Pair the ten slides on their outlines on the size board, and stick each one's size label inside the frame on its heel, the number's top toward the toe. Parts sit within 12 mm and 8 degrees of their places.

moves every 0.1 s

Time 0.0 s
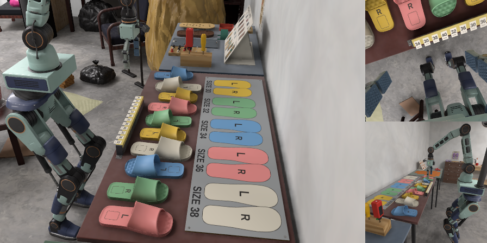C533 R441662620499600500482500402138e367546623

hold
B504501501
B515502503
B529504506
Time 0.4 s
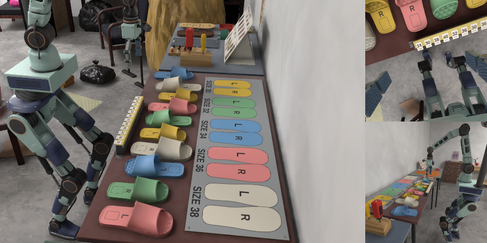C533 R445661620500600500483500401138e370546623

B543505508
B553507510
B558508511
B558508512
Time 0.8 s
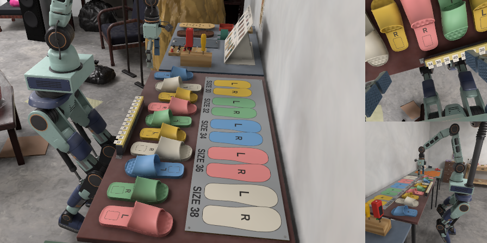C533 R469662623499600500486500401138e391546623

B555508511
B548507510
B538505508
B524503505
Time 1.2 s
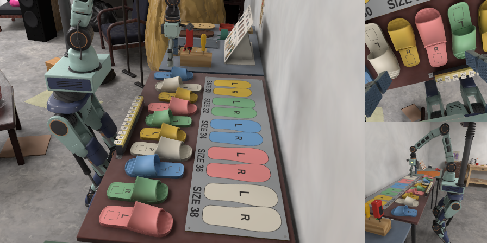C533 R489662626499600500489500401138e413546624

B509501502
hold
hold
hold
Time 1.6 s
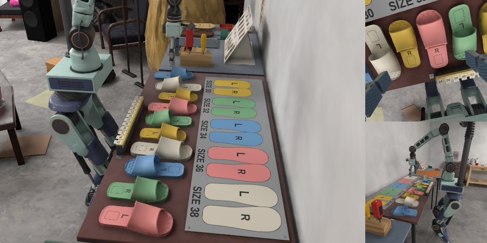C533 R489661626499600500489500401138e415546624

hold
hold
R496514509500501495460
R491529518499502491460
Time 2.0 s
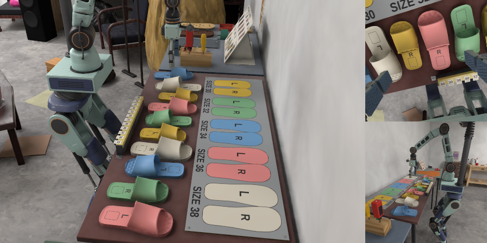C533 R488666628504600500488500401132e414545624

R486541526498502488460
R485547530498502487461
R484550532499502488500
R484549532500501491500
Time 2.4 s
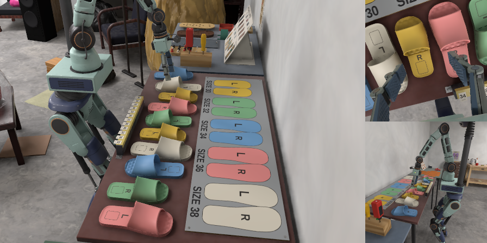C533 R482686641521598496485499401087e416546630

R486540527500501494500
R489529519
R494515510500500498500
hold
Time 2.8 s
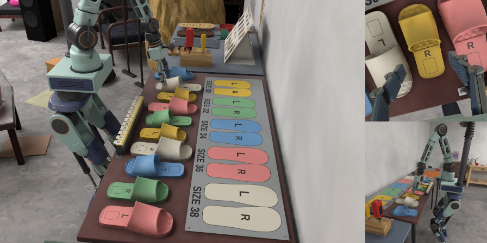C533 R479697648526597495484500401087e422551643

hold
hold
R500502500
R498514498
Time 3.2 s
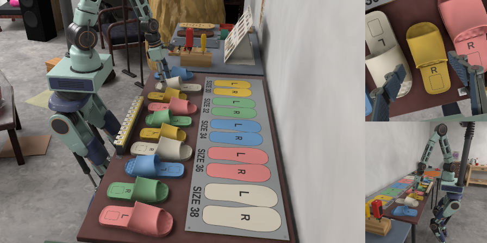C533 R479698648526596496484500401087e422551643

R497528497
R497537497
R497538497
R498535498
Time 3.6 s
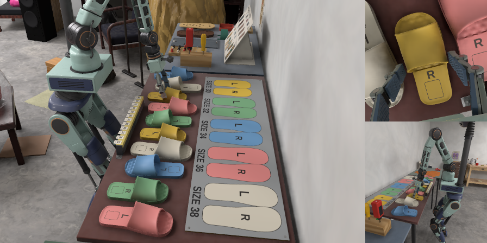C533 R477714646525597496484500401087e433560654

R500527500
R500515500
hold
hold
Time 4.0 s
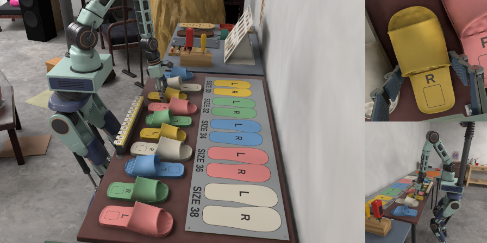C533 R477719646526597496484500401087e439567659

hold
R493498501
R486497502
R484499502
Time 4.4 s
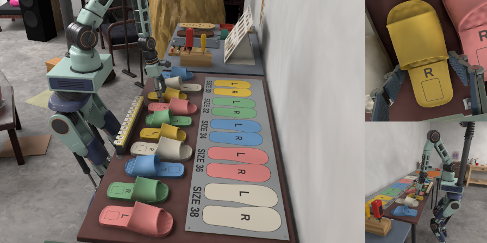C533 R474718647526597496484500401087e437566660

R486502501
R492502500
R497501501
hold
hold
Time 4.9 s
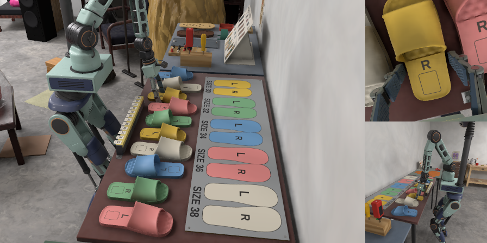C533 R471719647526597496484500401087e435566663

R500500500500500500474
hold
hold
hold
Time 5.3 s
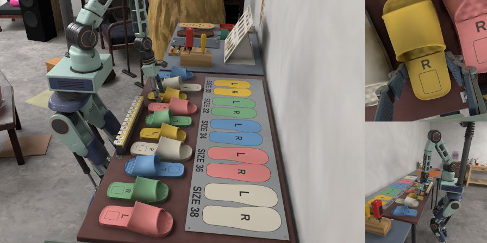C533 R470719647526597495484499401075e435566663

hold
hold
hold
hold
R501484501
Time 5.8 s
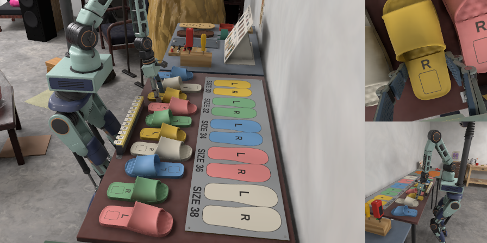C533 R470719647526597495484499401074e435566663

R501465501
R502452500
R507449501
R522462504
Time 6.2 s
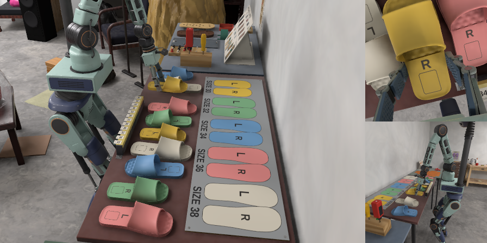C533 R472700648526596496484500401074e421551647

R538478508
R553492511
R559499511500499500500
R560502511
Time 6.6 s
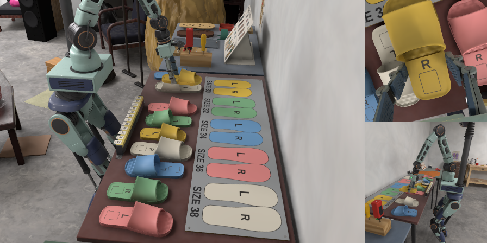C533 R492695652525597495484499401074e428554643

R561502512
R561501512
R560501512500499498500
R560502512
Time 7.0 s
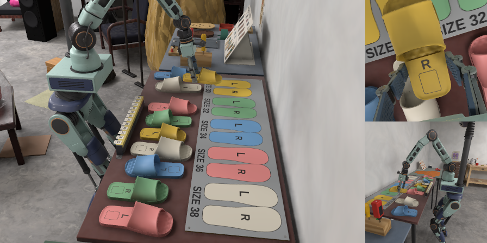C533 R518695656525597495485499401074e444563643

R562502513500499499500
R561502512500499499500
R558501511
R547501509
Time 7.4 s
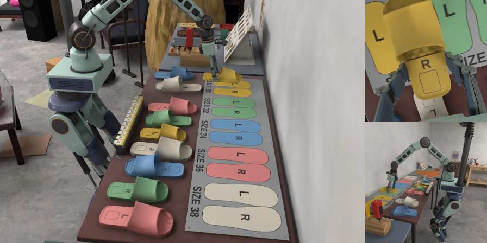C533 R545696661524597495486499401074e458578644

R534501507
R518500504500499498500
hold
R500499500
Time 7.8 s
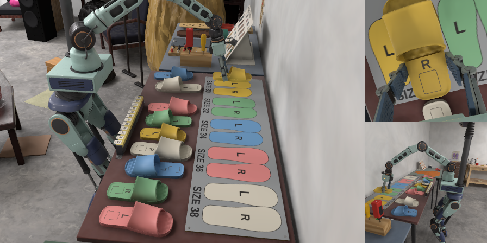C533 R554696663526597496487499401074e463585645

hold
R501502500
R503513501501501499500
R505526501
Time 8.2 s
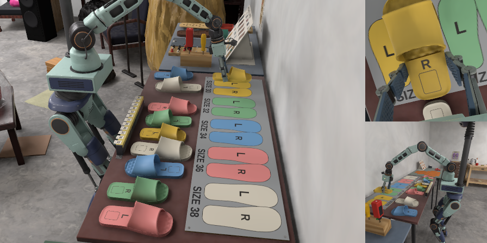C533 R554698663526596496486500401074e464586645

R505535500
R503537500500500499500
R501532500
R500525500
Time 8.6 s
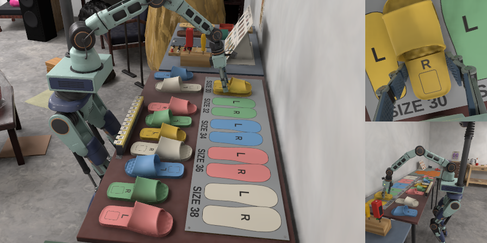C533 R556714663527596496486500401074e468596647

R500513500500500499500
hold
hold
R500501500500500500510
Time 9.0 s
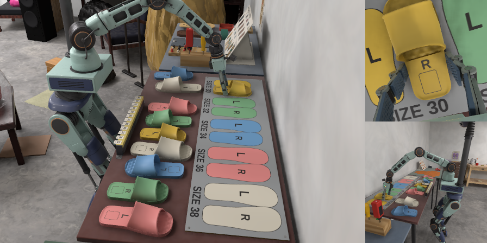C533 R556717663527596496486500401074e469598647

R500501500500500500509
hold
hold
hold
hold
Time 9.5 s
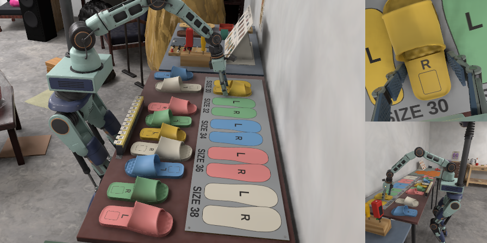C533 R556717663527596496486500401083e469598647

R500483500e497489494
R500465500
R501452499500502500500
R500453498500506500500
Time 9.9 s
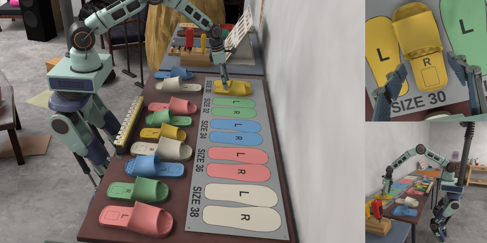C533 R556704663527596496485500401083e466590645

R501467495500515500500
R500482490500524501500
R500494487500531501500
R498499484500535500500
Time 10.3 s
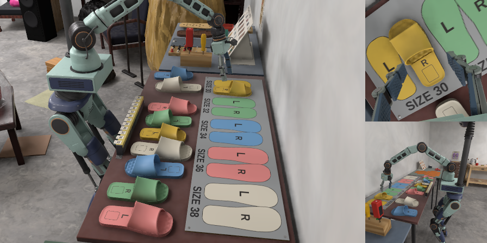C533 R556694659524596487454500411083e463587649

R495502483500535500500
R492502481500535500500
R490501478500536501500
R487501477500536501500
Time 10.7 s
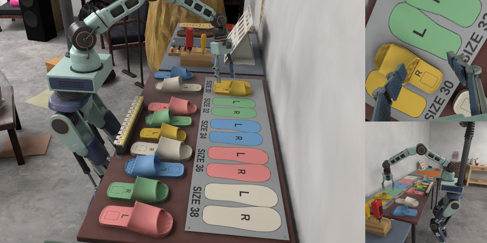C533 R552695651514596477415500447083e464592653

R484501475500536500500
R481501474500535500500
R478500471500535500500
R475501469500535500500
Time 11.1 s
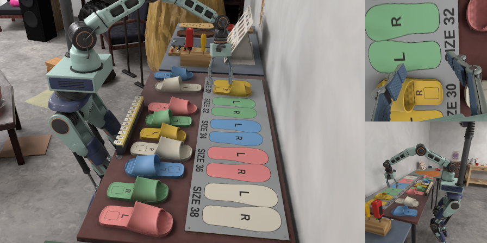C533 R544695640501596473400500499083e464592653

R471501467500535501500
R469501465500535501500
R466501463500536500500
R464501462500535500500
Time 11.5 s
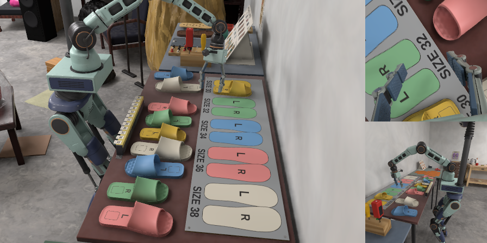C533 R531696625487596477414500550083e463587649

R463500460501535500500
R462500458501535501500
R460501457500535501500
R461501458500534501500
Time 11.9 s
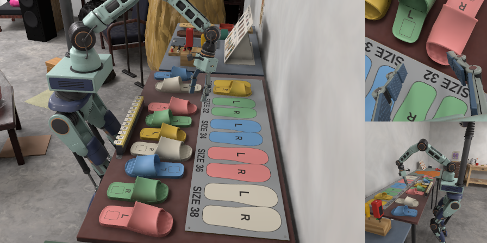C533 R514696607477597488451500587083e461581642

R462501458500535500500
R465500460500534500500
R472501468500527501500
R481500477500519501500
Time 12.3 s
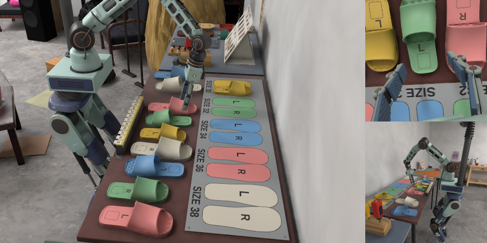C533 R499696591475597500497499600083e460577633

R490500488499510501500
hold
hold
hold
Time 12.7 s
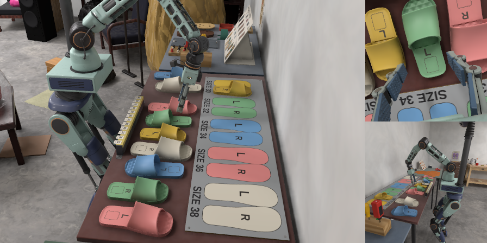C533 R497696588474597502506500600083e460577632

R493513501500499500508
R487527502
R487537501500499500500
R491539500
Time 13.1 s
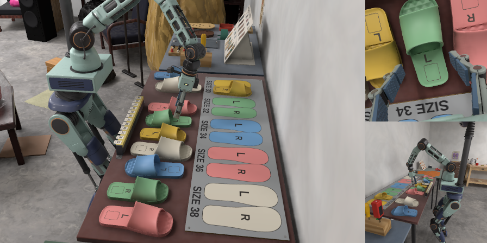C533 R493706589474596501505500600091e463581632

R495536500
R498529500
R500516500
hold
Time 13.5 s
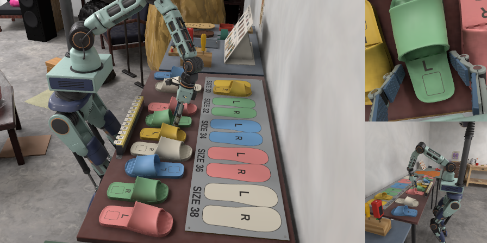C533 R491719588473596501505500600092e467588630

hold
hold
R500500501500500500473
hold
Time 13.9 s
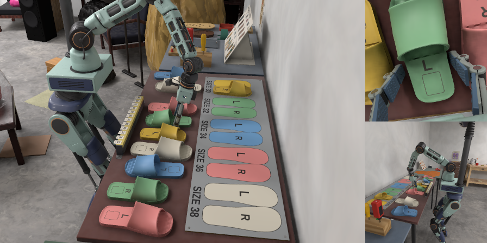C533 R492719589474597502505500600088e467587630

hold
hold
hold
hold
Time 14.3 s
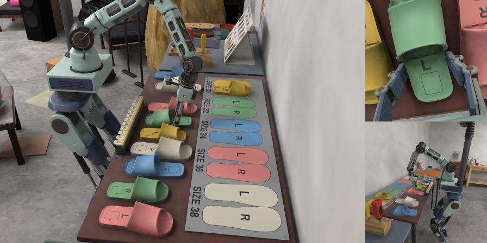C533 R492718589474597502505499600076e467587630

hold
hold
R500485499
R500466499
R500451500500499500500
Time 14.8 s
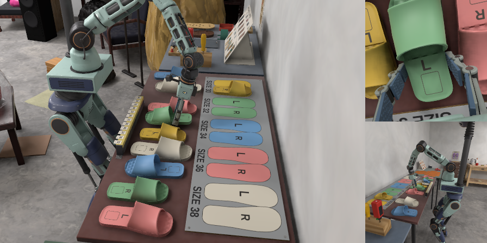C533 R492711589474597501505500600076e464583631

R502449502500496500500
R509461507500487501500
R515477512500478501500
R520491517500470501500
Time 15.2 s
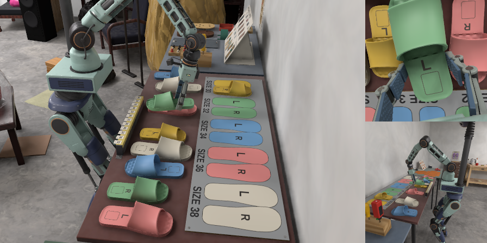C533 R495695591475597497486500599076e457573635

R523498519500466501500
R524500519500465500500
R524501520500464500500
R524501520500464500500
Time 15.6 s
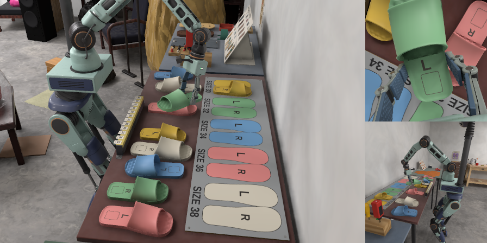C533 R505694600479597484438499578076e456574640

R525501520500464500500
R525501520500464499500
R524500520500465499500
R524500521500464500500
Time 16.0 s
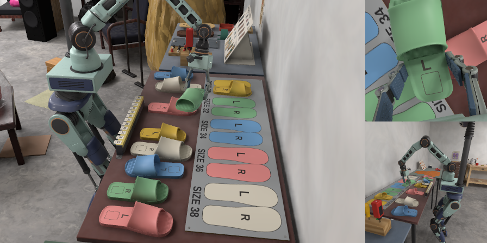C533 R516695608491597476406500534076e455574643

R524501520500465500500
R525501520500464500500
R524500520500464499500
R525500520500464499500
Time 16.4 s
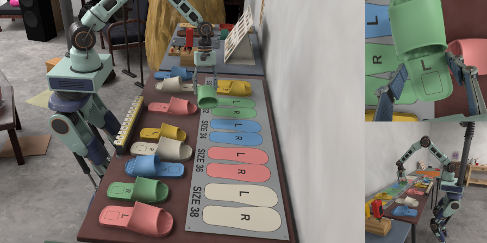C533 R527695617505596474402499480076e455574643

R524500520500465500500
R524501521500464500500
R523501520501465500500
R524500521501464500500
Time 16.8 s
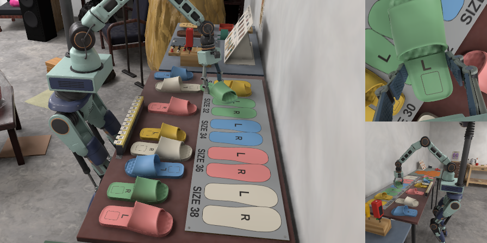C533 R537696626517597480426499432076e456574639

R524500520500464499500
R524500520500465499500
R522500519500467500500
R519501516500472499500
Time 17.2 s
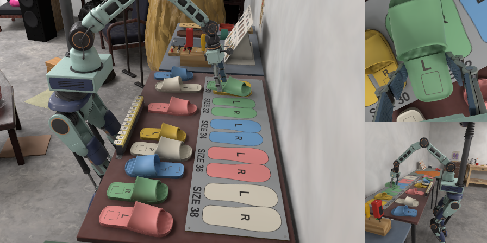C533 R548696634524597492471499404076e460577631

R513501511501481499500
R507499506501489499500
hold
hold
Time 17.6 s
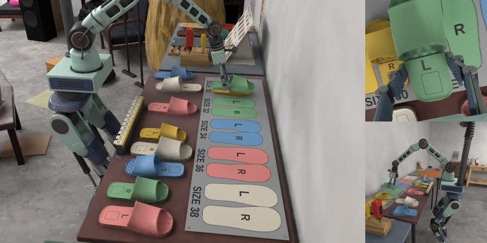C533 R551696637526597497490500401076e462579627

hold
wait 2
R499500500
hold
hold
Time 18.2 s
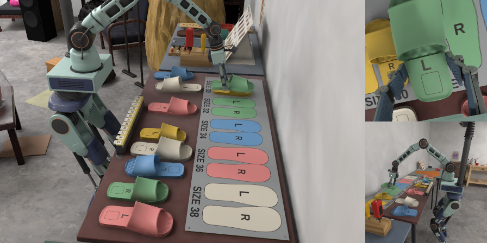C533 R551696637526596497489500401076e462578627

R500500500
hold
R501502500
R504513500500499500500
R507527500
R507536500
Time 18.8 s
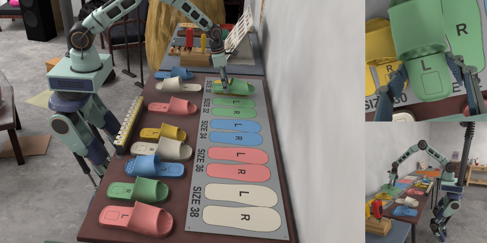C533 R553702637526597498490500400076e465583627

R504538500500500499500
R502533500
R500526500
R500514501
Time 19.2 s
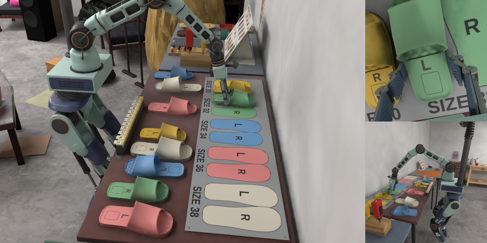C533 R554716637526596497490500400076e470592628

hold
hold
R500502499501500500510
R500502499501500500509
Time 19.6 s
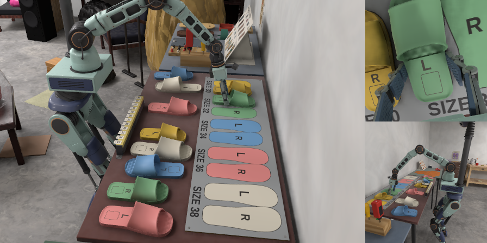C533 R554717638526596497490500400078e470592629

hold
hold
hold
hold
R500483500e495489495
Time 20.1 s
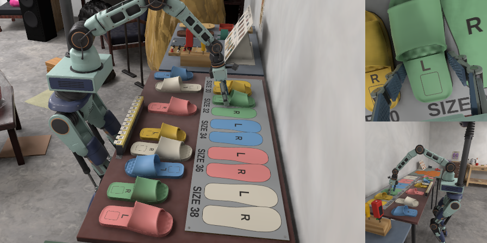C533 R554717637526596498490500400085e470592628

R500465500e489479494
R500452496500502499500e484472495
R497453489500506500500e483473496
R494467473500516501500e486479497
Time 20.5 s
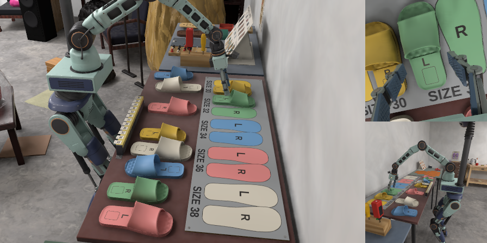C533 R553700635527596497486500401085e464581626

R490483457500526501500e490486498
R487495447500532501500
R485499443500534500500
R483501440500536500500
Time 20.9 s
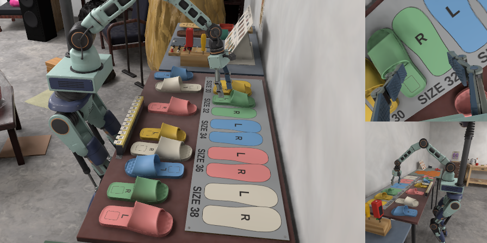C533 R548695614522596486445501417085e461577625

R482501440500536501500
R480501442500536501500
R479501443499536501500
R477501443499536501500
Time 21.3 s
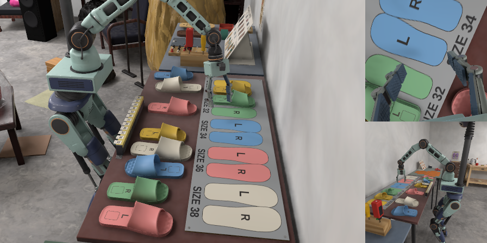C533 R539695589511597477409500458085e461578623

R476501443499536500500
R474501444500536500500
R472501445500537500500
R471501446500536500500
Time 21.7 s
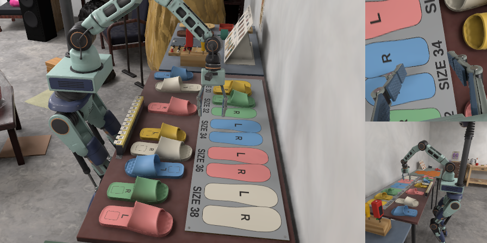C533 R528696565497597475401500512085e464582617

R470501447500536500500
R468501447500536501500
R468501449500535501500
R466501449499535500500
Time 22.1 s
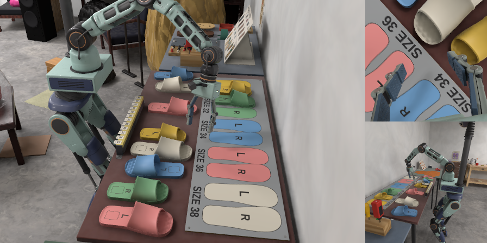C533 R514696542483597480422499562085e466587606

R466501451499535500500
R465501451500536500500
R465501451500535500500
R465501451500535500500
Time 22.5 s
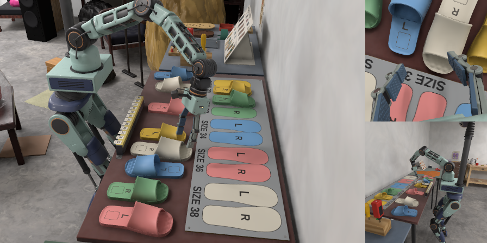C533 R499696520475597491465500594085e465595590

R466501453500534500500
R472501462500527499500
R480501474499519499500
R490500486499510500500
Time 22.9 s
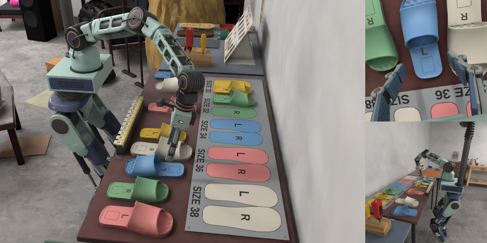C533 R486697504474597502506500600085e461603574

R498500496
R500500500500500500500
hold
R499502500500500500507
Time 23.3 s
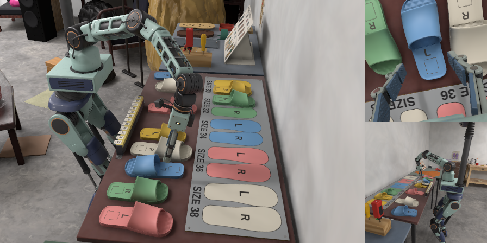C533 R486697503474597503509500600085e460604573

R494514501
R488526501
R488536501
R492539501
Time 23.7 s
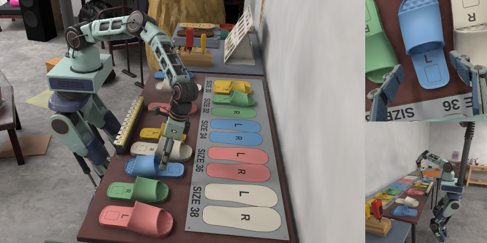C533 R482707503474597503509500600092e461607573

R496535501
R498529500
R500517500
hold
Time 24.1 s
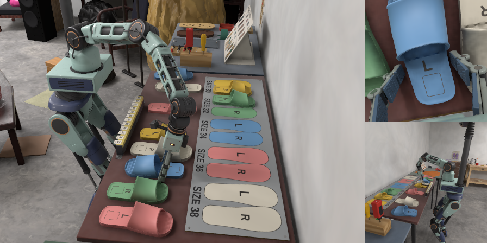C533 R481719503474597503509500600093e462613571

hold
hold
R500500500500499500474
hold
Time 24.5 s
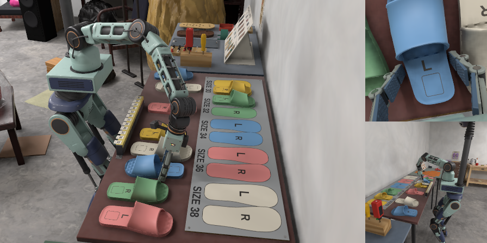C533 R481719504474597503508499600086e462613572

hold
hold
hold
hold
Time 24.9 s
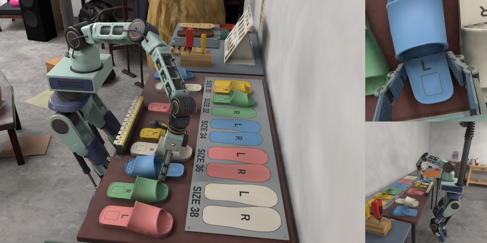C533 R481718504474597503508499600078e462613572

hold
hold
R499485499
R500466499
R502450501500499500500
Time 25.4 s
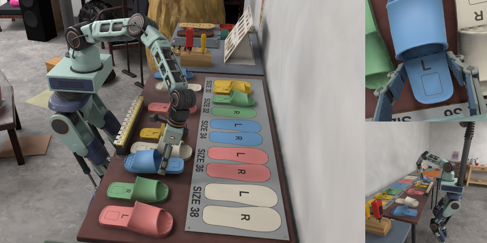C533 R481709503475597502508500600078e461608573

R503448504500496501500
R509461512500487501500
R516478521500478501500
R522491528500470501500
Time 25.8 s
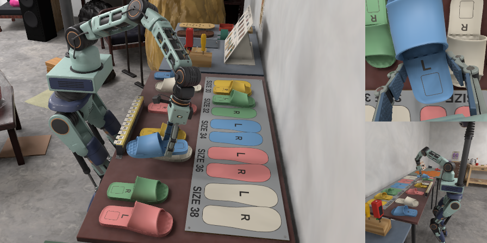C533 R486694510475597496483500599078e461596581

R525497531500465501500
R526500532500464501500
R526500533500464500500
R527500533500464500500
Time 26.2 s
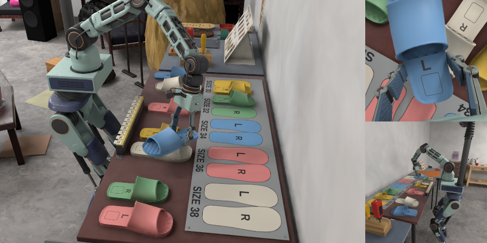C533 R497694524481597483434500575078e462587594

R527500533500464500500
R526501533501464501500
R526501533501465500500
R526500533500464500500
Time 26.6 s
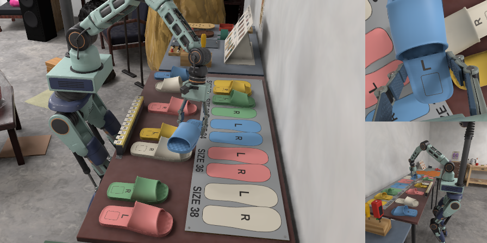C533 R509695538492597476405500530078e460580603

R526500533500464500500
R527500534500464500500
R527500534500464500500
R527500534500464500500
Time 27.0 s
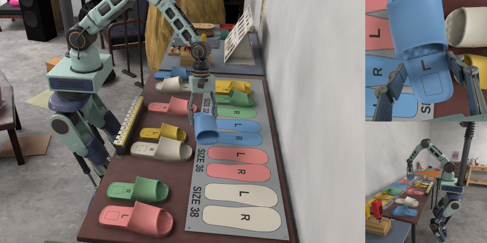C533 R521695553506597475403499475078e458575607

R526501533501464500500
R526501532501464500500
R526500533500464500500
R526500534500464500500e497500487
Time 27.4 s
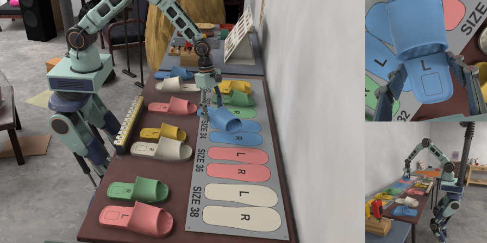C533 R532696567517597482431499428078e456573605

R526501533500465499500
R526501533501464499500
R524500532500465500500
R520500526500472500500
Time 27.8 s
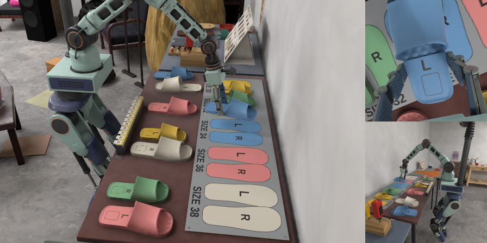C533 R543696581524597493476499403078e456576599

R515501519501480499500
R507500509501489499500
hold
R500499500
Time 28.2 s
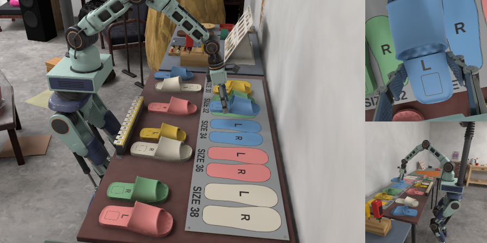C533 R546696584525597497490500400078e457578596

hold
R501502500
R504514501
R508526501500500499500
R507535501
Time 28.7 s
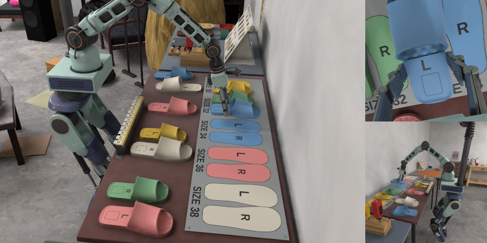C533 R548702585525597498490500400078e460582595

R505538500
R502533500
R500525501500499499500
R500513500
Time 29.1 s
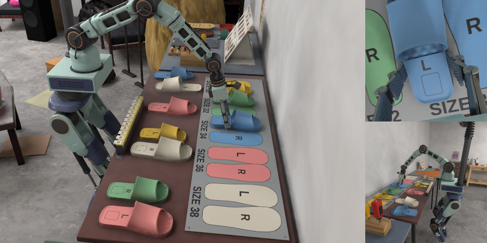C533 R549716585526597498491500400078e465591595

hold
hold
R500501500500500500510
R500501500500500500509
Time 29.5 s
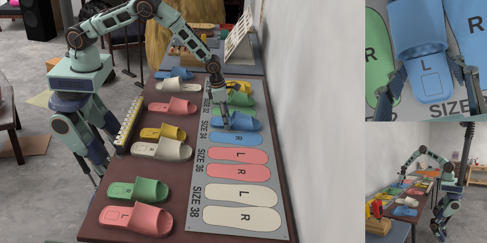C533 R549717585526597497491500400080e465592595

hold
hold
hold
hold
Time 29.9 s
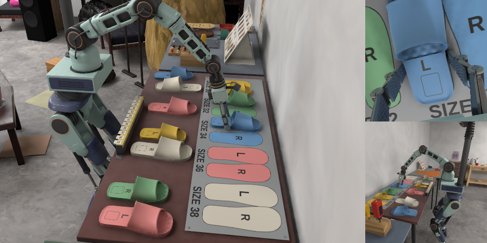C533 R549717585526597497491500400087e465592595

R500482500
R499463500
R496451499
R489454498
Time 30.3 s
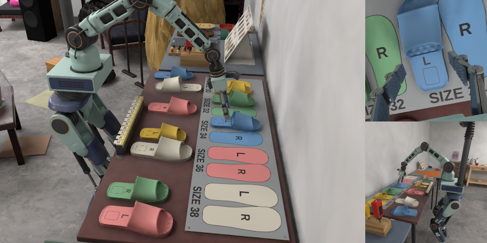C533 R548702584527596497491500400087e461583595

R473468493
R456483488
R446495486
R442500486500501501500
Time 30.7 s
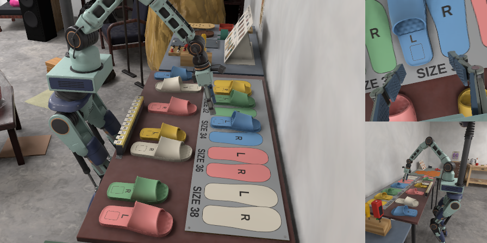C533 R528695579527596497491500400087e448569593

R440501486
R440501485
R440502484
R440502485501501501500
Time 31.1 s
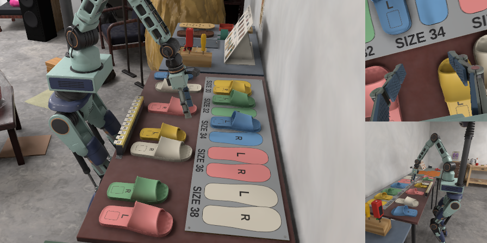C533 R502696573527596497490500401087e433560590

R441501485
R441501485
R441501485
R443501486500501501500
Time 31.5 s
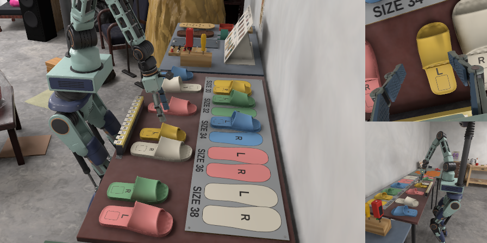C533 R476696567527596497489500401087e417554586

R454501489
R467501492
R483501495
hold
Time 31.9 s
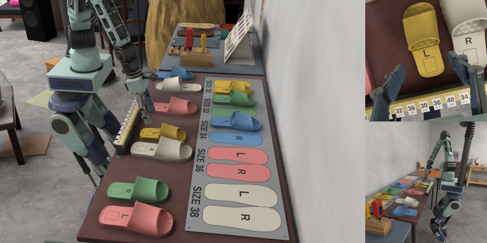C533 R464696564526596497488500401087e406552584

hold
hold
R506514499500499500503
R512528498
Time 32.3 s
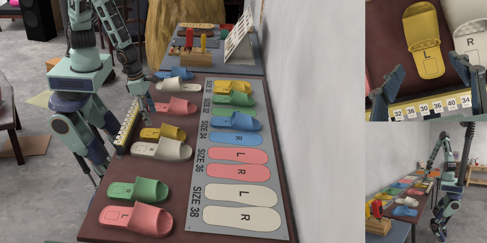C533 R465700564526597498489500401090e409553582

R512538499
R508539500
R503536500499499500500
R500530500
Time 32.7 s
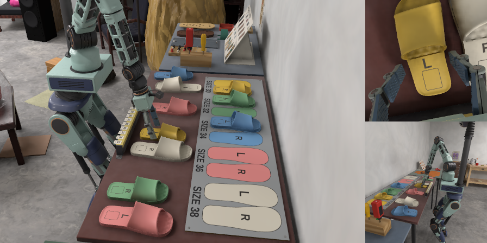C533 R469717564526597498490500400090e423564572

R500516500
hold
R500500500
hold
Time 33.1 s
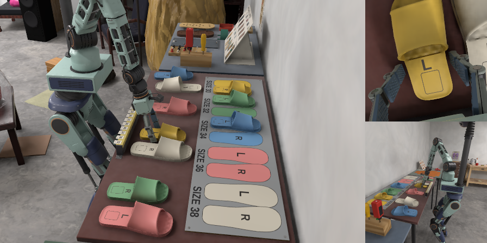C533 R469719564526597497490500400090e426567571

R500500500500500500471
hold
hold
hold
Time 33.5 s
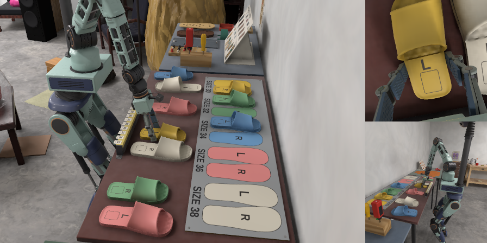C533 R468719564526597498490500400075e426567571

R500503500
hold
hold
hold
R500485500
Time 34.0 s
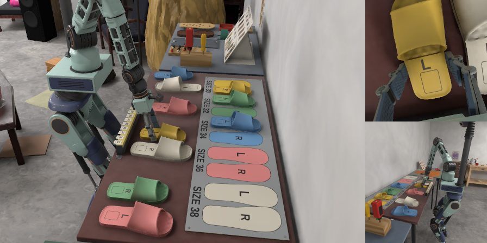C533 R468719564526596498490500400074e426567571

R501466500
R502451502
R504449506
R513460518
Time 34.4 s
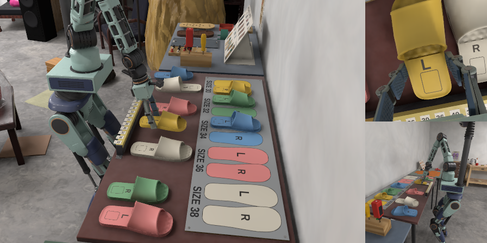C533 R469700565526597497490499401074e414555582

R523478533
R531492544
R534498550
R536500552
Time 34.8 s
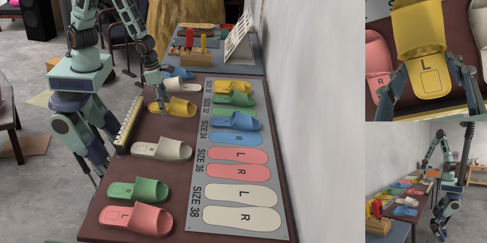C533 R481694582525597497490500401074e420551596

R537500552
R536500552
R535501553
R535501552501500499500e522508528
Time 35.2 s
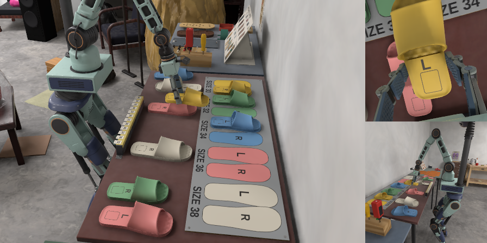C533 R497695604525597497490499401074e432553611

R535500552e520510526
R535500552
R535501552
R535501551
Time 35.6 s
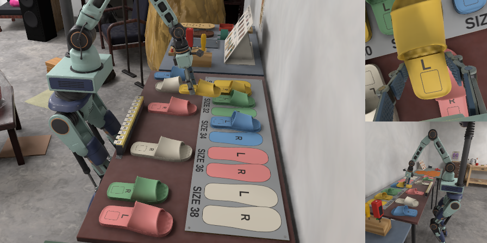C533 R513695627525597497489500401074e441558624

R535500551
R535500551
R536500552
R535501551
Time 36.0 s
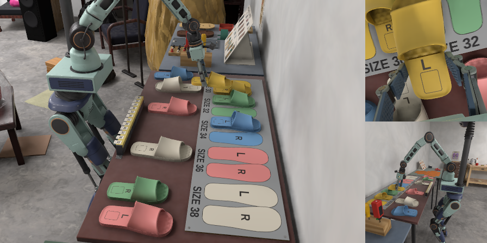C533 R528695649525597497489499401074e449566637

R535501550501499499500
R535500550
R535500551
R535501551
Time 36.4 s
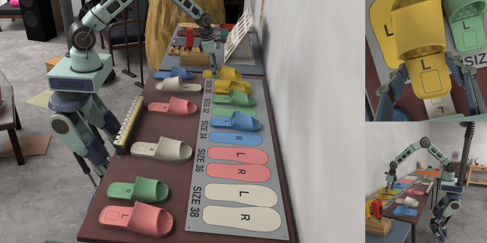C533 R543695671525597497490500401074e458579648

R535501549
R528500538
R520499528
R511499515
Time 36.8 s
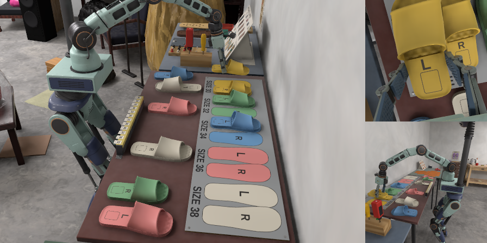C533 R556696688525597497490500401074e464595656

hold
hold
hold
hold
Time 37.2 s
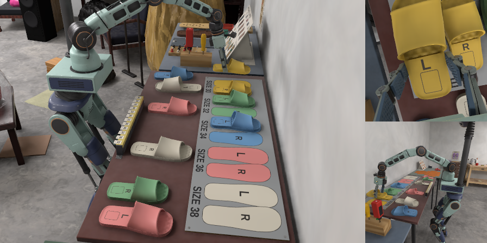C533 R556696689526596498490500400074e464596657

hold
R503513500500500499500
R506527499499499498500
R506537499
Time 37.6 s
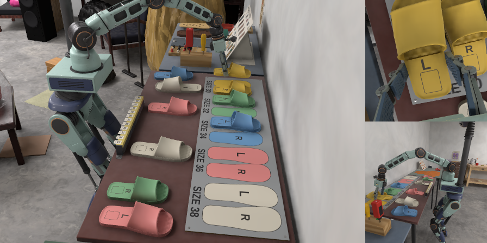C533 R558703689527596497491500400074e465599658

R504537500
R501533500
R500525500
R499513500
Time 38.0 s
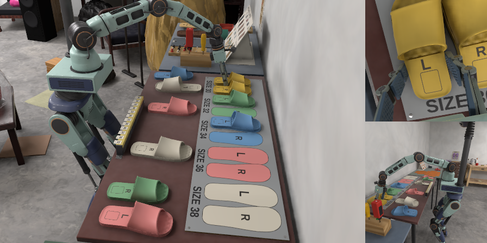C533 R559716689528596497491500400074e468608659

hold
hold
hold
R500500500500500500510
R500500500500500500509
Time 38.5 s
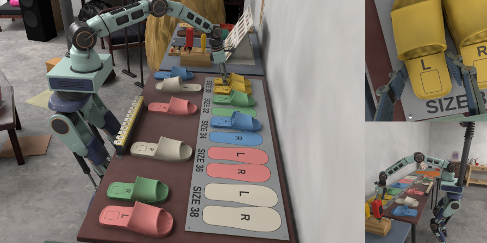C533 R559717689528596497491500400075e468609659

hold
hold
hold
hold
R500482500
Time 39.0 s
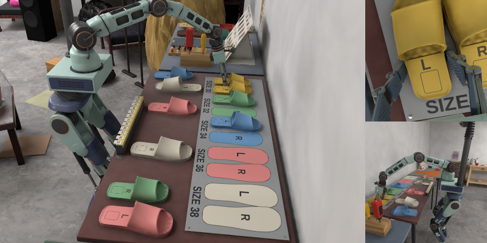C533 R559717689528596497491500400083e468609659

R500463500
R496451501
R488454503
R471469508
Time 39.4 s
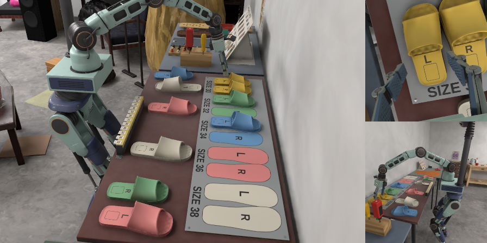C533 R556699689528596497491500400083e464596658

R455485511500499501500
R445496513500498501500
R441499514500498501500
R439501515500498501500
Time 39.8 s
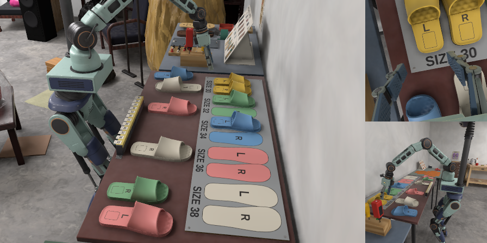C533 R534695695528596499494501400083e451579661

R439502515499498501500
R439502515499498502500
R440502515
R439502515500499502500
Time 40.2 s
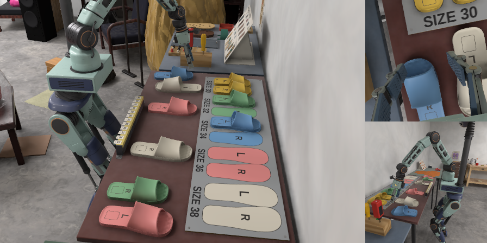C533 R507695702527596499496500400083e436568665

R440502514500498501500
R439502515500498501500
R442502514499498501500e472489505
R453501512499498502500e478492503
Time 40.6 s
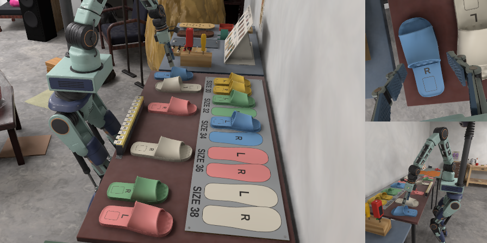C533 R481696708527596500499500400083e421562669

R467501508e484495503
R482501505
hold
R501500500
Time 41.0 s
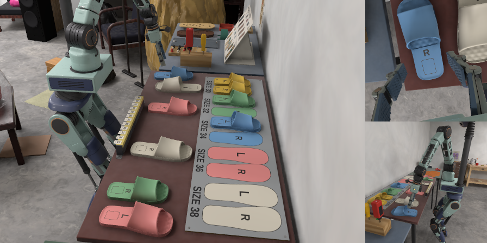C533 R472696711526597500500500400083e417561670

hold
R501502500500500500512
R506514500500501500500
R511527500500503500500
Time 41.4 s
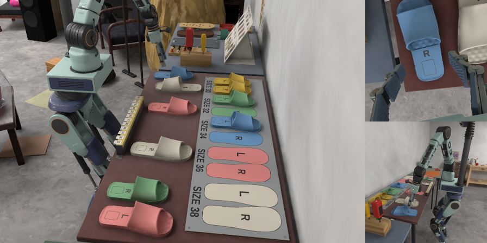C533 R473699710526597500499500400093e418562671

R512537500500503500500
R509540500500502500500
R504536500
R501529500
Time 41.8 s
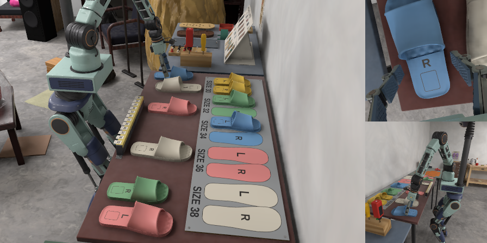C533 R477715710525597498496499400095e424573681

R500516500
R499505500
hold
R500500500
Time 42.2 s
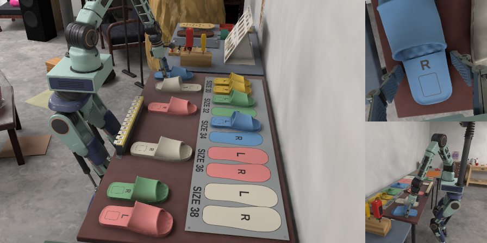C533 R477719711526597499496500400095e425576683

R501500500500500500471
R500500500
hold
hold
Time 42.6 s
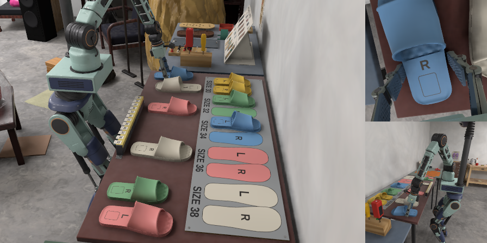C533 R477718710526597498496499400079e425576683

hold
hold
hold
hold
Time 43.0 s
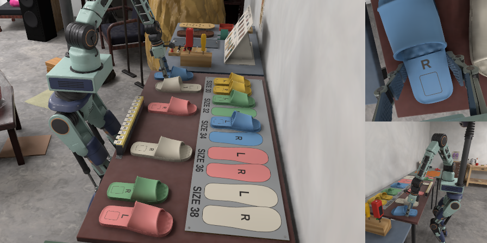C533 R477718710526597498496499400078e425576683

R500485502
R501466501
R502450498
R503447493
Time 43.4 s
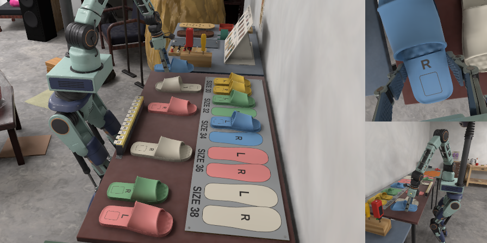C533 R478703710526597499496500400078e422567675

R509461479500501500500
R516477464
R522492452499501500500
R525498445499501500500
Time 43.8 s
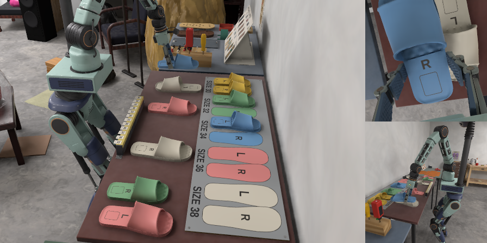C533 R485694693526597499495500400078e422559662

R525500442
R525500443500502500500
R525500443
R525501442499501499500
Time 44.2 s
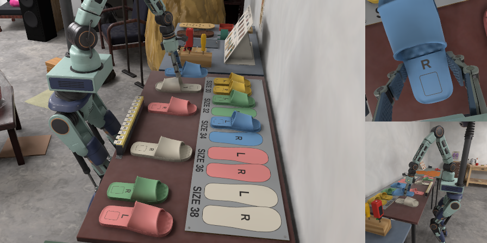C533 R495695668525597499494500400078e430556650

R525500443499501499500
R525500443
R526500443
R525500443499502499500
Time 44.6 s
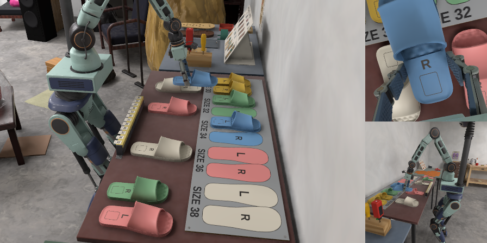C533 R506695643525597498493500400078e437556635

R524500443
R524500444
R526500442500501500500
R525500443500502500500
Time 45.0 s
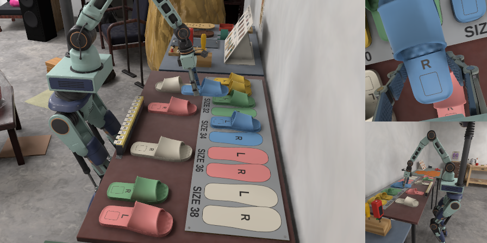C533 R517695618525597497491499400078e443559620

R525500442
R524501443
R524501443500501499500
R525500444
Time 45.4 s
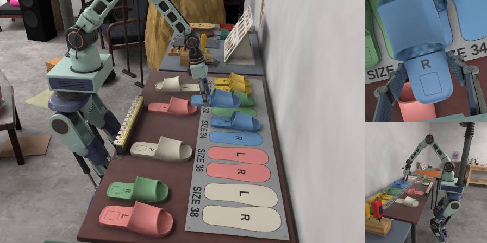C533 R527695593525597497489500401078e447565604

R525500443499502499500
R525500443
R525500444
R523500446499501499500
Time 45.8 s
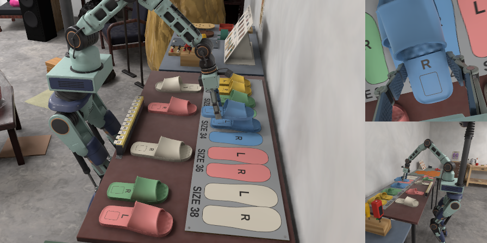C533 R538696569525597496488499401078e452575591

R519500455
R514500468
R507500484
R502500495500501499500
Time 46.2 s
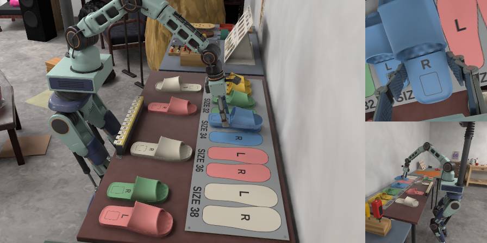C533 R543696557525597496487499401078e454582583

hold
R500499501
hold
hold
R504514501500500499500
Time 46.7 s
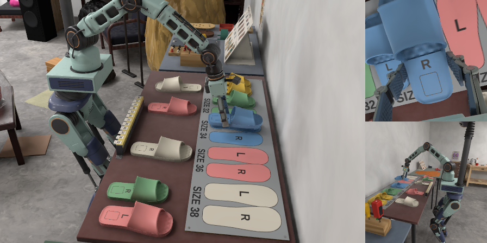C533 R543696557525597496486499401078e454582584

R507529501
R507539501500501499500
R504538500
R501533500
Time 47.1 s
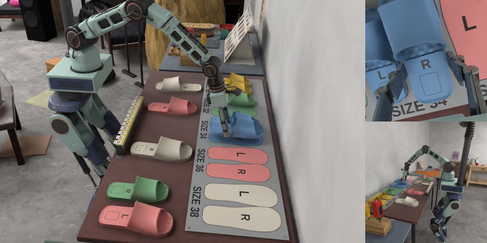C533 R545710558526596496486500401078e459591582

R501525500500500499500
R500514500
hold
hold
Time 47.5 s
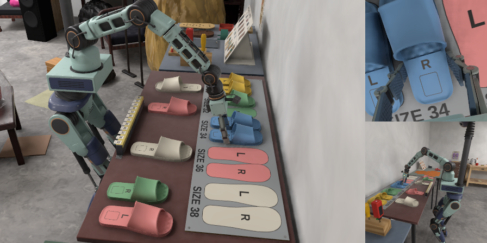C533 R546717558527596496486500401078e461595581

R500502500500500500510
R500502500500500500509
hold
hold
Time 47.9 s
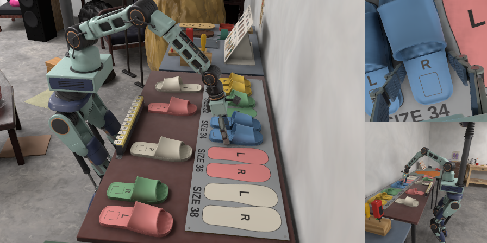C533 R546717558527596496486500401087e461596581

hold
hold
R500483500
R499464500
R496451499
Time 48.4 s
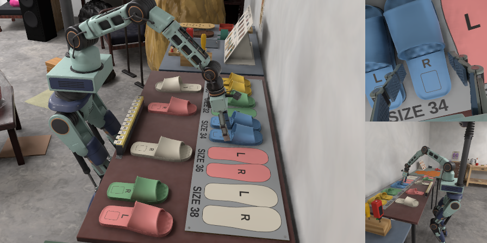C533 R546710558527596496486500401087e459591582

R489453497
R474468492
R457484488500500499500
R446494485
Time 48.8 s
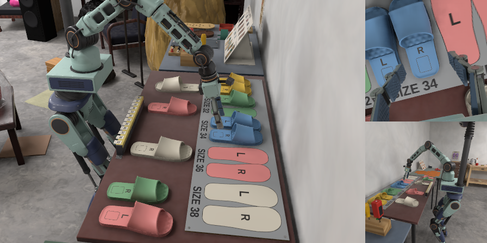C533 R534696555528596495485499401087e448577582

R442499484500501499500e461475485
R442501484500501499500e461479484
R440502483e461481486
R440501483501500499500e461484487
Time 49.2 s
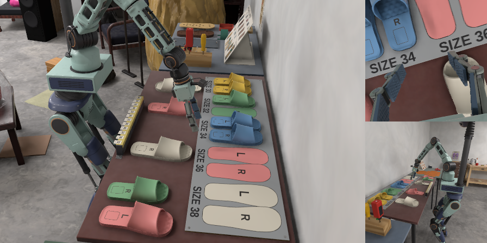C533 R509695548530595494485499401087e431566576

R440502483501501499500e459487488
R441501483500501499500e458489488
R440501483
R441501483500500499500
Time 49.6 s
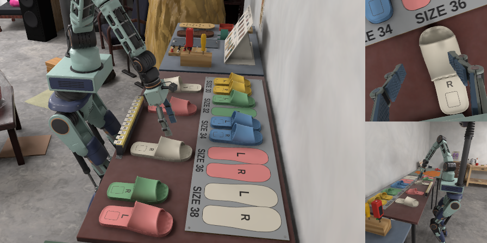C533 R482696541532594494484499401087e412561571

R445502485
R455501488
R468500491500501500500
R483501495
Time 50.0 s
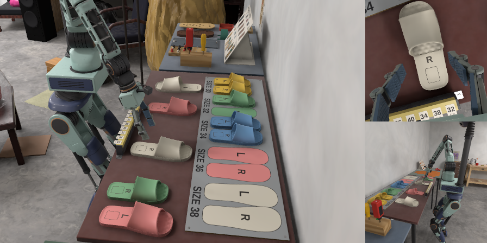C533 R463696536534594494483500401087e396560568

hold
hold
hold
R506513499500500500512
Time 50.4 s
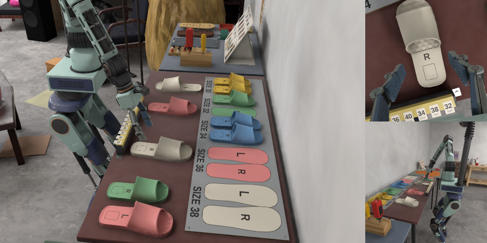C533 R462697535533594494483500401087e395560568

R512528499
R512539500
R508540500
R503535501500501500500
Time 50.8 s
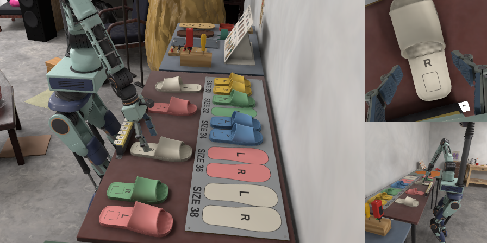C533 R466711535534594494483500401099e404569559

R501529500
R500516500
hold
R499500500
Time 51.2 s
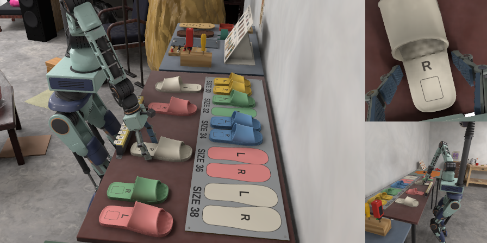C533 R466719535534594494483500402099e408575555

hold
R500500500500500500471
hold
hold
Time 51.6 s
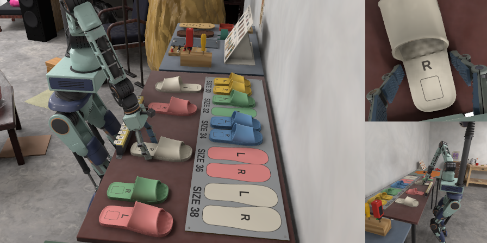C533 R466719535534594494483500402090e408574555

hold
R500502500
hold
hold
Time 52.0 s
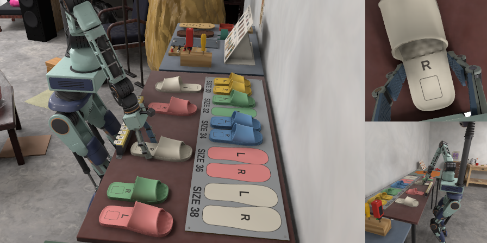C533 R466719535534594494483500402083e407574555

hold
R500489500
R500474500
R501459500
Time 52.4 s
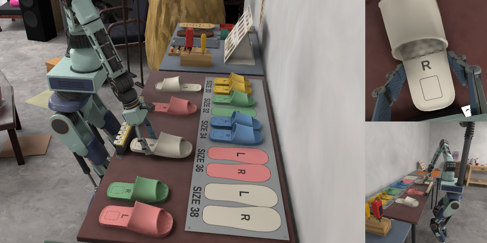C533 R466711535533594494482500402083e406570558

R501454500
R501457500
R500466500
R500481500
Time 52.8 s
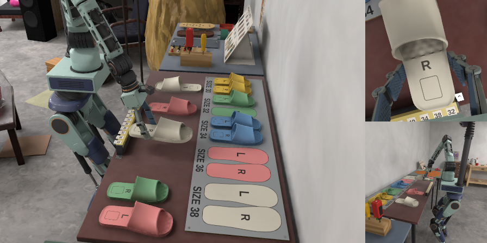C533 R466695535533594494482500402083e399560569

hold
hold
hold
hold
B500497500
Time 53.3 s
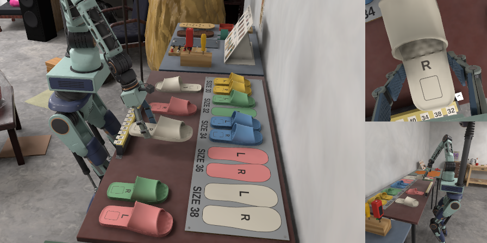C533 R466694535533594494482500402083e398559569

B501493500
B502487500
B503482500
B504477500
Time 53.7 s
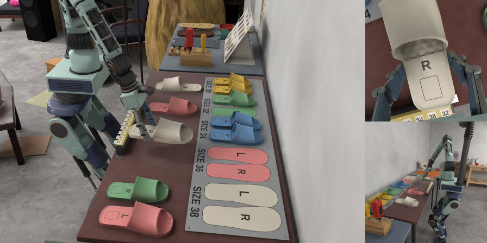C533 R466694530533594494482500402083e398559564

B505474500
B506470499
B506468499
B506465500
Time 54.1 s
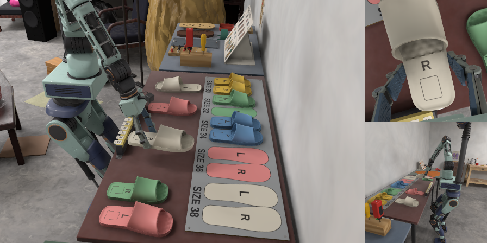C533 R467694517533594494482500402083e399559551

B506465500
B507464500
B507464500
B507464500
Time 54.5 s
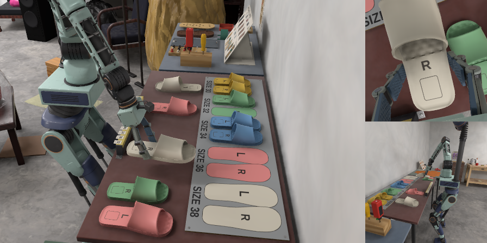C533 R468694501533594494482500402083e400559535

B506466499
B505469499
B505473500
B505476500
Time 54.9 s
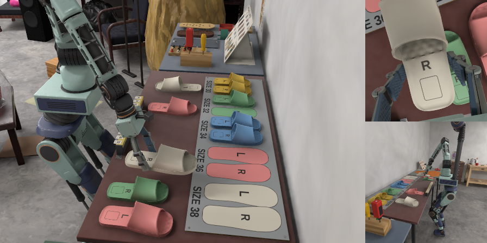C533 R469694487533594494482500402083e401559521

B504480500
B502485500
B501490500
hold
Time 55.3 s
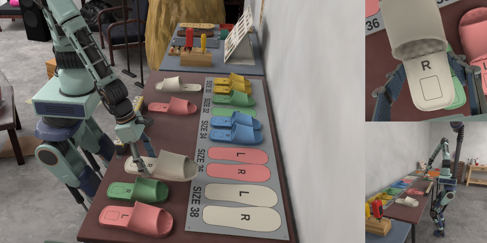C533 R469694480533594494482500402083e401559514

hold
hold
hold
hold
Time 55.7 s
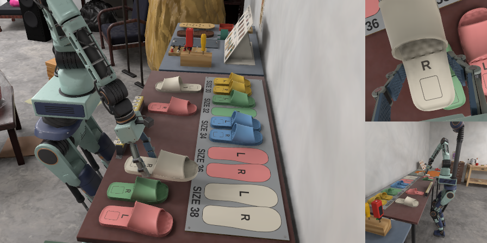C533 R469694480533594494482500402083e401559514

R513500492
R527501484500499499500
R539502477
R545501474499499499500
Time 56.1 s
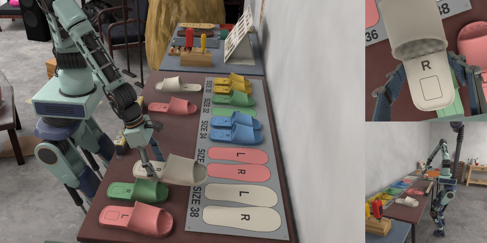C533 R479695474534594495483501401083e407564510

R547501473499499499500
R547501472499499499500
R547501472499499499500
R547501472499499498500
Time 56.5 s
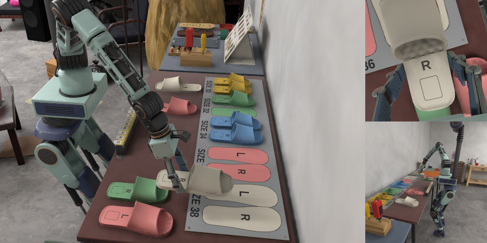C533 R500695461534594496485501401083e420574503

R548501472499499498500
R544501474499499498500
R536500479
R526500484
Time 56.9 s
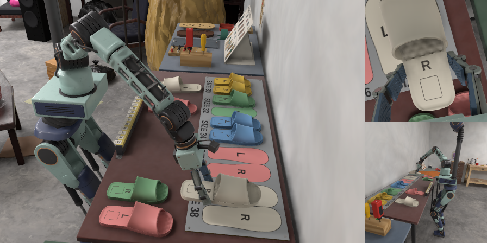C533 R519696450535594496487501401083e432588498

R514500491499499499500
hold
R500499500499500499500
hold
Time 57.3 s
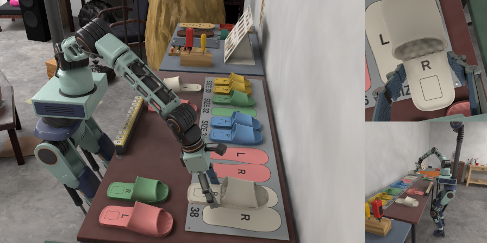C533 R522696448536593495487500401083e434591498

hold
hold
hold
R501499500
hold
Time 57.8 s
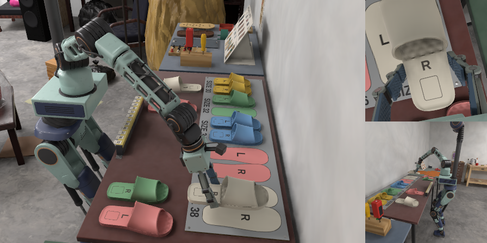C533 R522696448536593495487500401083e434591498

hold
hold
R511506499
R521514498
R527521498
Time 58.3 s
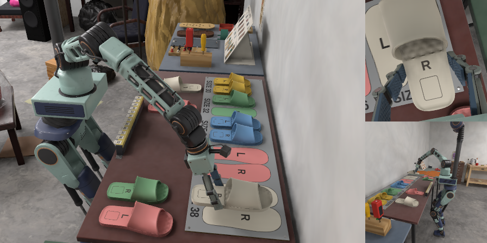C533 R527699448535593496487500401083e438596498

R525523498
R517528499
R509532499
R503528499
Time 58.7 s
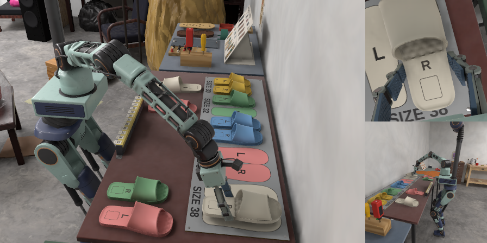C533 R535711447535593495487500401083e446609497

R500521499
R500511500
R500503500
hold
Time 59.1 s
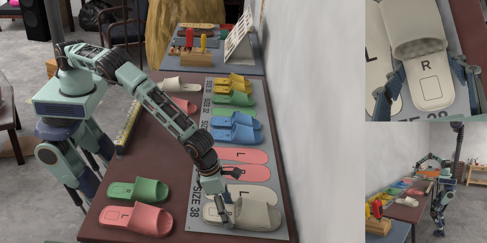C533 R535717447536593495487500401083e446612497

hold
R500500500500500500510
R500500500500500500509
hold
hold
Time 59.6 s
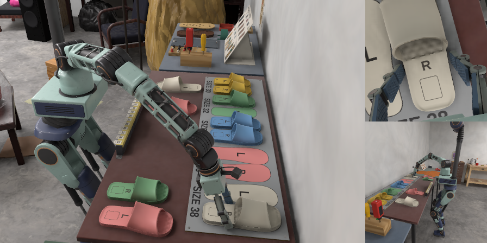C533 R535717447535593495487500401092e447612497

hold
hold
R500482500
R499464500
R495452500
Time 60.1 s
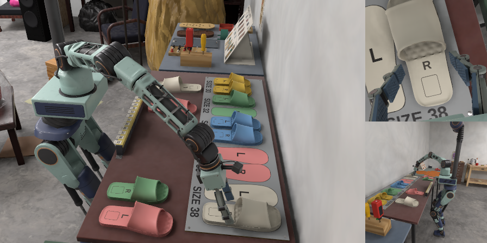C533 R535709447536593495487499401092e445607498

R488453500
R472468500501500501500
R456484500501500502500
R444496499501500502500e462470495
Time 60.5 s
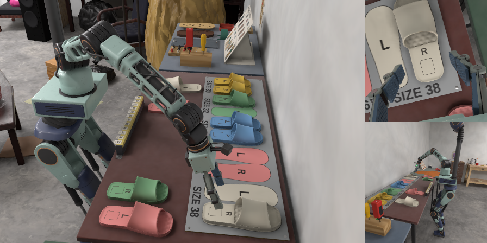C533 R523695447535594495487499401092e436591498

R440500499501500502500e460473495
R438502499501500503500e462476497
R438501500501500503500
R439502500501500503500
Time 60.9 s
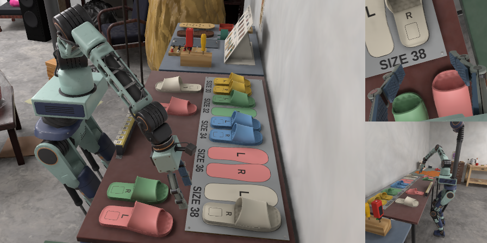C533 R496695447532595495486499401092e418580497

R438502499501500503500
R439502499501500503500
R439501499501501503500
R438501500
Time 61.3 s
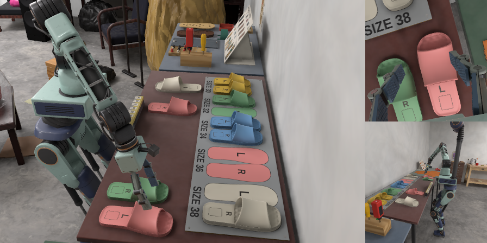C533 R469696447529596495486500401092e403573499

R441501500501500502500
R451502499501500503500
R465501499
R481501500
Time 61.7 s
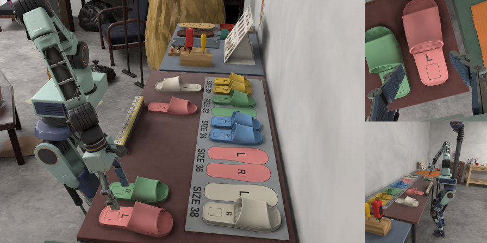C533 R448696447526596496485500401092e391569502

R494500500
hold
hold
R506514499500500500505
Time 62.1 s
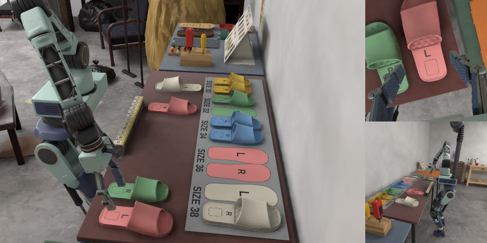C533 R446696447526596496485500401092e391569502

R512528498
R513538498
R508539498
R504537500
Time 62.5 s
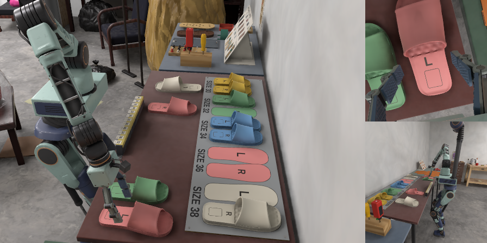C533 R451711446526596497486501401097e395578494

R501530500
R500517500
hold
hold
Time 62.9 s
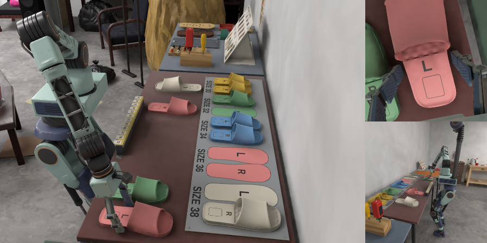C533 R451719446526596496486500401097e397584490

hold
R499500500500500501471
hold
R500500500
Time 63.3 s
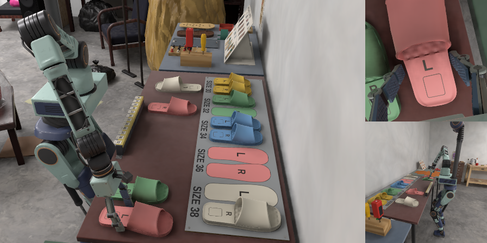C533 R451719446525597497486500401087e398583491

hold
hold
hold
hold
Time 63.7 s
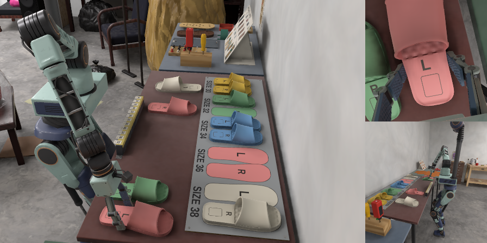C533 R451719446525597497486500401080e397583491

hold
R500485499
R500466499
R502450501
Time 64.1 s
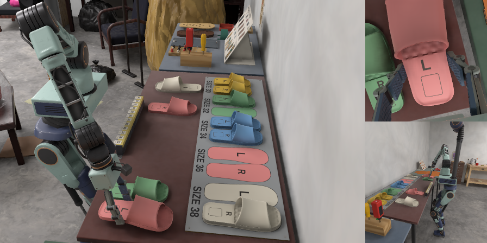C533 R451709446525597496485500401080e397578494

R505449505
R516461515
R528476526
R539490536e518488515
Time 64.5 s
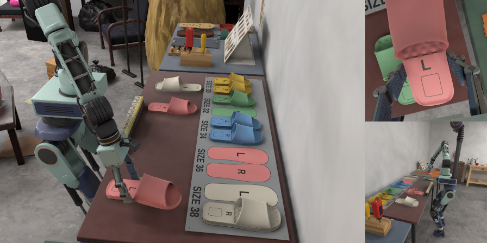C533 R460694454525597496485500401080e399567504

R543498540500499499500e523492512
R543501542e528493513
R544500542501499500500e529494514
R544500542501499500500e531497515
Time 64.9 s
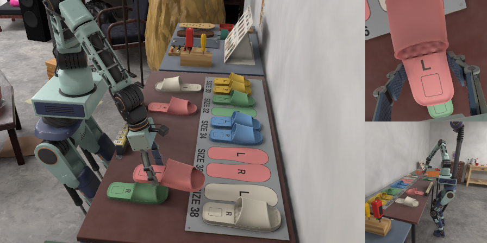C533 R479695472525597497486500401080e411564510

R544500542e531497517
R544500542500499499500
R545500543
R545500543
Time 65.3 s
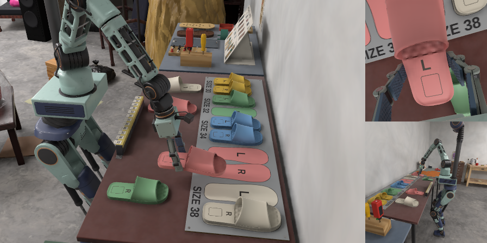C533 R498695490525597497487500401080e425563518

R545500543500499500500
R545500543
R544501542501499499500
R544500543
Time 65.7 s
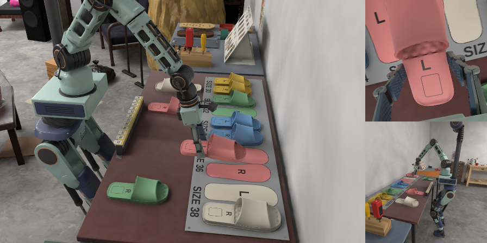C533 R518695509525597498488501401080e439565527

R543500542500499499500
R544500542
R543501540
R535500534
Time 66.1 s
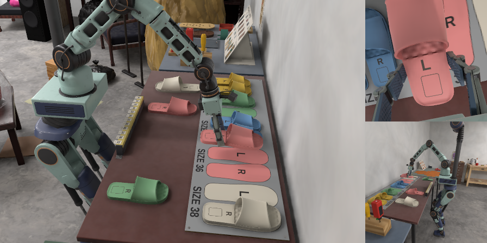C533 R537696527525597498489500401080e452570537

R525500524500499499500
R513499513
hold
R500499500
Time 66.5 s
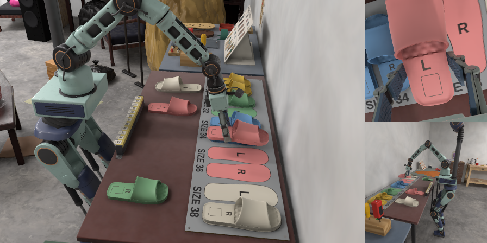C533 R542696531526597498490500401080e456573541

hold
R501502500
R503514498500499499500
R505527496
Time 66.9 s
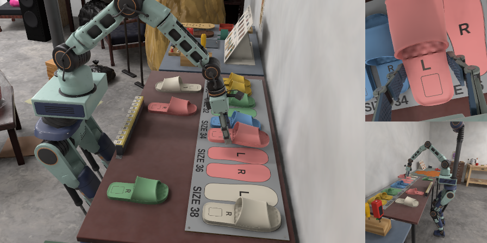C533 R543700531526596498491501400080e457574541

R505536497499499499500
R503538499499499498500
R501534500
R500526499
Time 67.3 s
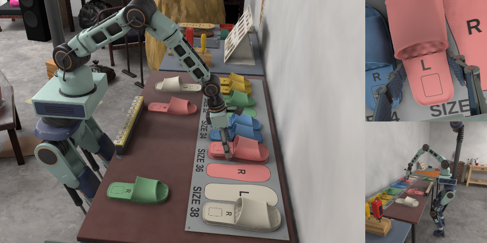C533 R544715530528596498492500400080e464584539

R500513499
R499505500
hold
hold
R499501500500500500510
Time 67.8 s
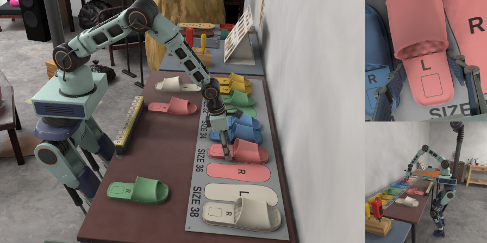C533 R544717530528596497492500400080e465586539

R500501500500500500509
hold
hold
R500499500
hold
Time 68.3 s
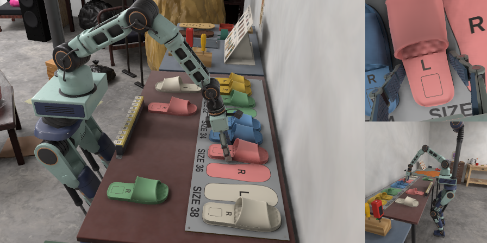C533 R544717530528596497492500400089e465586539

hold
hold
R500483500
R500465501
R500454504500498500500
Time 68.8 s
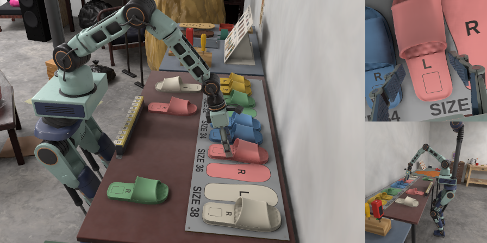C533 R544710530528596497492500400089e462581540

R501453510500494501500
R502466526500485501500
R504482543500475500500e493495495
R504495553500469501500
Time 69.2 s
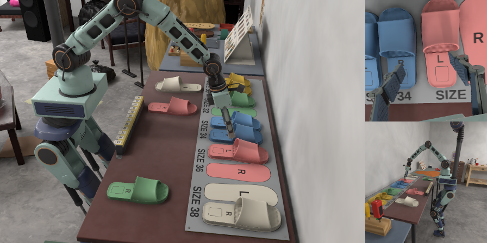C533 R545695541528596503513499401089e456574540

R503499559500466501500
R502500561500465500500
R500501562501464500500
R497501562501464500500
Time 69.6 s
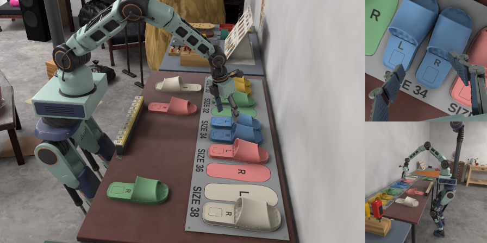C533 R545695567522596516562499421089e460578540

R495501560500464500500
R493501560500464500500
R491501558500465500500
R488501558501465500500
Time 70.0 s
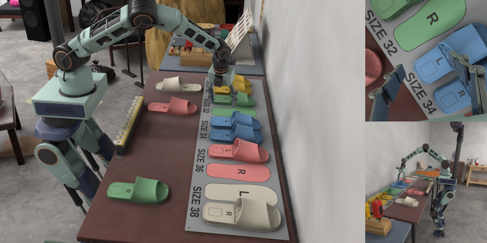C533 R543695593510596525594500465089e466585544

R486501557500465500500
R483501556500464500500
R481501557500464500500
R479501555500465500500
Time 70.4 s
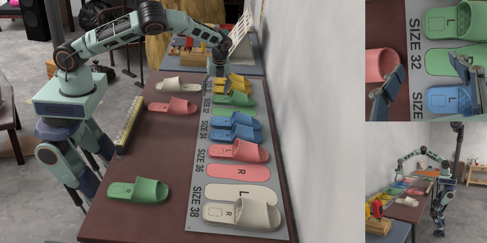C533 R536696617495597526598500518089e473593553

R477501556500464500500
R476501554500465499500
R475501555500464499500
R473501555500464500500
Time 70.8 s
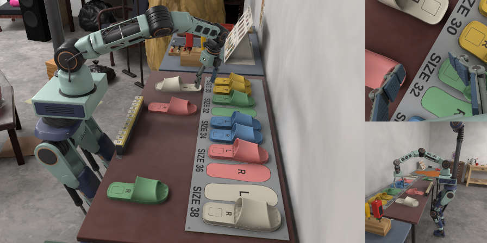C533 R526696641483597519574500567089e477601570

R473502553500465500500
R472502553500465499500
R473501550500466499500
R477501542500471500500
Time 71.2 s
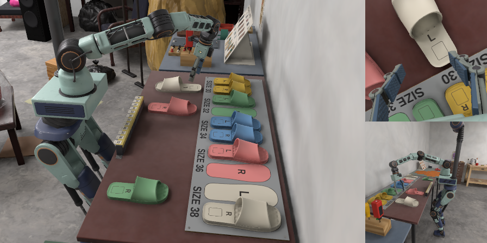C533 R514696664475597507530500595089e476610593

R484501531500479500500
R492501515501490499500
R497500505501497499500
hold
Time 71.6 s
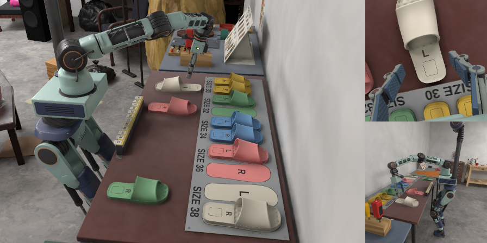C533 R509697672475597503510500599089e473614603

hold
hold
hold
R494513499500499500510
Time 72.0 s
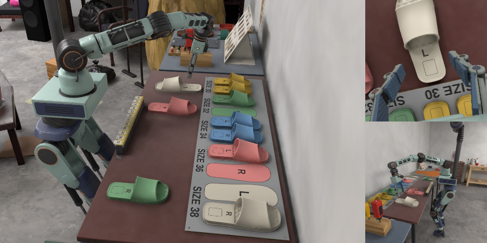C533 R509697673475597503510500599090e473614603

R488528499e506509494
R488538498500498501500
R492539499
R495536499
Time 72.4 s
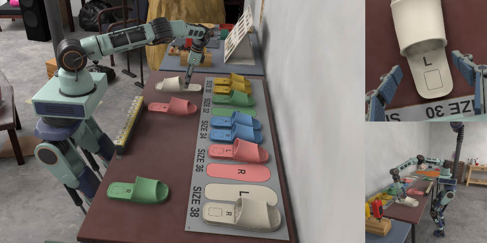C533 R505713672474596502508500600099e475620601

R498529500
R501516500500500499500
hold
hold
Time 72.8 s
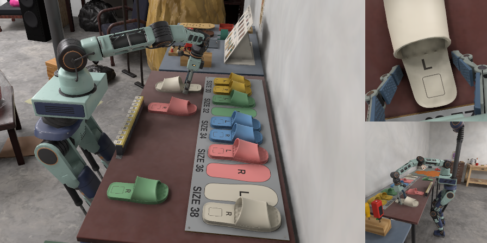C533 R505719672474597502508500600099e475624602

R500500500
R500500500
hold
R500500500500500500471
R500500500
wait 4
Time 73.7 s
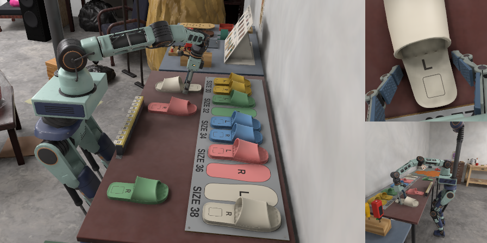C533 R505719672474597502508500600098e475624602

hold
hold
hold
hold
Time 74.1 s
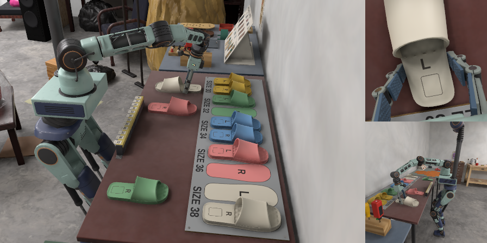C533 R505718672474597502508500600082e475623602

hold
hold
R500485501
R500467501
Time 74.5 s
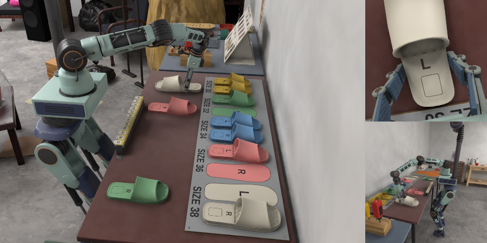C533 R505714672475597502508500600082e475622601

R500451498500501500500
R500449494500503501500
R503459481500509501500
R505475465500516501500e506473457
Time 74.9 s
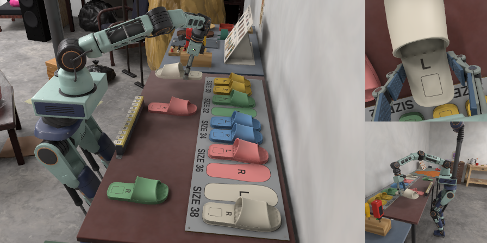C533 R505696666476597504518500598082e475608595

R508489452500522501500
R510496444501525501500
R509499442501526502500
R509500442500527502500
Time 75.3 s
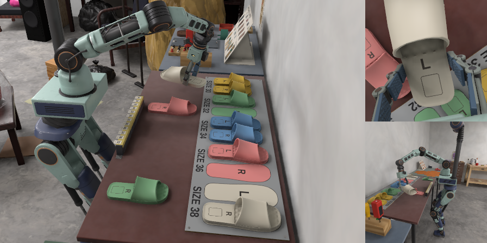C533 R509694642479597514553499584082e475596570

R510500440499528501500
R509500442499527501500
R510500442500526501500
R510500441500527501500
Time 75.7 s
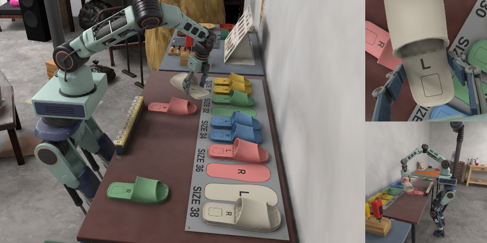C533 R513694617486597522583499556082e469586550

R510500440500527501500
R509500441499526501500e480487467
R510500440499527501500
R510500441500527500500
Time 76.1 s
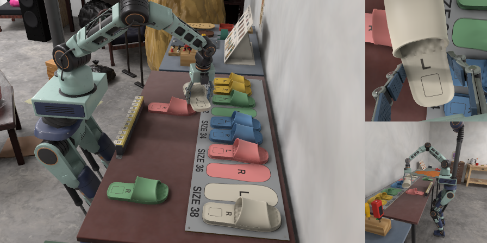C533 R517695591495597525598500518082e459580536

R510501441500527500500
R510501440499527500500
R510500442500526500500
R509500442500526500500
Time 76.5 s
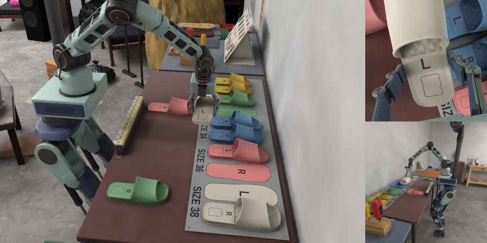C533 R521695565506597525597500477082e451576526

R509500441500527500500
R510500441500527500500
R510500440499527500500
R509501441499527500500
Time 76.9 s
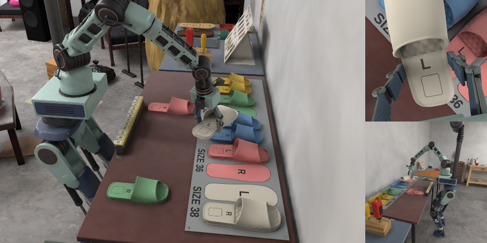C533 R525695539515597520579500439082e445574521

R510500441500527500500
R510500441500527500500
R509501441500527500500
R509500440500527500500
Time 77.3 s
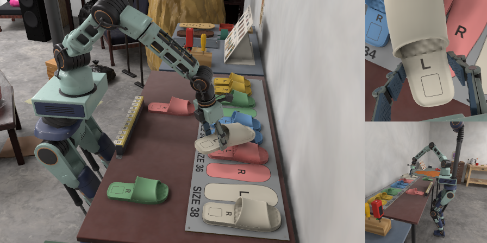C533 R529696514522597513548501412082e444576517

R509500439499527500500
R509501441499527499500
R510500442499527499500
R509500444499525500500e507516492
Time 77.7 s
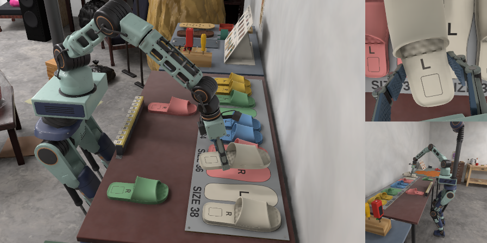C533 R533696488525597503510501400082e446581515

R508500453500521500500e506516492
R505500465500516499500
R503500483499508499500
R501499495
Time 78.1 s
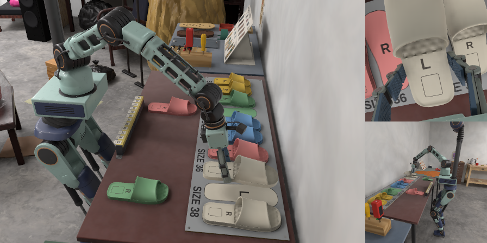C533 R535696475525597498490501401082e448587512

hold
hold
R500500500
R500500500500501499500
R502507500500500499500
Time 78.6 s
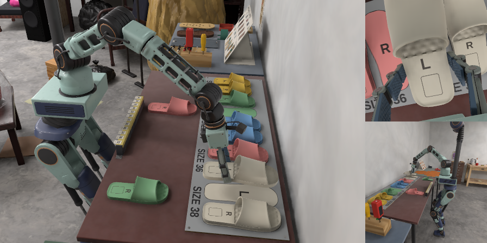C533 R535696476526597498489500401082e448586512

R505519499499499499500
R506532499499498499500
R505537499
R502536499
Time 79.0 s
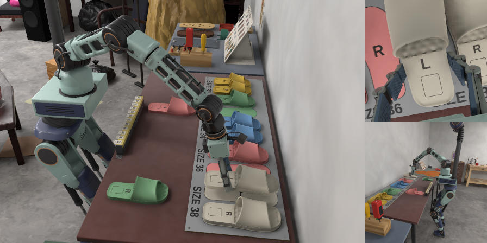C533 R537708475526596497491500400082e452594510

R501530500
R500519500
R500508500500500499500
hold
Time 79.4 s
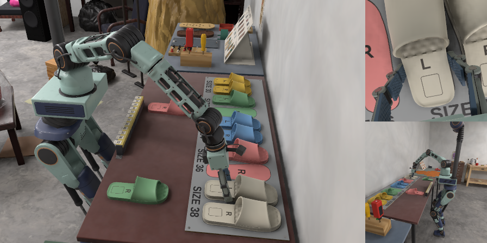C533 R537717475527596497491500400082e454600509

hold
R500500501500500500510
R500500501500500500508
R500500500
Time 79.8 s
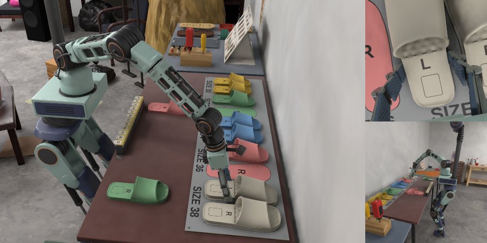C533 R537717475527596497491500400088e454600509

hold
hold
hold
R500484500
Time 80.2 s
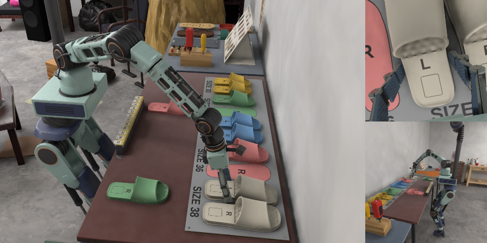C533 R537717475527596497491500400090e454599509

R499467500
R497454500
R492454500
R478466499
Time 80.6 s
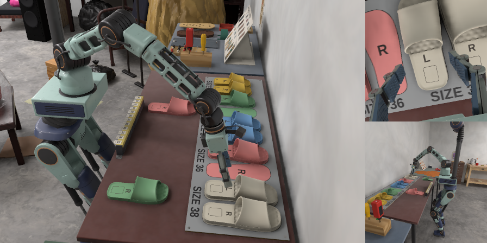C533 R535698475527596497491499400090e449588512

R463481499
R452493500
R445498500
R442501500
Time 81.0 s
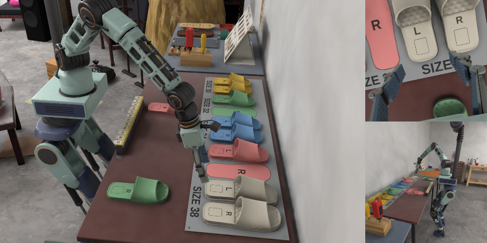C533 R513695475528596497491499400090e436575512

R442501500
R443501500501500501500
R444501499
R443502499
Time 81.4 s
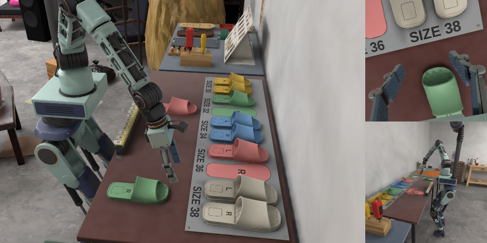C533 R488695475527596497491499400090e420566511

R442502500
R443501500
R443501499
R443502499501501502500
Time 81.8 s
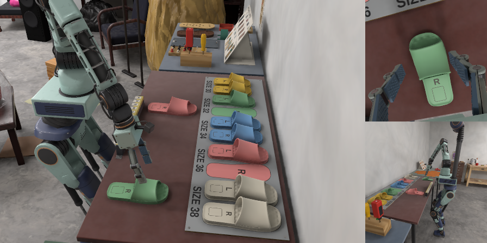C533 R463696475527596497491500400090e404561512

R446502500
R455501500
R468501500
R483501500
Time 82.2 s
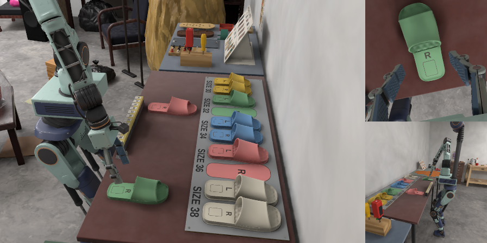C533 R446696475526596498490500400090e392558514

hold
hold
hold
R506513500500500500503
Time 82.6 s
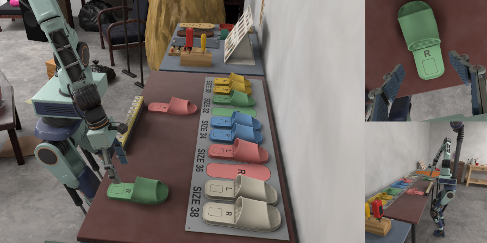C533 R446697475526597498490500400090e391558515

R511528500
R512538500500501500500
R508540500
R503536500
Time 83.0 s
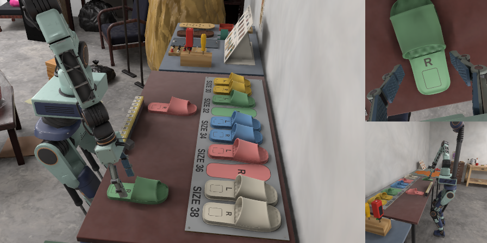C533 R450713475526597498490501401093e398567504

R501529500
R500517500
hold
hold
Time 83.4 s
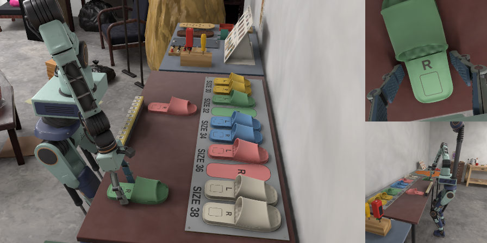C533 R450719475526596498490500401093e400573499

hold
R500500500500500500471
hold
hold
hold
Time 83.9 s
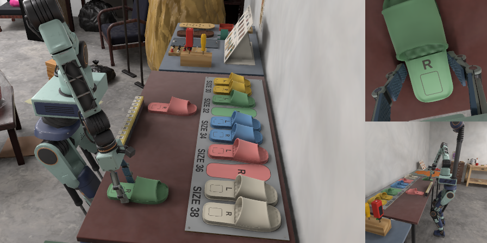C533 R450719475526597498490500401078e400572499

hold
hold
hold
hold
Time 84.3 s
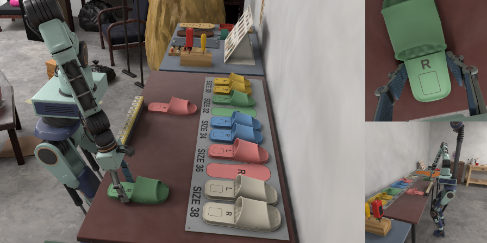C533 R450719475526596498490500401076e400572499

R501484499
R501465499
R501450502
R504449507
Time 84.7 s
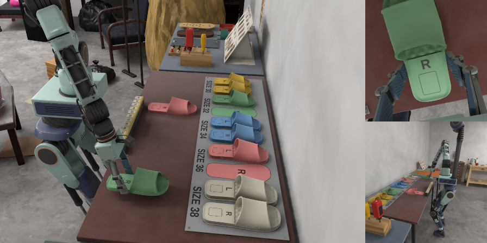C533 R450706476526597497490500401076e397564508

R514461519
R524479533
R533492544
R535498549
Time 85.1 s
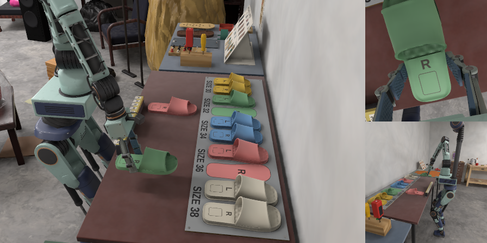C533 R459694488526597497489500401076e402555521

R536500551
R536500551
R537500551501501500500
R537500551
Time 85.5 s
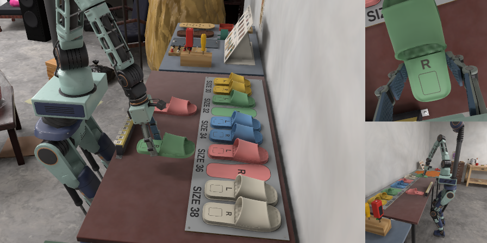C533 R475695510525597497488500401076e416552532

R536500551
R536500551
R537500551
R537501553
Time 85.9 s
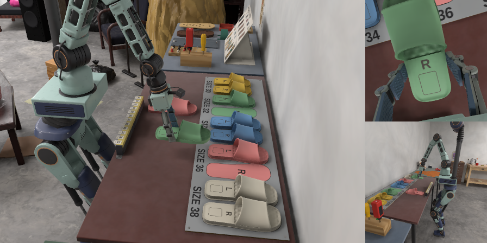C533 R491695532525597497488500401076e429552546

R536501553
R536500552501500499500
R537500552
R537500553
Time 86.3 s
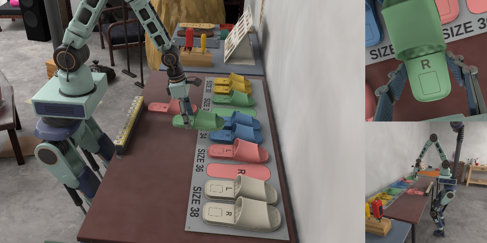C533 R507695555525597497487500401076e440555561

R536500551500500499500
R537500552e518514530
R537500552
R537500552
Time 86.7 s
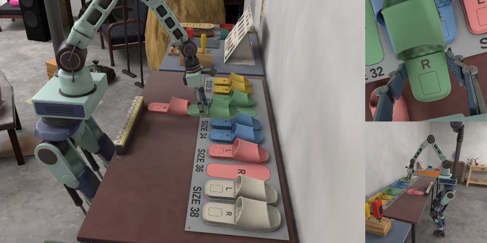C533 R523695577525597497487500401076e448561575

R536500551
R536501551
R536500551
R535500549
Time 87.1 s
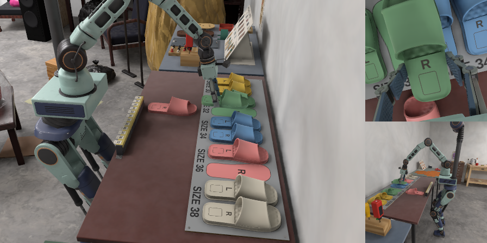C533 R539695599525597496487500401076e456571587

R530500542501500499500
R521501529
R511499515
hold
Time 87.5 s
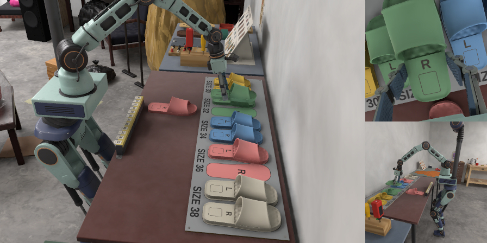C533 R549696613525597497487500401076e461580594

hold
R500500499
hold
hold
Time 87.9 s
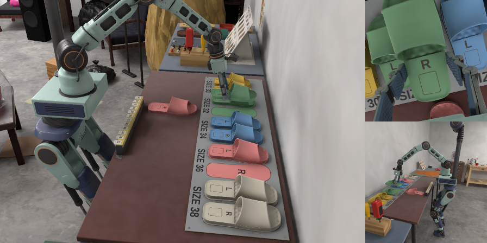C533 R549696613526597497487501401076e461579594

R503513498500499499500
R506527497499499498500
R505537497499499498500
R503538499
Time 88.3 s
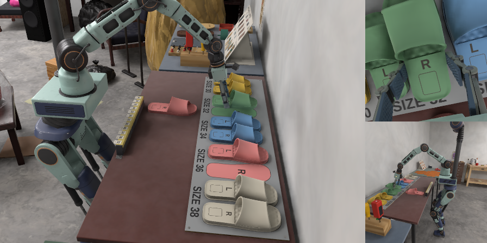C533 R551708612528596497488500401076e464585595

R501533499500499499500
R500525499
R500513500
R500504500
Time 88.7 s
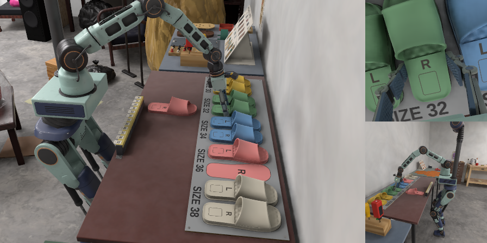C533 R551717611528596497489500401076e468592597

hold
hold
R499501500500500500510
R499501500500500500509
R500500500
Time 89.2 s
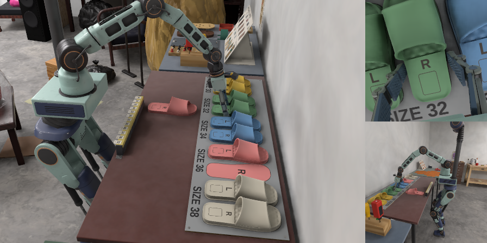C533 R551717611528596497489500401086e468592597

hold
hold
hold
R500484500
R500467500
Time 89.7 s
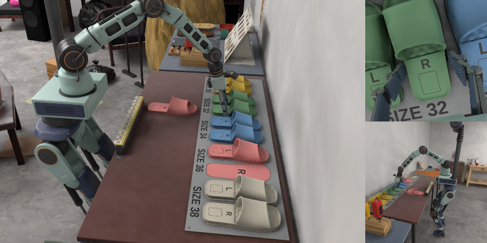C533 R551715611528596497489500401085e467590596

R497454500
R492455501
R479465503
R463481504
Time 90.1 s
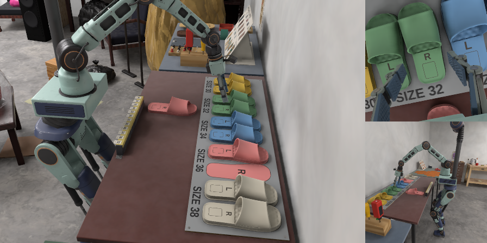C533 R546697612528596497489500401085e459577594

R452493505500501501500
R445499506
R442502506
R444502505
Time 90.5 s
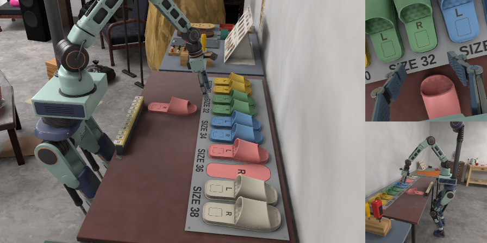C533 R524695614528596497488501401085e445566597

R443502506
R442502506500501502500
R443501506
R444501506
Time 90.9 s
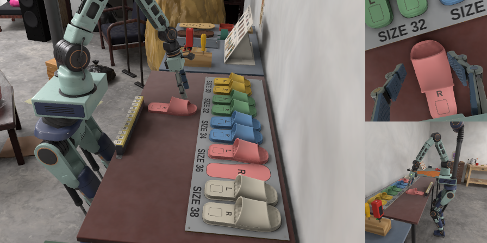C533 R499696617527596497487501401085e431558600

R444502506
R445502506
R454502505500501502500
R468501503
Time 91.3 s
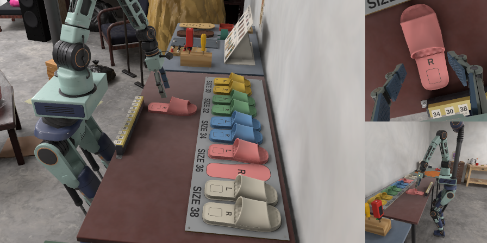C533 R476696620527596497487501401085e417553603

R484501501
hold
hold
hold
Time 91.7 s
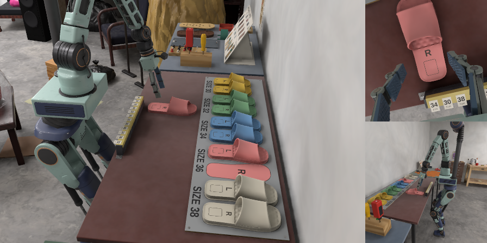C533 R472696620526597497487501401085e415553603

R506514499500500500512
R512528497
R513538497
R509539498500501500500
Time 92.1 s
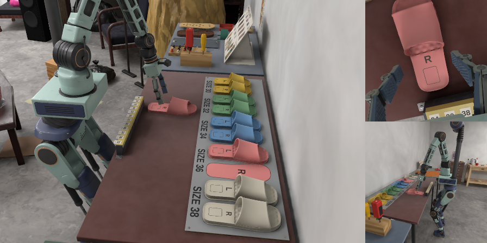C533 R476707619526597497487500401097e423559610

R504536499
R501529500
R500516500
hold
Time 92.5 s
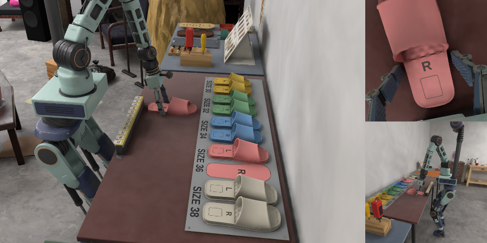C533 R477719619526597496486500401097e430569619

hold
hold
hold
R500500500500500500471
hold
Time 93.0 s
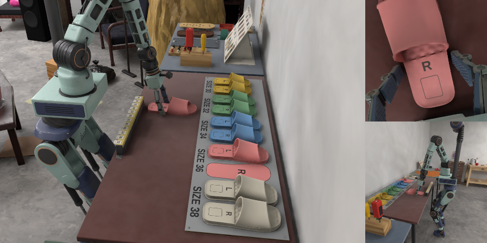C533 R477719619526597497486500401097e430569619

hold
hold
hold
hold
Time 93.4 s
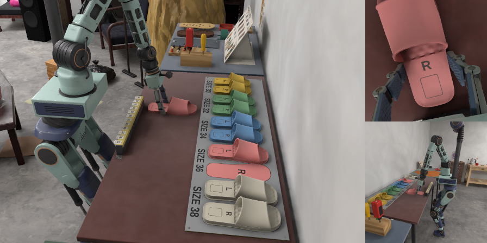C533 R477719618526597496486500401081e430568619

hold
hold
R500485501
R500468501
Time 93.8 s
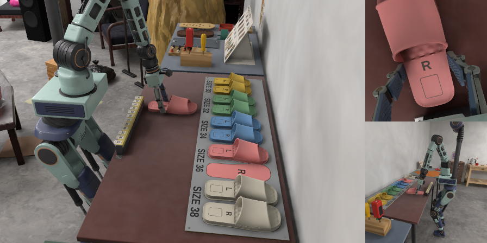C533 R477714619526597497486500401080e429567617

R501453498
R503450495
R509459484
R516475471
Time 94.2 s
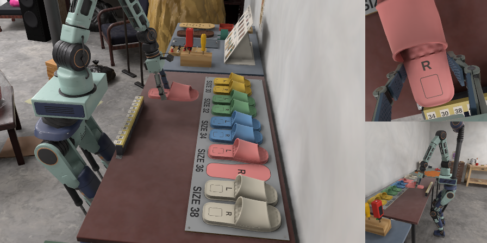C533 R479696614526597497486501401080e420553602

R523489459
R527497452
R528500449
R529500447499500499500
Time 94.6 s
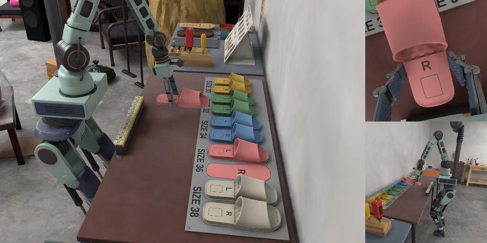C533 R490694593525597497486501401080e427552588

R528500448
R528501447
R528501448
R528500448
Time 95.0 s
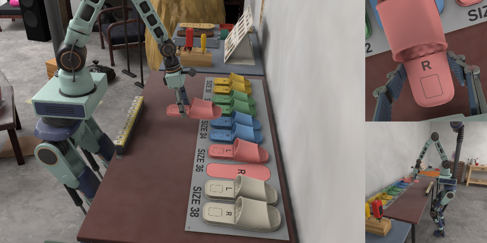C533 R503695570525597497486500401080e436553573

R528500448
R528500448
R528500448
R527500449
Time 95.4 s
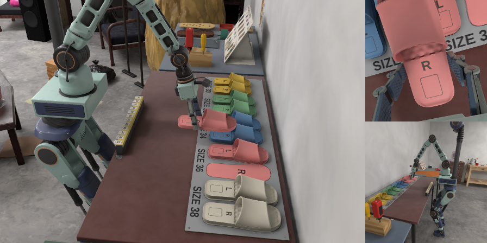C533 R515695548525597497486500401080e443558557

R527501448
R528501448499501499500
R528500449
R527500449499500499500
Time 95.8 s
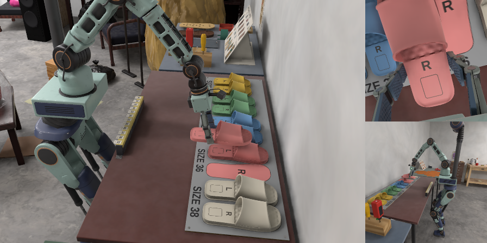C533 R527695525525597496486500401080e448565543

R527500448
R526501451
R522500460
R516500470
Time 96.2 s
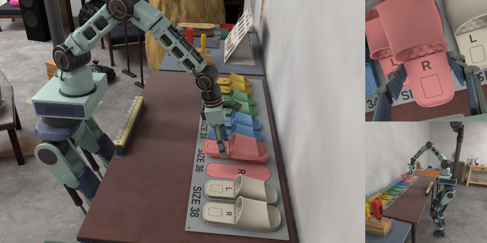C533 R537696506525597497486500401080e453574532

R509500484
hold
hold
hold
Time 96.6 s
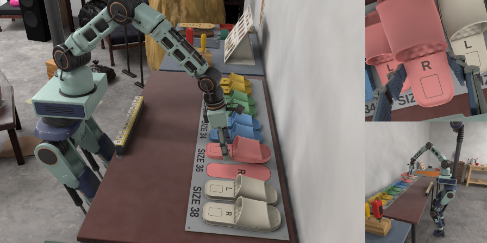C533 R538696503526597496486500401080e454577530

R503513500500501499500
R507528499501501498500
R507538500
R504537500
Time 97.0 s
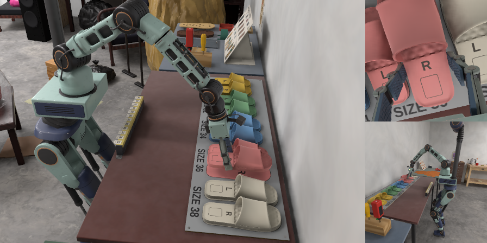C533 R541708503527596497485501401080e458583527

R501532500
R500525500
R499514500
hold
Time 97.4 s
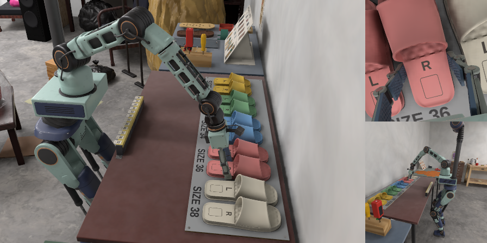C533 R541717503527596496485500401080e461590526

hold
R500501500
hold
R500501500500501500510
R500501500500501500509
hold
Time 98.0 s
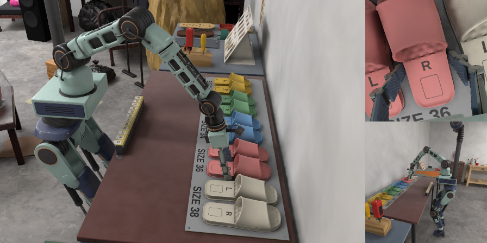C533 R541717503527596496484500401091e462590527

hold
hold
hold
R500482500500500499460
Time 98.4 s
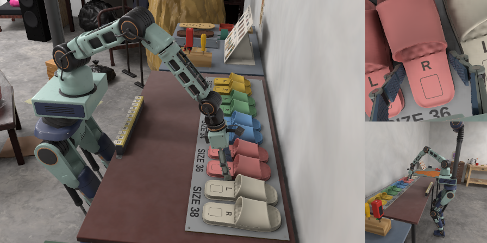C533 R541717503527596496484500401088e462590527

R500463501501500499460e485478500
R499451504501501500460e482472504
R498453509502503501460
R495466527505511500463
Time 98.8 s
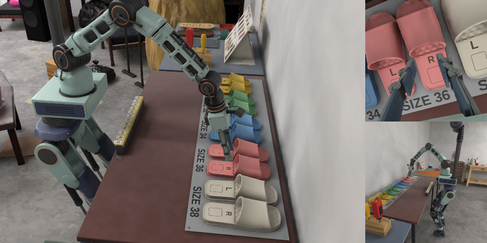C533 R540697506528596497480503402037e455579529

R490484545508518499500
R488496557509523498500
R486499560510524498500
R485500560510524497500
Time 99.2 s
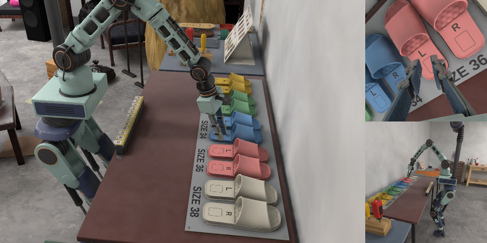C533 R535695531531595500449517416022e452569542

R484501559510525496500
R483501558509525495500
R482501558509524494500
R481500559509524492500
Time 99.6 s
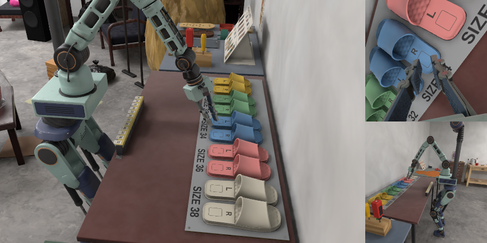C533 R527695556540592500424533443022e448561559

R479500556508524491500
R476501558507524490500
R475501556506522489500
R472501554505522488500
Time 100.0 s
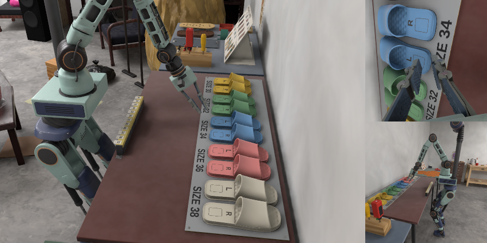C533 R517696581553584493417550476022e442558581

R469501552505521487500
R465501549503519486500
R462501546502517486500
R457501544501515484500
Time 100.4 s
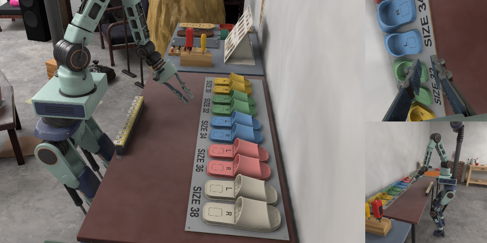C533 R502696602566572480427568502022e433561604

R454502539500513484500
R451502534500509484500e474524551
R448502532499506483500
R445502528498503483500
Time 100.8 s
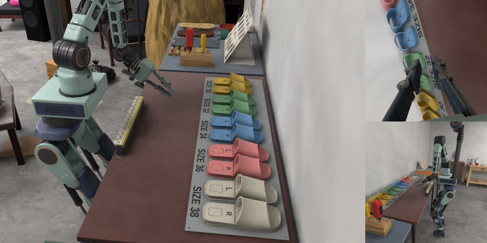C533 R480696617579553470447584510022e422570626

R443503524498500483500
R442502521498497483500
R441502518498494483500
R441503516499492483500
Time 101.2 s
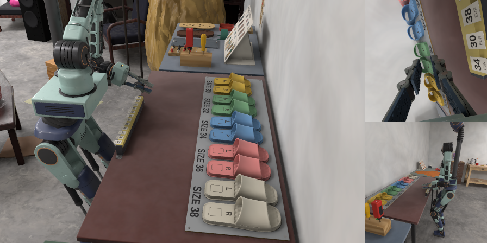C533 R455697625592530474470595505022e403586644

R441505515499492483500
R446512514499492485500
R455520511499493489500e465552515
R470527507500496494500e485547512
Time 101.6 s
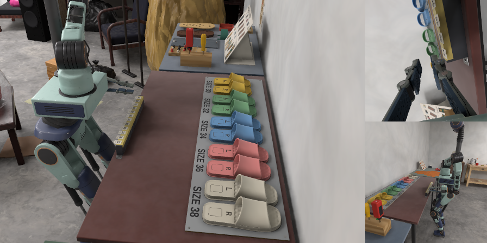C533 R433702630598511484489599502022e381607653

R485529504500498498500e499538509
R494520502e504524505
R499508501
hold
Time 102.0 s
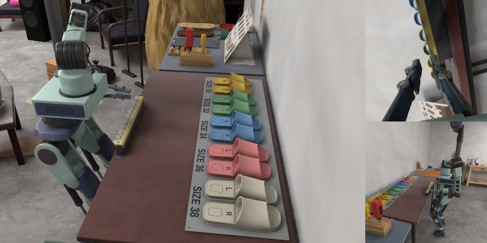C533 R430708630598510485491600502022e381618655

hold
hold
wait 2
R500501501
hold
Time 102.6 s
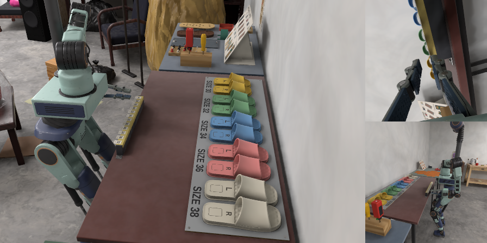C533 R431709631598510485490599502022e381617655

hold
hold
R508506497499501495500
R516512495498501490500
R521510496499500492500
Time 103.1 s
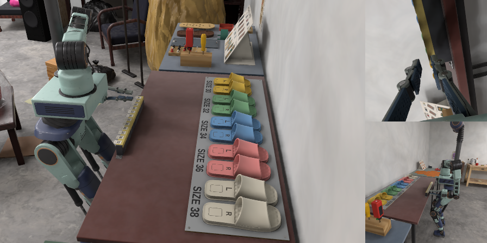C533 R434711629599503484497600500022e381625656

R521504496500500497500
R514500497
hold
hold
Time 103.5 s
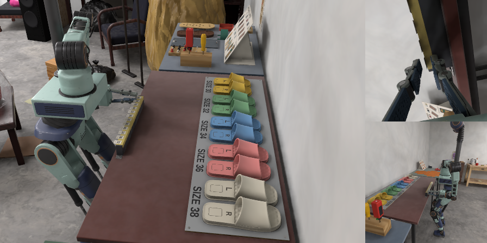C533 R439712629599500484500600500021e383627656

R503499500500500500478
hold
hold
hold
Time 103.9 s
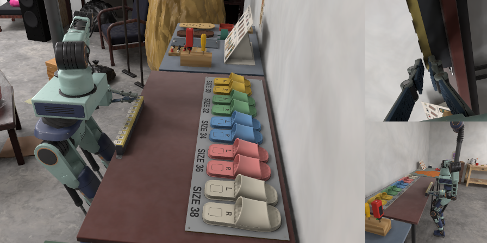C533 R439713629599501484499600500006e383627656

hold
hold
hold
hold
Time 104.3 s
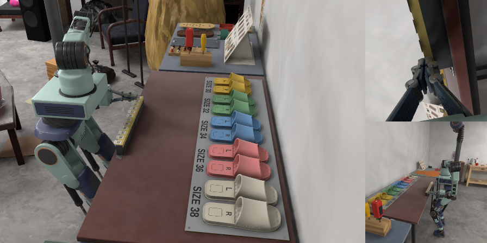C533 R439712629599500484500600500000e383627656

R503484499
R507469499
R523470496501500502500
R538482493501500505500
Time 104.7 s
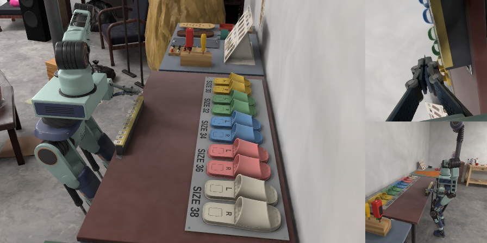C533 R444703628599502484498600501000e386616655

R550492490501500507500
R556498488501500509500
R558500486501500510500
R558500485502500512500
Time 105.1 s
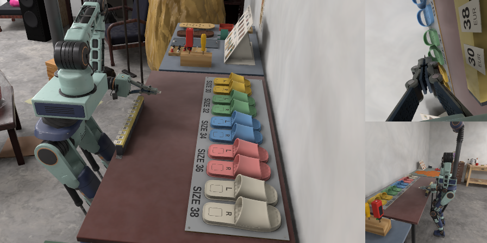C533 R467701623598514484486599502000e403606652

R558500482502500513500
R557501480502499514500
R554501477503499516500
R553501473503499518500
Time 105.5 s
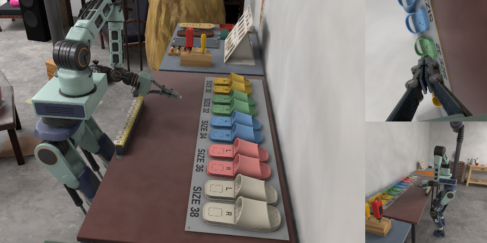C533 R492701614593534485467594505000e423591641

R550501469503499520500
R547501467504499522500
R545501462504499524500
R542501458504499526500
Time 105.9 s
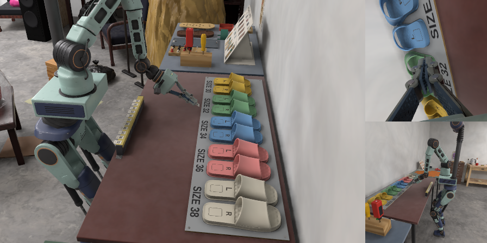C533 R513702599577562488439578509000e440573616

R537501456505499527500
R534500453505499528500
R531500450504499529500
R529499448504498530500
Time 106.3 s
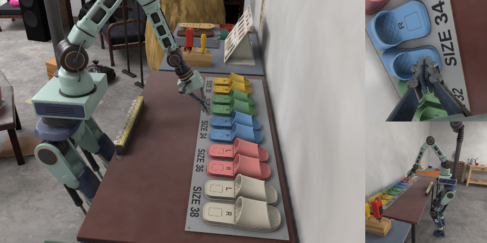C533 R528702579546589493412546512000e450566587

R525500449504499529500
R521501452504499527500
R516501462503499522500
R511501474503500515500
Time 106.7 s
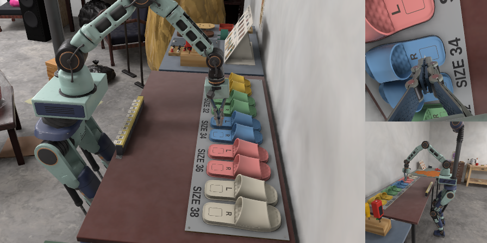C533 R538702558507600499401507512000e464577569

R505500487501500508500
hold
hold
hold
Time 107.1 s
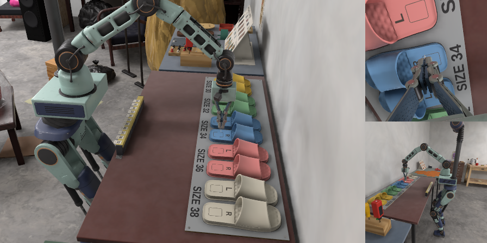C533 R539702555500600500401500512000e467582567

R504508506
R506516512
R505521511
R503519506
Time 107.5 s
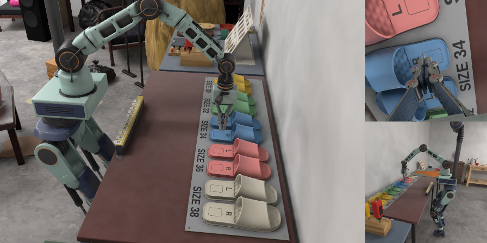C533 R541707558500600500401500512000e470586568

R501511502
R501503501
R500503501
hold
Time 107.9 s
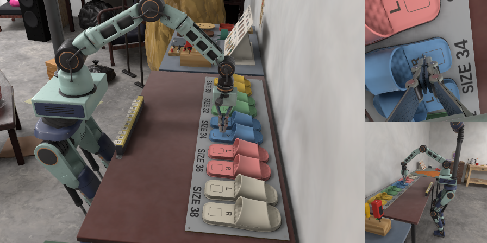C533 R541709558500600500401500512000e471587569

R500503501501500500510
R500503501501500500507
hold
hold
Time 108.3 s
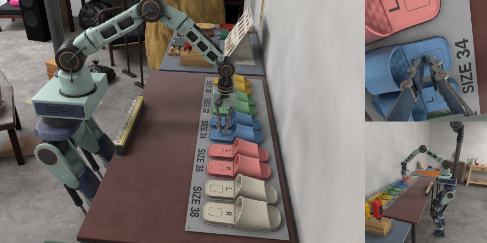C533 R541710559500600500401500512013e471588568

R499500500
R496501500
R492502501
R491504501
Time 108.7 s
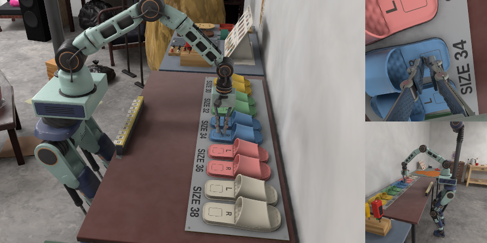C533 R539711559500600500401500512013e471587568

R492506501
R493509501
R495510501
hold
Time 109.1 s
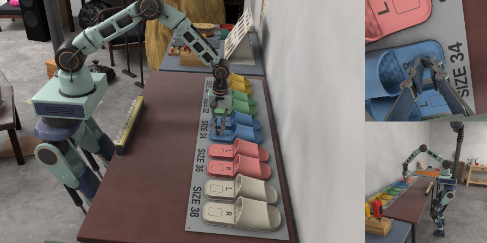C533 R537712559502600500401502512014e470586569

hold
R497508500
hold
R498508500500500502510
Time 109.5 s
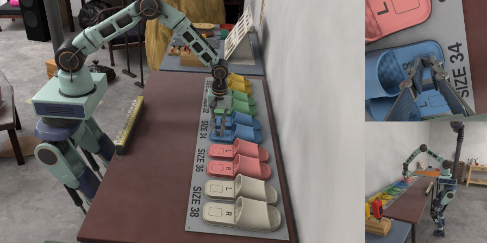C533 R537713559502600500401502512014e470585569

hold
hold
hold
hold
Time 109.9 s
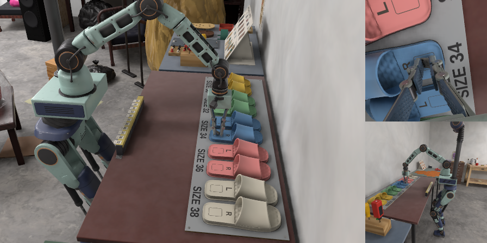C533 R536713559501600500401501512018e470586569

hold
hold
R499504500
R499503500
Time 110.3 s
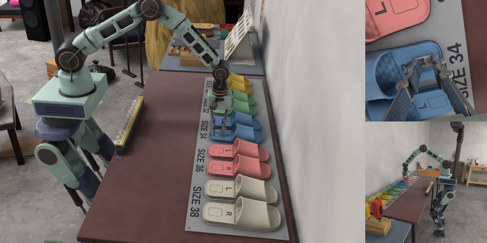C533 R536714559500600500401500512024e470586569

R498500500
R497496500
R495496501
R493498501
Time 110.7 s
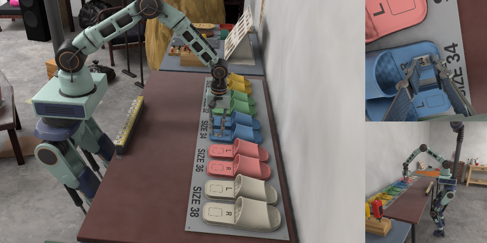C533 R534713559500600500401500512024e469585569

R494505500
R498508500
hold
R500505500
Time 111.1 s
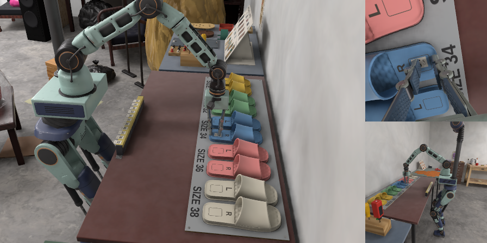C533 R533714559500600500401500512024e469585569

hold
hold
R499491502500500499497
R497478506500500496500
R492474518498501489500
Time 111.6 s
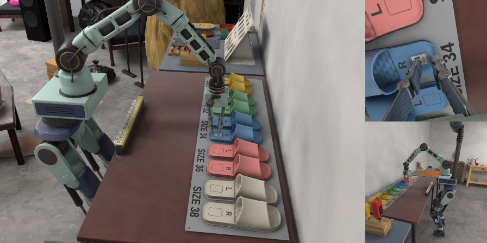C533 R533709561502600500401502512021e467581570

R484481531497502481500
R478490542496502476500
R475494545496503473500
R474496545496503473500
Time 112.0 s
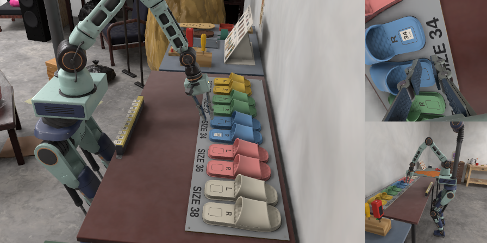C533 R524704577536593494408536514021e451566585

R473496542496502474500
R471496539495502475500
R467496539495503474500
R463496539494503474500
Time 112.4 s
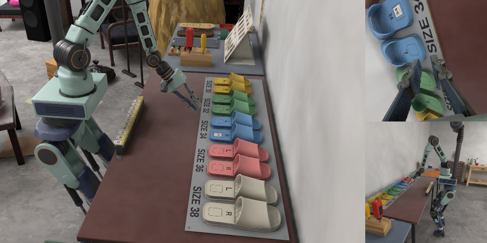C533 R511702595568573488429569514021e436569614

R459496537494502474500
R455496533494501476500
R451497529495501478500
R447498526496501481500
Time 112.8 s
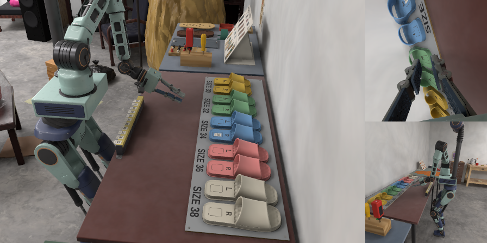C533 R492700610588543482458590509021e415585641

R445499521496500483500
R443499517496500486500
R443500513497500489500
R442501510498499491500
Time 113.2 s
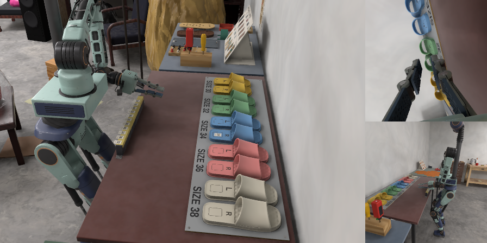C533 R468698618596523481478597505021e393597650

R442501508499499493500
R441502506499499494500e474515504
R443504504499499495500e491518506
R450512504499499497500e498525508
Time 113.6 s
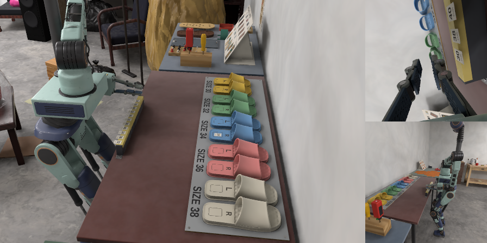C533 R443698620598512484488599503021e381604652

R457521503499499498500e498534509
R471527502e501537509
R485528502e504533507
R495520501e504520504
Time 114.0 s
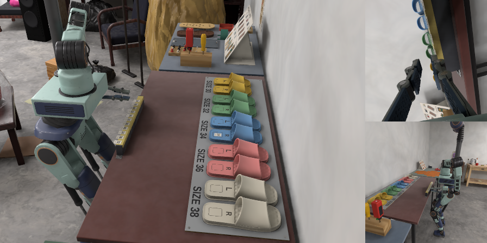C533 R430707622598510485491600501021e381618655

R498509500
hold
hold
R508507498499500495500
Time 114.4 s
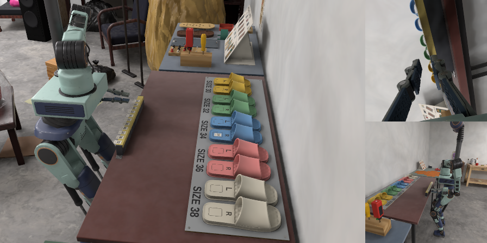C533 R430709621598510485490599502021e381620655

R517512497498501490500
R521510497499501492500
R521503497500500497500
R513500497
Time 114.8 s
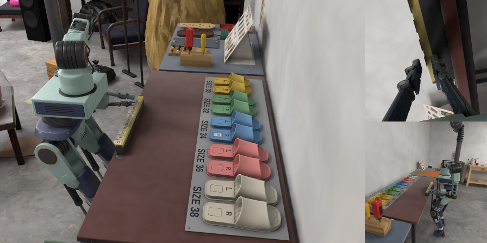C533 R438712620599500483501600500021e382630656

hold
hold
R503500499500500500479
hold
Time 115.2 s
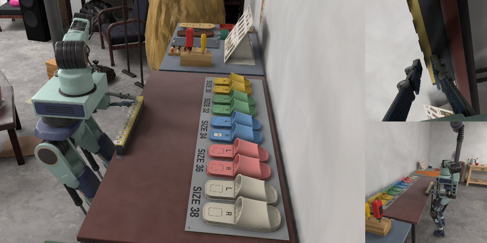C533 R438713620599500484500600500021e382629656

R503499499
hold
hold
hold
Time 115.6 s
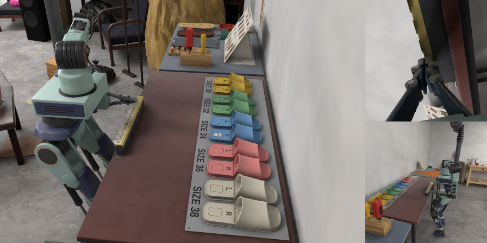C533 R438712620599500484500600500000e382629656

hold
hold
R501489500
R501479500
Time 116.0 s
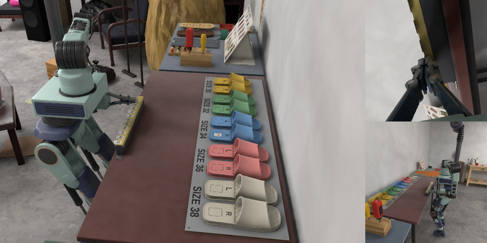C533 R438711620599500484500600500000e382628656

R501473500
R500475500
R500485500
hold
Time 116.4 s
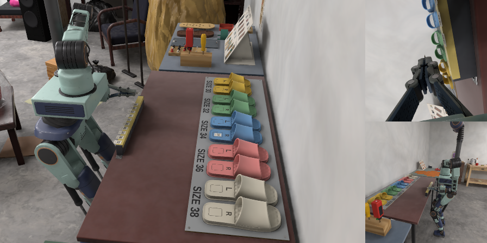C533 R439701620599501484499600500000e384618655

R500500500
hold
hold
B500502500
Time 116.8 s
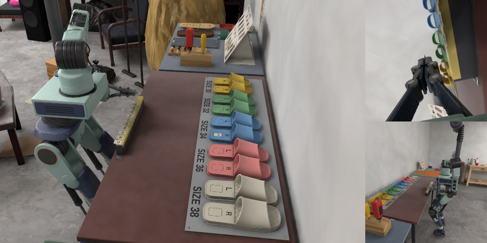C533 R439701620599500484500600500000e383618656

B500505500
B499508500
B499510500
B499513500
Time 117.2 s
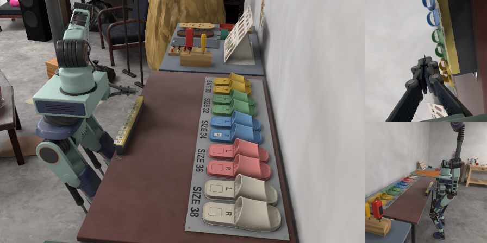C533 R439701624599500484500600500000e383618659

B499517500
B498520500
B498522500
B498524500
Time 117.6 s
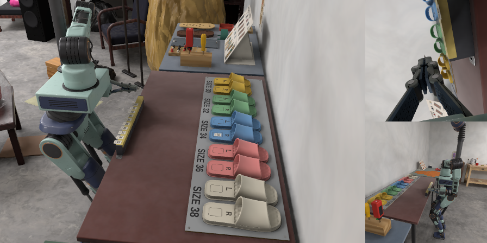C533 R439701632599500484500600500000e384618667

B498527500
B497529500
B497531500
B497533500
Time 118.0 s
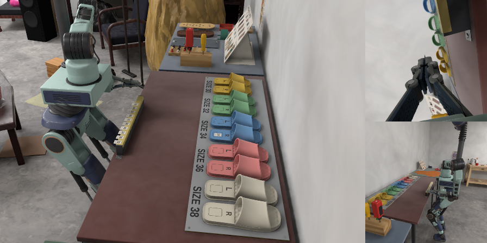C533 R440701645599500484500600500000e384618679

B497535500
B497537500
B497537500
B496537500
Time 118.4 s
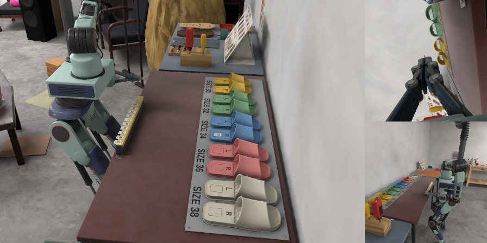C533 R440701661599500484500600500000e385618695

B496539500
B497539501
B497540501
B497540500
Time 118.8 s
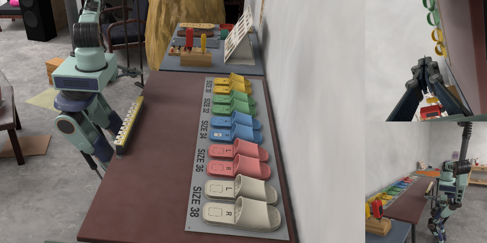C533 R441701679599500484500600500000e385618712

B496539500
B496539500
B497538500
B497536500
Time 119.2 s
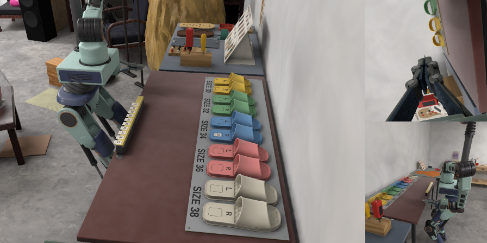C533 R441701696599500484500600500000e385618729

B497535500
B497533500
B497532500
B497530500
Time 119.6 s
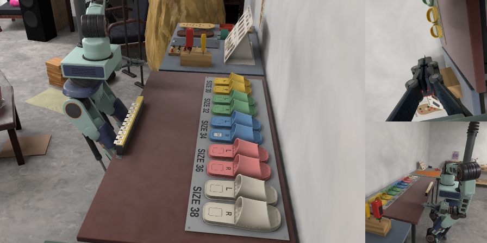C533 R441701710599500484500600500000e386618744

B498529500
B498526500
B498523500
B498521500
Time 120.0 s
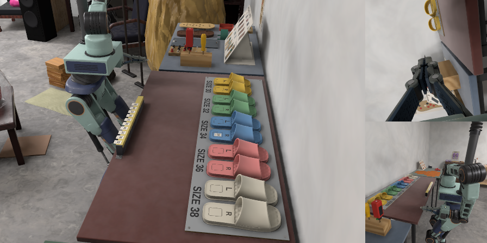C533 R442701721599500484500600500000e386618756

B498518500
B499515500
B499513500
B499510500
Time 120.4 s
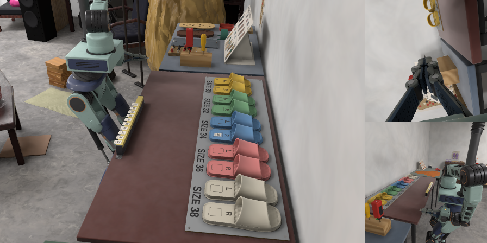C533 R442701728599500484500600500000e387618763

B499506500
hold
hold
R503500500
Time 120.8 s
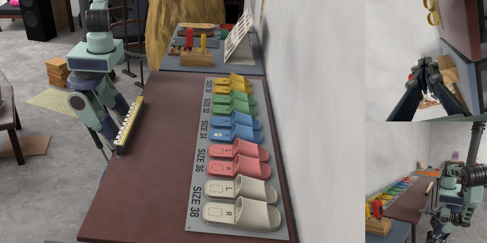C533 R442701729599500484500600500000e386618764

R517500498500500502500
R534500496500500503500
R549500494501499505500
R557500493501499507500
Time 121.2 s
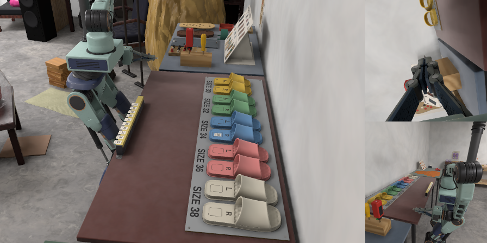C533 R458701727599505485495600501000e394615764

R562500490501499508500
R561500489502498510500
R560500487502498512500
R560500484502499514500
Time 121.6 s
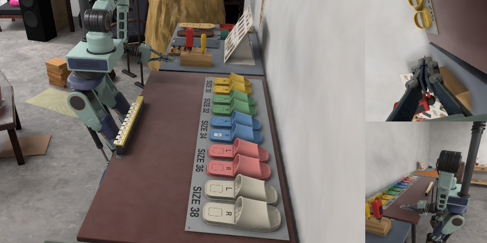C533 R485701721597520486480598503000e413606760

R560501482502499516500
R560501479503499519500
R558501477503499523500
R555501475504499526500
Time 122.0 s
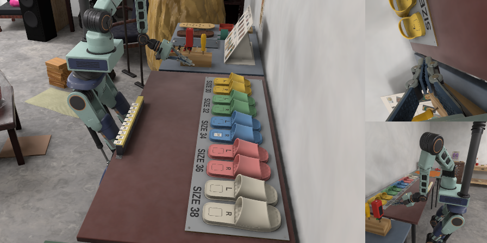C533 R511702712587548488453588506000e435587743

R553501472504499529500
R552501471504499531500
R547500472504499531500
R544499471504499532500
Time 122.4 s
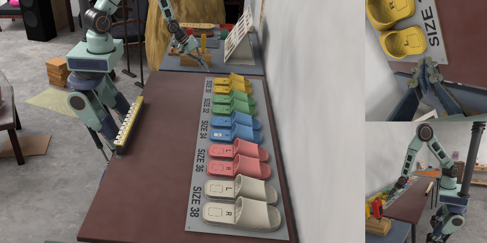C533 R532702700557582492419558510000e449569713

R539499472504499531500
R537499473504500530500
R532501477504500527500
R528501481504500525500
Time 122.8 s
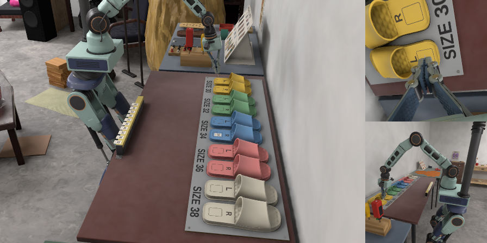C533 R547702688517598497402517512000e464576693

R522501485503500519500
R516500490502500513500
R508500496501500506500
R503500499501500502500
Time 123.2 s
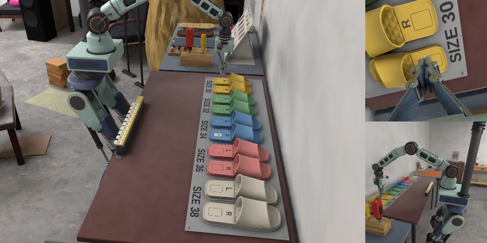C533 R553702684500600500401500512000e475591687

hold
hold
R501508507
R503516513
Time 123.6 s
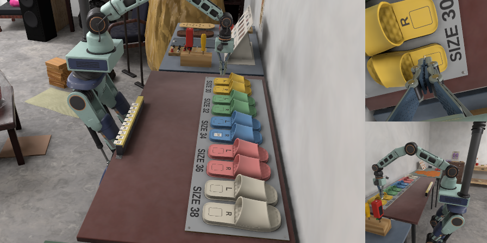C533 R553704686500600501401500512000e476592687

R503520512
R502518506
R501511501
hold
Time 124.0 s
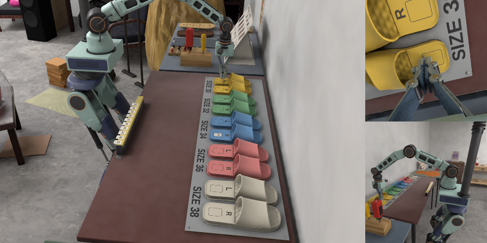C533 R554709688500600500401500512000e478597689

R500504500500499500500
hold
R500504500500500500510
R500504500500500500507
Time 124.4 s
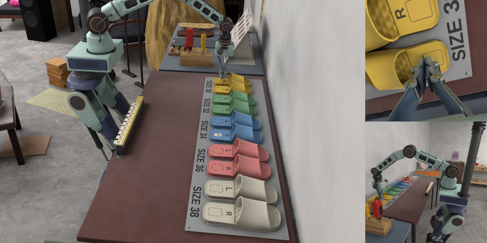C533 R554710689500600500401500512008e478597689

hold
hold
hold
R496500500
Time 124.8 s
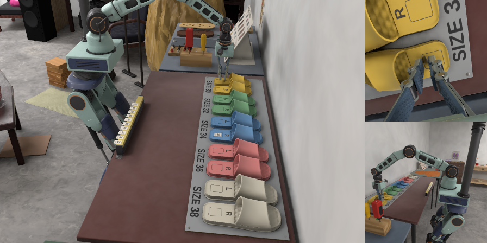C533 R554710689500600500401500511013e478597689

R492502501
R491504502
R492506502
R493509501
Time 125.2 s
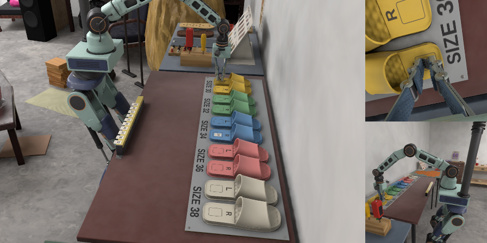C533 R550712689500600500401500511013e477595690

R495510500
R496509500
R497509500
hold
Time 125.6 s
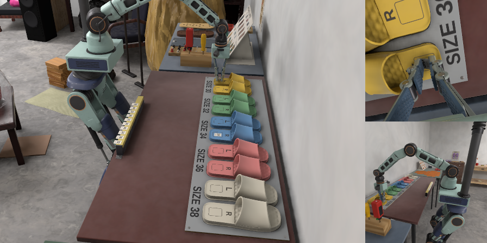C533 R550713689502600500401502511014e476594690

hold
R497508500500500502510
hold
hold
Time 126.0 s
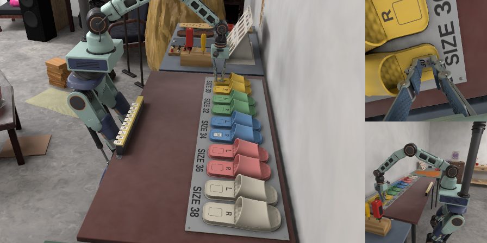C533 R549714689501600500401501511024e476594690

hold
R500502500
R499498500
R496496500
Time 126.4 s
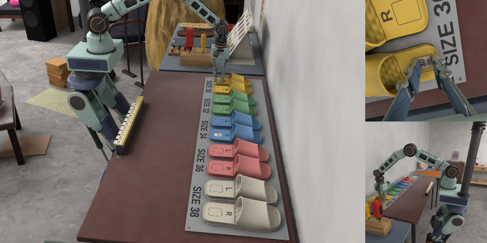C533 R549713689500600500401500511024e477594690

R493496500
R493501501
R496507501
R499508500
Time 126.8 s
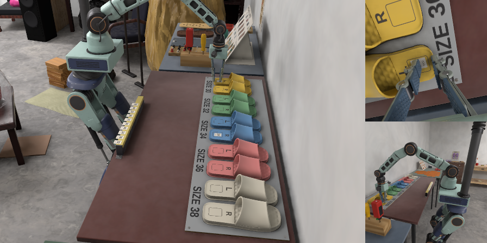C533 R547714690500600500401500511024e476592691

Re503503495
hold
hold
hold
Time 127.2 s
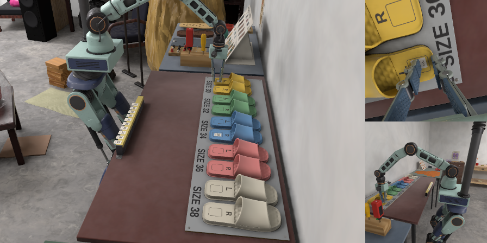C533 R547714690500600500401500511024e476592689

R499491498500500500497
R497477493500500498500
R491474479499500491500
R483482464499499486500
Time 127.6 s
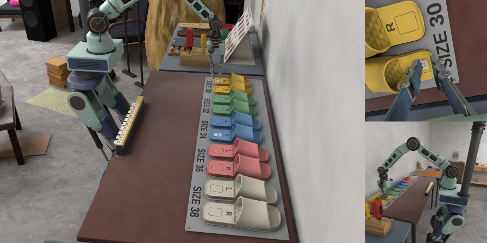C533 R544706683509600499401509511021e471583688

R477490453498498482500
R475495450498498480500
R475498451498499480500
R475498451498499481500
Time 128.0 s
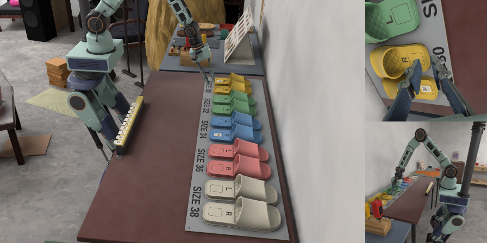C533 R533704662538592497408539508021e459567673

R475498453498499483500
R475497454499499483500e477497434
R473497454499499482500e474503433
R470497454499499482500e472509434
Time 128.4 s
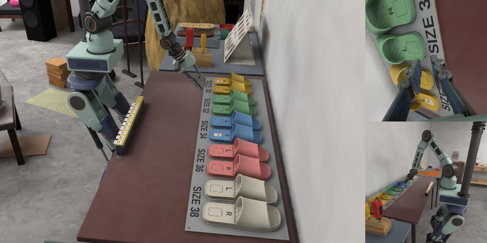C533 R521703642561579495421561505021e449565646

R467497453499499482500e470513436
R465497453500499482500e467518439
R462498455500499483500
R459498457500499485500
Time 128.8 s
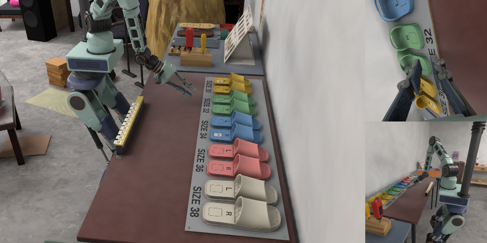C533 R505701623579561496439579503021e434572620

R457498459500499486500
R455499460499500486500
R454500462499500487500
R451500463500500488500
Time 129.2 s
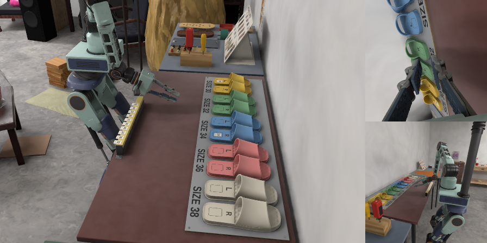C533 R486700607590544496456590502021e414581603

R449500465500500489500
R449500468499500489500
R449500471499500490500
R447500471500500491500
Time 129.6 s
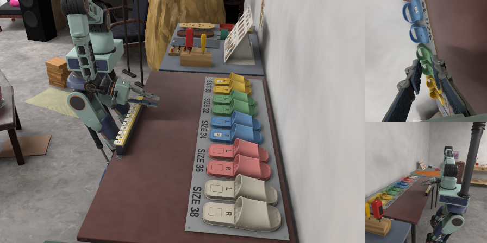C533 R463699593596529495471596501021e395590595

R446499472500501492500
R447499474500501492500
R446499475499500492500
R446500476499500492500
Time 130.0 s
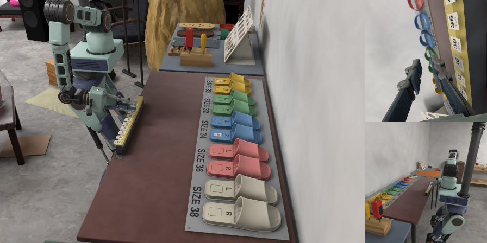C533 R439699582598517495483598501021e379598593

R452506480500501493500
R458515485500501495500
R470523491499501497500
R484526496
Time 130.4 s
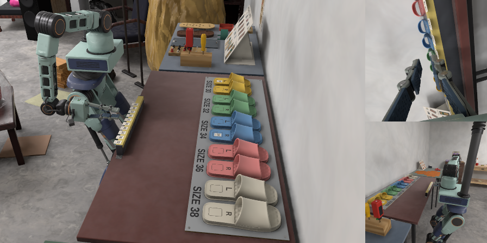C533 R423706577599511494489599501021e369611592

R495519499500500499500
hold
hold
R501500500500501501500
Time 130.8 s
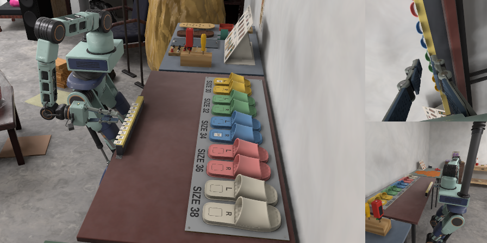C533 R423709577599510495490600501021e367616591

hold
hold
R507504499500500496500
R516510499499500490500
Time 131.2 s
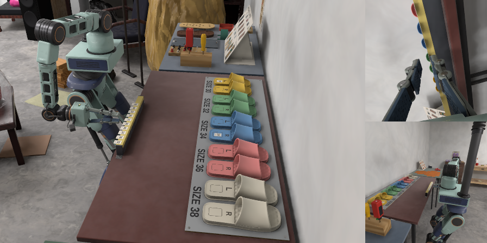C533 R425710576600506494494600501021e367618591

R521510499499500491500
R522504499
R516501500
R507500500
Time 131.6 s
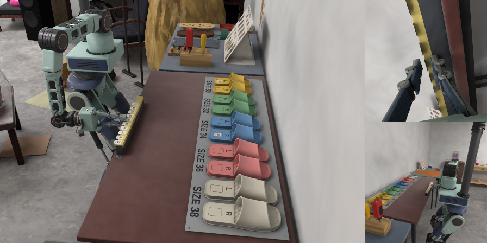C533 R432712576600500494500600500021e369625589

hold
hold
R502500500500500500479
hold
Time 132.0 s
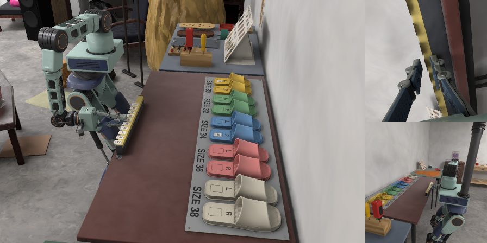C533 R432713576600501494499600500016e369625589

hold
hold
hold
hold
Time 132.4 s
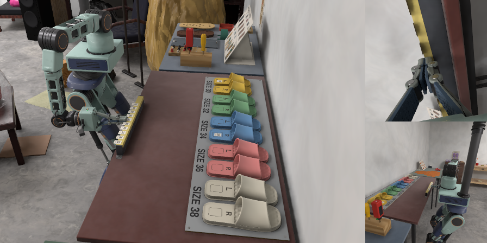C533 R433712576600500494500600500000e370625589

R501484500
R505470502500500501500
R520471509500500505500e511458504
R535483516501500508500
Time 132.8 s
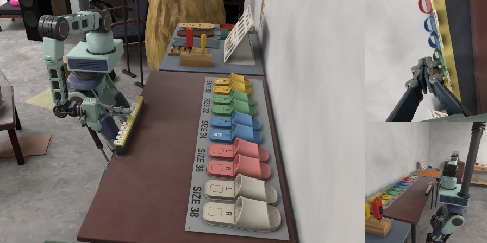C533 R439702579600505493495600500000e372613590

R546492520501501511500
R552498523501501513500
R555500527501501515500
R553501527501500515500
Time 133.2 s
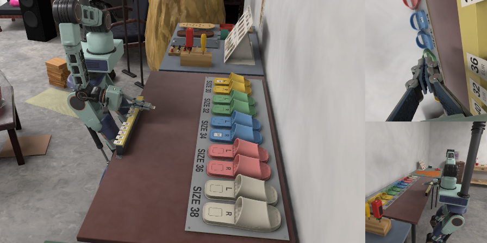C533 R462701589596525492475597502000e387598592

R552501528501500515500
R552501528502501516500
R550500530502501517500
R549500532501500517500
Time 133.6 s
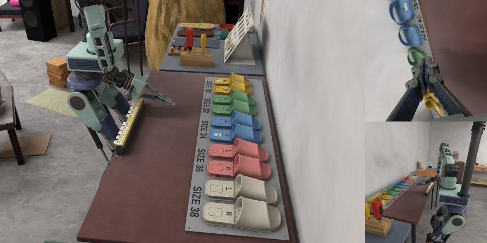C533 R484702602588547492453588504000e408584600

R550501534501500518500
R549501534502501518500
R547500535502501519500
R547500536502501520500
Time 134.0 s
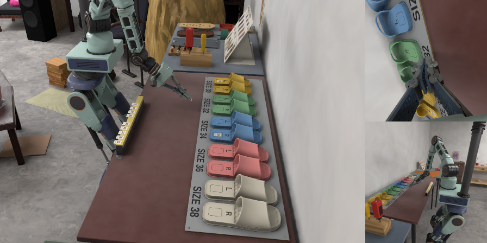C533 R505702617571570493431572507000e429570618

R545501537502501521500
R544500539502501521500
R543500540502501521500
R543500542502501522500
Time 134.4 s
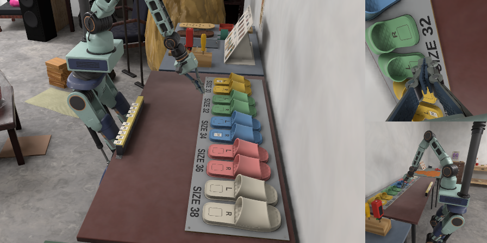C533 R525702634546589496412546510000e445565641

R543501544502500522500
R540501543502500522500e540522537
R540500542502500522500
R537501538502500521500
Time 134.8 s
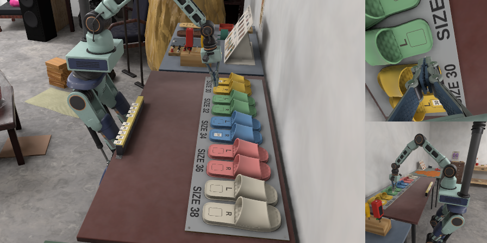C533 R543702652514599498402514511000e463574658

R528501531502500516500
R519500521501500511500
R509499510501500505500
hold
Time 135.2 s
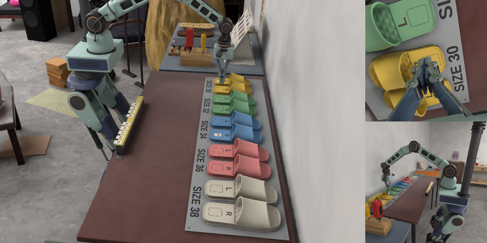C533 R549702660499600500401499512000e474588664

hold
hold
hold
hold
R504508506
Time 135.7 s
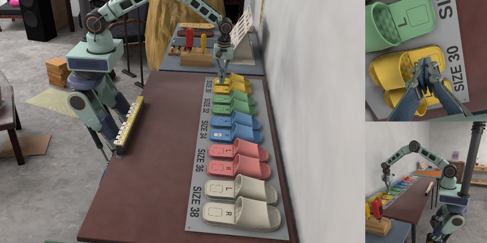C533 R550702660500600500401500512000e474588663

R507516512
R506521511
R503518506
R501512502
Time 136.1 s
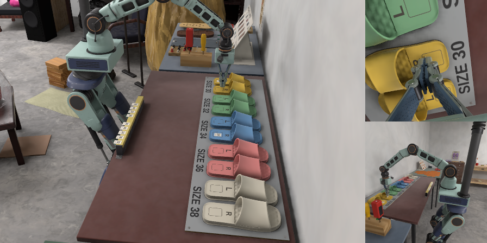C533 R552709664500600500401500512000e477594665

hold
hold
R500504501500500500510
R500505501500500500507
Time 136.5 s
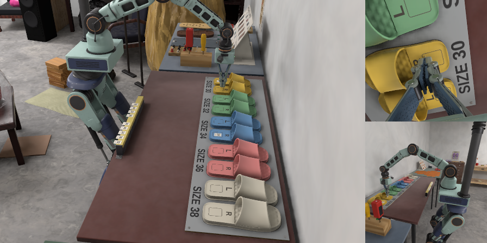C533 R551710664500600500401500512005e477594665

hold
hold
R498500500
R494500501
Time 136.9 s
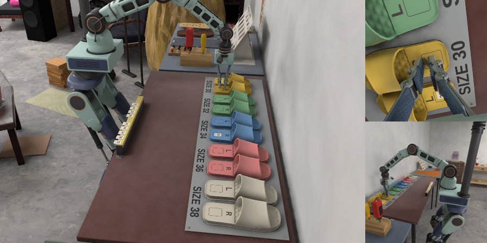C533 R551711664500600500401500512013e477594665

R491502501
R491505501
R492508500
R494510500
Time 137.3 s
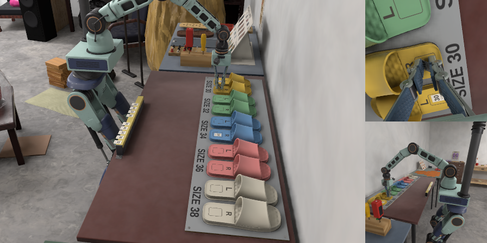C533 R548712664501600500401501512013e476592666

R495510501
hold
hold
hold
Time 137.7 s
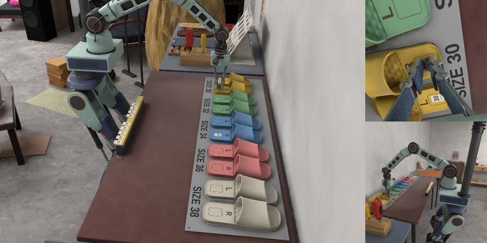C533 R547713664502600500401502512014e476591665

R497509500500499502510
hold
hold
R499505501
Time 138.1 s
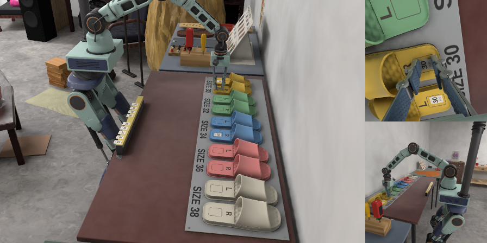C533 R547714664501600501401501511024e476591665

R499503501
R498499501
R495497501
R493497501
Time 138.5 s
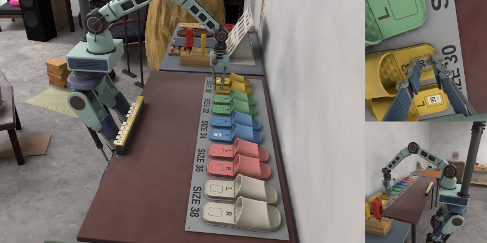C533 R545713665500600500401500511024e475590666

R493501501
R496507500
R499508500
hold
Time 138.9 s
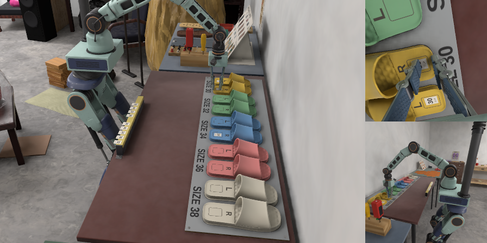C533 R544714665501600500401500511024e475590666

hold
R498490498500500500497
R495477494499500497500
R487474481499499490500
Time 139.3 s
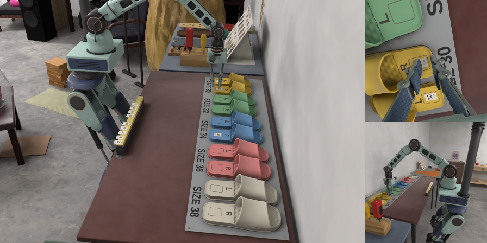C533 R543708663505600500401505511021e472585666

R475483469499498484500
R467491459498498479500
R462494455498498476500
R459496453498497475500
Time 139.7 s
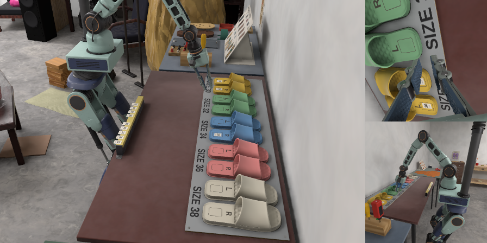C533 R528704645536593498407536507021e456567656

R458497454498497476500e458489443
R457497455499498477500e458499438
R457496458500498477500
R455496459500498477500
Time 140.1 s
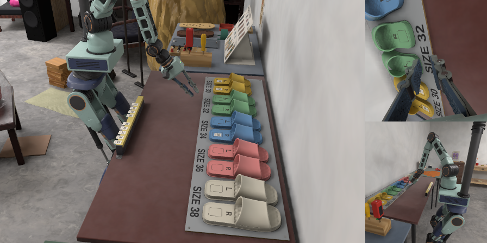C533 R509702626566575497425566503021e438566630

R455497462500498479500
R451497464500499480500
R449497466500500481500
R448498469500500482500
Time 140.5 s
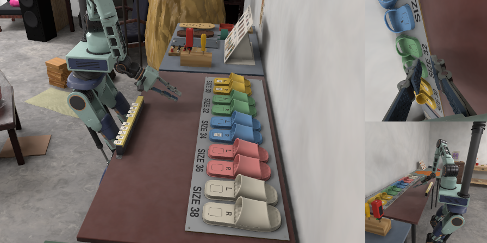C533 R487701611585553497447585501021e416576607

R446499471500500483500e447532467
R443499474500500484500
R442499478500500486500
R440500479500501487500
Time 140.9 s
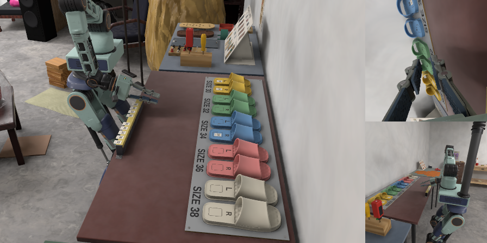C533 R463699601595532497468595501021e393588597

R440500481500501488500
R440501484499501488500
R439502486499501489500
R445510489500501491500
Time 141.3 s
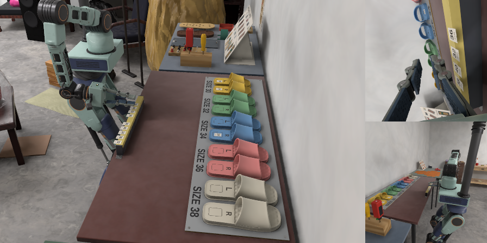C533 R437698595599515494485599501021e373599595

R454518492500500494500
R468527495500500497500
R483529498500500499500
R495520500e493519498
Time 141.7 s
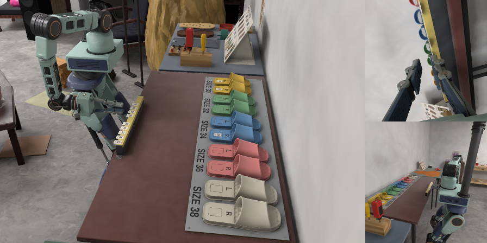C533 R426708593599510494490600501021e364613593

hold
hold
hold
hold
hold
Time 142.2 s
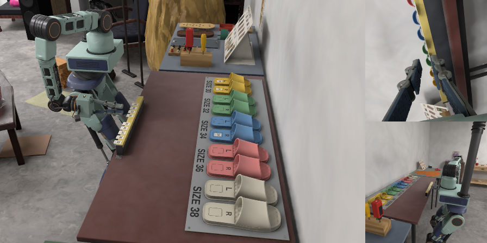C533 R426709593599511494489599501021e363614593

R508506500500500494500
R516511500499500489500
R521510499499500492500
R520503499
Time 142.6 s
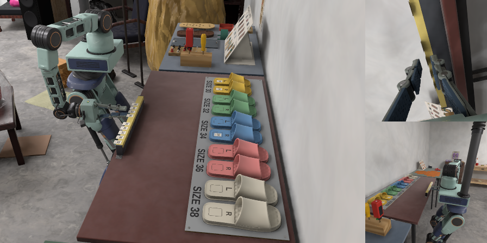C533 R431712593600500495500600500021e363624592

R513500499500500500500
R505500499
hold
hold
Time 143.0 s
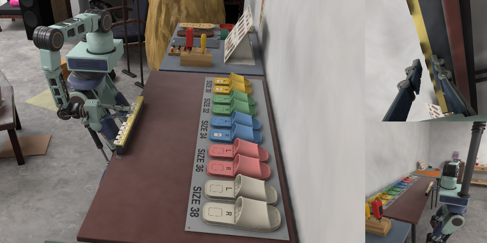C533 R434712593600500495500600500021e364625591

R501500499500500500479
hold
hold
hold
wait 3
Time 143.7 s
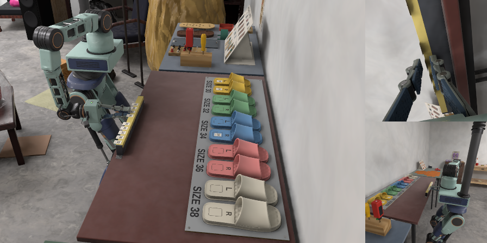C533 R434712593600500495500600500014e364625591

hold
hold
hold
hold
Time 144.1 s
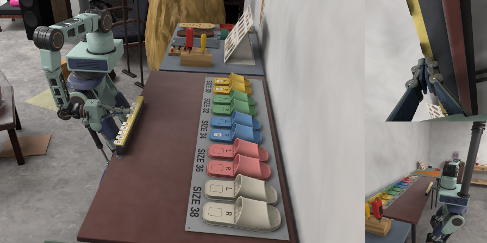C533 R435712593600500495500600500000e364625591

hold
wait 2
R502484500
R507469500500501502500
R524471501500502506500e514456503
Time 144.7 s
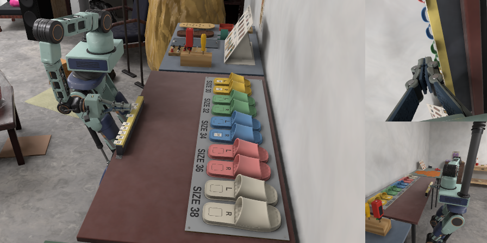C533 R437704593600503493497600500000e366617592

R542483501501502510500e524459502
R554493502502503514500e537462501
R560498505502504517500
R562501508502504518500
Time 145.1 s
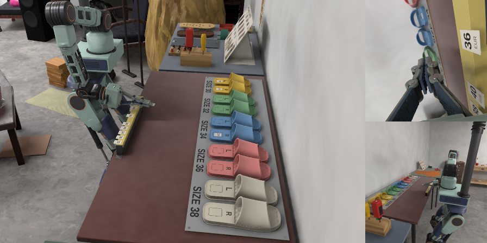C533 R461701594596524489476597503000e380600592

R561501510502504519500
R559501513502503520500
R560501517503503522500
R558502520504503523500
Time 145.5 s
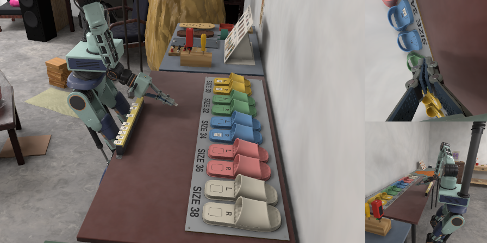C533 R487702600584552486448585509000e406582601

R556501523504502524500
R555501526504501525500
R554500529504501526500
R553500532504500527500
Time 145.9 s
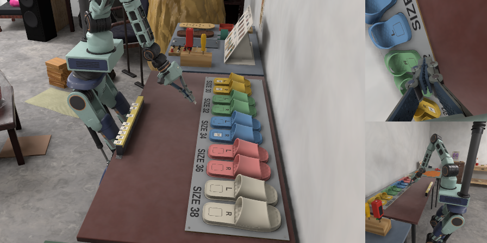C533 R511702612559580490421559514000e431568622

R552500533504499527500
R551500532504498526500
R551500532504498526500e551524531
R546501527503498525500
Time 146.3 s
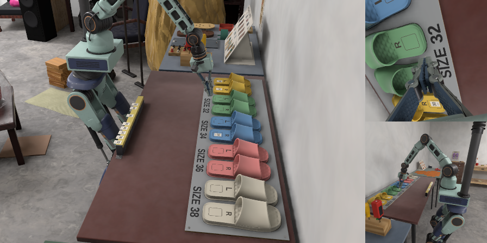C533 R534702626523597497404523514000e453571640

R540501520502497521500
R532500516502498516500
R523500511501499511500
R513500506501499505500
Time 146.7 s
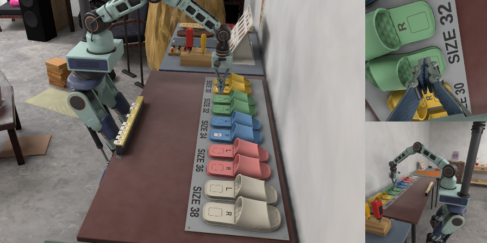C533 R546702632500600500401500512000e469589646

hold
R500500500500500500500
hold
hold
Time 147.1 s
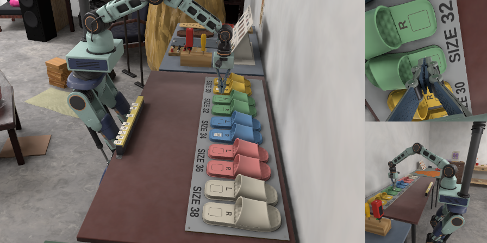C533 R547702632500600500401500512000e471590646

R503508507
R506516514500499500500
R506521513
R503519507
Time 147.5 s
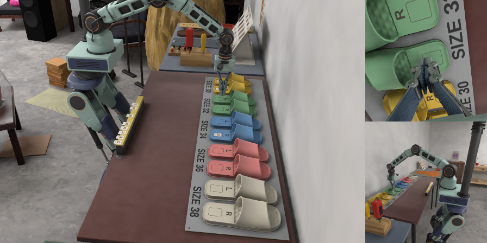C533 R549708637499600500401499511000e473594648

R501511503
R500505501
hold
hold
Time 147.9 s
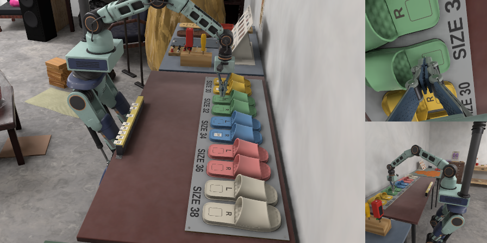C533 R549709637500600500401500511000e474595648

R500505501500500500510
R500505501500500500507
hold
hold
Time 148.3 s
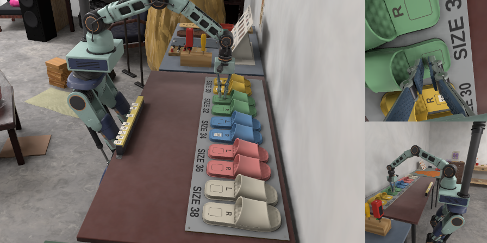C533 R549710637500600500401500511013e474596648

R498500500
R494500500
R491502500
R491505501
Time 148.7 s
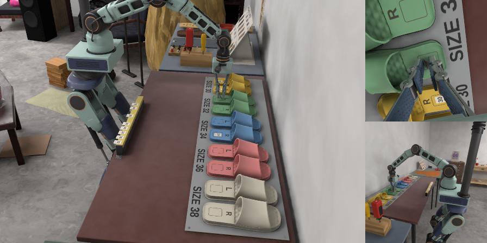C533 R546711637500600500401500511013e473594648

R492509501
R494510501
R495510500
hold
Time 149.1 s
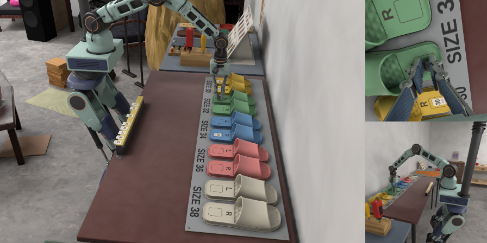C533 R545713638502600500401502511014e473593648

hold
hold
R497509500500500502510
hold
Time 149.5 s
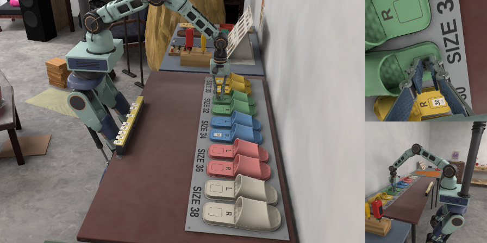C533 R544713638502600500401502511019e472592648

hold
hold
R499503500
R498499500
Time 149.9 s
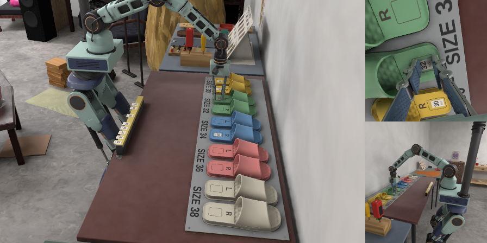C533 R544714638500600500401500511024e473593648

R496497500
R493497501
R493501501
R497507501
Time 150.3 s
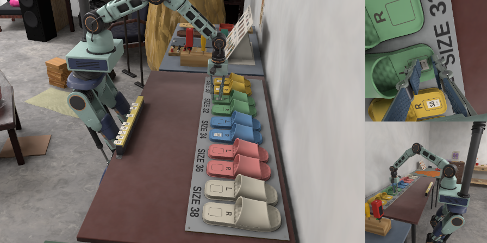C533 R541713638500600500401500511024e471591648

R499508500
hold
hold
R498491499500501499497
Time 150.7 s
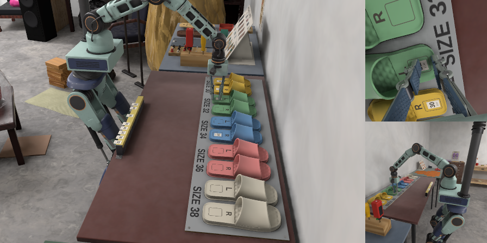C533 R541714638500600500401500511024e472591648

R493477495500501497500
R482473482499503490500e471462490
R468482470498506484500e460455485
R458491463497508480500e455457485
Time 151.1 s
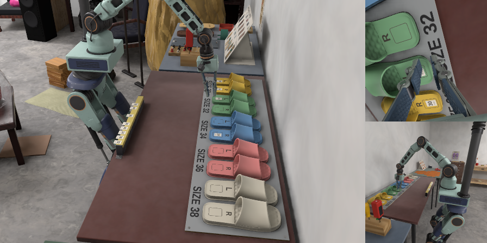C533 R531705629518598497403518517021e460577645

R453495460496509478500e455464484
R452497459495508478500
R452497458494507478500
R452497459494506479500
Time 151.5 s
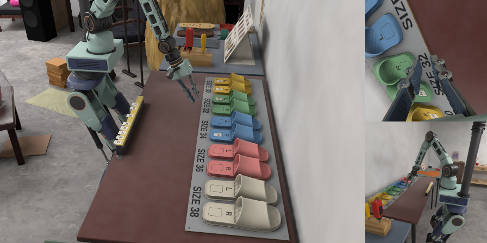C533 R510703611548587486417550525021e442565636

R452497459493506479500e466502465
R453496459493504480500e467509462
R453497460494502481500e464516456
R453497459494500481500
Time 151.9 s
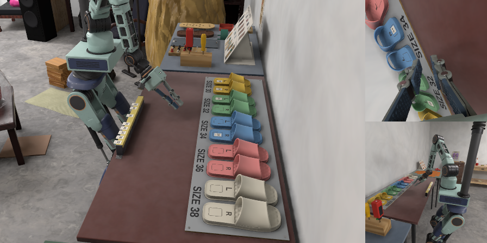C533 R489702594570567475437574523021e426568619

R453497459494499482500
R454497459495498484500
R454498458495497485500
R452498457495496486500
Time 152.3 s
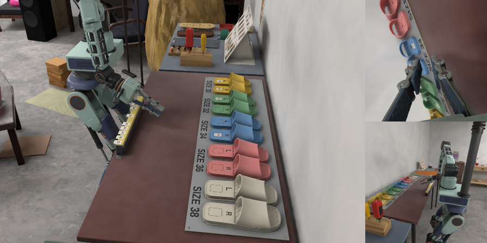C533 R469700576584547473456588514021e404579603

R453498459496494487500
R452498459497493487500
R453499459497493488500
R454499459498493490500
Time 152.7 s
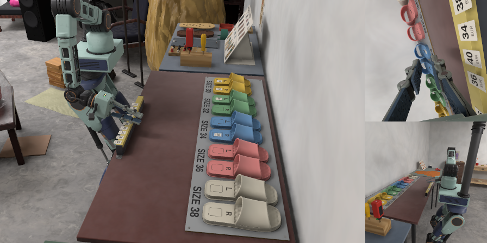C533 R448699558594529481472596506021e386592595

R454498460498493490500
R454498459498493490500
R455500460498493491500
R458507463499494492500
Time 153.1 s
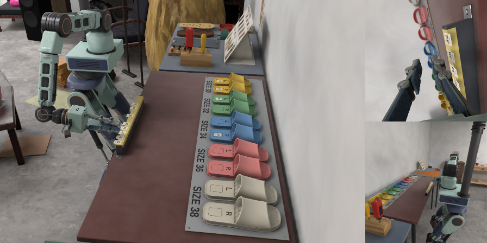C533 R428699540598516492485599502021e375610590

R463515470499496493500
R475523483499498496500
R487526494
R496518498
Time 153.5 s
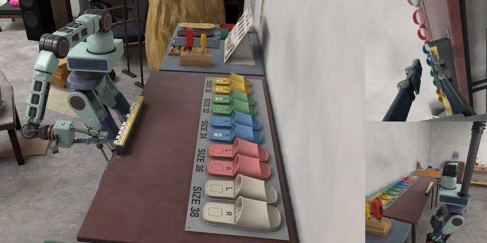C533 R418709535599511496489599501021e369632589

hold
hold
R500500499500501500500
hold
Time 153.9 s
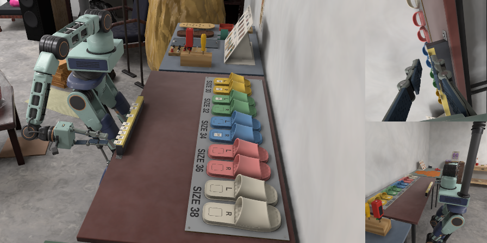C533 R418709534599511494490599501021e369633589

R502501500500500499500
R509506499500500494500
R516510497499501490500
R520508497499501492500
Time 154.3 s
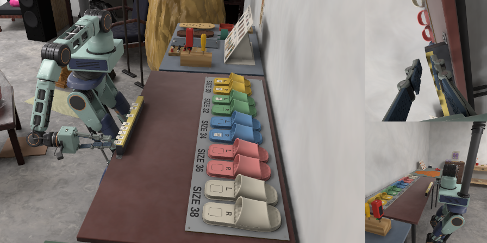C533 R423712533600501494499600500021e369641589

R521502498
R513500499
R505500500
R502500500
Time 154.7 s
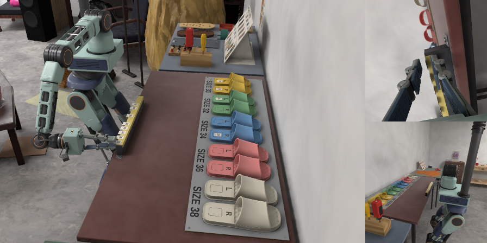C533 R427712533600500494500600500021e372642589

hold
R502500500500500500479
hold
hold
hold
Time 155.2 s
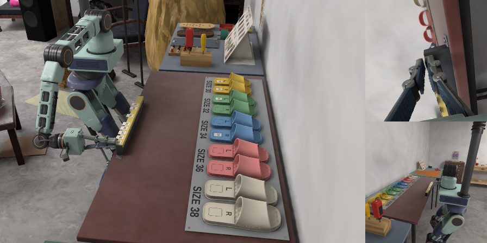C533 R428712533600500494500600500001e372642589

hold
R500500500
hold
hold
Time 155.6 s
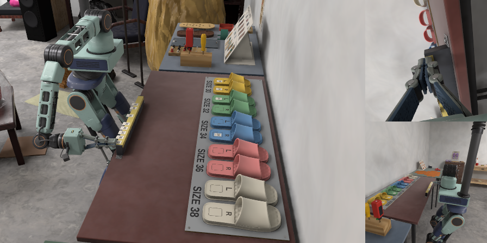C533 R428712533600500494500600500000e372642589

R501483501
R505469502500501501500
R521470509500504505500
R538484518501508509500e515437501
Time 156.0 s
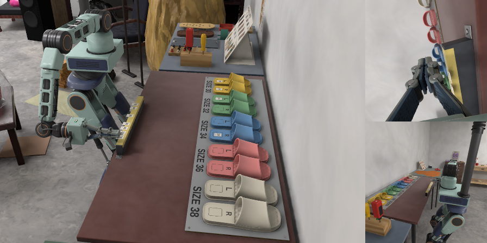C533 R434702536599505488495600500000e374627588

R548493524502511511500
R552498528503512512500
R555500530504512513500
R555501531505513515500
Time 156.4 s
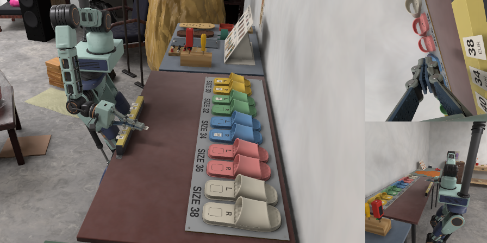C533 R457701548593523470478597507000e385602591

R553501530505512515500
R555502532506512515500
R554502531508512516500
R552502532509511517500
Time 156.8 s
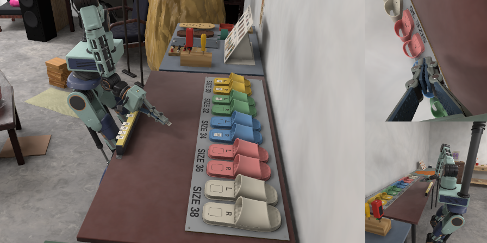C533 R481701561578547458459588522000e405585598

R550501533510509518500
R550501533511508519500
R550501534512505521500
R550501535513501522500
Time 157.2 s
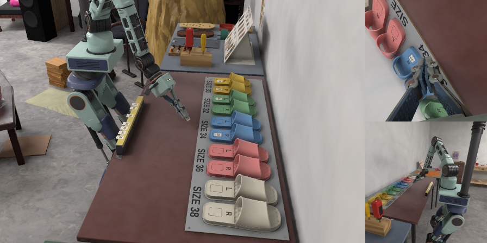C533 R503702577557574463438568540000e429572617

R551500538515495523500
R550500539515490524500
R550500539513485525500
R549501538510482525500e542528514
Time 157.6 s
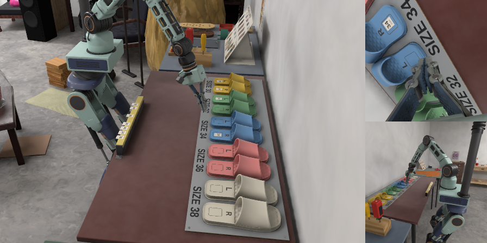C533 R525702593529595487413532537000e448572632

R545501535508481523500e541538507
R541501531506482520500e541545506
R534500525504485516500
R525500517502490511500
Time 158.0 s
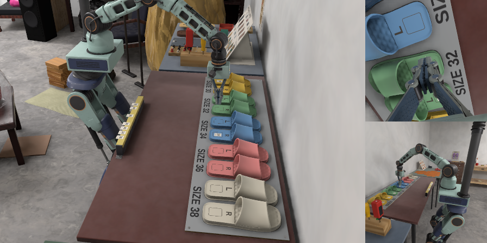C533 R541702606503600499401503515000e466590636

R514500509501494505500
hold
hold
hold
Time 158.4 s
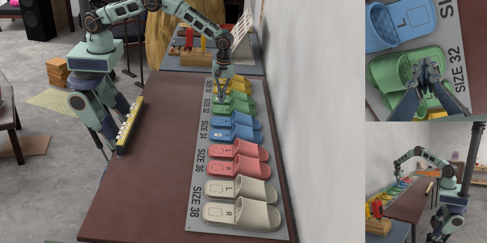C533 R544702607500600500401500512000e469596637

R504507507
R507515514
R507521514500499500500
R504519507
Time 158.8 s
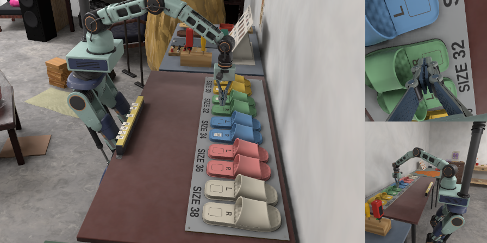C533 R546708612500600500401500511000e472599639

R502512502500500500500
hold
hold
R499504500500500500510
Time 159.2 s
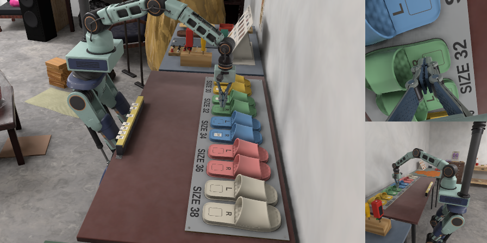C533 R546709612500600500401500511000e472601639

R499504500500500500507
hold
R500500500
hold
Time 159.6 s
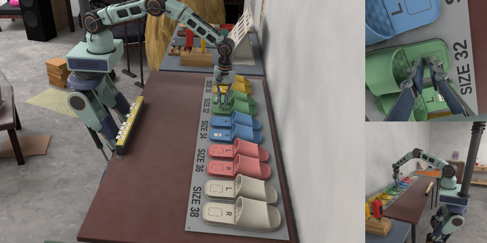C533 R546710612500600500401500511013e472601639

R496500501
R492502501
R491504500
R491507501
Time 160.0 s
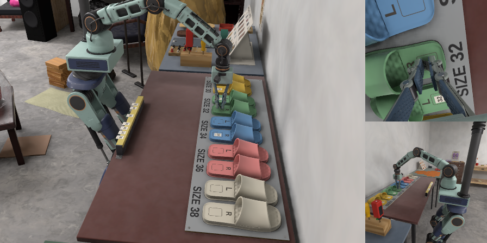C533 R543712612500600500401500511013e471599639

R493509501
R495509500
R496509500
R496509500
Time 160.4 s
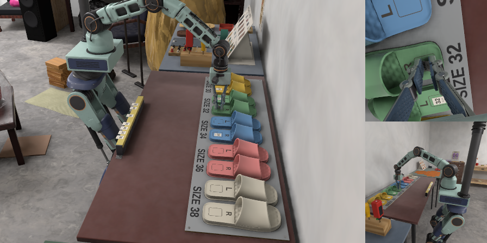C533 R542713612502600500401502511014e471598638

hold
hold
R497509500500500502510
hold
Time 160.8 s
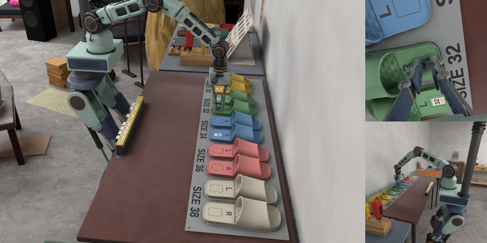C533 R541713612501600500401501511022e471597638

hold
hold
R499504500
R498500500
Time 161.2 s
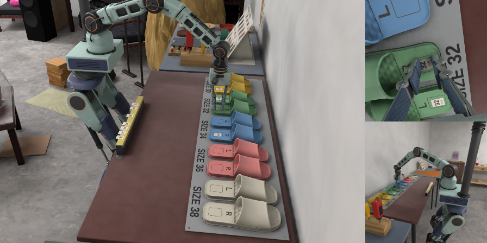C533 R541714612500600500401500511024e471598638

R497497500
R495496501
R493498501
R494504501
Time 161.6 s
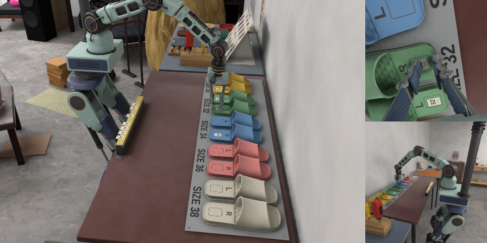C533 R539713613500600500401500511024e470596639

R498508500
R499507500
hold
hold
R498491499500501500497
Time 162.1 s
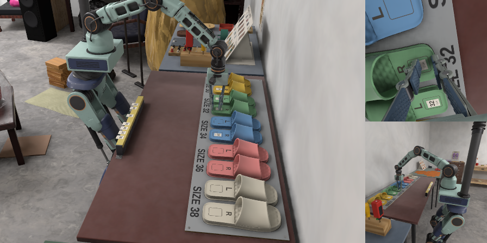C533 R539714613500600500401500511024e470596638

R495478497500502498500
R483474489499507492500
R469481482498513487500
R458489475496517483500
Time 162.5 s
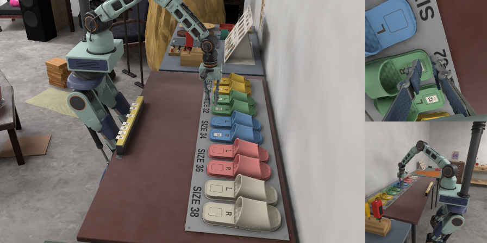C533 R531705608511599497403511522021e461582638

R453494472494519481500
R450496471492518480500
R449497470491516479500
R450497470490512480500
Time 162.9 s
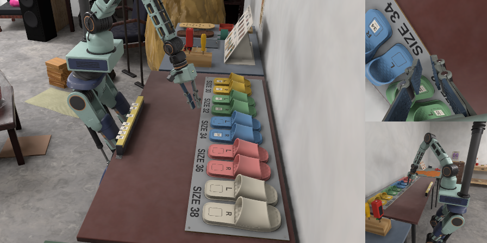C533 R510703596538591480420542542021e442567634

R449497470489509481500e464494474
R451496471489505482500e465502469
R452496472489501482500e461511461
R451497471489497483500e456518456
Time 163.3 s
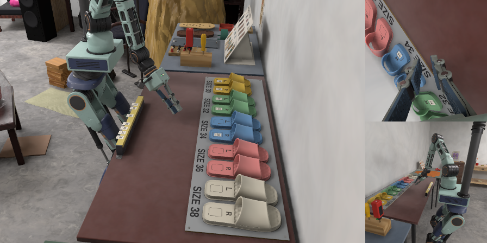C533 R488702583558572462439569539021e426567620

R451497472490494483500e449524455
R450497472491491483500e442529457
R450497473492489484500
R449498473493488484500
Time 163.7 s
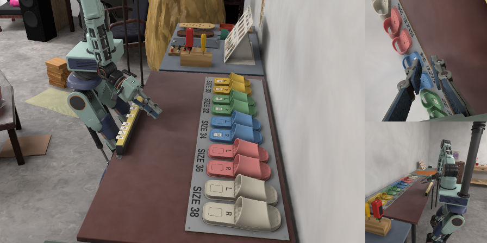C533 R467700571577550462455586522021e402578603

R449498473494487485500
R448499474495486485500
R447499474495485486500
R447499475496485486500
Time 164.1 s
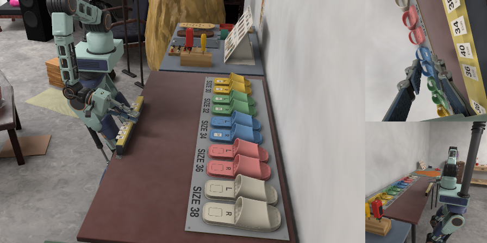C533 R444698560593528476473596507021e380593596

R450501476497486487500
R455510480498488489500
R462518485499491492500
R475524491499495495500
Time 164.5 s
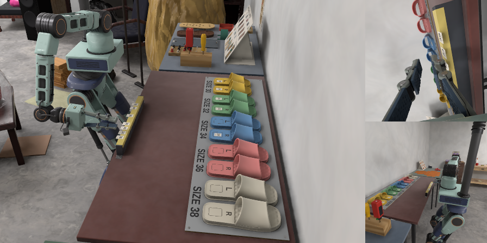C533 R424702552599512494488599501021e369614591

R488525497
R496517499
hold
R500500499500501500500
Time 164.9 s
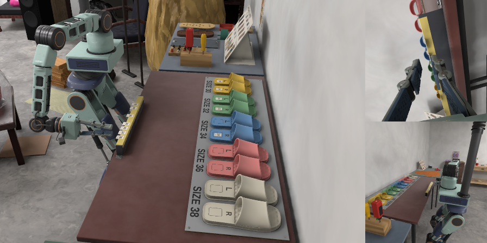C533 R420709551599510495490599500021e367623590

hold
R502501500
R509506499500501495500
R516511499500501490500
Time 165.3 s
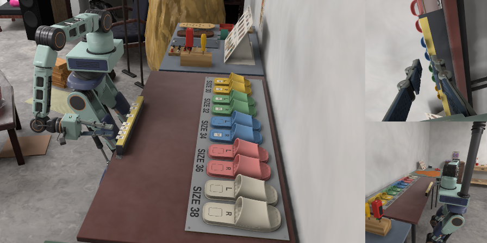C533 R422710551600507494493600500021e367626590

R520509499500500492500
R521503499
R514499499
R504500500
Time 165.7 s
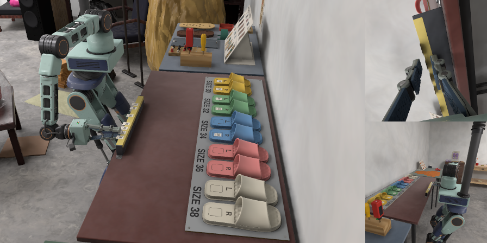C533 R429712550600500494500600500021e369632589

hold
hold
R502500500500500500479
hold
hold
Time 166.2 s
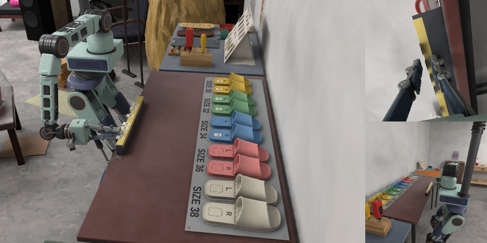C533 R429712550600501494499600501015e369632589

hold
hold
hold
hold
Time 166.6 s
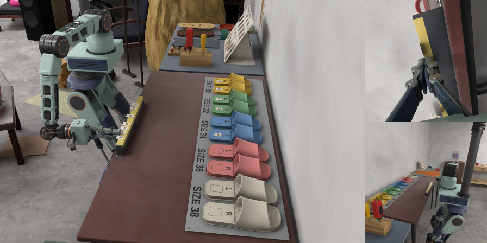C533 R430712550600500494500600500000e369632589

hold
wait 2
R501484500500501500500
R506469500500503502500
R525470502501508508500e509442504
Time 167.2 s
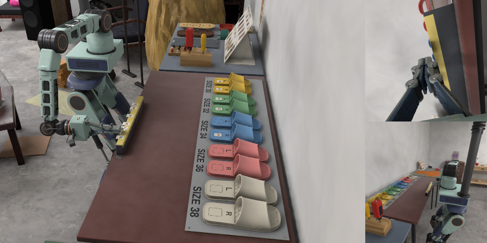C533 R431705550600502491499600500000e369624589

R544483504502514514500e521435507
R556493506504520519500
R559499507506521522500
R559502509508520522500
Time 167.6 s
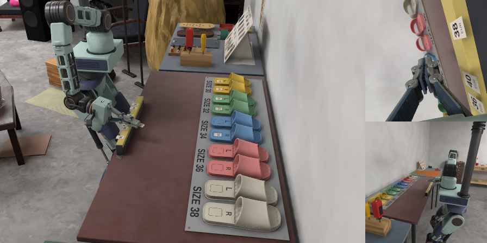C533 R453701552590527467475596509000e383597593

R556503510510519521500
R554503511512519521500
R555502512513518521500
R557502513515515521500
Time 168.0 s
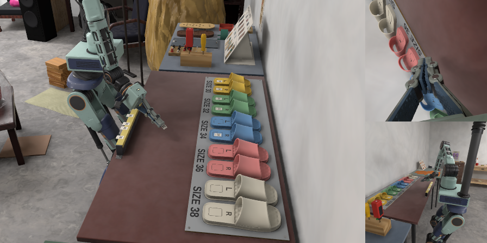C533 R477702557566559452453581535000e410577605

R558501513516512521500
R561500517517507521500
R562499520517502520500
R561499521517493520500
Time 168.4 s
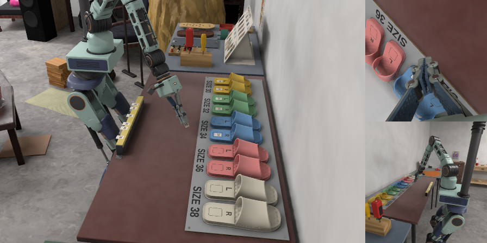C533 R502702564539585465437552557000e438571623

R561499522516485521500
R553500519512480519500
R547501519510477517500
R540501517507476515500
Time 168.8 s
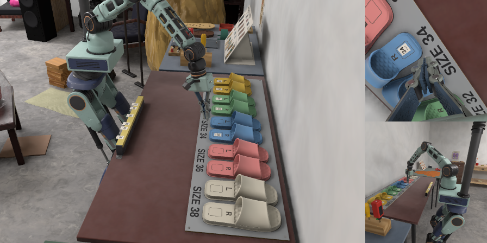C533 R526702574517598491412519543000e455587624

R536500513505477513500
R530500510503480510500
R522501507502485507500
R514500505501491504500
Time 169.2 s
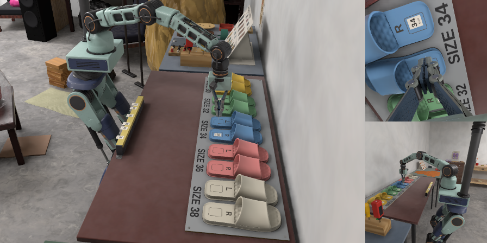C533 R539702578501600500401501515000e467609624

R507500502500496502500
hold
hold
hold
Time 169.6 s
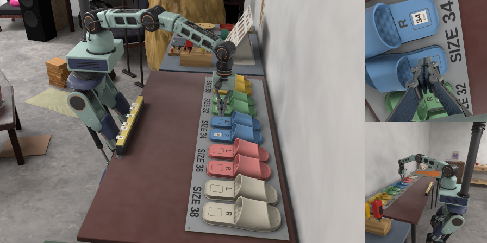C533 R541702579500600500401500512000e469614625

hold
R503507508
R506515515
R506521515
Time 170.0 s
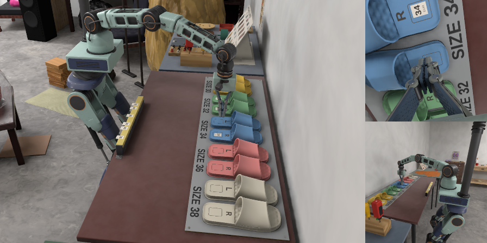C533 R543706583500600500401500512000e470614626

R503520508
R501512503
hold
hold
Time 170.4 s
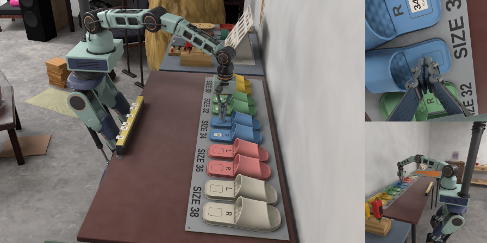C533 R543709584500600499401500512000e470615627

R500505501501500500510
R500505501501500500507
hold
hold
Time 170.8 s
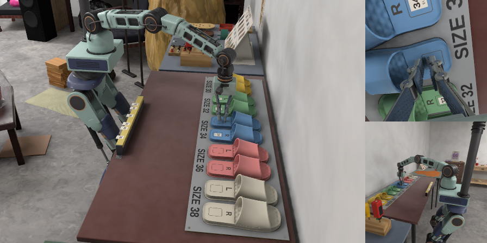C533 R543711584500600500401500512013e471616627

R498499500
R495500500
R492502501
R491504501
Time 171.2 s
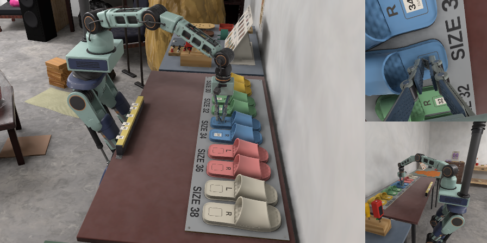C533 R540711585500600500401500512013e469613627

R492508501
R494510500
R495510501
R496510501500500501500
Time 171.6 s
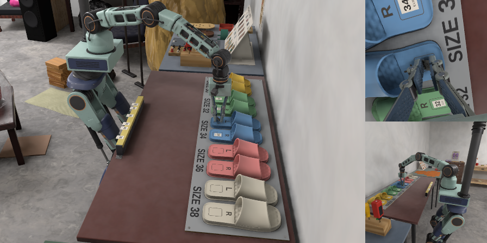C533 R539713585501600500401501512014e468610626

hold
hold
R497509500501500502510
hold
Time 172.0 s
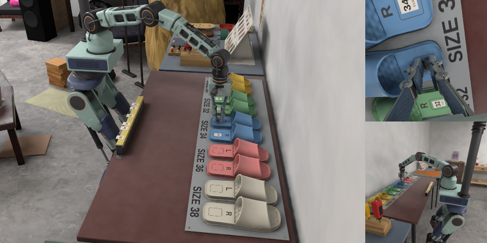C533 R539713585501600500401501512017e468609626

hold
hold
hold
R498501500
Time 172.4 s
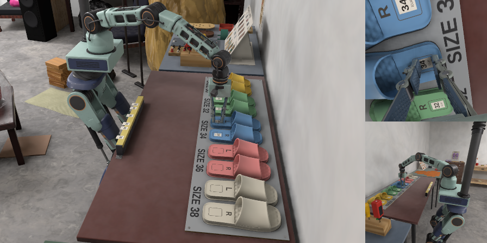C533 R538714585500600500401500512024e468610626

R497497500
R494497501
R492498501
R494504500
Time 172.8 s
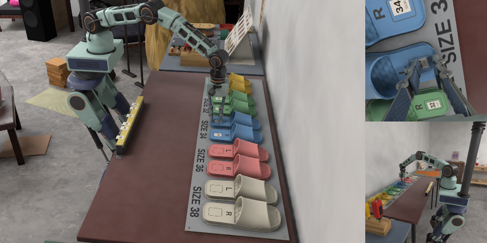C533 R536713585500600500401500512024e467607626

R498508500
R500507501
hold
hold
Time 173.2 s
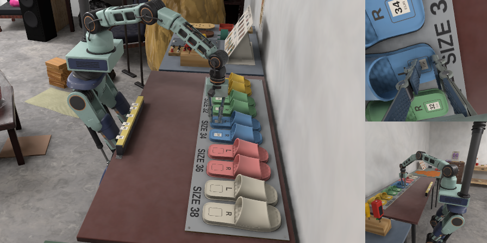C533 R535714585500600500401500512024e467607626

R498491500500501499497e494489497
R495477498500503498500
R484473492498510493500
R471483488497517488500
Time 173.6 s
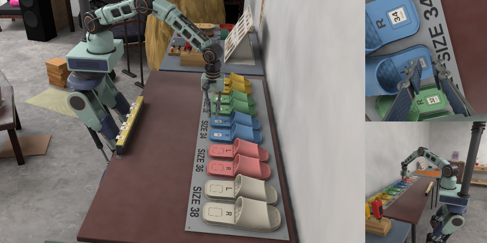C533 R531706583507600498403507522021e462597625

R459491484495523483500
R454494482493526481500
R449496482490526480500
R446497480488524480500
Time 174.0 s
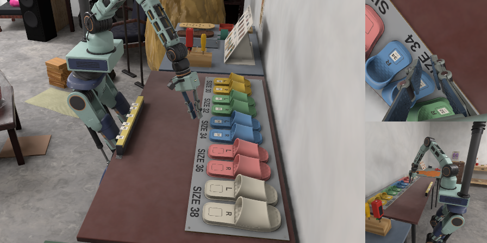C533 R510704575532592477424539552021e446574627

R443497479486520480500
R442496478483515480500e467489485
R441496477483507482500e463500473
R442495478483500482500
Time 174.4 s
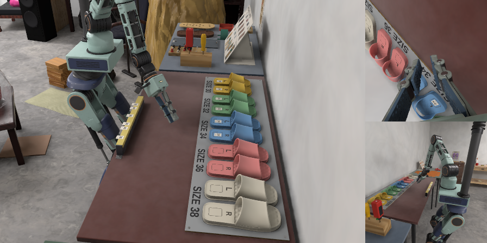C533 R484702566550571450450570550021e430568621

R445496478485493483500
R446497479486488484500
R447496479488484484500
R448497480490481484500e435536467
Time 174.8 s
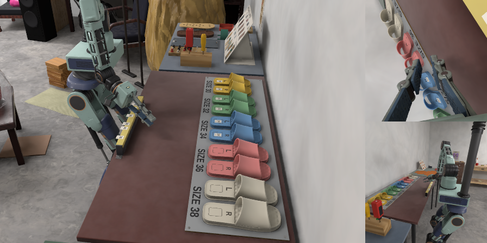C533 R461699556573546450462589527021e405579603

R445498479491478484500e439540473
R443499479492476484500e445546477
R442499478493476485500
R443501480495477486500
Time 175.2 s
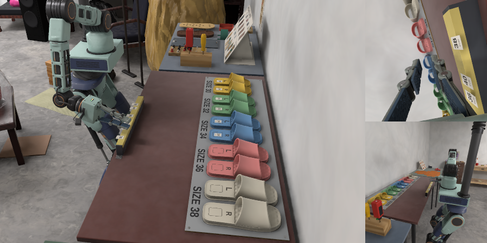C533 R437698547594522475479598506021e381597593

R448509483497479488500
R457517487498484491500
R472525492499491495500
R484529497499497498500
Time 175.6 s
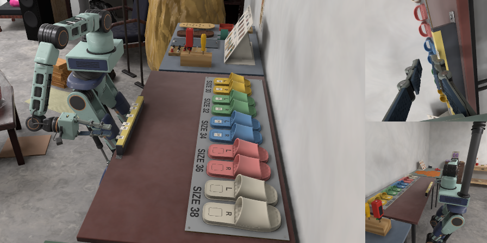C533 R420705542599511495489599501021e370622589

R494520499
R499508499
hold
hold
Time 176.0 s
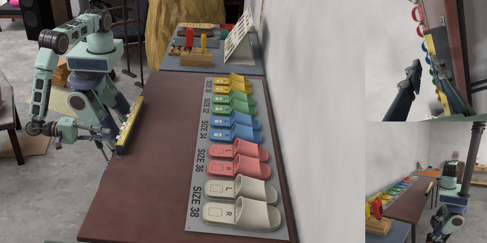C533 R420709542599510494490599500021e369628589

hold
hold
R508506499500500494500
R516512499500500490500
R521511499500500492500
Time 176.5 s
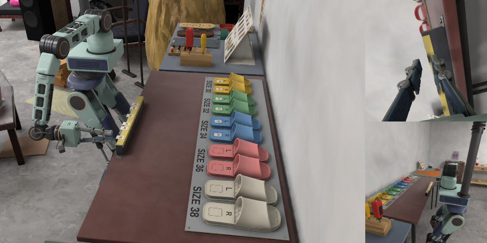C533 R423712542600503494497600501021e369635589

R521502499
R514500499
hold
hold
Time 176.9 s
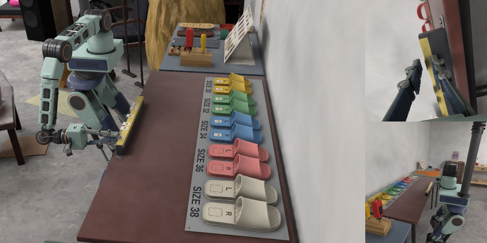C533 R428712542600500494500600500021e372637588

R502500499500500500479
hold
hold
hold
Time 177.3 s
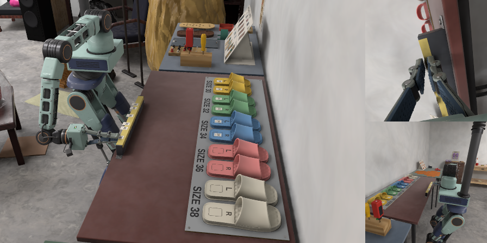C533 R429712542600500494500600500002e372637588

hold
hold
R500500500
hold
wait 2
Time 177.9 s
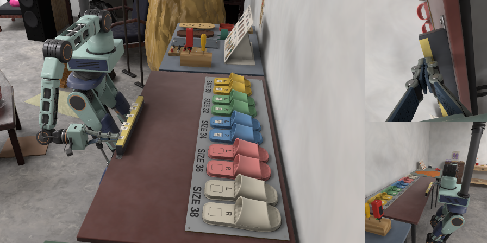C533 R429712542600500494500600500000e372637588

R500489500
R500479500
R500474500e496475501
R500476501e496477502
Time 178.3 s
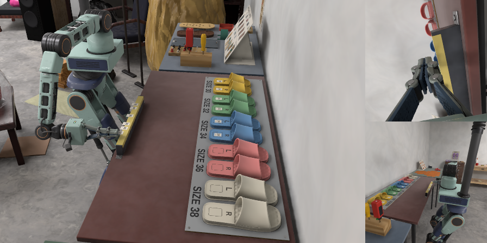C533 R429705542600500494500600500000e371629588

R499485500
hold
R501500500
hold
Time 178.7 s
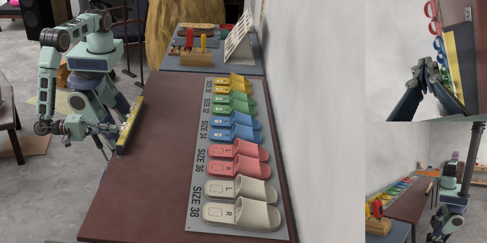C533 R429701542600500494500600500000e371625589

hold
hold
B500497500
B500495500
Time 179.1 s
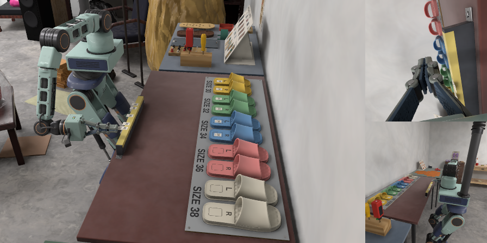C533 R429701541600500494500600500000e371625588

B500492500
B500490500
B500488500
B500487500
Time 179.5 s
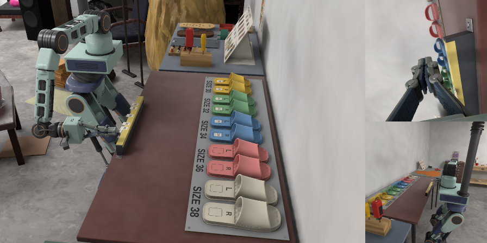C533 R428701536600500494500600500000e371625584

B500485500
B500482500
B500480500
B500478500
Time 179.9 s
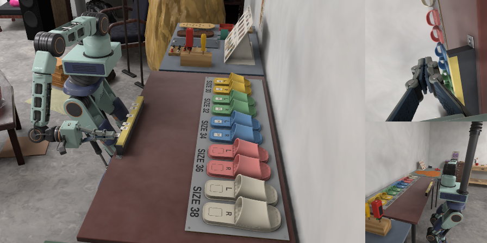C533 R427701528600500494500600500000e370625577

B500477500
B500475500
B500473500
B500472500
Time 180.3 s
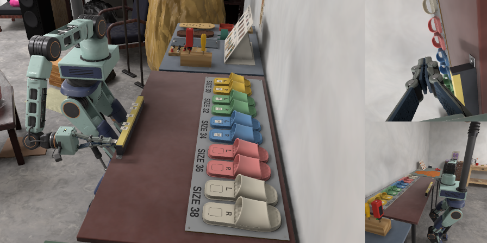C533 R426701517600500494500600500000e369625566

B500470500
B499469500
B499467500
B500466500
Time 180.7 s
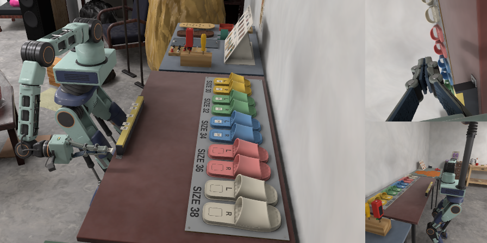C533 R424701504600500494500600500000e367625553

B500465500
B500464500
B500463500
B500462500
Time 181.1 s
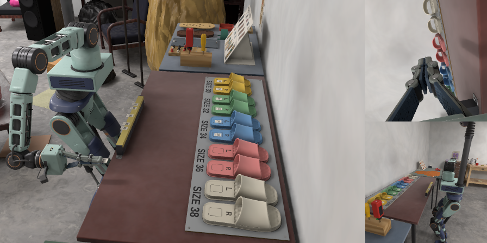C533 R422701488600500494500600500000e365625537

B500461500
B500461500
B500460500
B500460500
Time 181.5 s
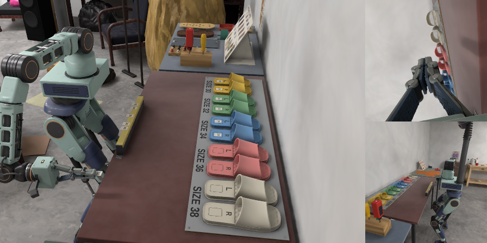C533 R420701471600500494500600500000e363625520

B500459499
B500459499
B500460500
B500460500
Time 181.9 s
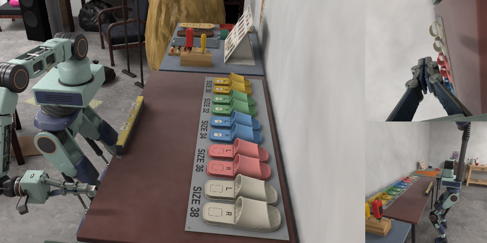C533 R418701453600500494500600500000e361625502

B500460500
B499460500
B499460500
B500461500
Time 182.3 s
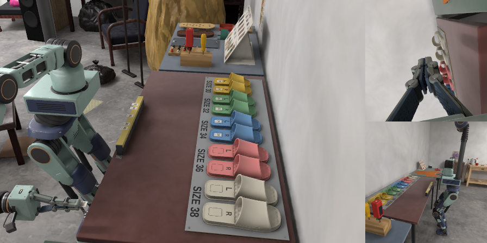C533 R416701436600500494500600500000e358625485

B500462500
B500463500
B500463500
B500464500
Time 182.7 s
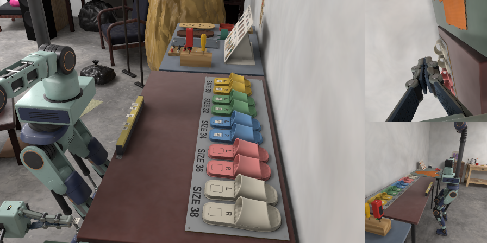C533 R414701420600500494500600500000e357625469

B500465500
B500466500
B500468500
B500470500
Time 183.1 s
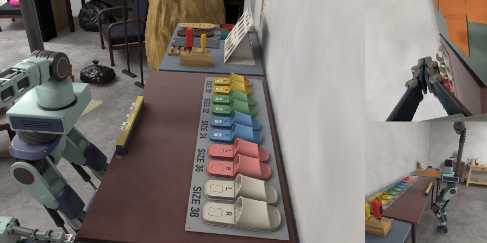C533 R412701405600500494500600500000e355625454

B500471500
B500473500
B500474500
B500476500
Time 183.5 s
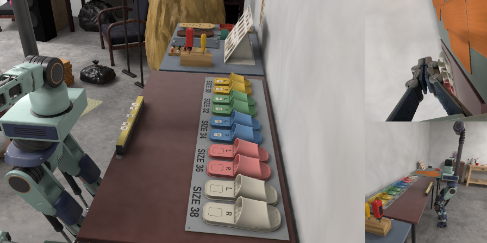C533 R411701393600500494500600500000e353625442

B500478500
B500479500
B500481500
B500483500
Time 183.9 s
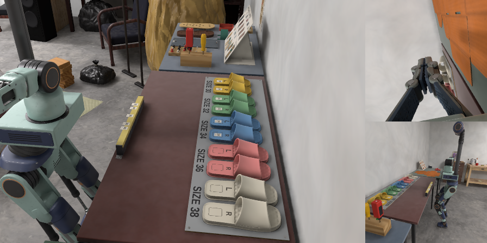C533 R410701385600500494500600500000e352625433

B500485500
B500487500
B500489500
B500492500
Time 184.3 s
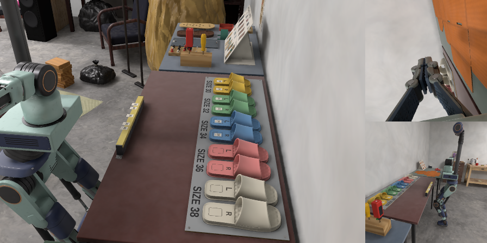C533 R409701379600500494500600500000e352625427

B500494500
B500496500
B500497500
hold
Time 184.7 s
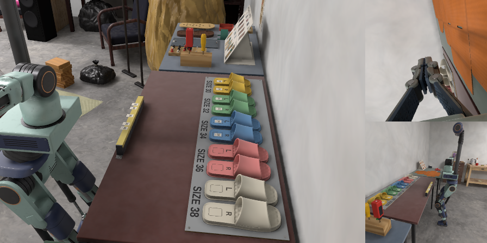C533 R409701378600500494500600500000e351625425

hold
hold
R513500507500503503500
R527500515501507507500
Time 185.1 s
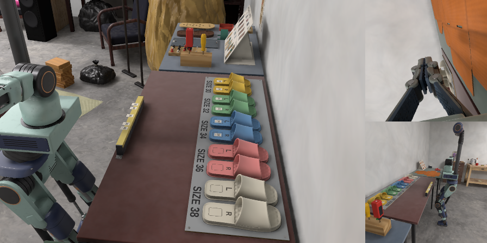C533 R413701380600503491497600500000e352623425

R540499522502510511500
R546500526502512513500
R550501529503512515500
R551501530504512515500
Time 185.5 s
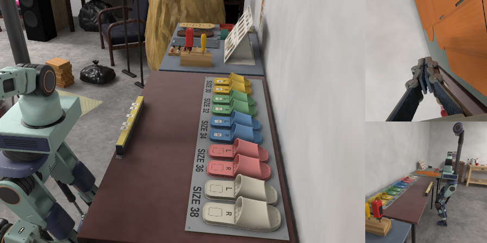C533 R433701391594523473478597506000e363602427

R550500529505512515500
R550501529506512516500
R550501529507512517500
R550502529508512517500
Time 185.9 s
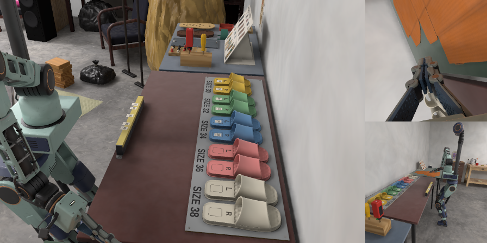C533 R455701403580546461459589520000e382585435

R549502529509511517500
R549501529510509518500
R548501527511507519500
R550501527512505519500
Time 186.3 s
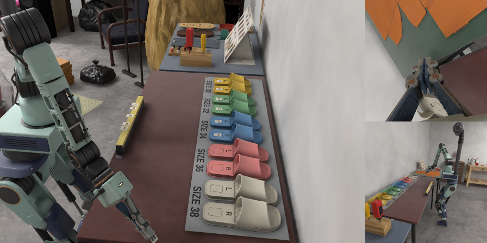C533 R476702416559571462440570539000e405571452

R552500528513501520500
R550500527513497520500
R551499528512492521500
R552500530511487522500e543517525
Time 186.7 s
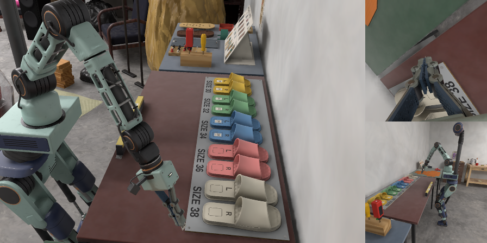C533 R499702428536591481420541543000e425568470

R552500530510483522500e540528513
R548501527508482520500
R546501526506482518500
R542501524505483516500
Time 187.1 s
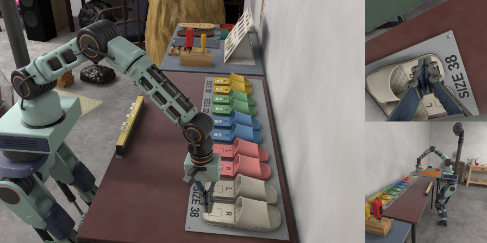C533 R519702440509600497403509522000e443584474

R531500517503487511500
R520499511501492507500
R510499505500496503500
hold
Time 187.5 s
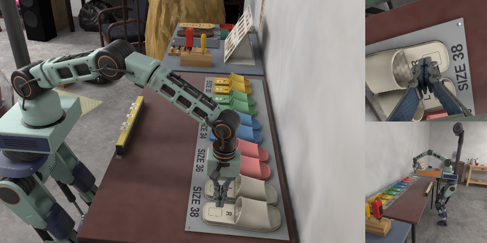C533 R527702444499600500401499512000e452599476

hold
hold
hold
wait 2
R501499499
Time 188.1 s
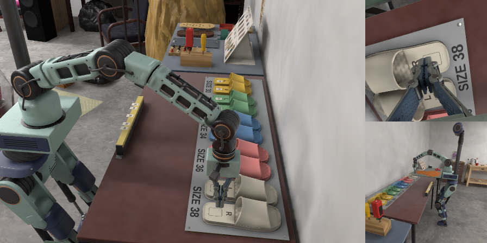C533 R527702444500600500401500512000e452599476

hold
hold
hold
R501509506
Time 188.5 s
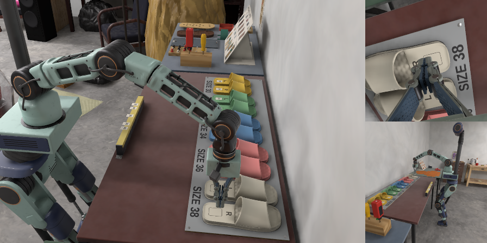C533 R527702444500600500401500512000e452599476

R503517511
R504521510
R502518505
R501511502
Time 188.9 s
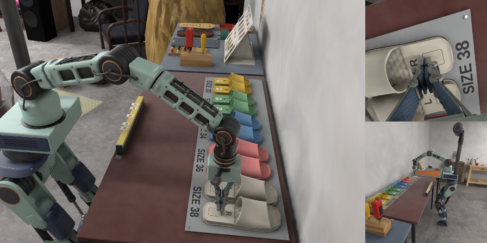C533 R528709447500600500401500512000e454603477

hold
hold
R500504501500500500510
R499504501500500500507
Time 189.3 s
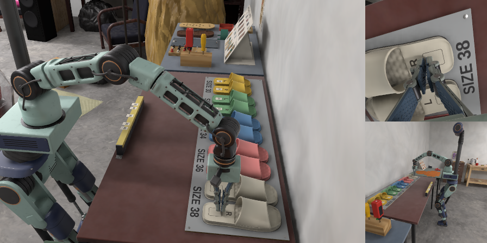C533 R528710448500600500401500512009e454603477

hold
hold
R498499500
R494500500
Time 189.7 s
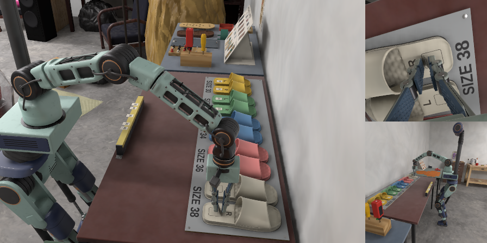C533 R528710448500600500401500512013e454602477

R491502500
R491505501
R493508501
R494511501
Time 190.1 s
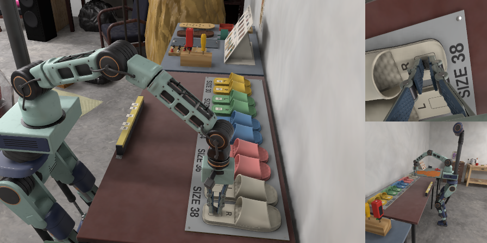C533 R524712448501600500401501512013e453600477

R496510500
hold
hold
R498507500501500502509
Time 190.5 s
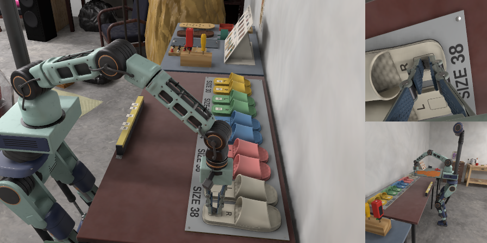C533 R524713448501600500401501512015e453599477

hold
hold
hold
hold
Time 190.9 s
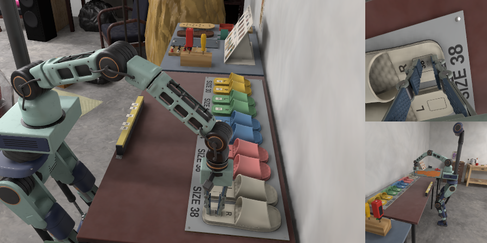C533 R523714448500600500401500512023e453600476

R499500500
R498496501
R494496501
R492498501
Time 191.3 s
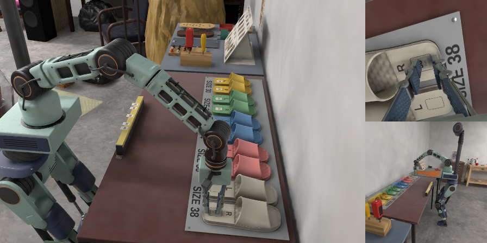C533 R522713448500600500401500512024e452598477

R494504500
R498508500
R500507500
hold
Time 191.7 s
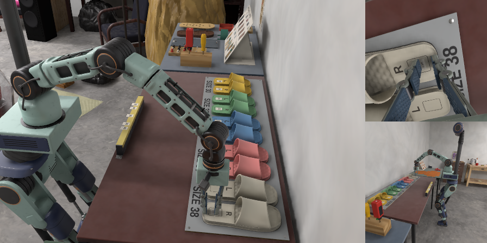C533 R521714448500600500401500512024e452598476

hold
R499490503500500499500
R498477508500501498500
R496473523499502493500
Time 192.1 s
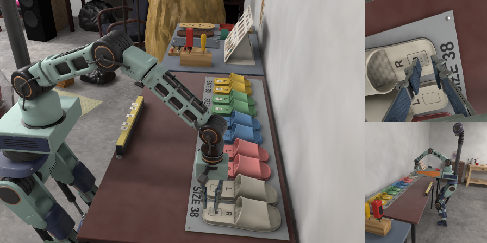C533 R520708451503600500401503513024e450593478

R491482540498502489500
R488491551498503486500e478454525
R487495557498503484500e479459529
R486497558497503484500e482467535
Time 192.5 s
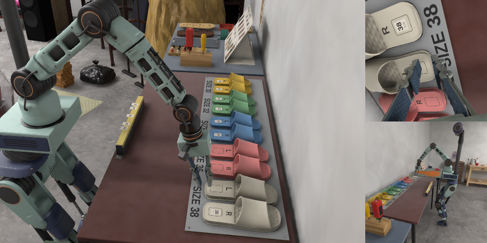C533 R515704473525597495405525517024e441573489

R486497559497503484500
R486497559498503485500
R485498560497503485500
R484498558497502485500
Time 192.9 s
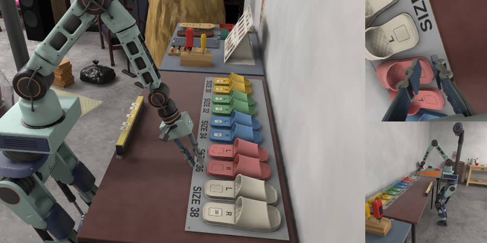C533 R509703499546588490414547519024e436565511

R483497558497501484500
R481496555496501485500
R479497554496501486500
R476498555496501486500
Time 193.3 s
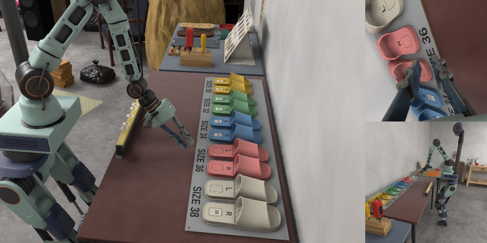C533 R500701523565575485427566518024e430565539

R473498553496501486500
R471498553496500486500e473517559
R470499552497499487500e470520555
R468499552497499488500
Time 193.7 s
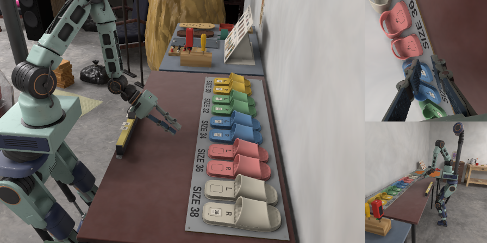C533 R488700546578560482442580514024e419571563

R466499551497499488500
R465499550497499488500
R464500549497499489500
R461500548497499489500
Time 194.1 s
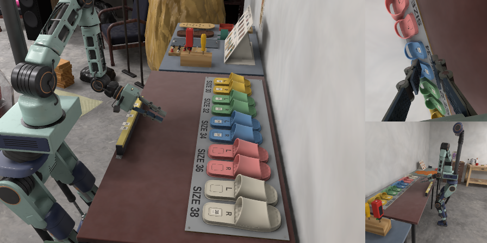C533 R472699568588544481457590509024e403580581

R461499546498498489500
R461499546498498489500
R461499544498499490500
R459499545498499490500
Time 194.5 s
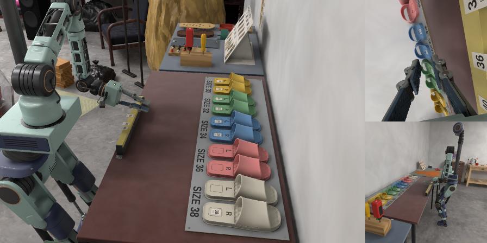C533 R455699587594529482471596506024e388590591

R460499544498498490500
R459499544498498490500
R458500542499498491500
R461508536499498492500
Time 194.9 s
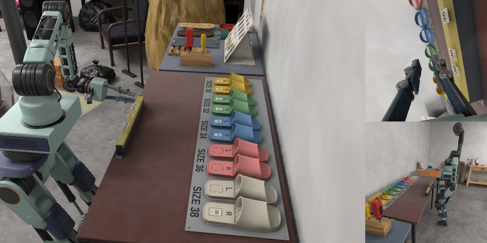C533 R437699606597516483485599503024e375601596

R468517529499498493500
R479524517
R488525507e487528505
R496516502500499500500e492515502
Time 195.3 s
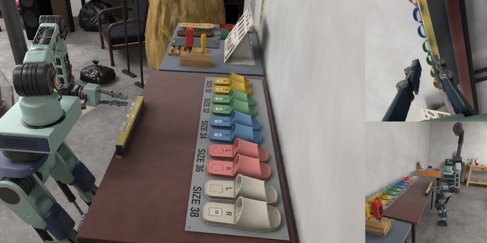C533 R429708612598510484490599502024e367616600

Re498506501
hold
hold
R508506500499500495500
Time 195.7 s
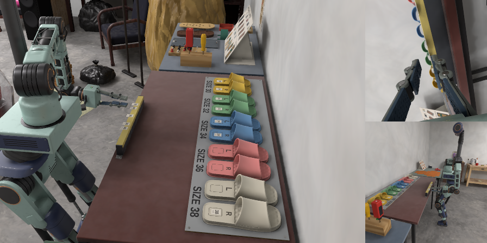C533 R429709612598510484491600502024e366617600

R516511499499500490500
R520509498499500492500
R520503497
R512500498
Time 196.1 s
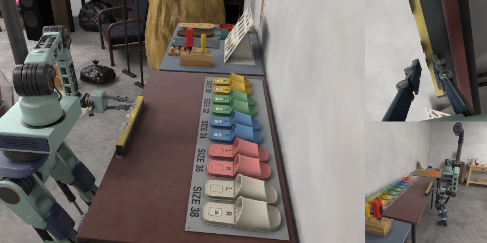C533 R437712611599500484500600500023e368627601

R504500499500499500500
hold
hold
R502500500500500500476
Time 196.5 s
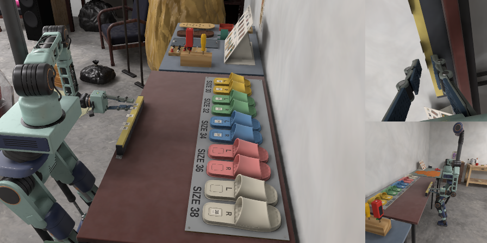C533 R437712611599500485500600500023e368626601

hold
hold
hold
hold
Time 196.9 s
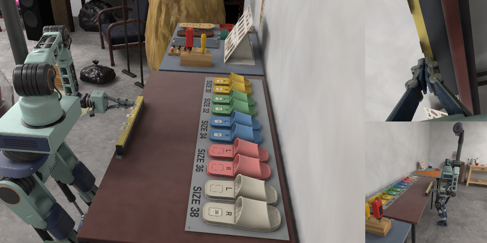C533 R437712611599500485500600500000e368626601

hold
hold
hold
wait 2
R501484499
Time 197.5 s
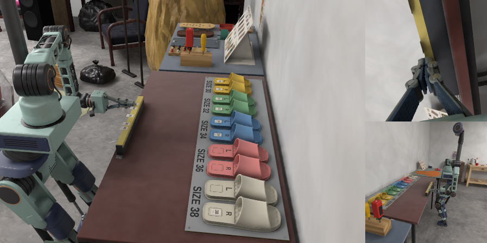C533 R437712611599500485500600500000e368627601

R504470496500500502500
R515472485501501506500
R527482473502501511500
R537492464502500514500
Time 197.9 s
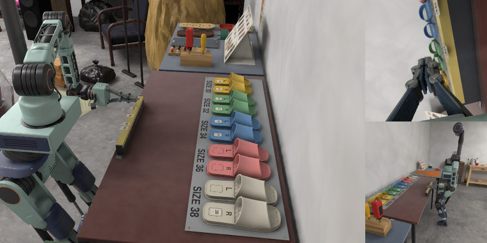C533 R444701605598509485491600502000e374609599

R540498460502500516500
R541500457502500517500
R540501456503500518500
R537501456503500517500
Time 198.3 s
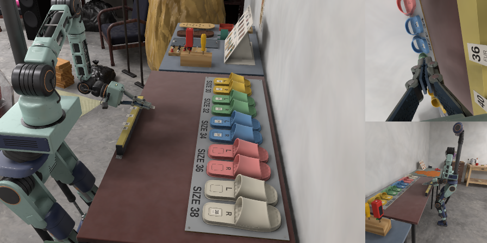C533 R461701587593533487467594505000e389590591

R538501453502500517500
R536501453502500517500e537465464
R534501453502500517500e536467460
R533500453502500516500e536470456
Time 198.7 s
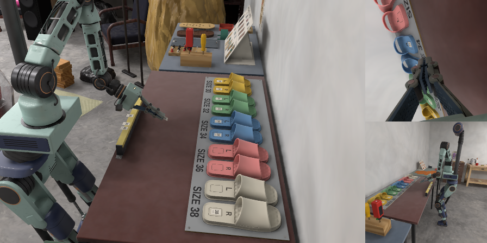C533 R477701567582556488445583508000e406576576

R533500451502499516500e536472451
R532501451502499516500
R531501451503500516500
R530500451503500516500
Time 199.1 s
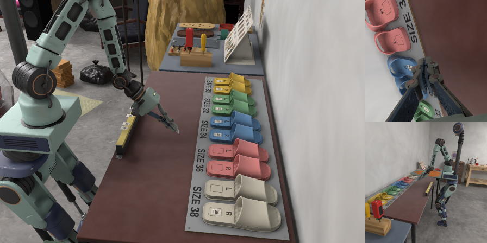C533 R490702545567574491427567510000e420565554

R530500449502499515500
R529500449502499515500
R529500449502500515500
R528500449502500514500
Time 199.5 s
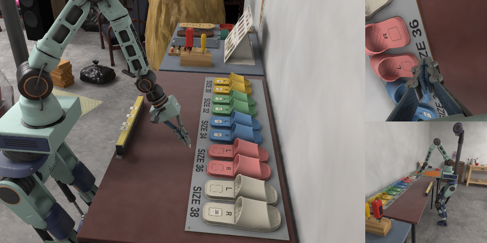C533 R503702523548588494413548511000e430562530

R527500448502500514500
R527500447502500514500
R526500448502500514500
R526501448502499514500
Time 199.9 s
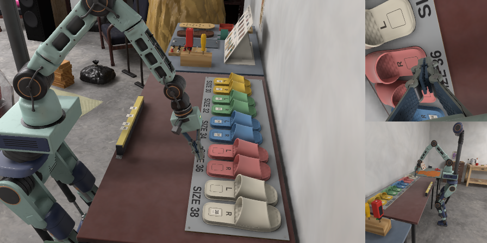C533 R515701500528596496405528512000e439567511

R526501448502499514500
R526501448502500514500
R525500451501500513500
R520500461501500510500
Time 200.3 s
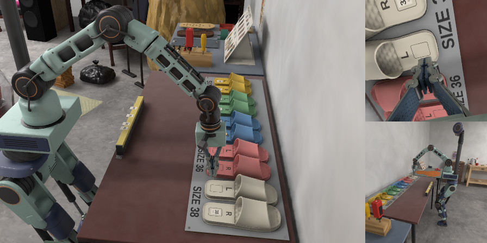C533 R526702477506600500401506512000e451583498

R515500472500500506500
R508500486500500503500
hold
hold
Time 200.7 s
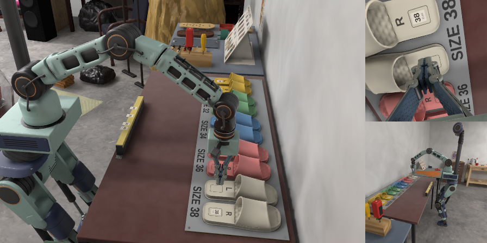C533 R529702470499600500401499512000e455592494

hold
hold
hold
R503508508
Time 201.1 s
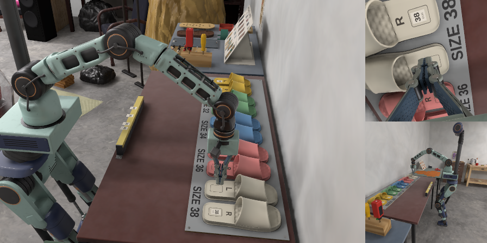C533 R530702470500600500401500512000e455592494

R507516515
R507520514
R504518507
R501512502
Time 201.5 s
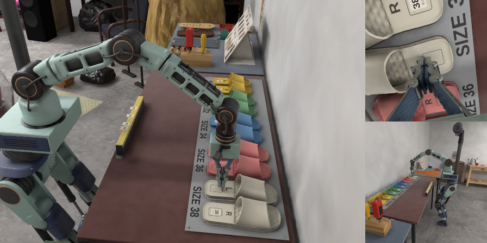C533 R532709475499600500401499512000e458597496

R500504501500501499500
R500503501
hold
R500503501501500500510
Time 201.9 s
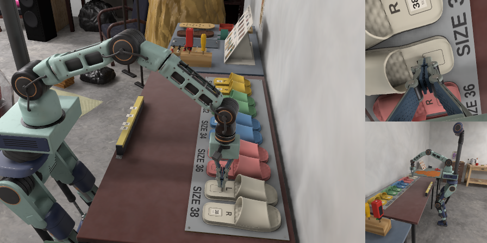C533 R532709475500600500401500513000e458597497

R500503501501500500507
hold
hold
R499500500
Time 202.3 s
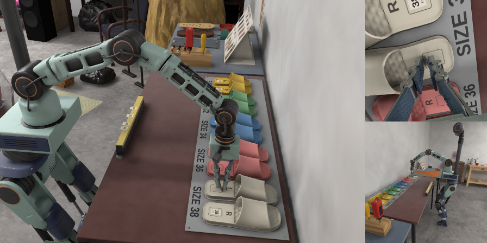C533 R532710475500600500401500513013e458597496

R496501500
R492502501
R491504501
R491506501
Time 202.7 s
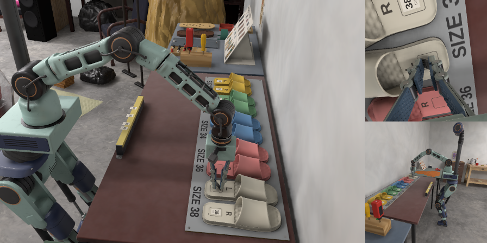C533 R529712475500600500401500513013e457595496

R493509501
R495509500
R496509500
hold
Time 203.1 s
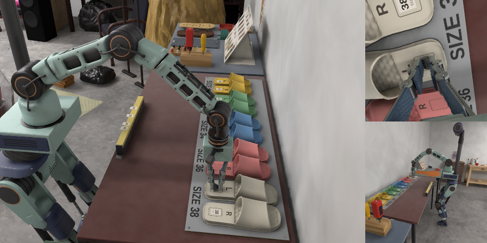C533 R527713476502600500401502513014e457594497

hold
R498508500500500502510
hold
R498508500
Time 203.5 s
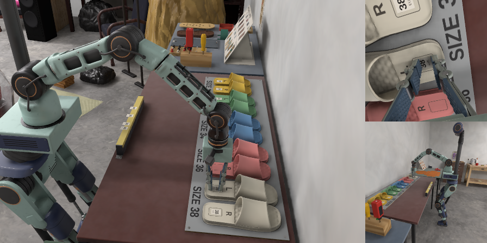C533 R527714476501600500401501513024e457595497

hold
R499502500
R498498500
R496496500
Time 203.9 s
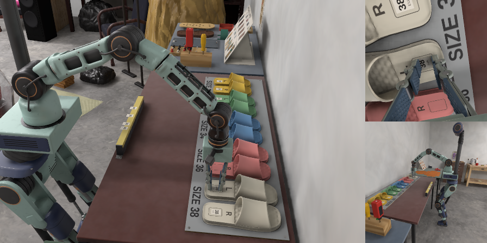C533 R526713476500600500401500513024e457594497

R493496501
R493501501
R497506500
R499508500
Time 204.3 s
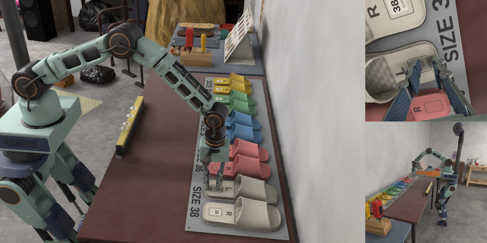C533 R524714476500600500401500513024e456593497

hold
hold
R499490502500500499497
R497476506499501497500
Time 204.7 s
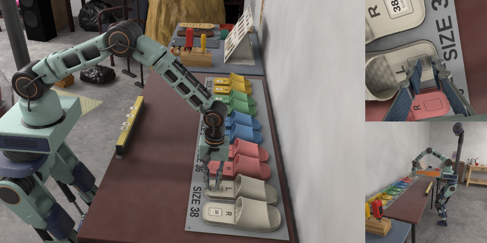C533 R524711476501600500401501513021e455591497

R491473519498503490500
R484483533497506484500
R477491544496508479500
R475495548495509476500
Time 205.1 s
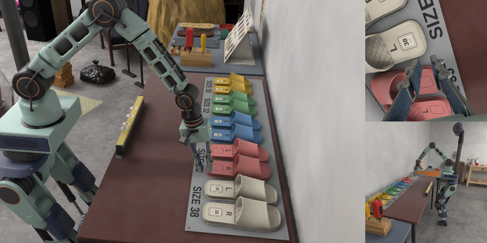C533 R517704492527596494406528521021e444572507

R472497550494508476500
R471497550493508476500
R470497547493508477500e480499571
R468496547492507478500
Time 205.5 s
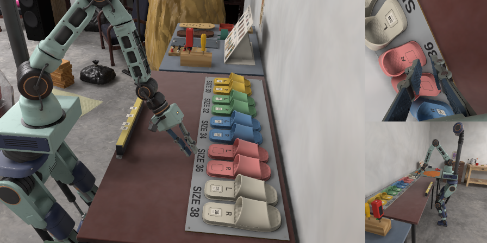C533 R504703513557579480425561527021e433565533

R465496546491506478500
R462497547490505478500
R459497546490503479500
R456497544491502481500
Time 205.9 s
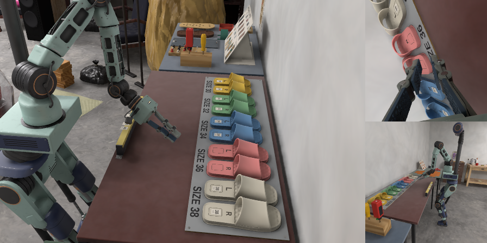C533 R487701534577555468450584521021e422575565

R454497541492500483500
R451498540493498484500
R449499537494497486500e453534542
R448500535495496487500
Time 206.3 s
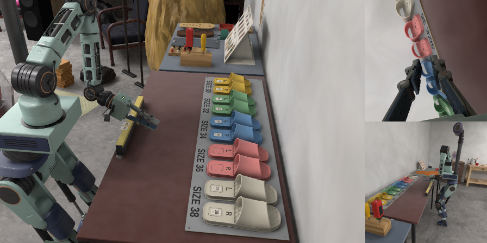C533 R466699550589532467470595512021e403588586

R447500533496494489500
R444500531496493490500
R443500528497492491500
R443501527498491493500
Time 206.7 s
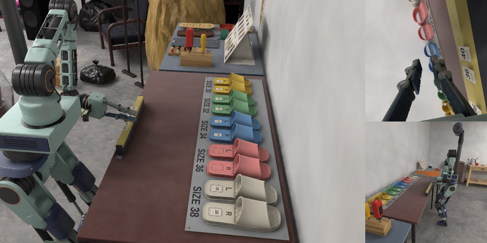C533 R442698563596517477484599504021e382599595

R447507524498492494500
R454516519499494495500
R466526513499496497500
R481530506
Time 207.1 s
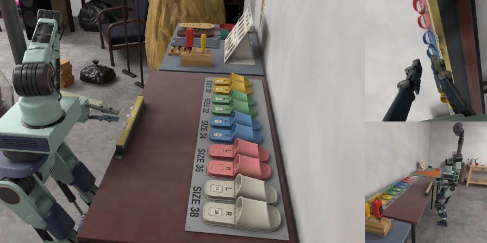C533 R424704570598510484490599502021e366610599

R492523502
R498510501
hold
R500501500
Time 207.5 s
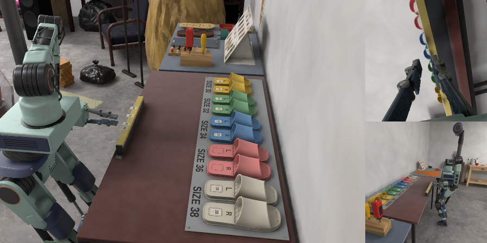C533 R423708571598511484490599502021e365616600

hold
hold
R508507498499500494500
R516512496498500489500e502541505
R520510496499500492500e509531504
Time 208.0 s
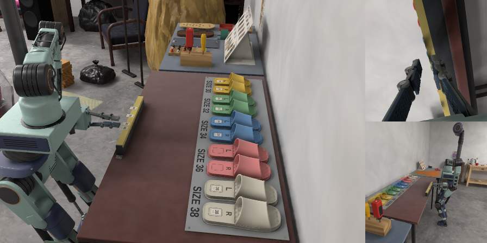C533 R427711570599502484498600500021e365625601

R521503497e512510502
R513500498e509500501
hold
hold
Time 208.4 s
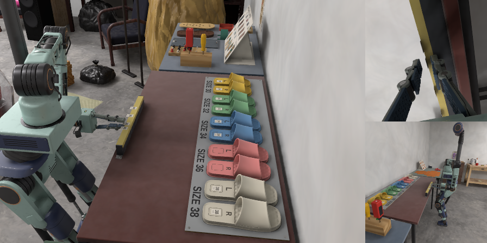C533 R432712569599500484500600500021e368627602

R502500499500500500479
hold
hold
hold
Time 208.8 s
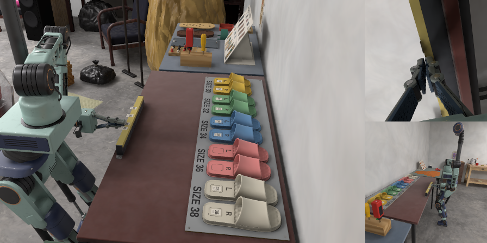C533 R432712569599500484500600500000e368627601

hold
hold
hold
R501485500
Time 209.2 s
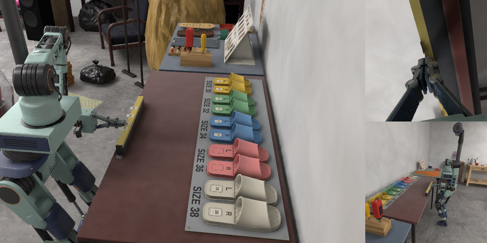C533 R432712569599500484500600500000e368627601

R505471499500500501500
R521472495500501505500
R537482491501501507500
R549491487502501509500
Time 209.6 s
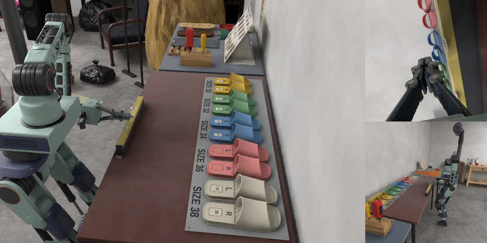C533 R441701567598506484494600501000e375612600

R553498484502502511500
R556500482502502513500
R556501481502501514500
R555501478503500516500
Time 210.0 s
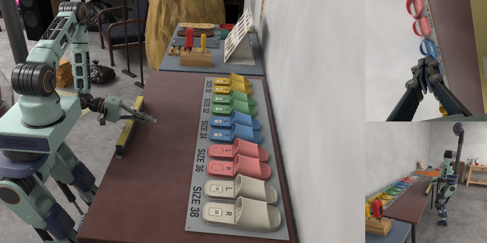C533 R465701559595524481476597504000e395599594

R552501476504500517500
R552501473504500519500
R551501471504500520500
R549501468504499522500
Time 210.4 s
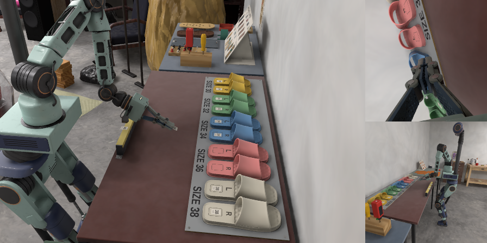C533 R488701548585550483451587510000e415581576

R546501466505499523500
R544500463505498524500
R543500462505498525500
R541500459505498527500
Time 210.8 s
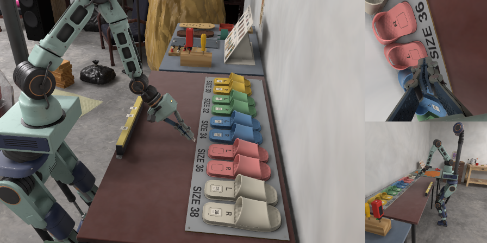C533 R507702532563577489424564514000e429568547

R539500457505498527500
R536500456505498527500
R534501456505498526500
R531501458504498525500
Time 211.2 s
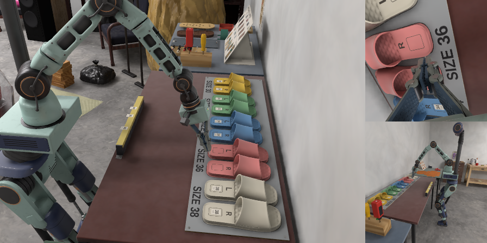C533 R523701512527596495405528514000e443572522

R527501463504498522500
R519501474503498516500
R512501483502499510500
R506500493500500505500
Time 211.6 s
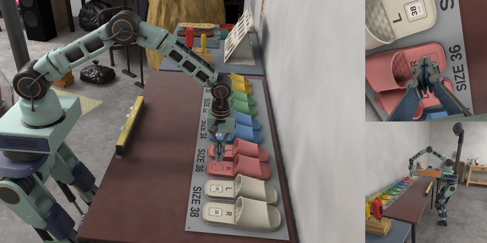C533 R532702500501600500401501512000e455588511

hold
hold
hold
R504508507
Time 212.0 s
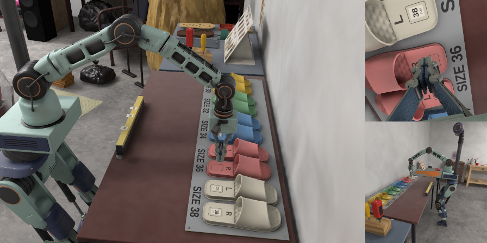C533 R532701499500600500401500512000e456590511

R508516513
R507521512
R504519506
R501512502
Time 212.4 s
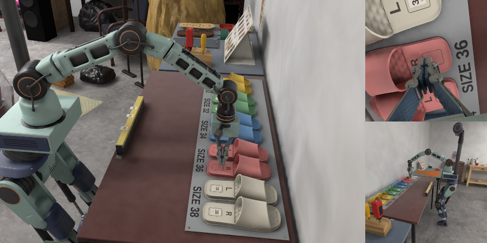C533 R535709503499600499401499513000e459597513

hold
R500503501
hold
R500503501501500500510
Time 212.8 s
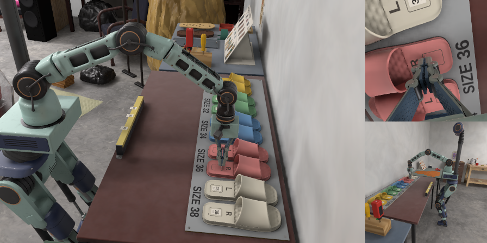C533 R535709503500600499401500513000e459597513

R500503501501500500507
hold
hold
hold
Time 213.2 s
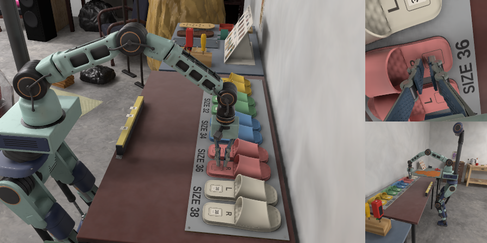C533 R535710504500600500401500513013e459597513

R496501500
R492502501
R490504502
R492506501
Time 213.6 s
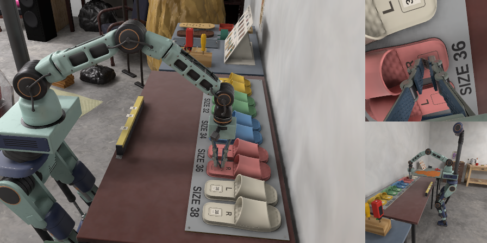C533 R532711504500600500401500513013e458595513

R493509501
R495510501
R496509501
hold
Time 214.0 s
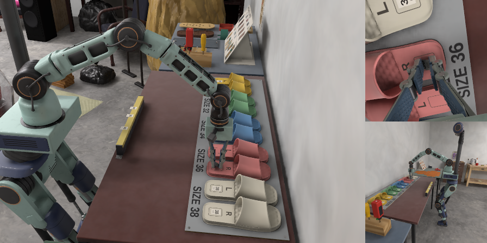C533 R531713504501600500401501513014e458594513

hold
R497508500500500502510
hold
hold
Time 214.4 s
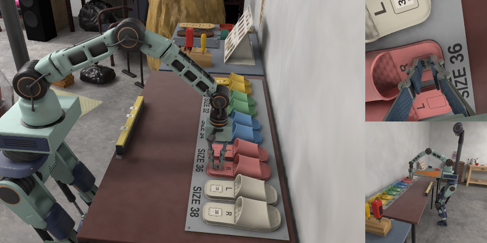C533 R530714504500600500401500513022e458594514

hold
R500501500
R499497500
R496495500
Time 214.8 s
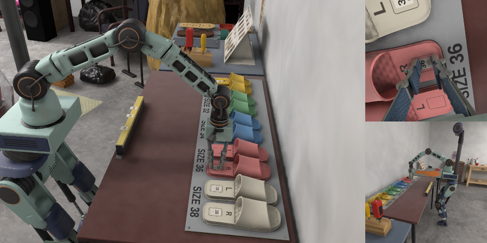C533 R530713504500600500401500513024e458594514

R493496501
R494501501
R496507500
R499508500
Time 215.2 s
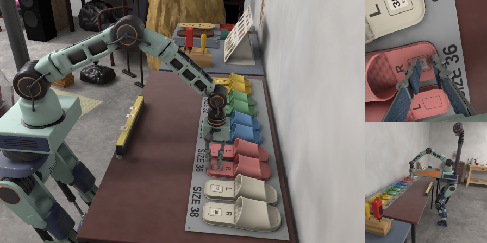C533 R528714505500600500401500513024e457592514

R500505500
hold
hold
R498490501500500499497
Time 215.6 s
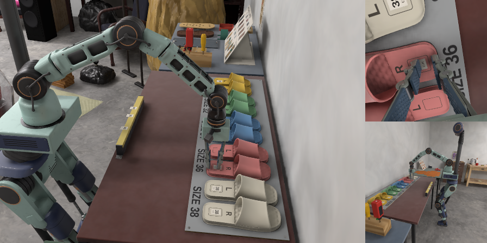C533 R527713505500600500401500513024e457592514

R496477504500500497500
R488474513499500492500
R479482523498500486500
R470490534497500480500
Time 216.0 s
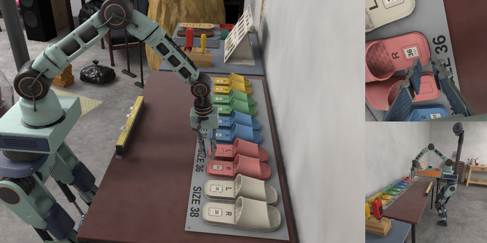C533 R521705512517599498402517512021e448578518

R466494539497501477500
R465496541497501476500
R464496544497501475500
R464496544496501475500
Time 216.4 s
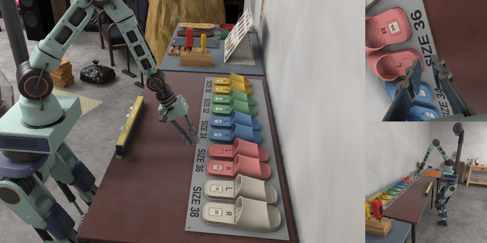C533 R506703531551586494415551512021e432565535

R464496543496501475500
R463496541496501476500
R461496540496501477500
R458496540496501479500e457530565
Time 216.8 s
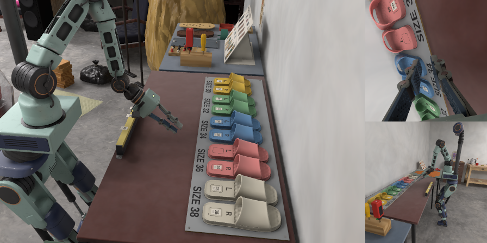C533 R489701549577563489438578510021e417571564

R457497537496501481500e452532559
R454497535496501483500
R452498535497500484500
R450499534498500485500
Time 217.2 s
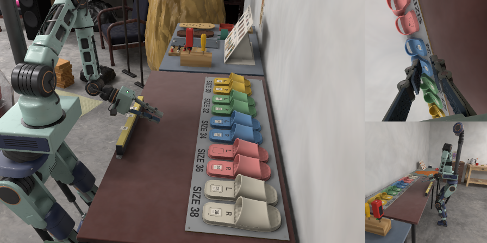C533 R469699564590541487459591506021e396583585

R451500531498501486500
R449500530498501487500
R448501529498501489500
R448501528498501489500
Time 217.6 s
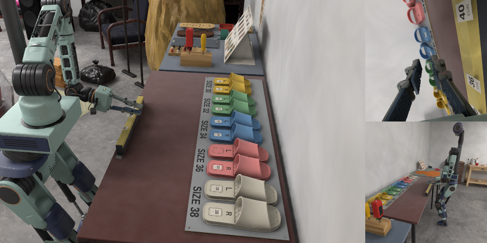C533 R447698577596523486477597504021e377593593

R449502526498501490500
R453510523498501492500
R459519519499500494500e483535510
R473526512499500496500e496537511
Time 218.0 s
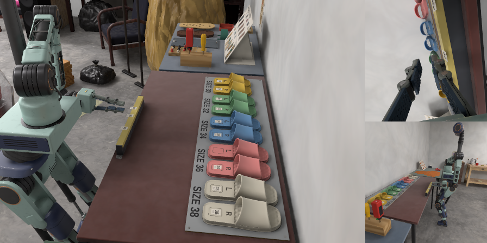C533 R428702586598511485489599502021e365605597

R485529505e502532509
R494521502e506521506
R499509501
hold
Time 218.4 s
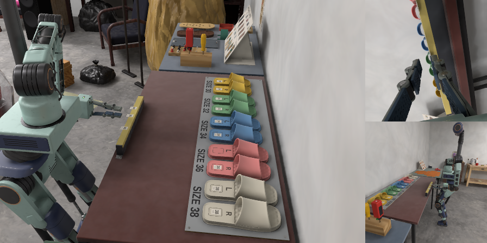C533 R425708587598510484490600501021e366614600

hold
hold
hold
R508506499500500495500
R516512497499500490500
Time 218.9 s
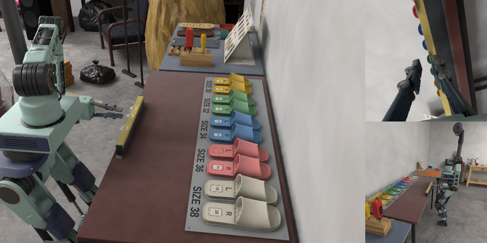C533 R428710587599505484495600501021e366617600

R521510497498500492500
R520503497
R513500497
R504500499
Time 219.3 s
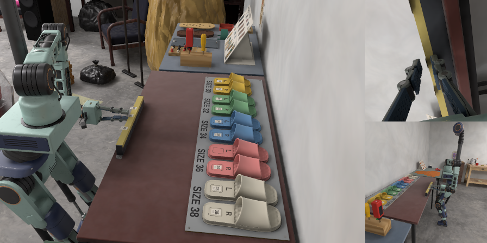C533 R434712586599500485500600500021e367624601

hold
hold
R503500499500500499479
hold
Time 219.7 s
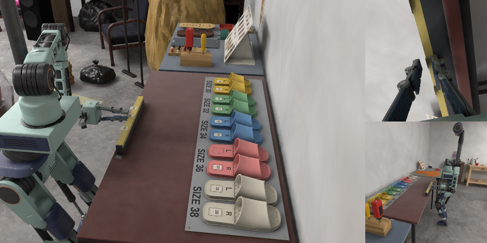C533 R434712586599500485500600500019e367624601

hold
hold
R501499500
hold
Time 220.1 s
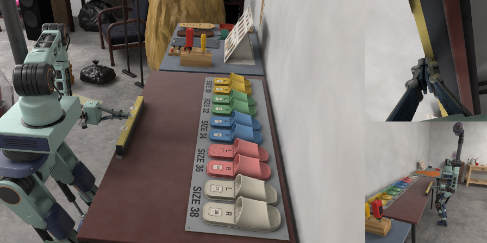C533 R434712586599500485500600500000e368624601

hold
hold
R502484499
R507469499501499502500
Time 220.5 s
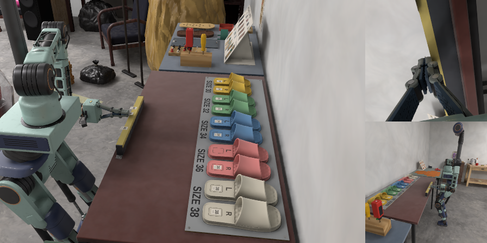C533 R435707586599500485500600500000e368622601

R524471495501496506500
R540483490501493510500
R552493486501492513500
R558498484501491516500
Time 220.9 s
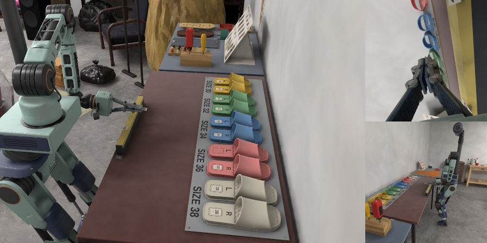C533 R454701581599516495484599501000e377604598

R558500482500492518500
R557501480500493519500
R555502478500494520500
R555502475499495521500
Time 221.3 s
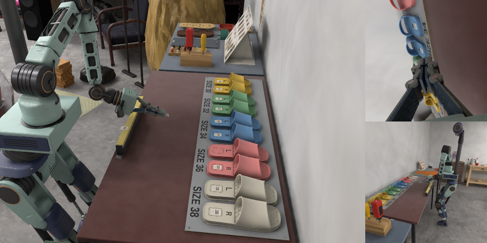C533 R478701572590543504457590498000e399588587

R555501472499497523500e550454445
R553501471499498524500e543458440
R551500468499500525500
R551500465499502526500
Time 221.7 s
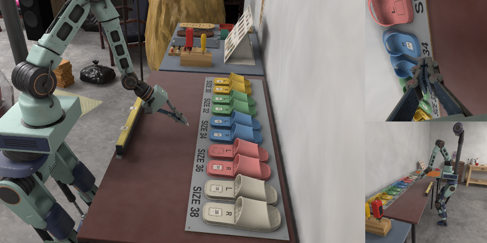C533 R501702558569572504428569496000e419571563

R549500463499503527500
R547500461499504528500
R546500458499506528500
R543501458500507528500
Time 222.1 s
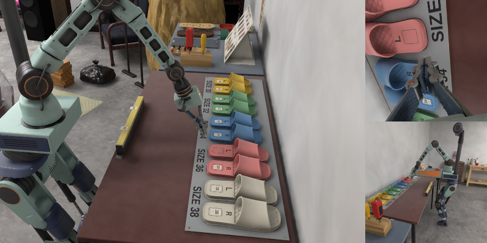C533 R521701541535594498406535501000e436569538

R538501461502507526500
R533501466503507522500
R525501474502505517500
R518500482501504512500
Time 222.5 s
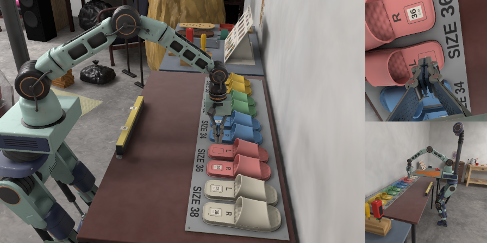C533 R534702527504600500401504511000e454587525

R510499489500502506500
R504500495500501502500
hold
R500500501
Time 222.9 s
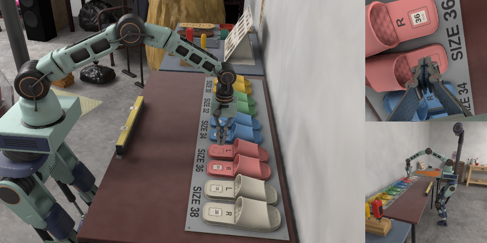C533 R536702525500600500401500512000e457593523

hold
hold
R504508507
R507516513500499500500
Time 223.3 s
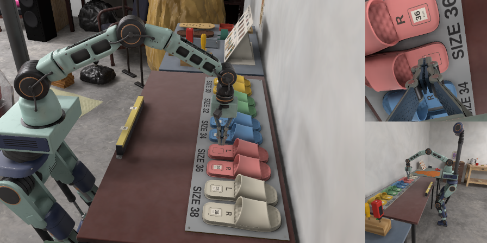C533 R537704527500600500401500512000e458595524

R506521512
R503519506
R501511502
hold
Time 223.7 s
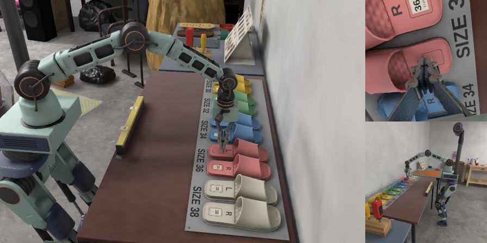C533 R538709529500600500401500512000e460600525

hold
R500503500501500500510
R500503500501500500507
hold
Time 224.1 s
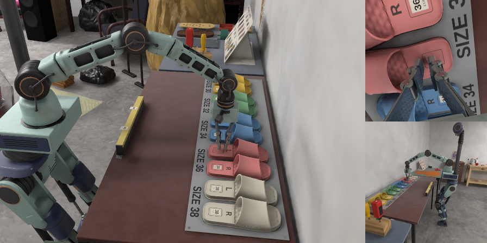C533 R538710530500600500401500512013e460601525

R500500500
R498500500
R494501501
R492502501
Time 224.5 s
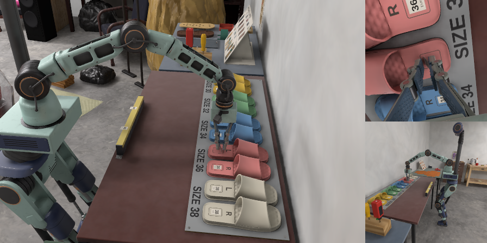C533 R536711530500600500401500512013e459599525

R491505501
R492508501
R494510501
R496509501
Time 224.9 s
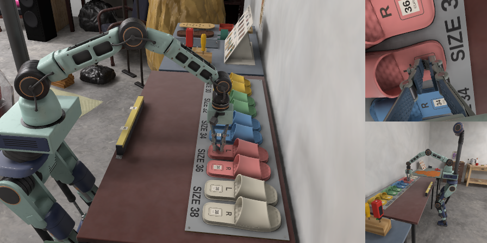C533 R534712530501600500401501512014e458597526

hold
hold
R497508500500500502510
hold
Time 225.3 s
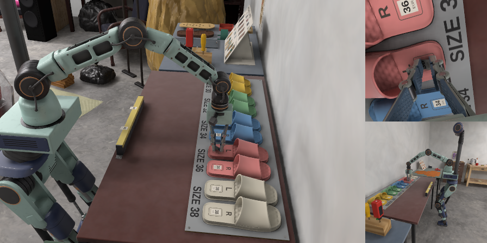C533 R533713530501600500401501512020e458597526

hold
hold
R499503500
R499499500
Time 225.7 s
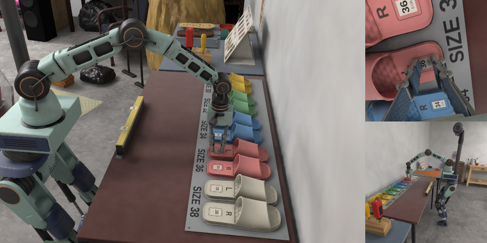C533 R533714530500600500401500512024e459598526

R497496500
R495495501
R493498501
R494505501
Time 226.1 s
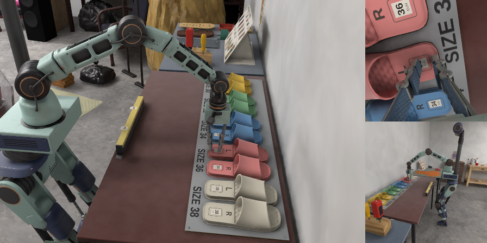C533 R531713530500600500401500512024e457595526

R498508501
R499507500
hold
hold
R500495500
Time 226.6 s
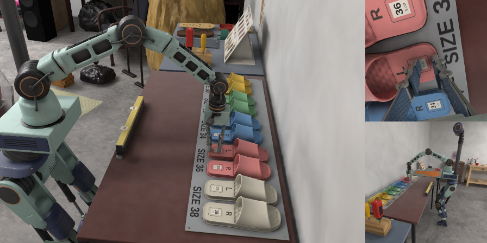C533 R531714530500600500401500512024e458596527

R500486500
R500478500
R500477500
R501486500
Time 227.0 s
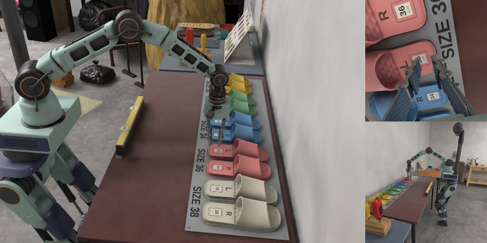C533 R530705531500600500401500512024e455591526

R501495500
R500500500
hold
R500498500500500500540
R498486500500500500540
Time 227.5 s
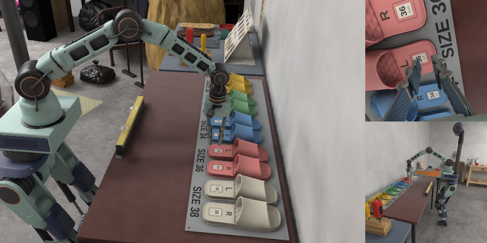C533 R531705531500600500401500512025e455590526

R494473499500500500540
R482468498500500500537
R470471496
R459476495
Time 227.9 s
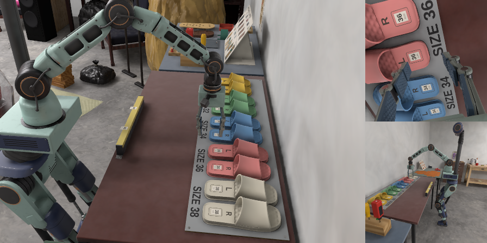C533 R523692530501600500401501512070e447578526

R451480494
R447483493
R449485493
R458488494
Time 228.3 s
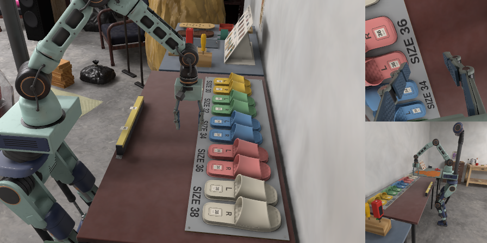C533 R502685527501600501401501512070e431561524

R469491496
R484495498
R496499500
hold
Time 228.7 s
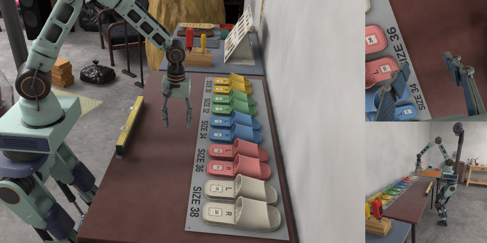C533 R493682526501600500401501512070e425557523

hold
hold
hold
hold
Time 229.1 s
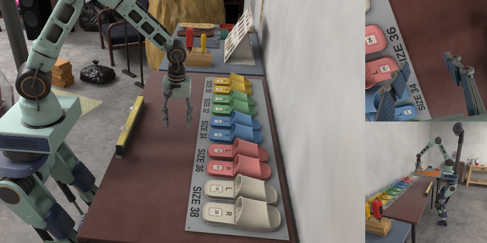C533 R493682526500600500401500512070e425557523

hold
hold
hold
hold
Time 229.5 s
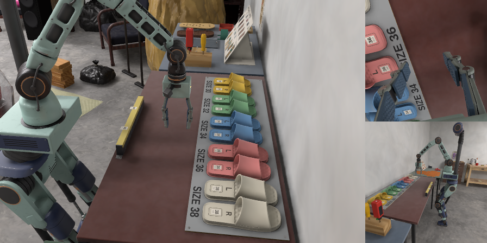C533 R493682526500600500401500512070e425557523

done
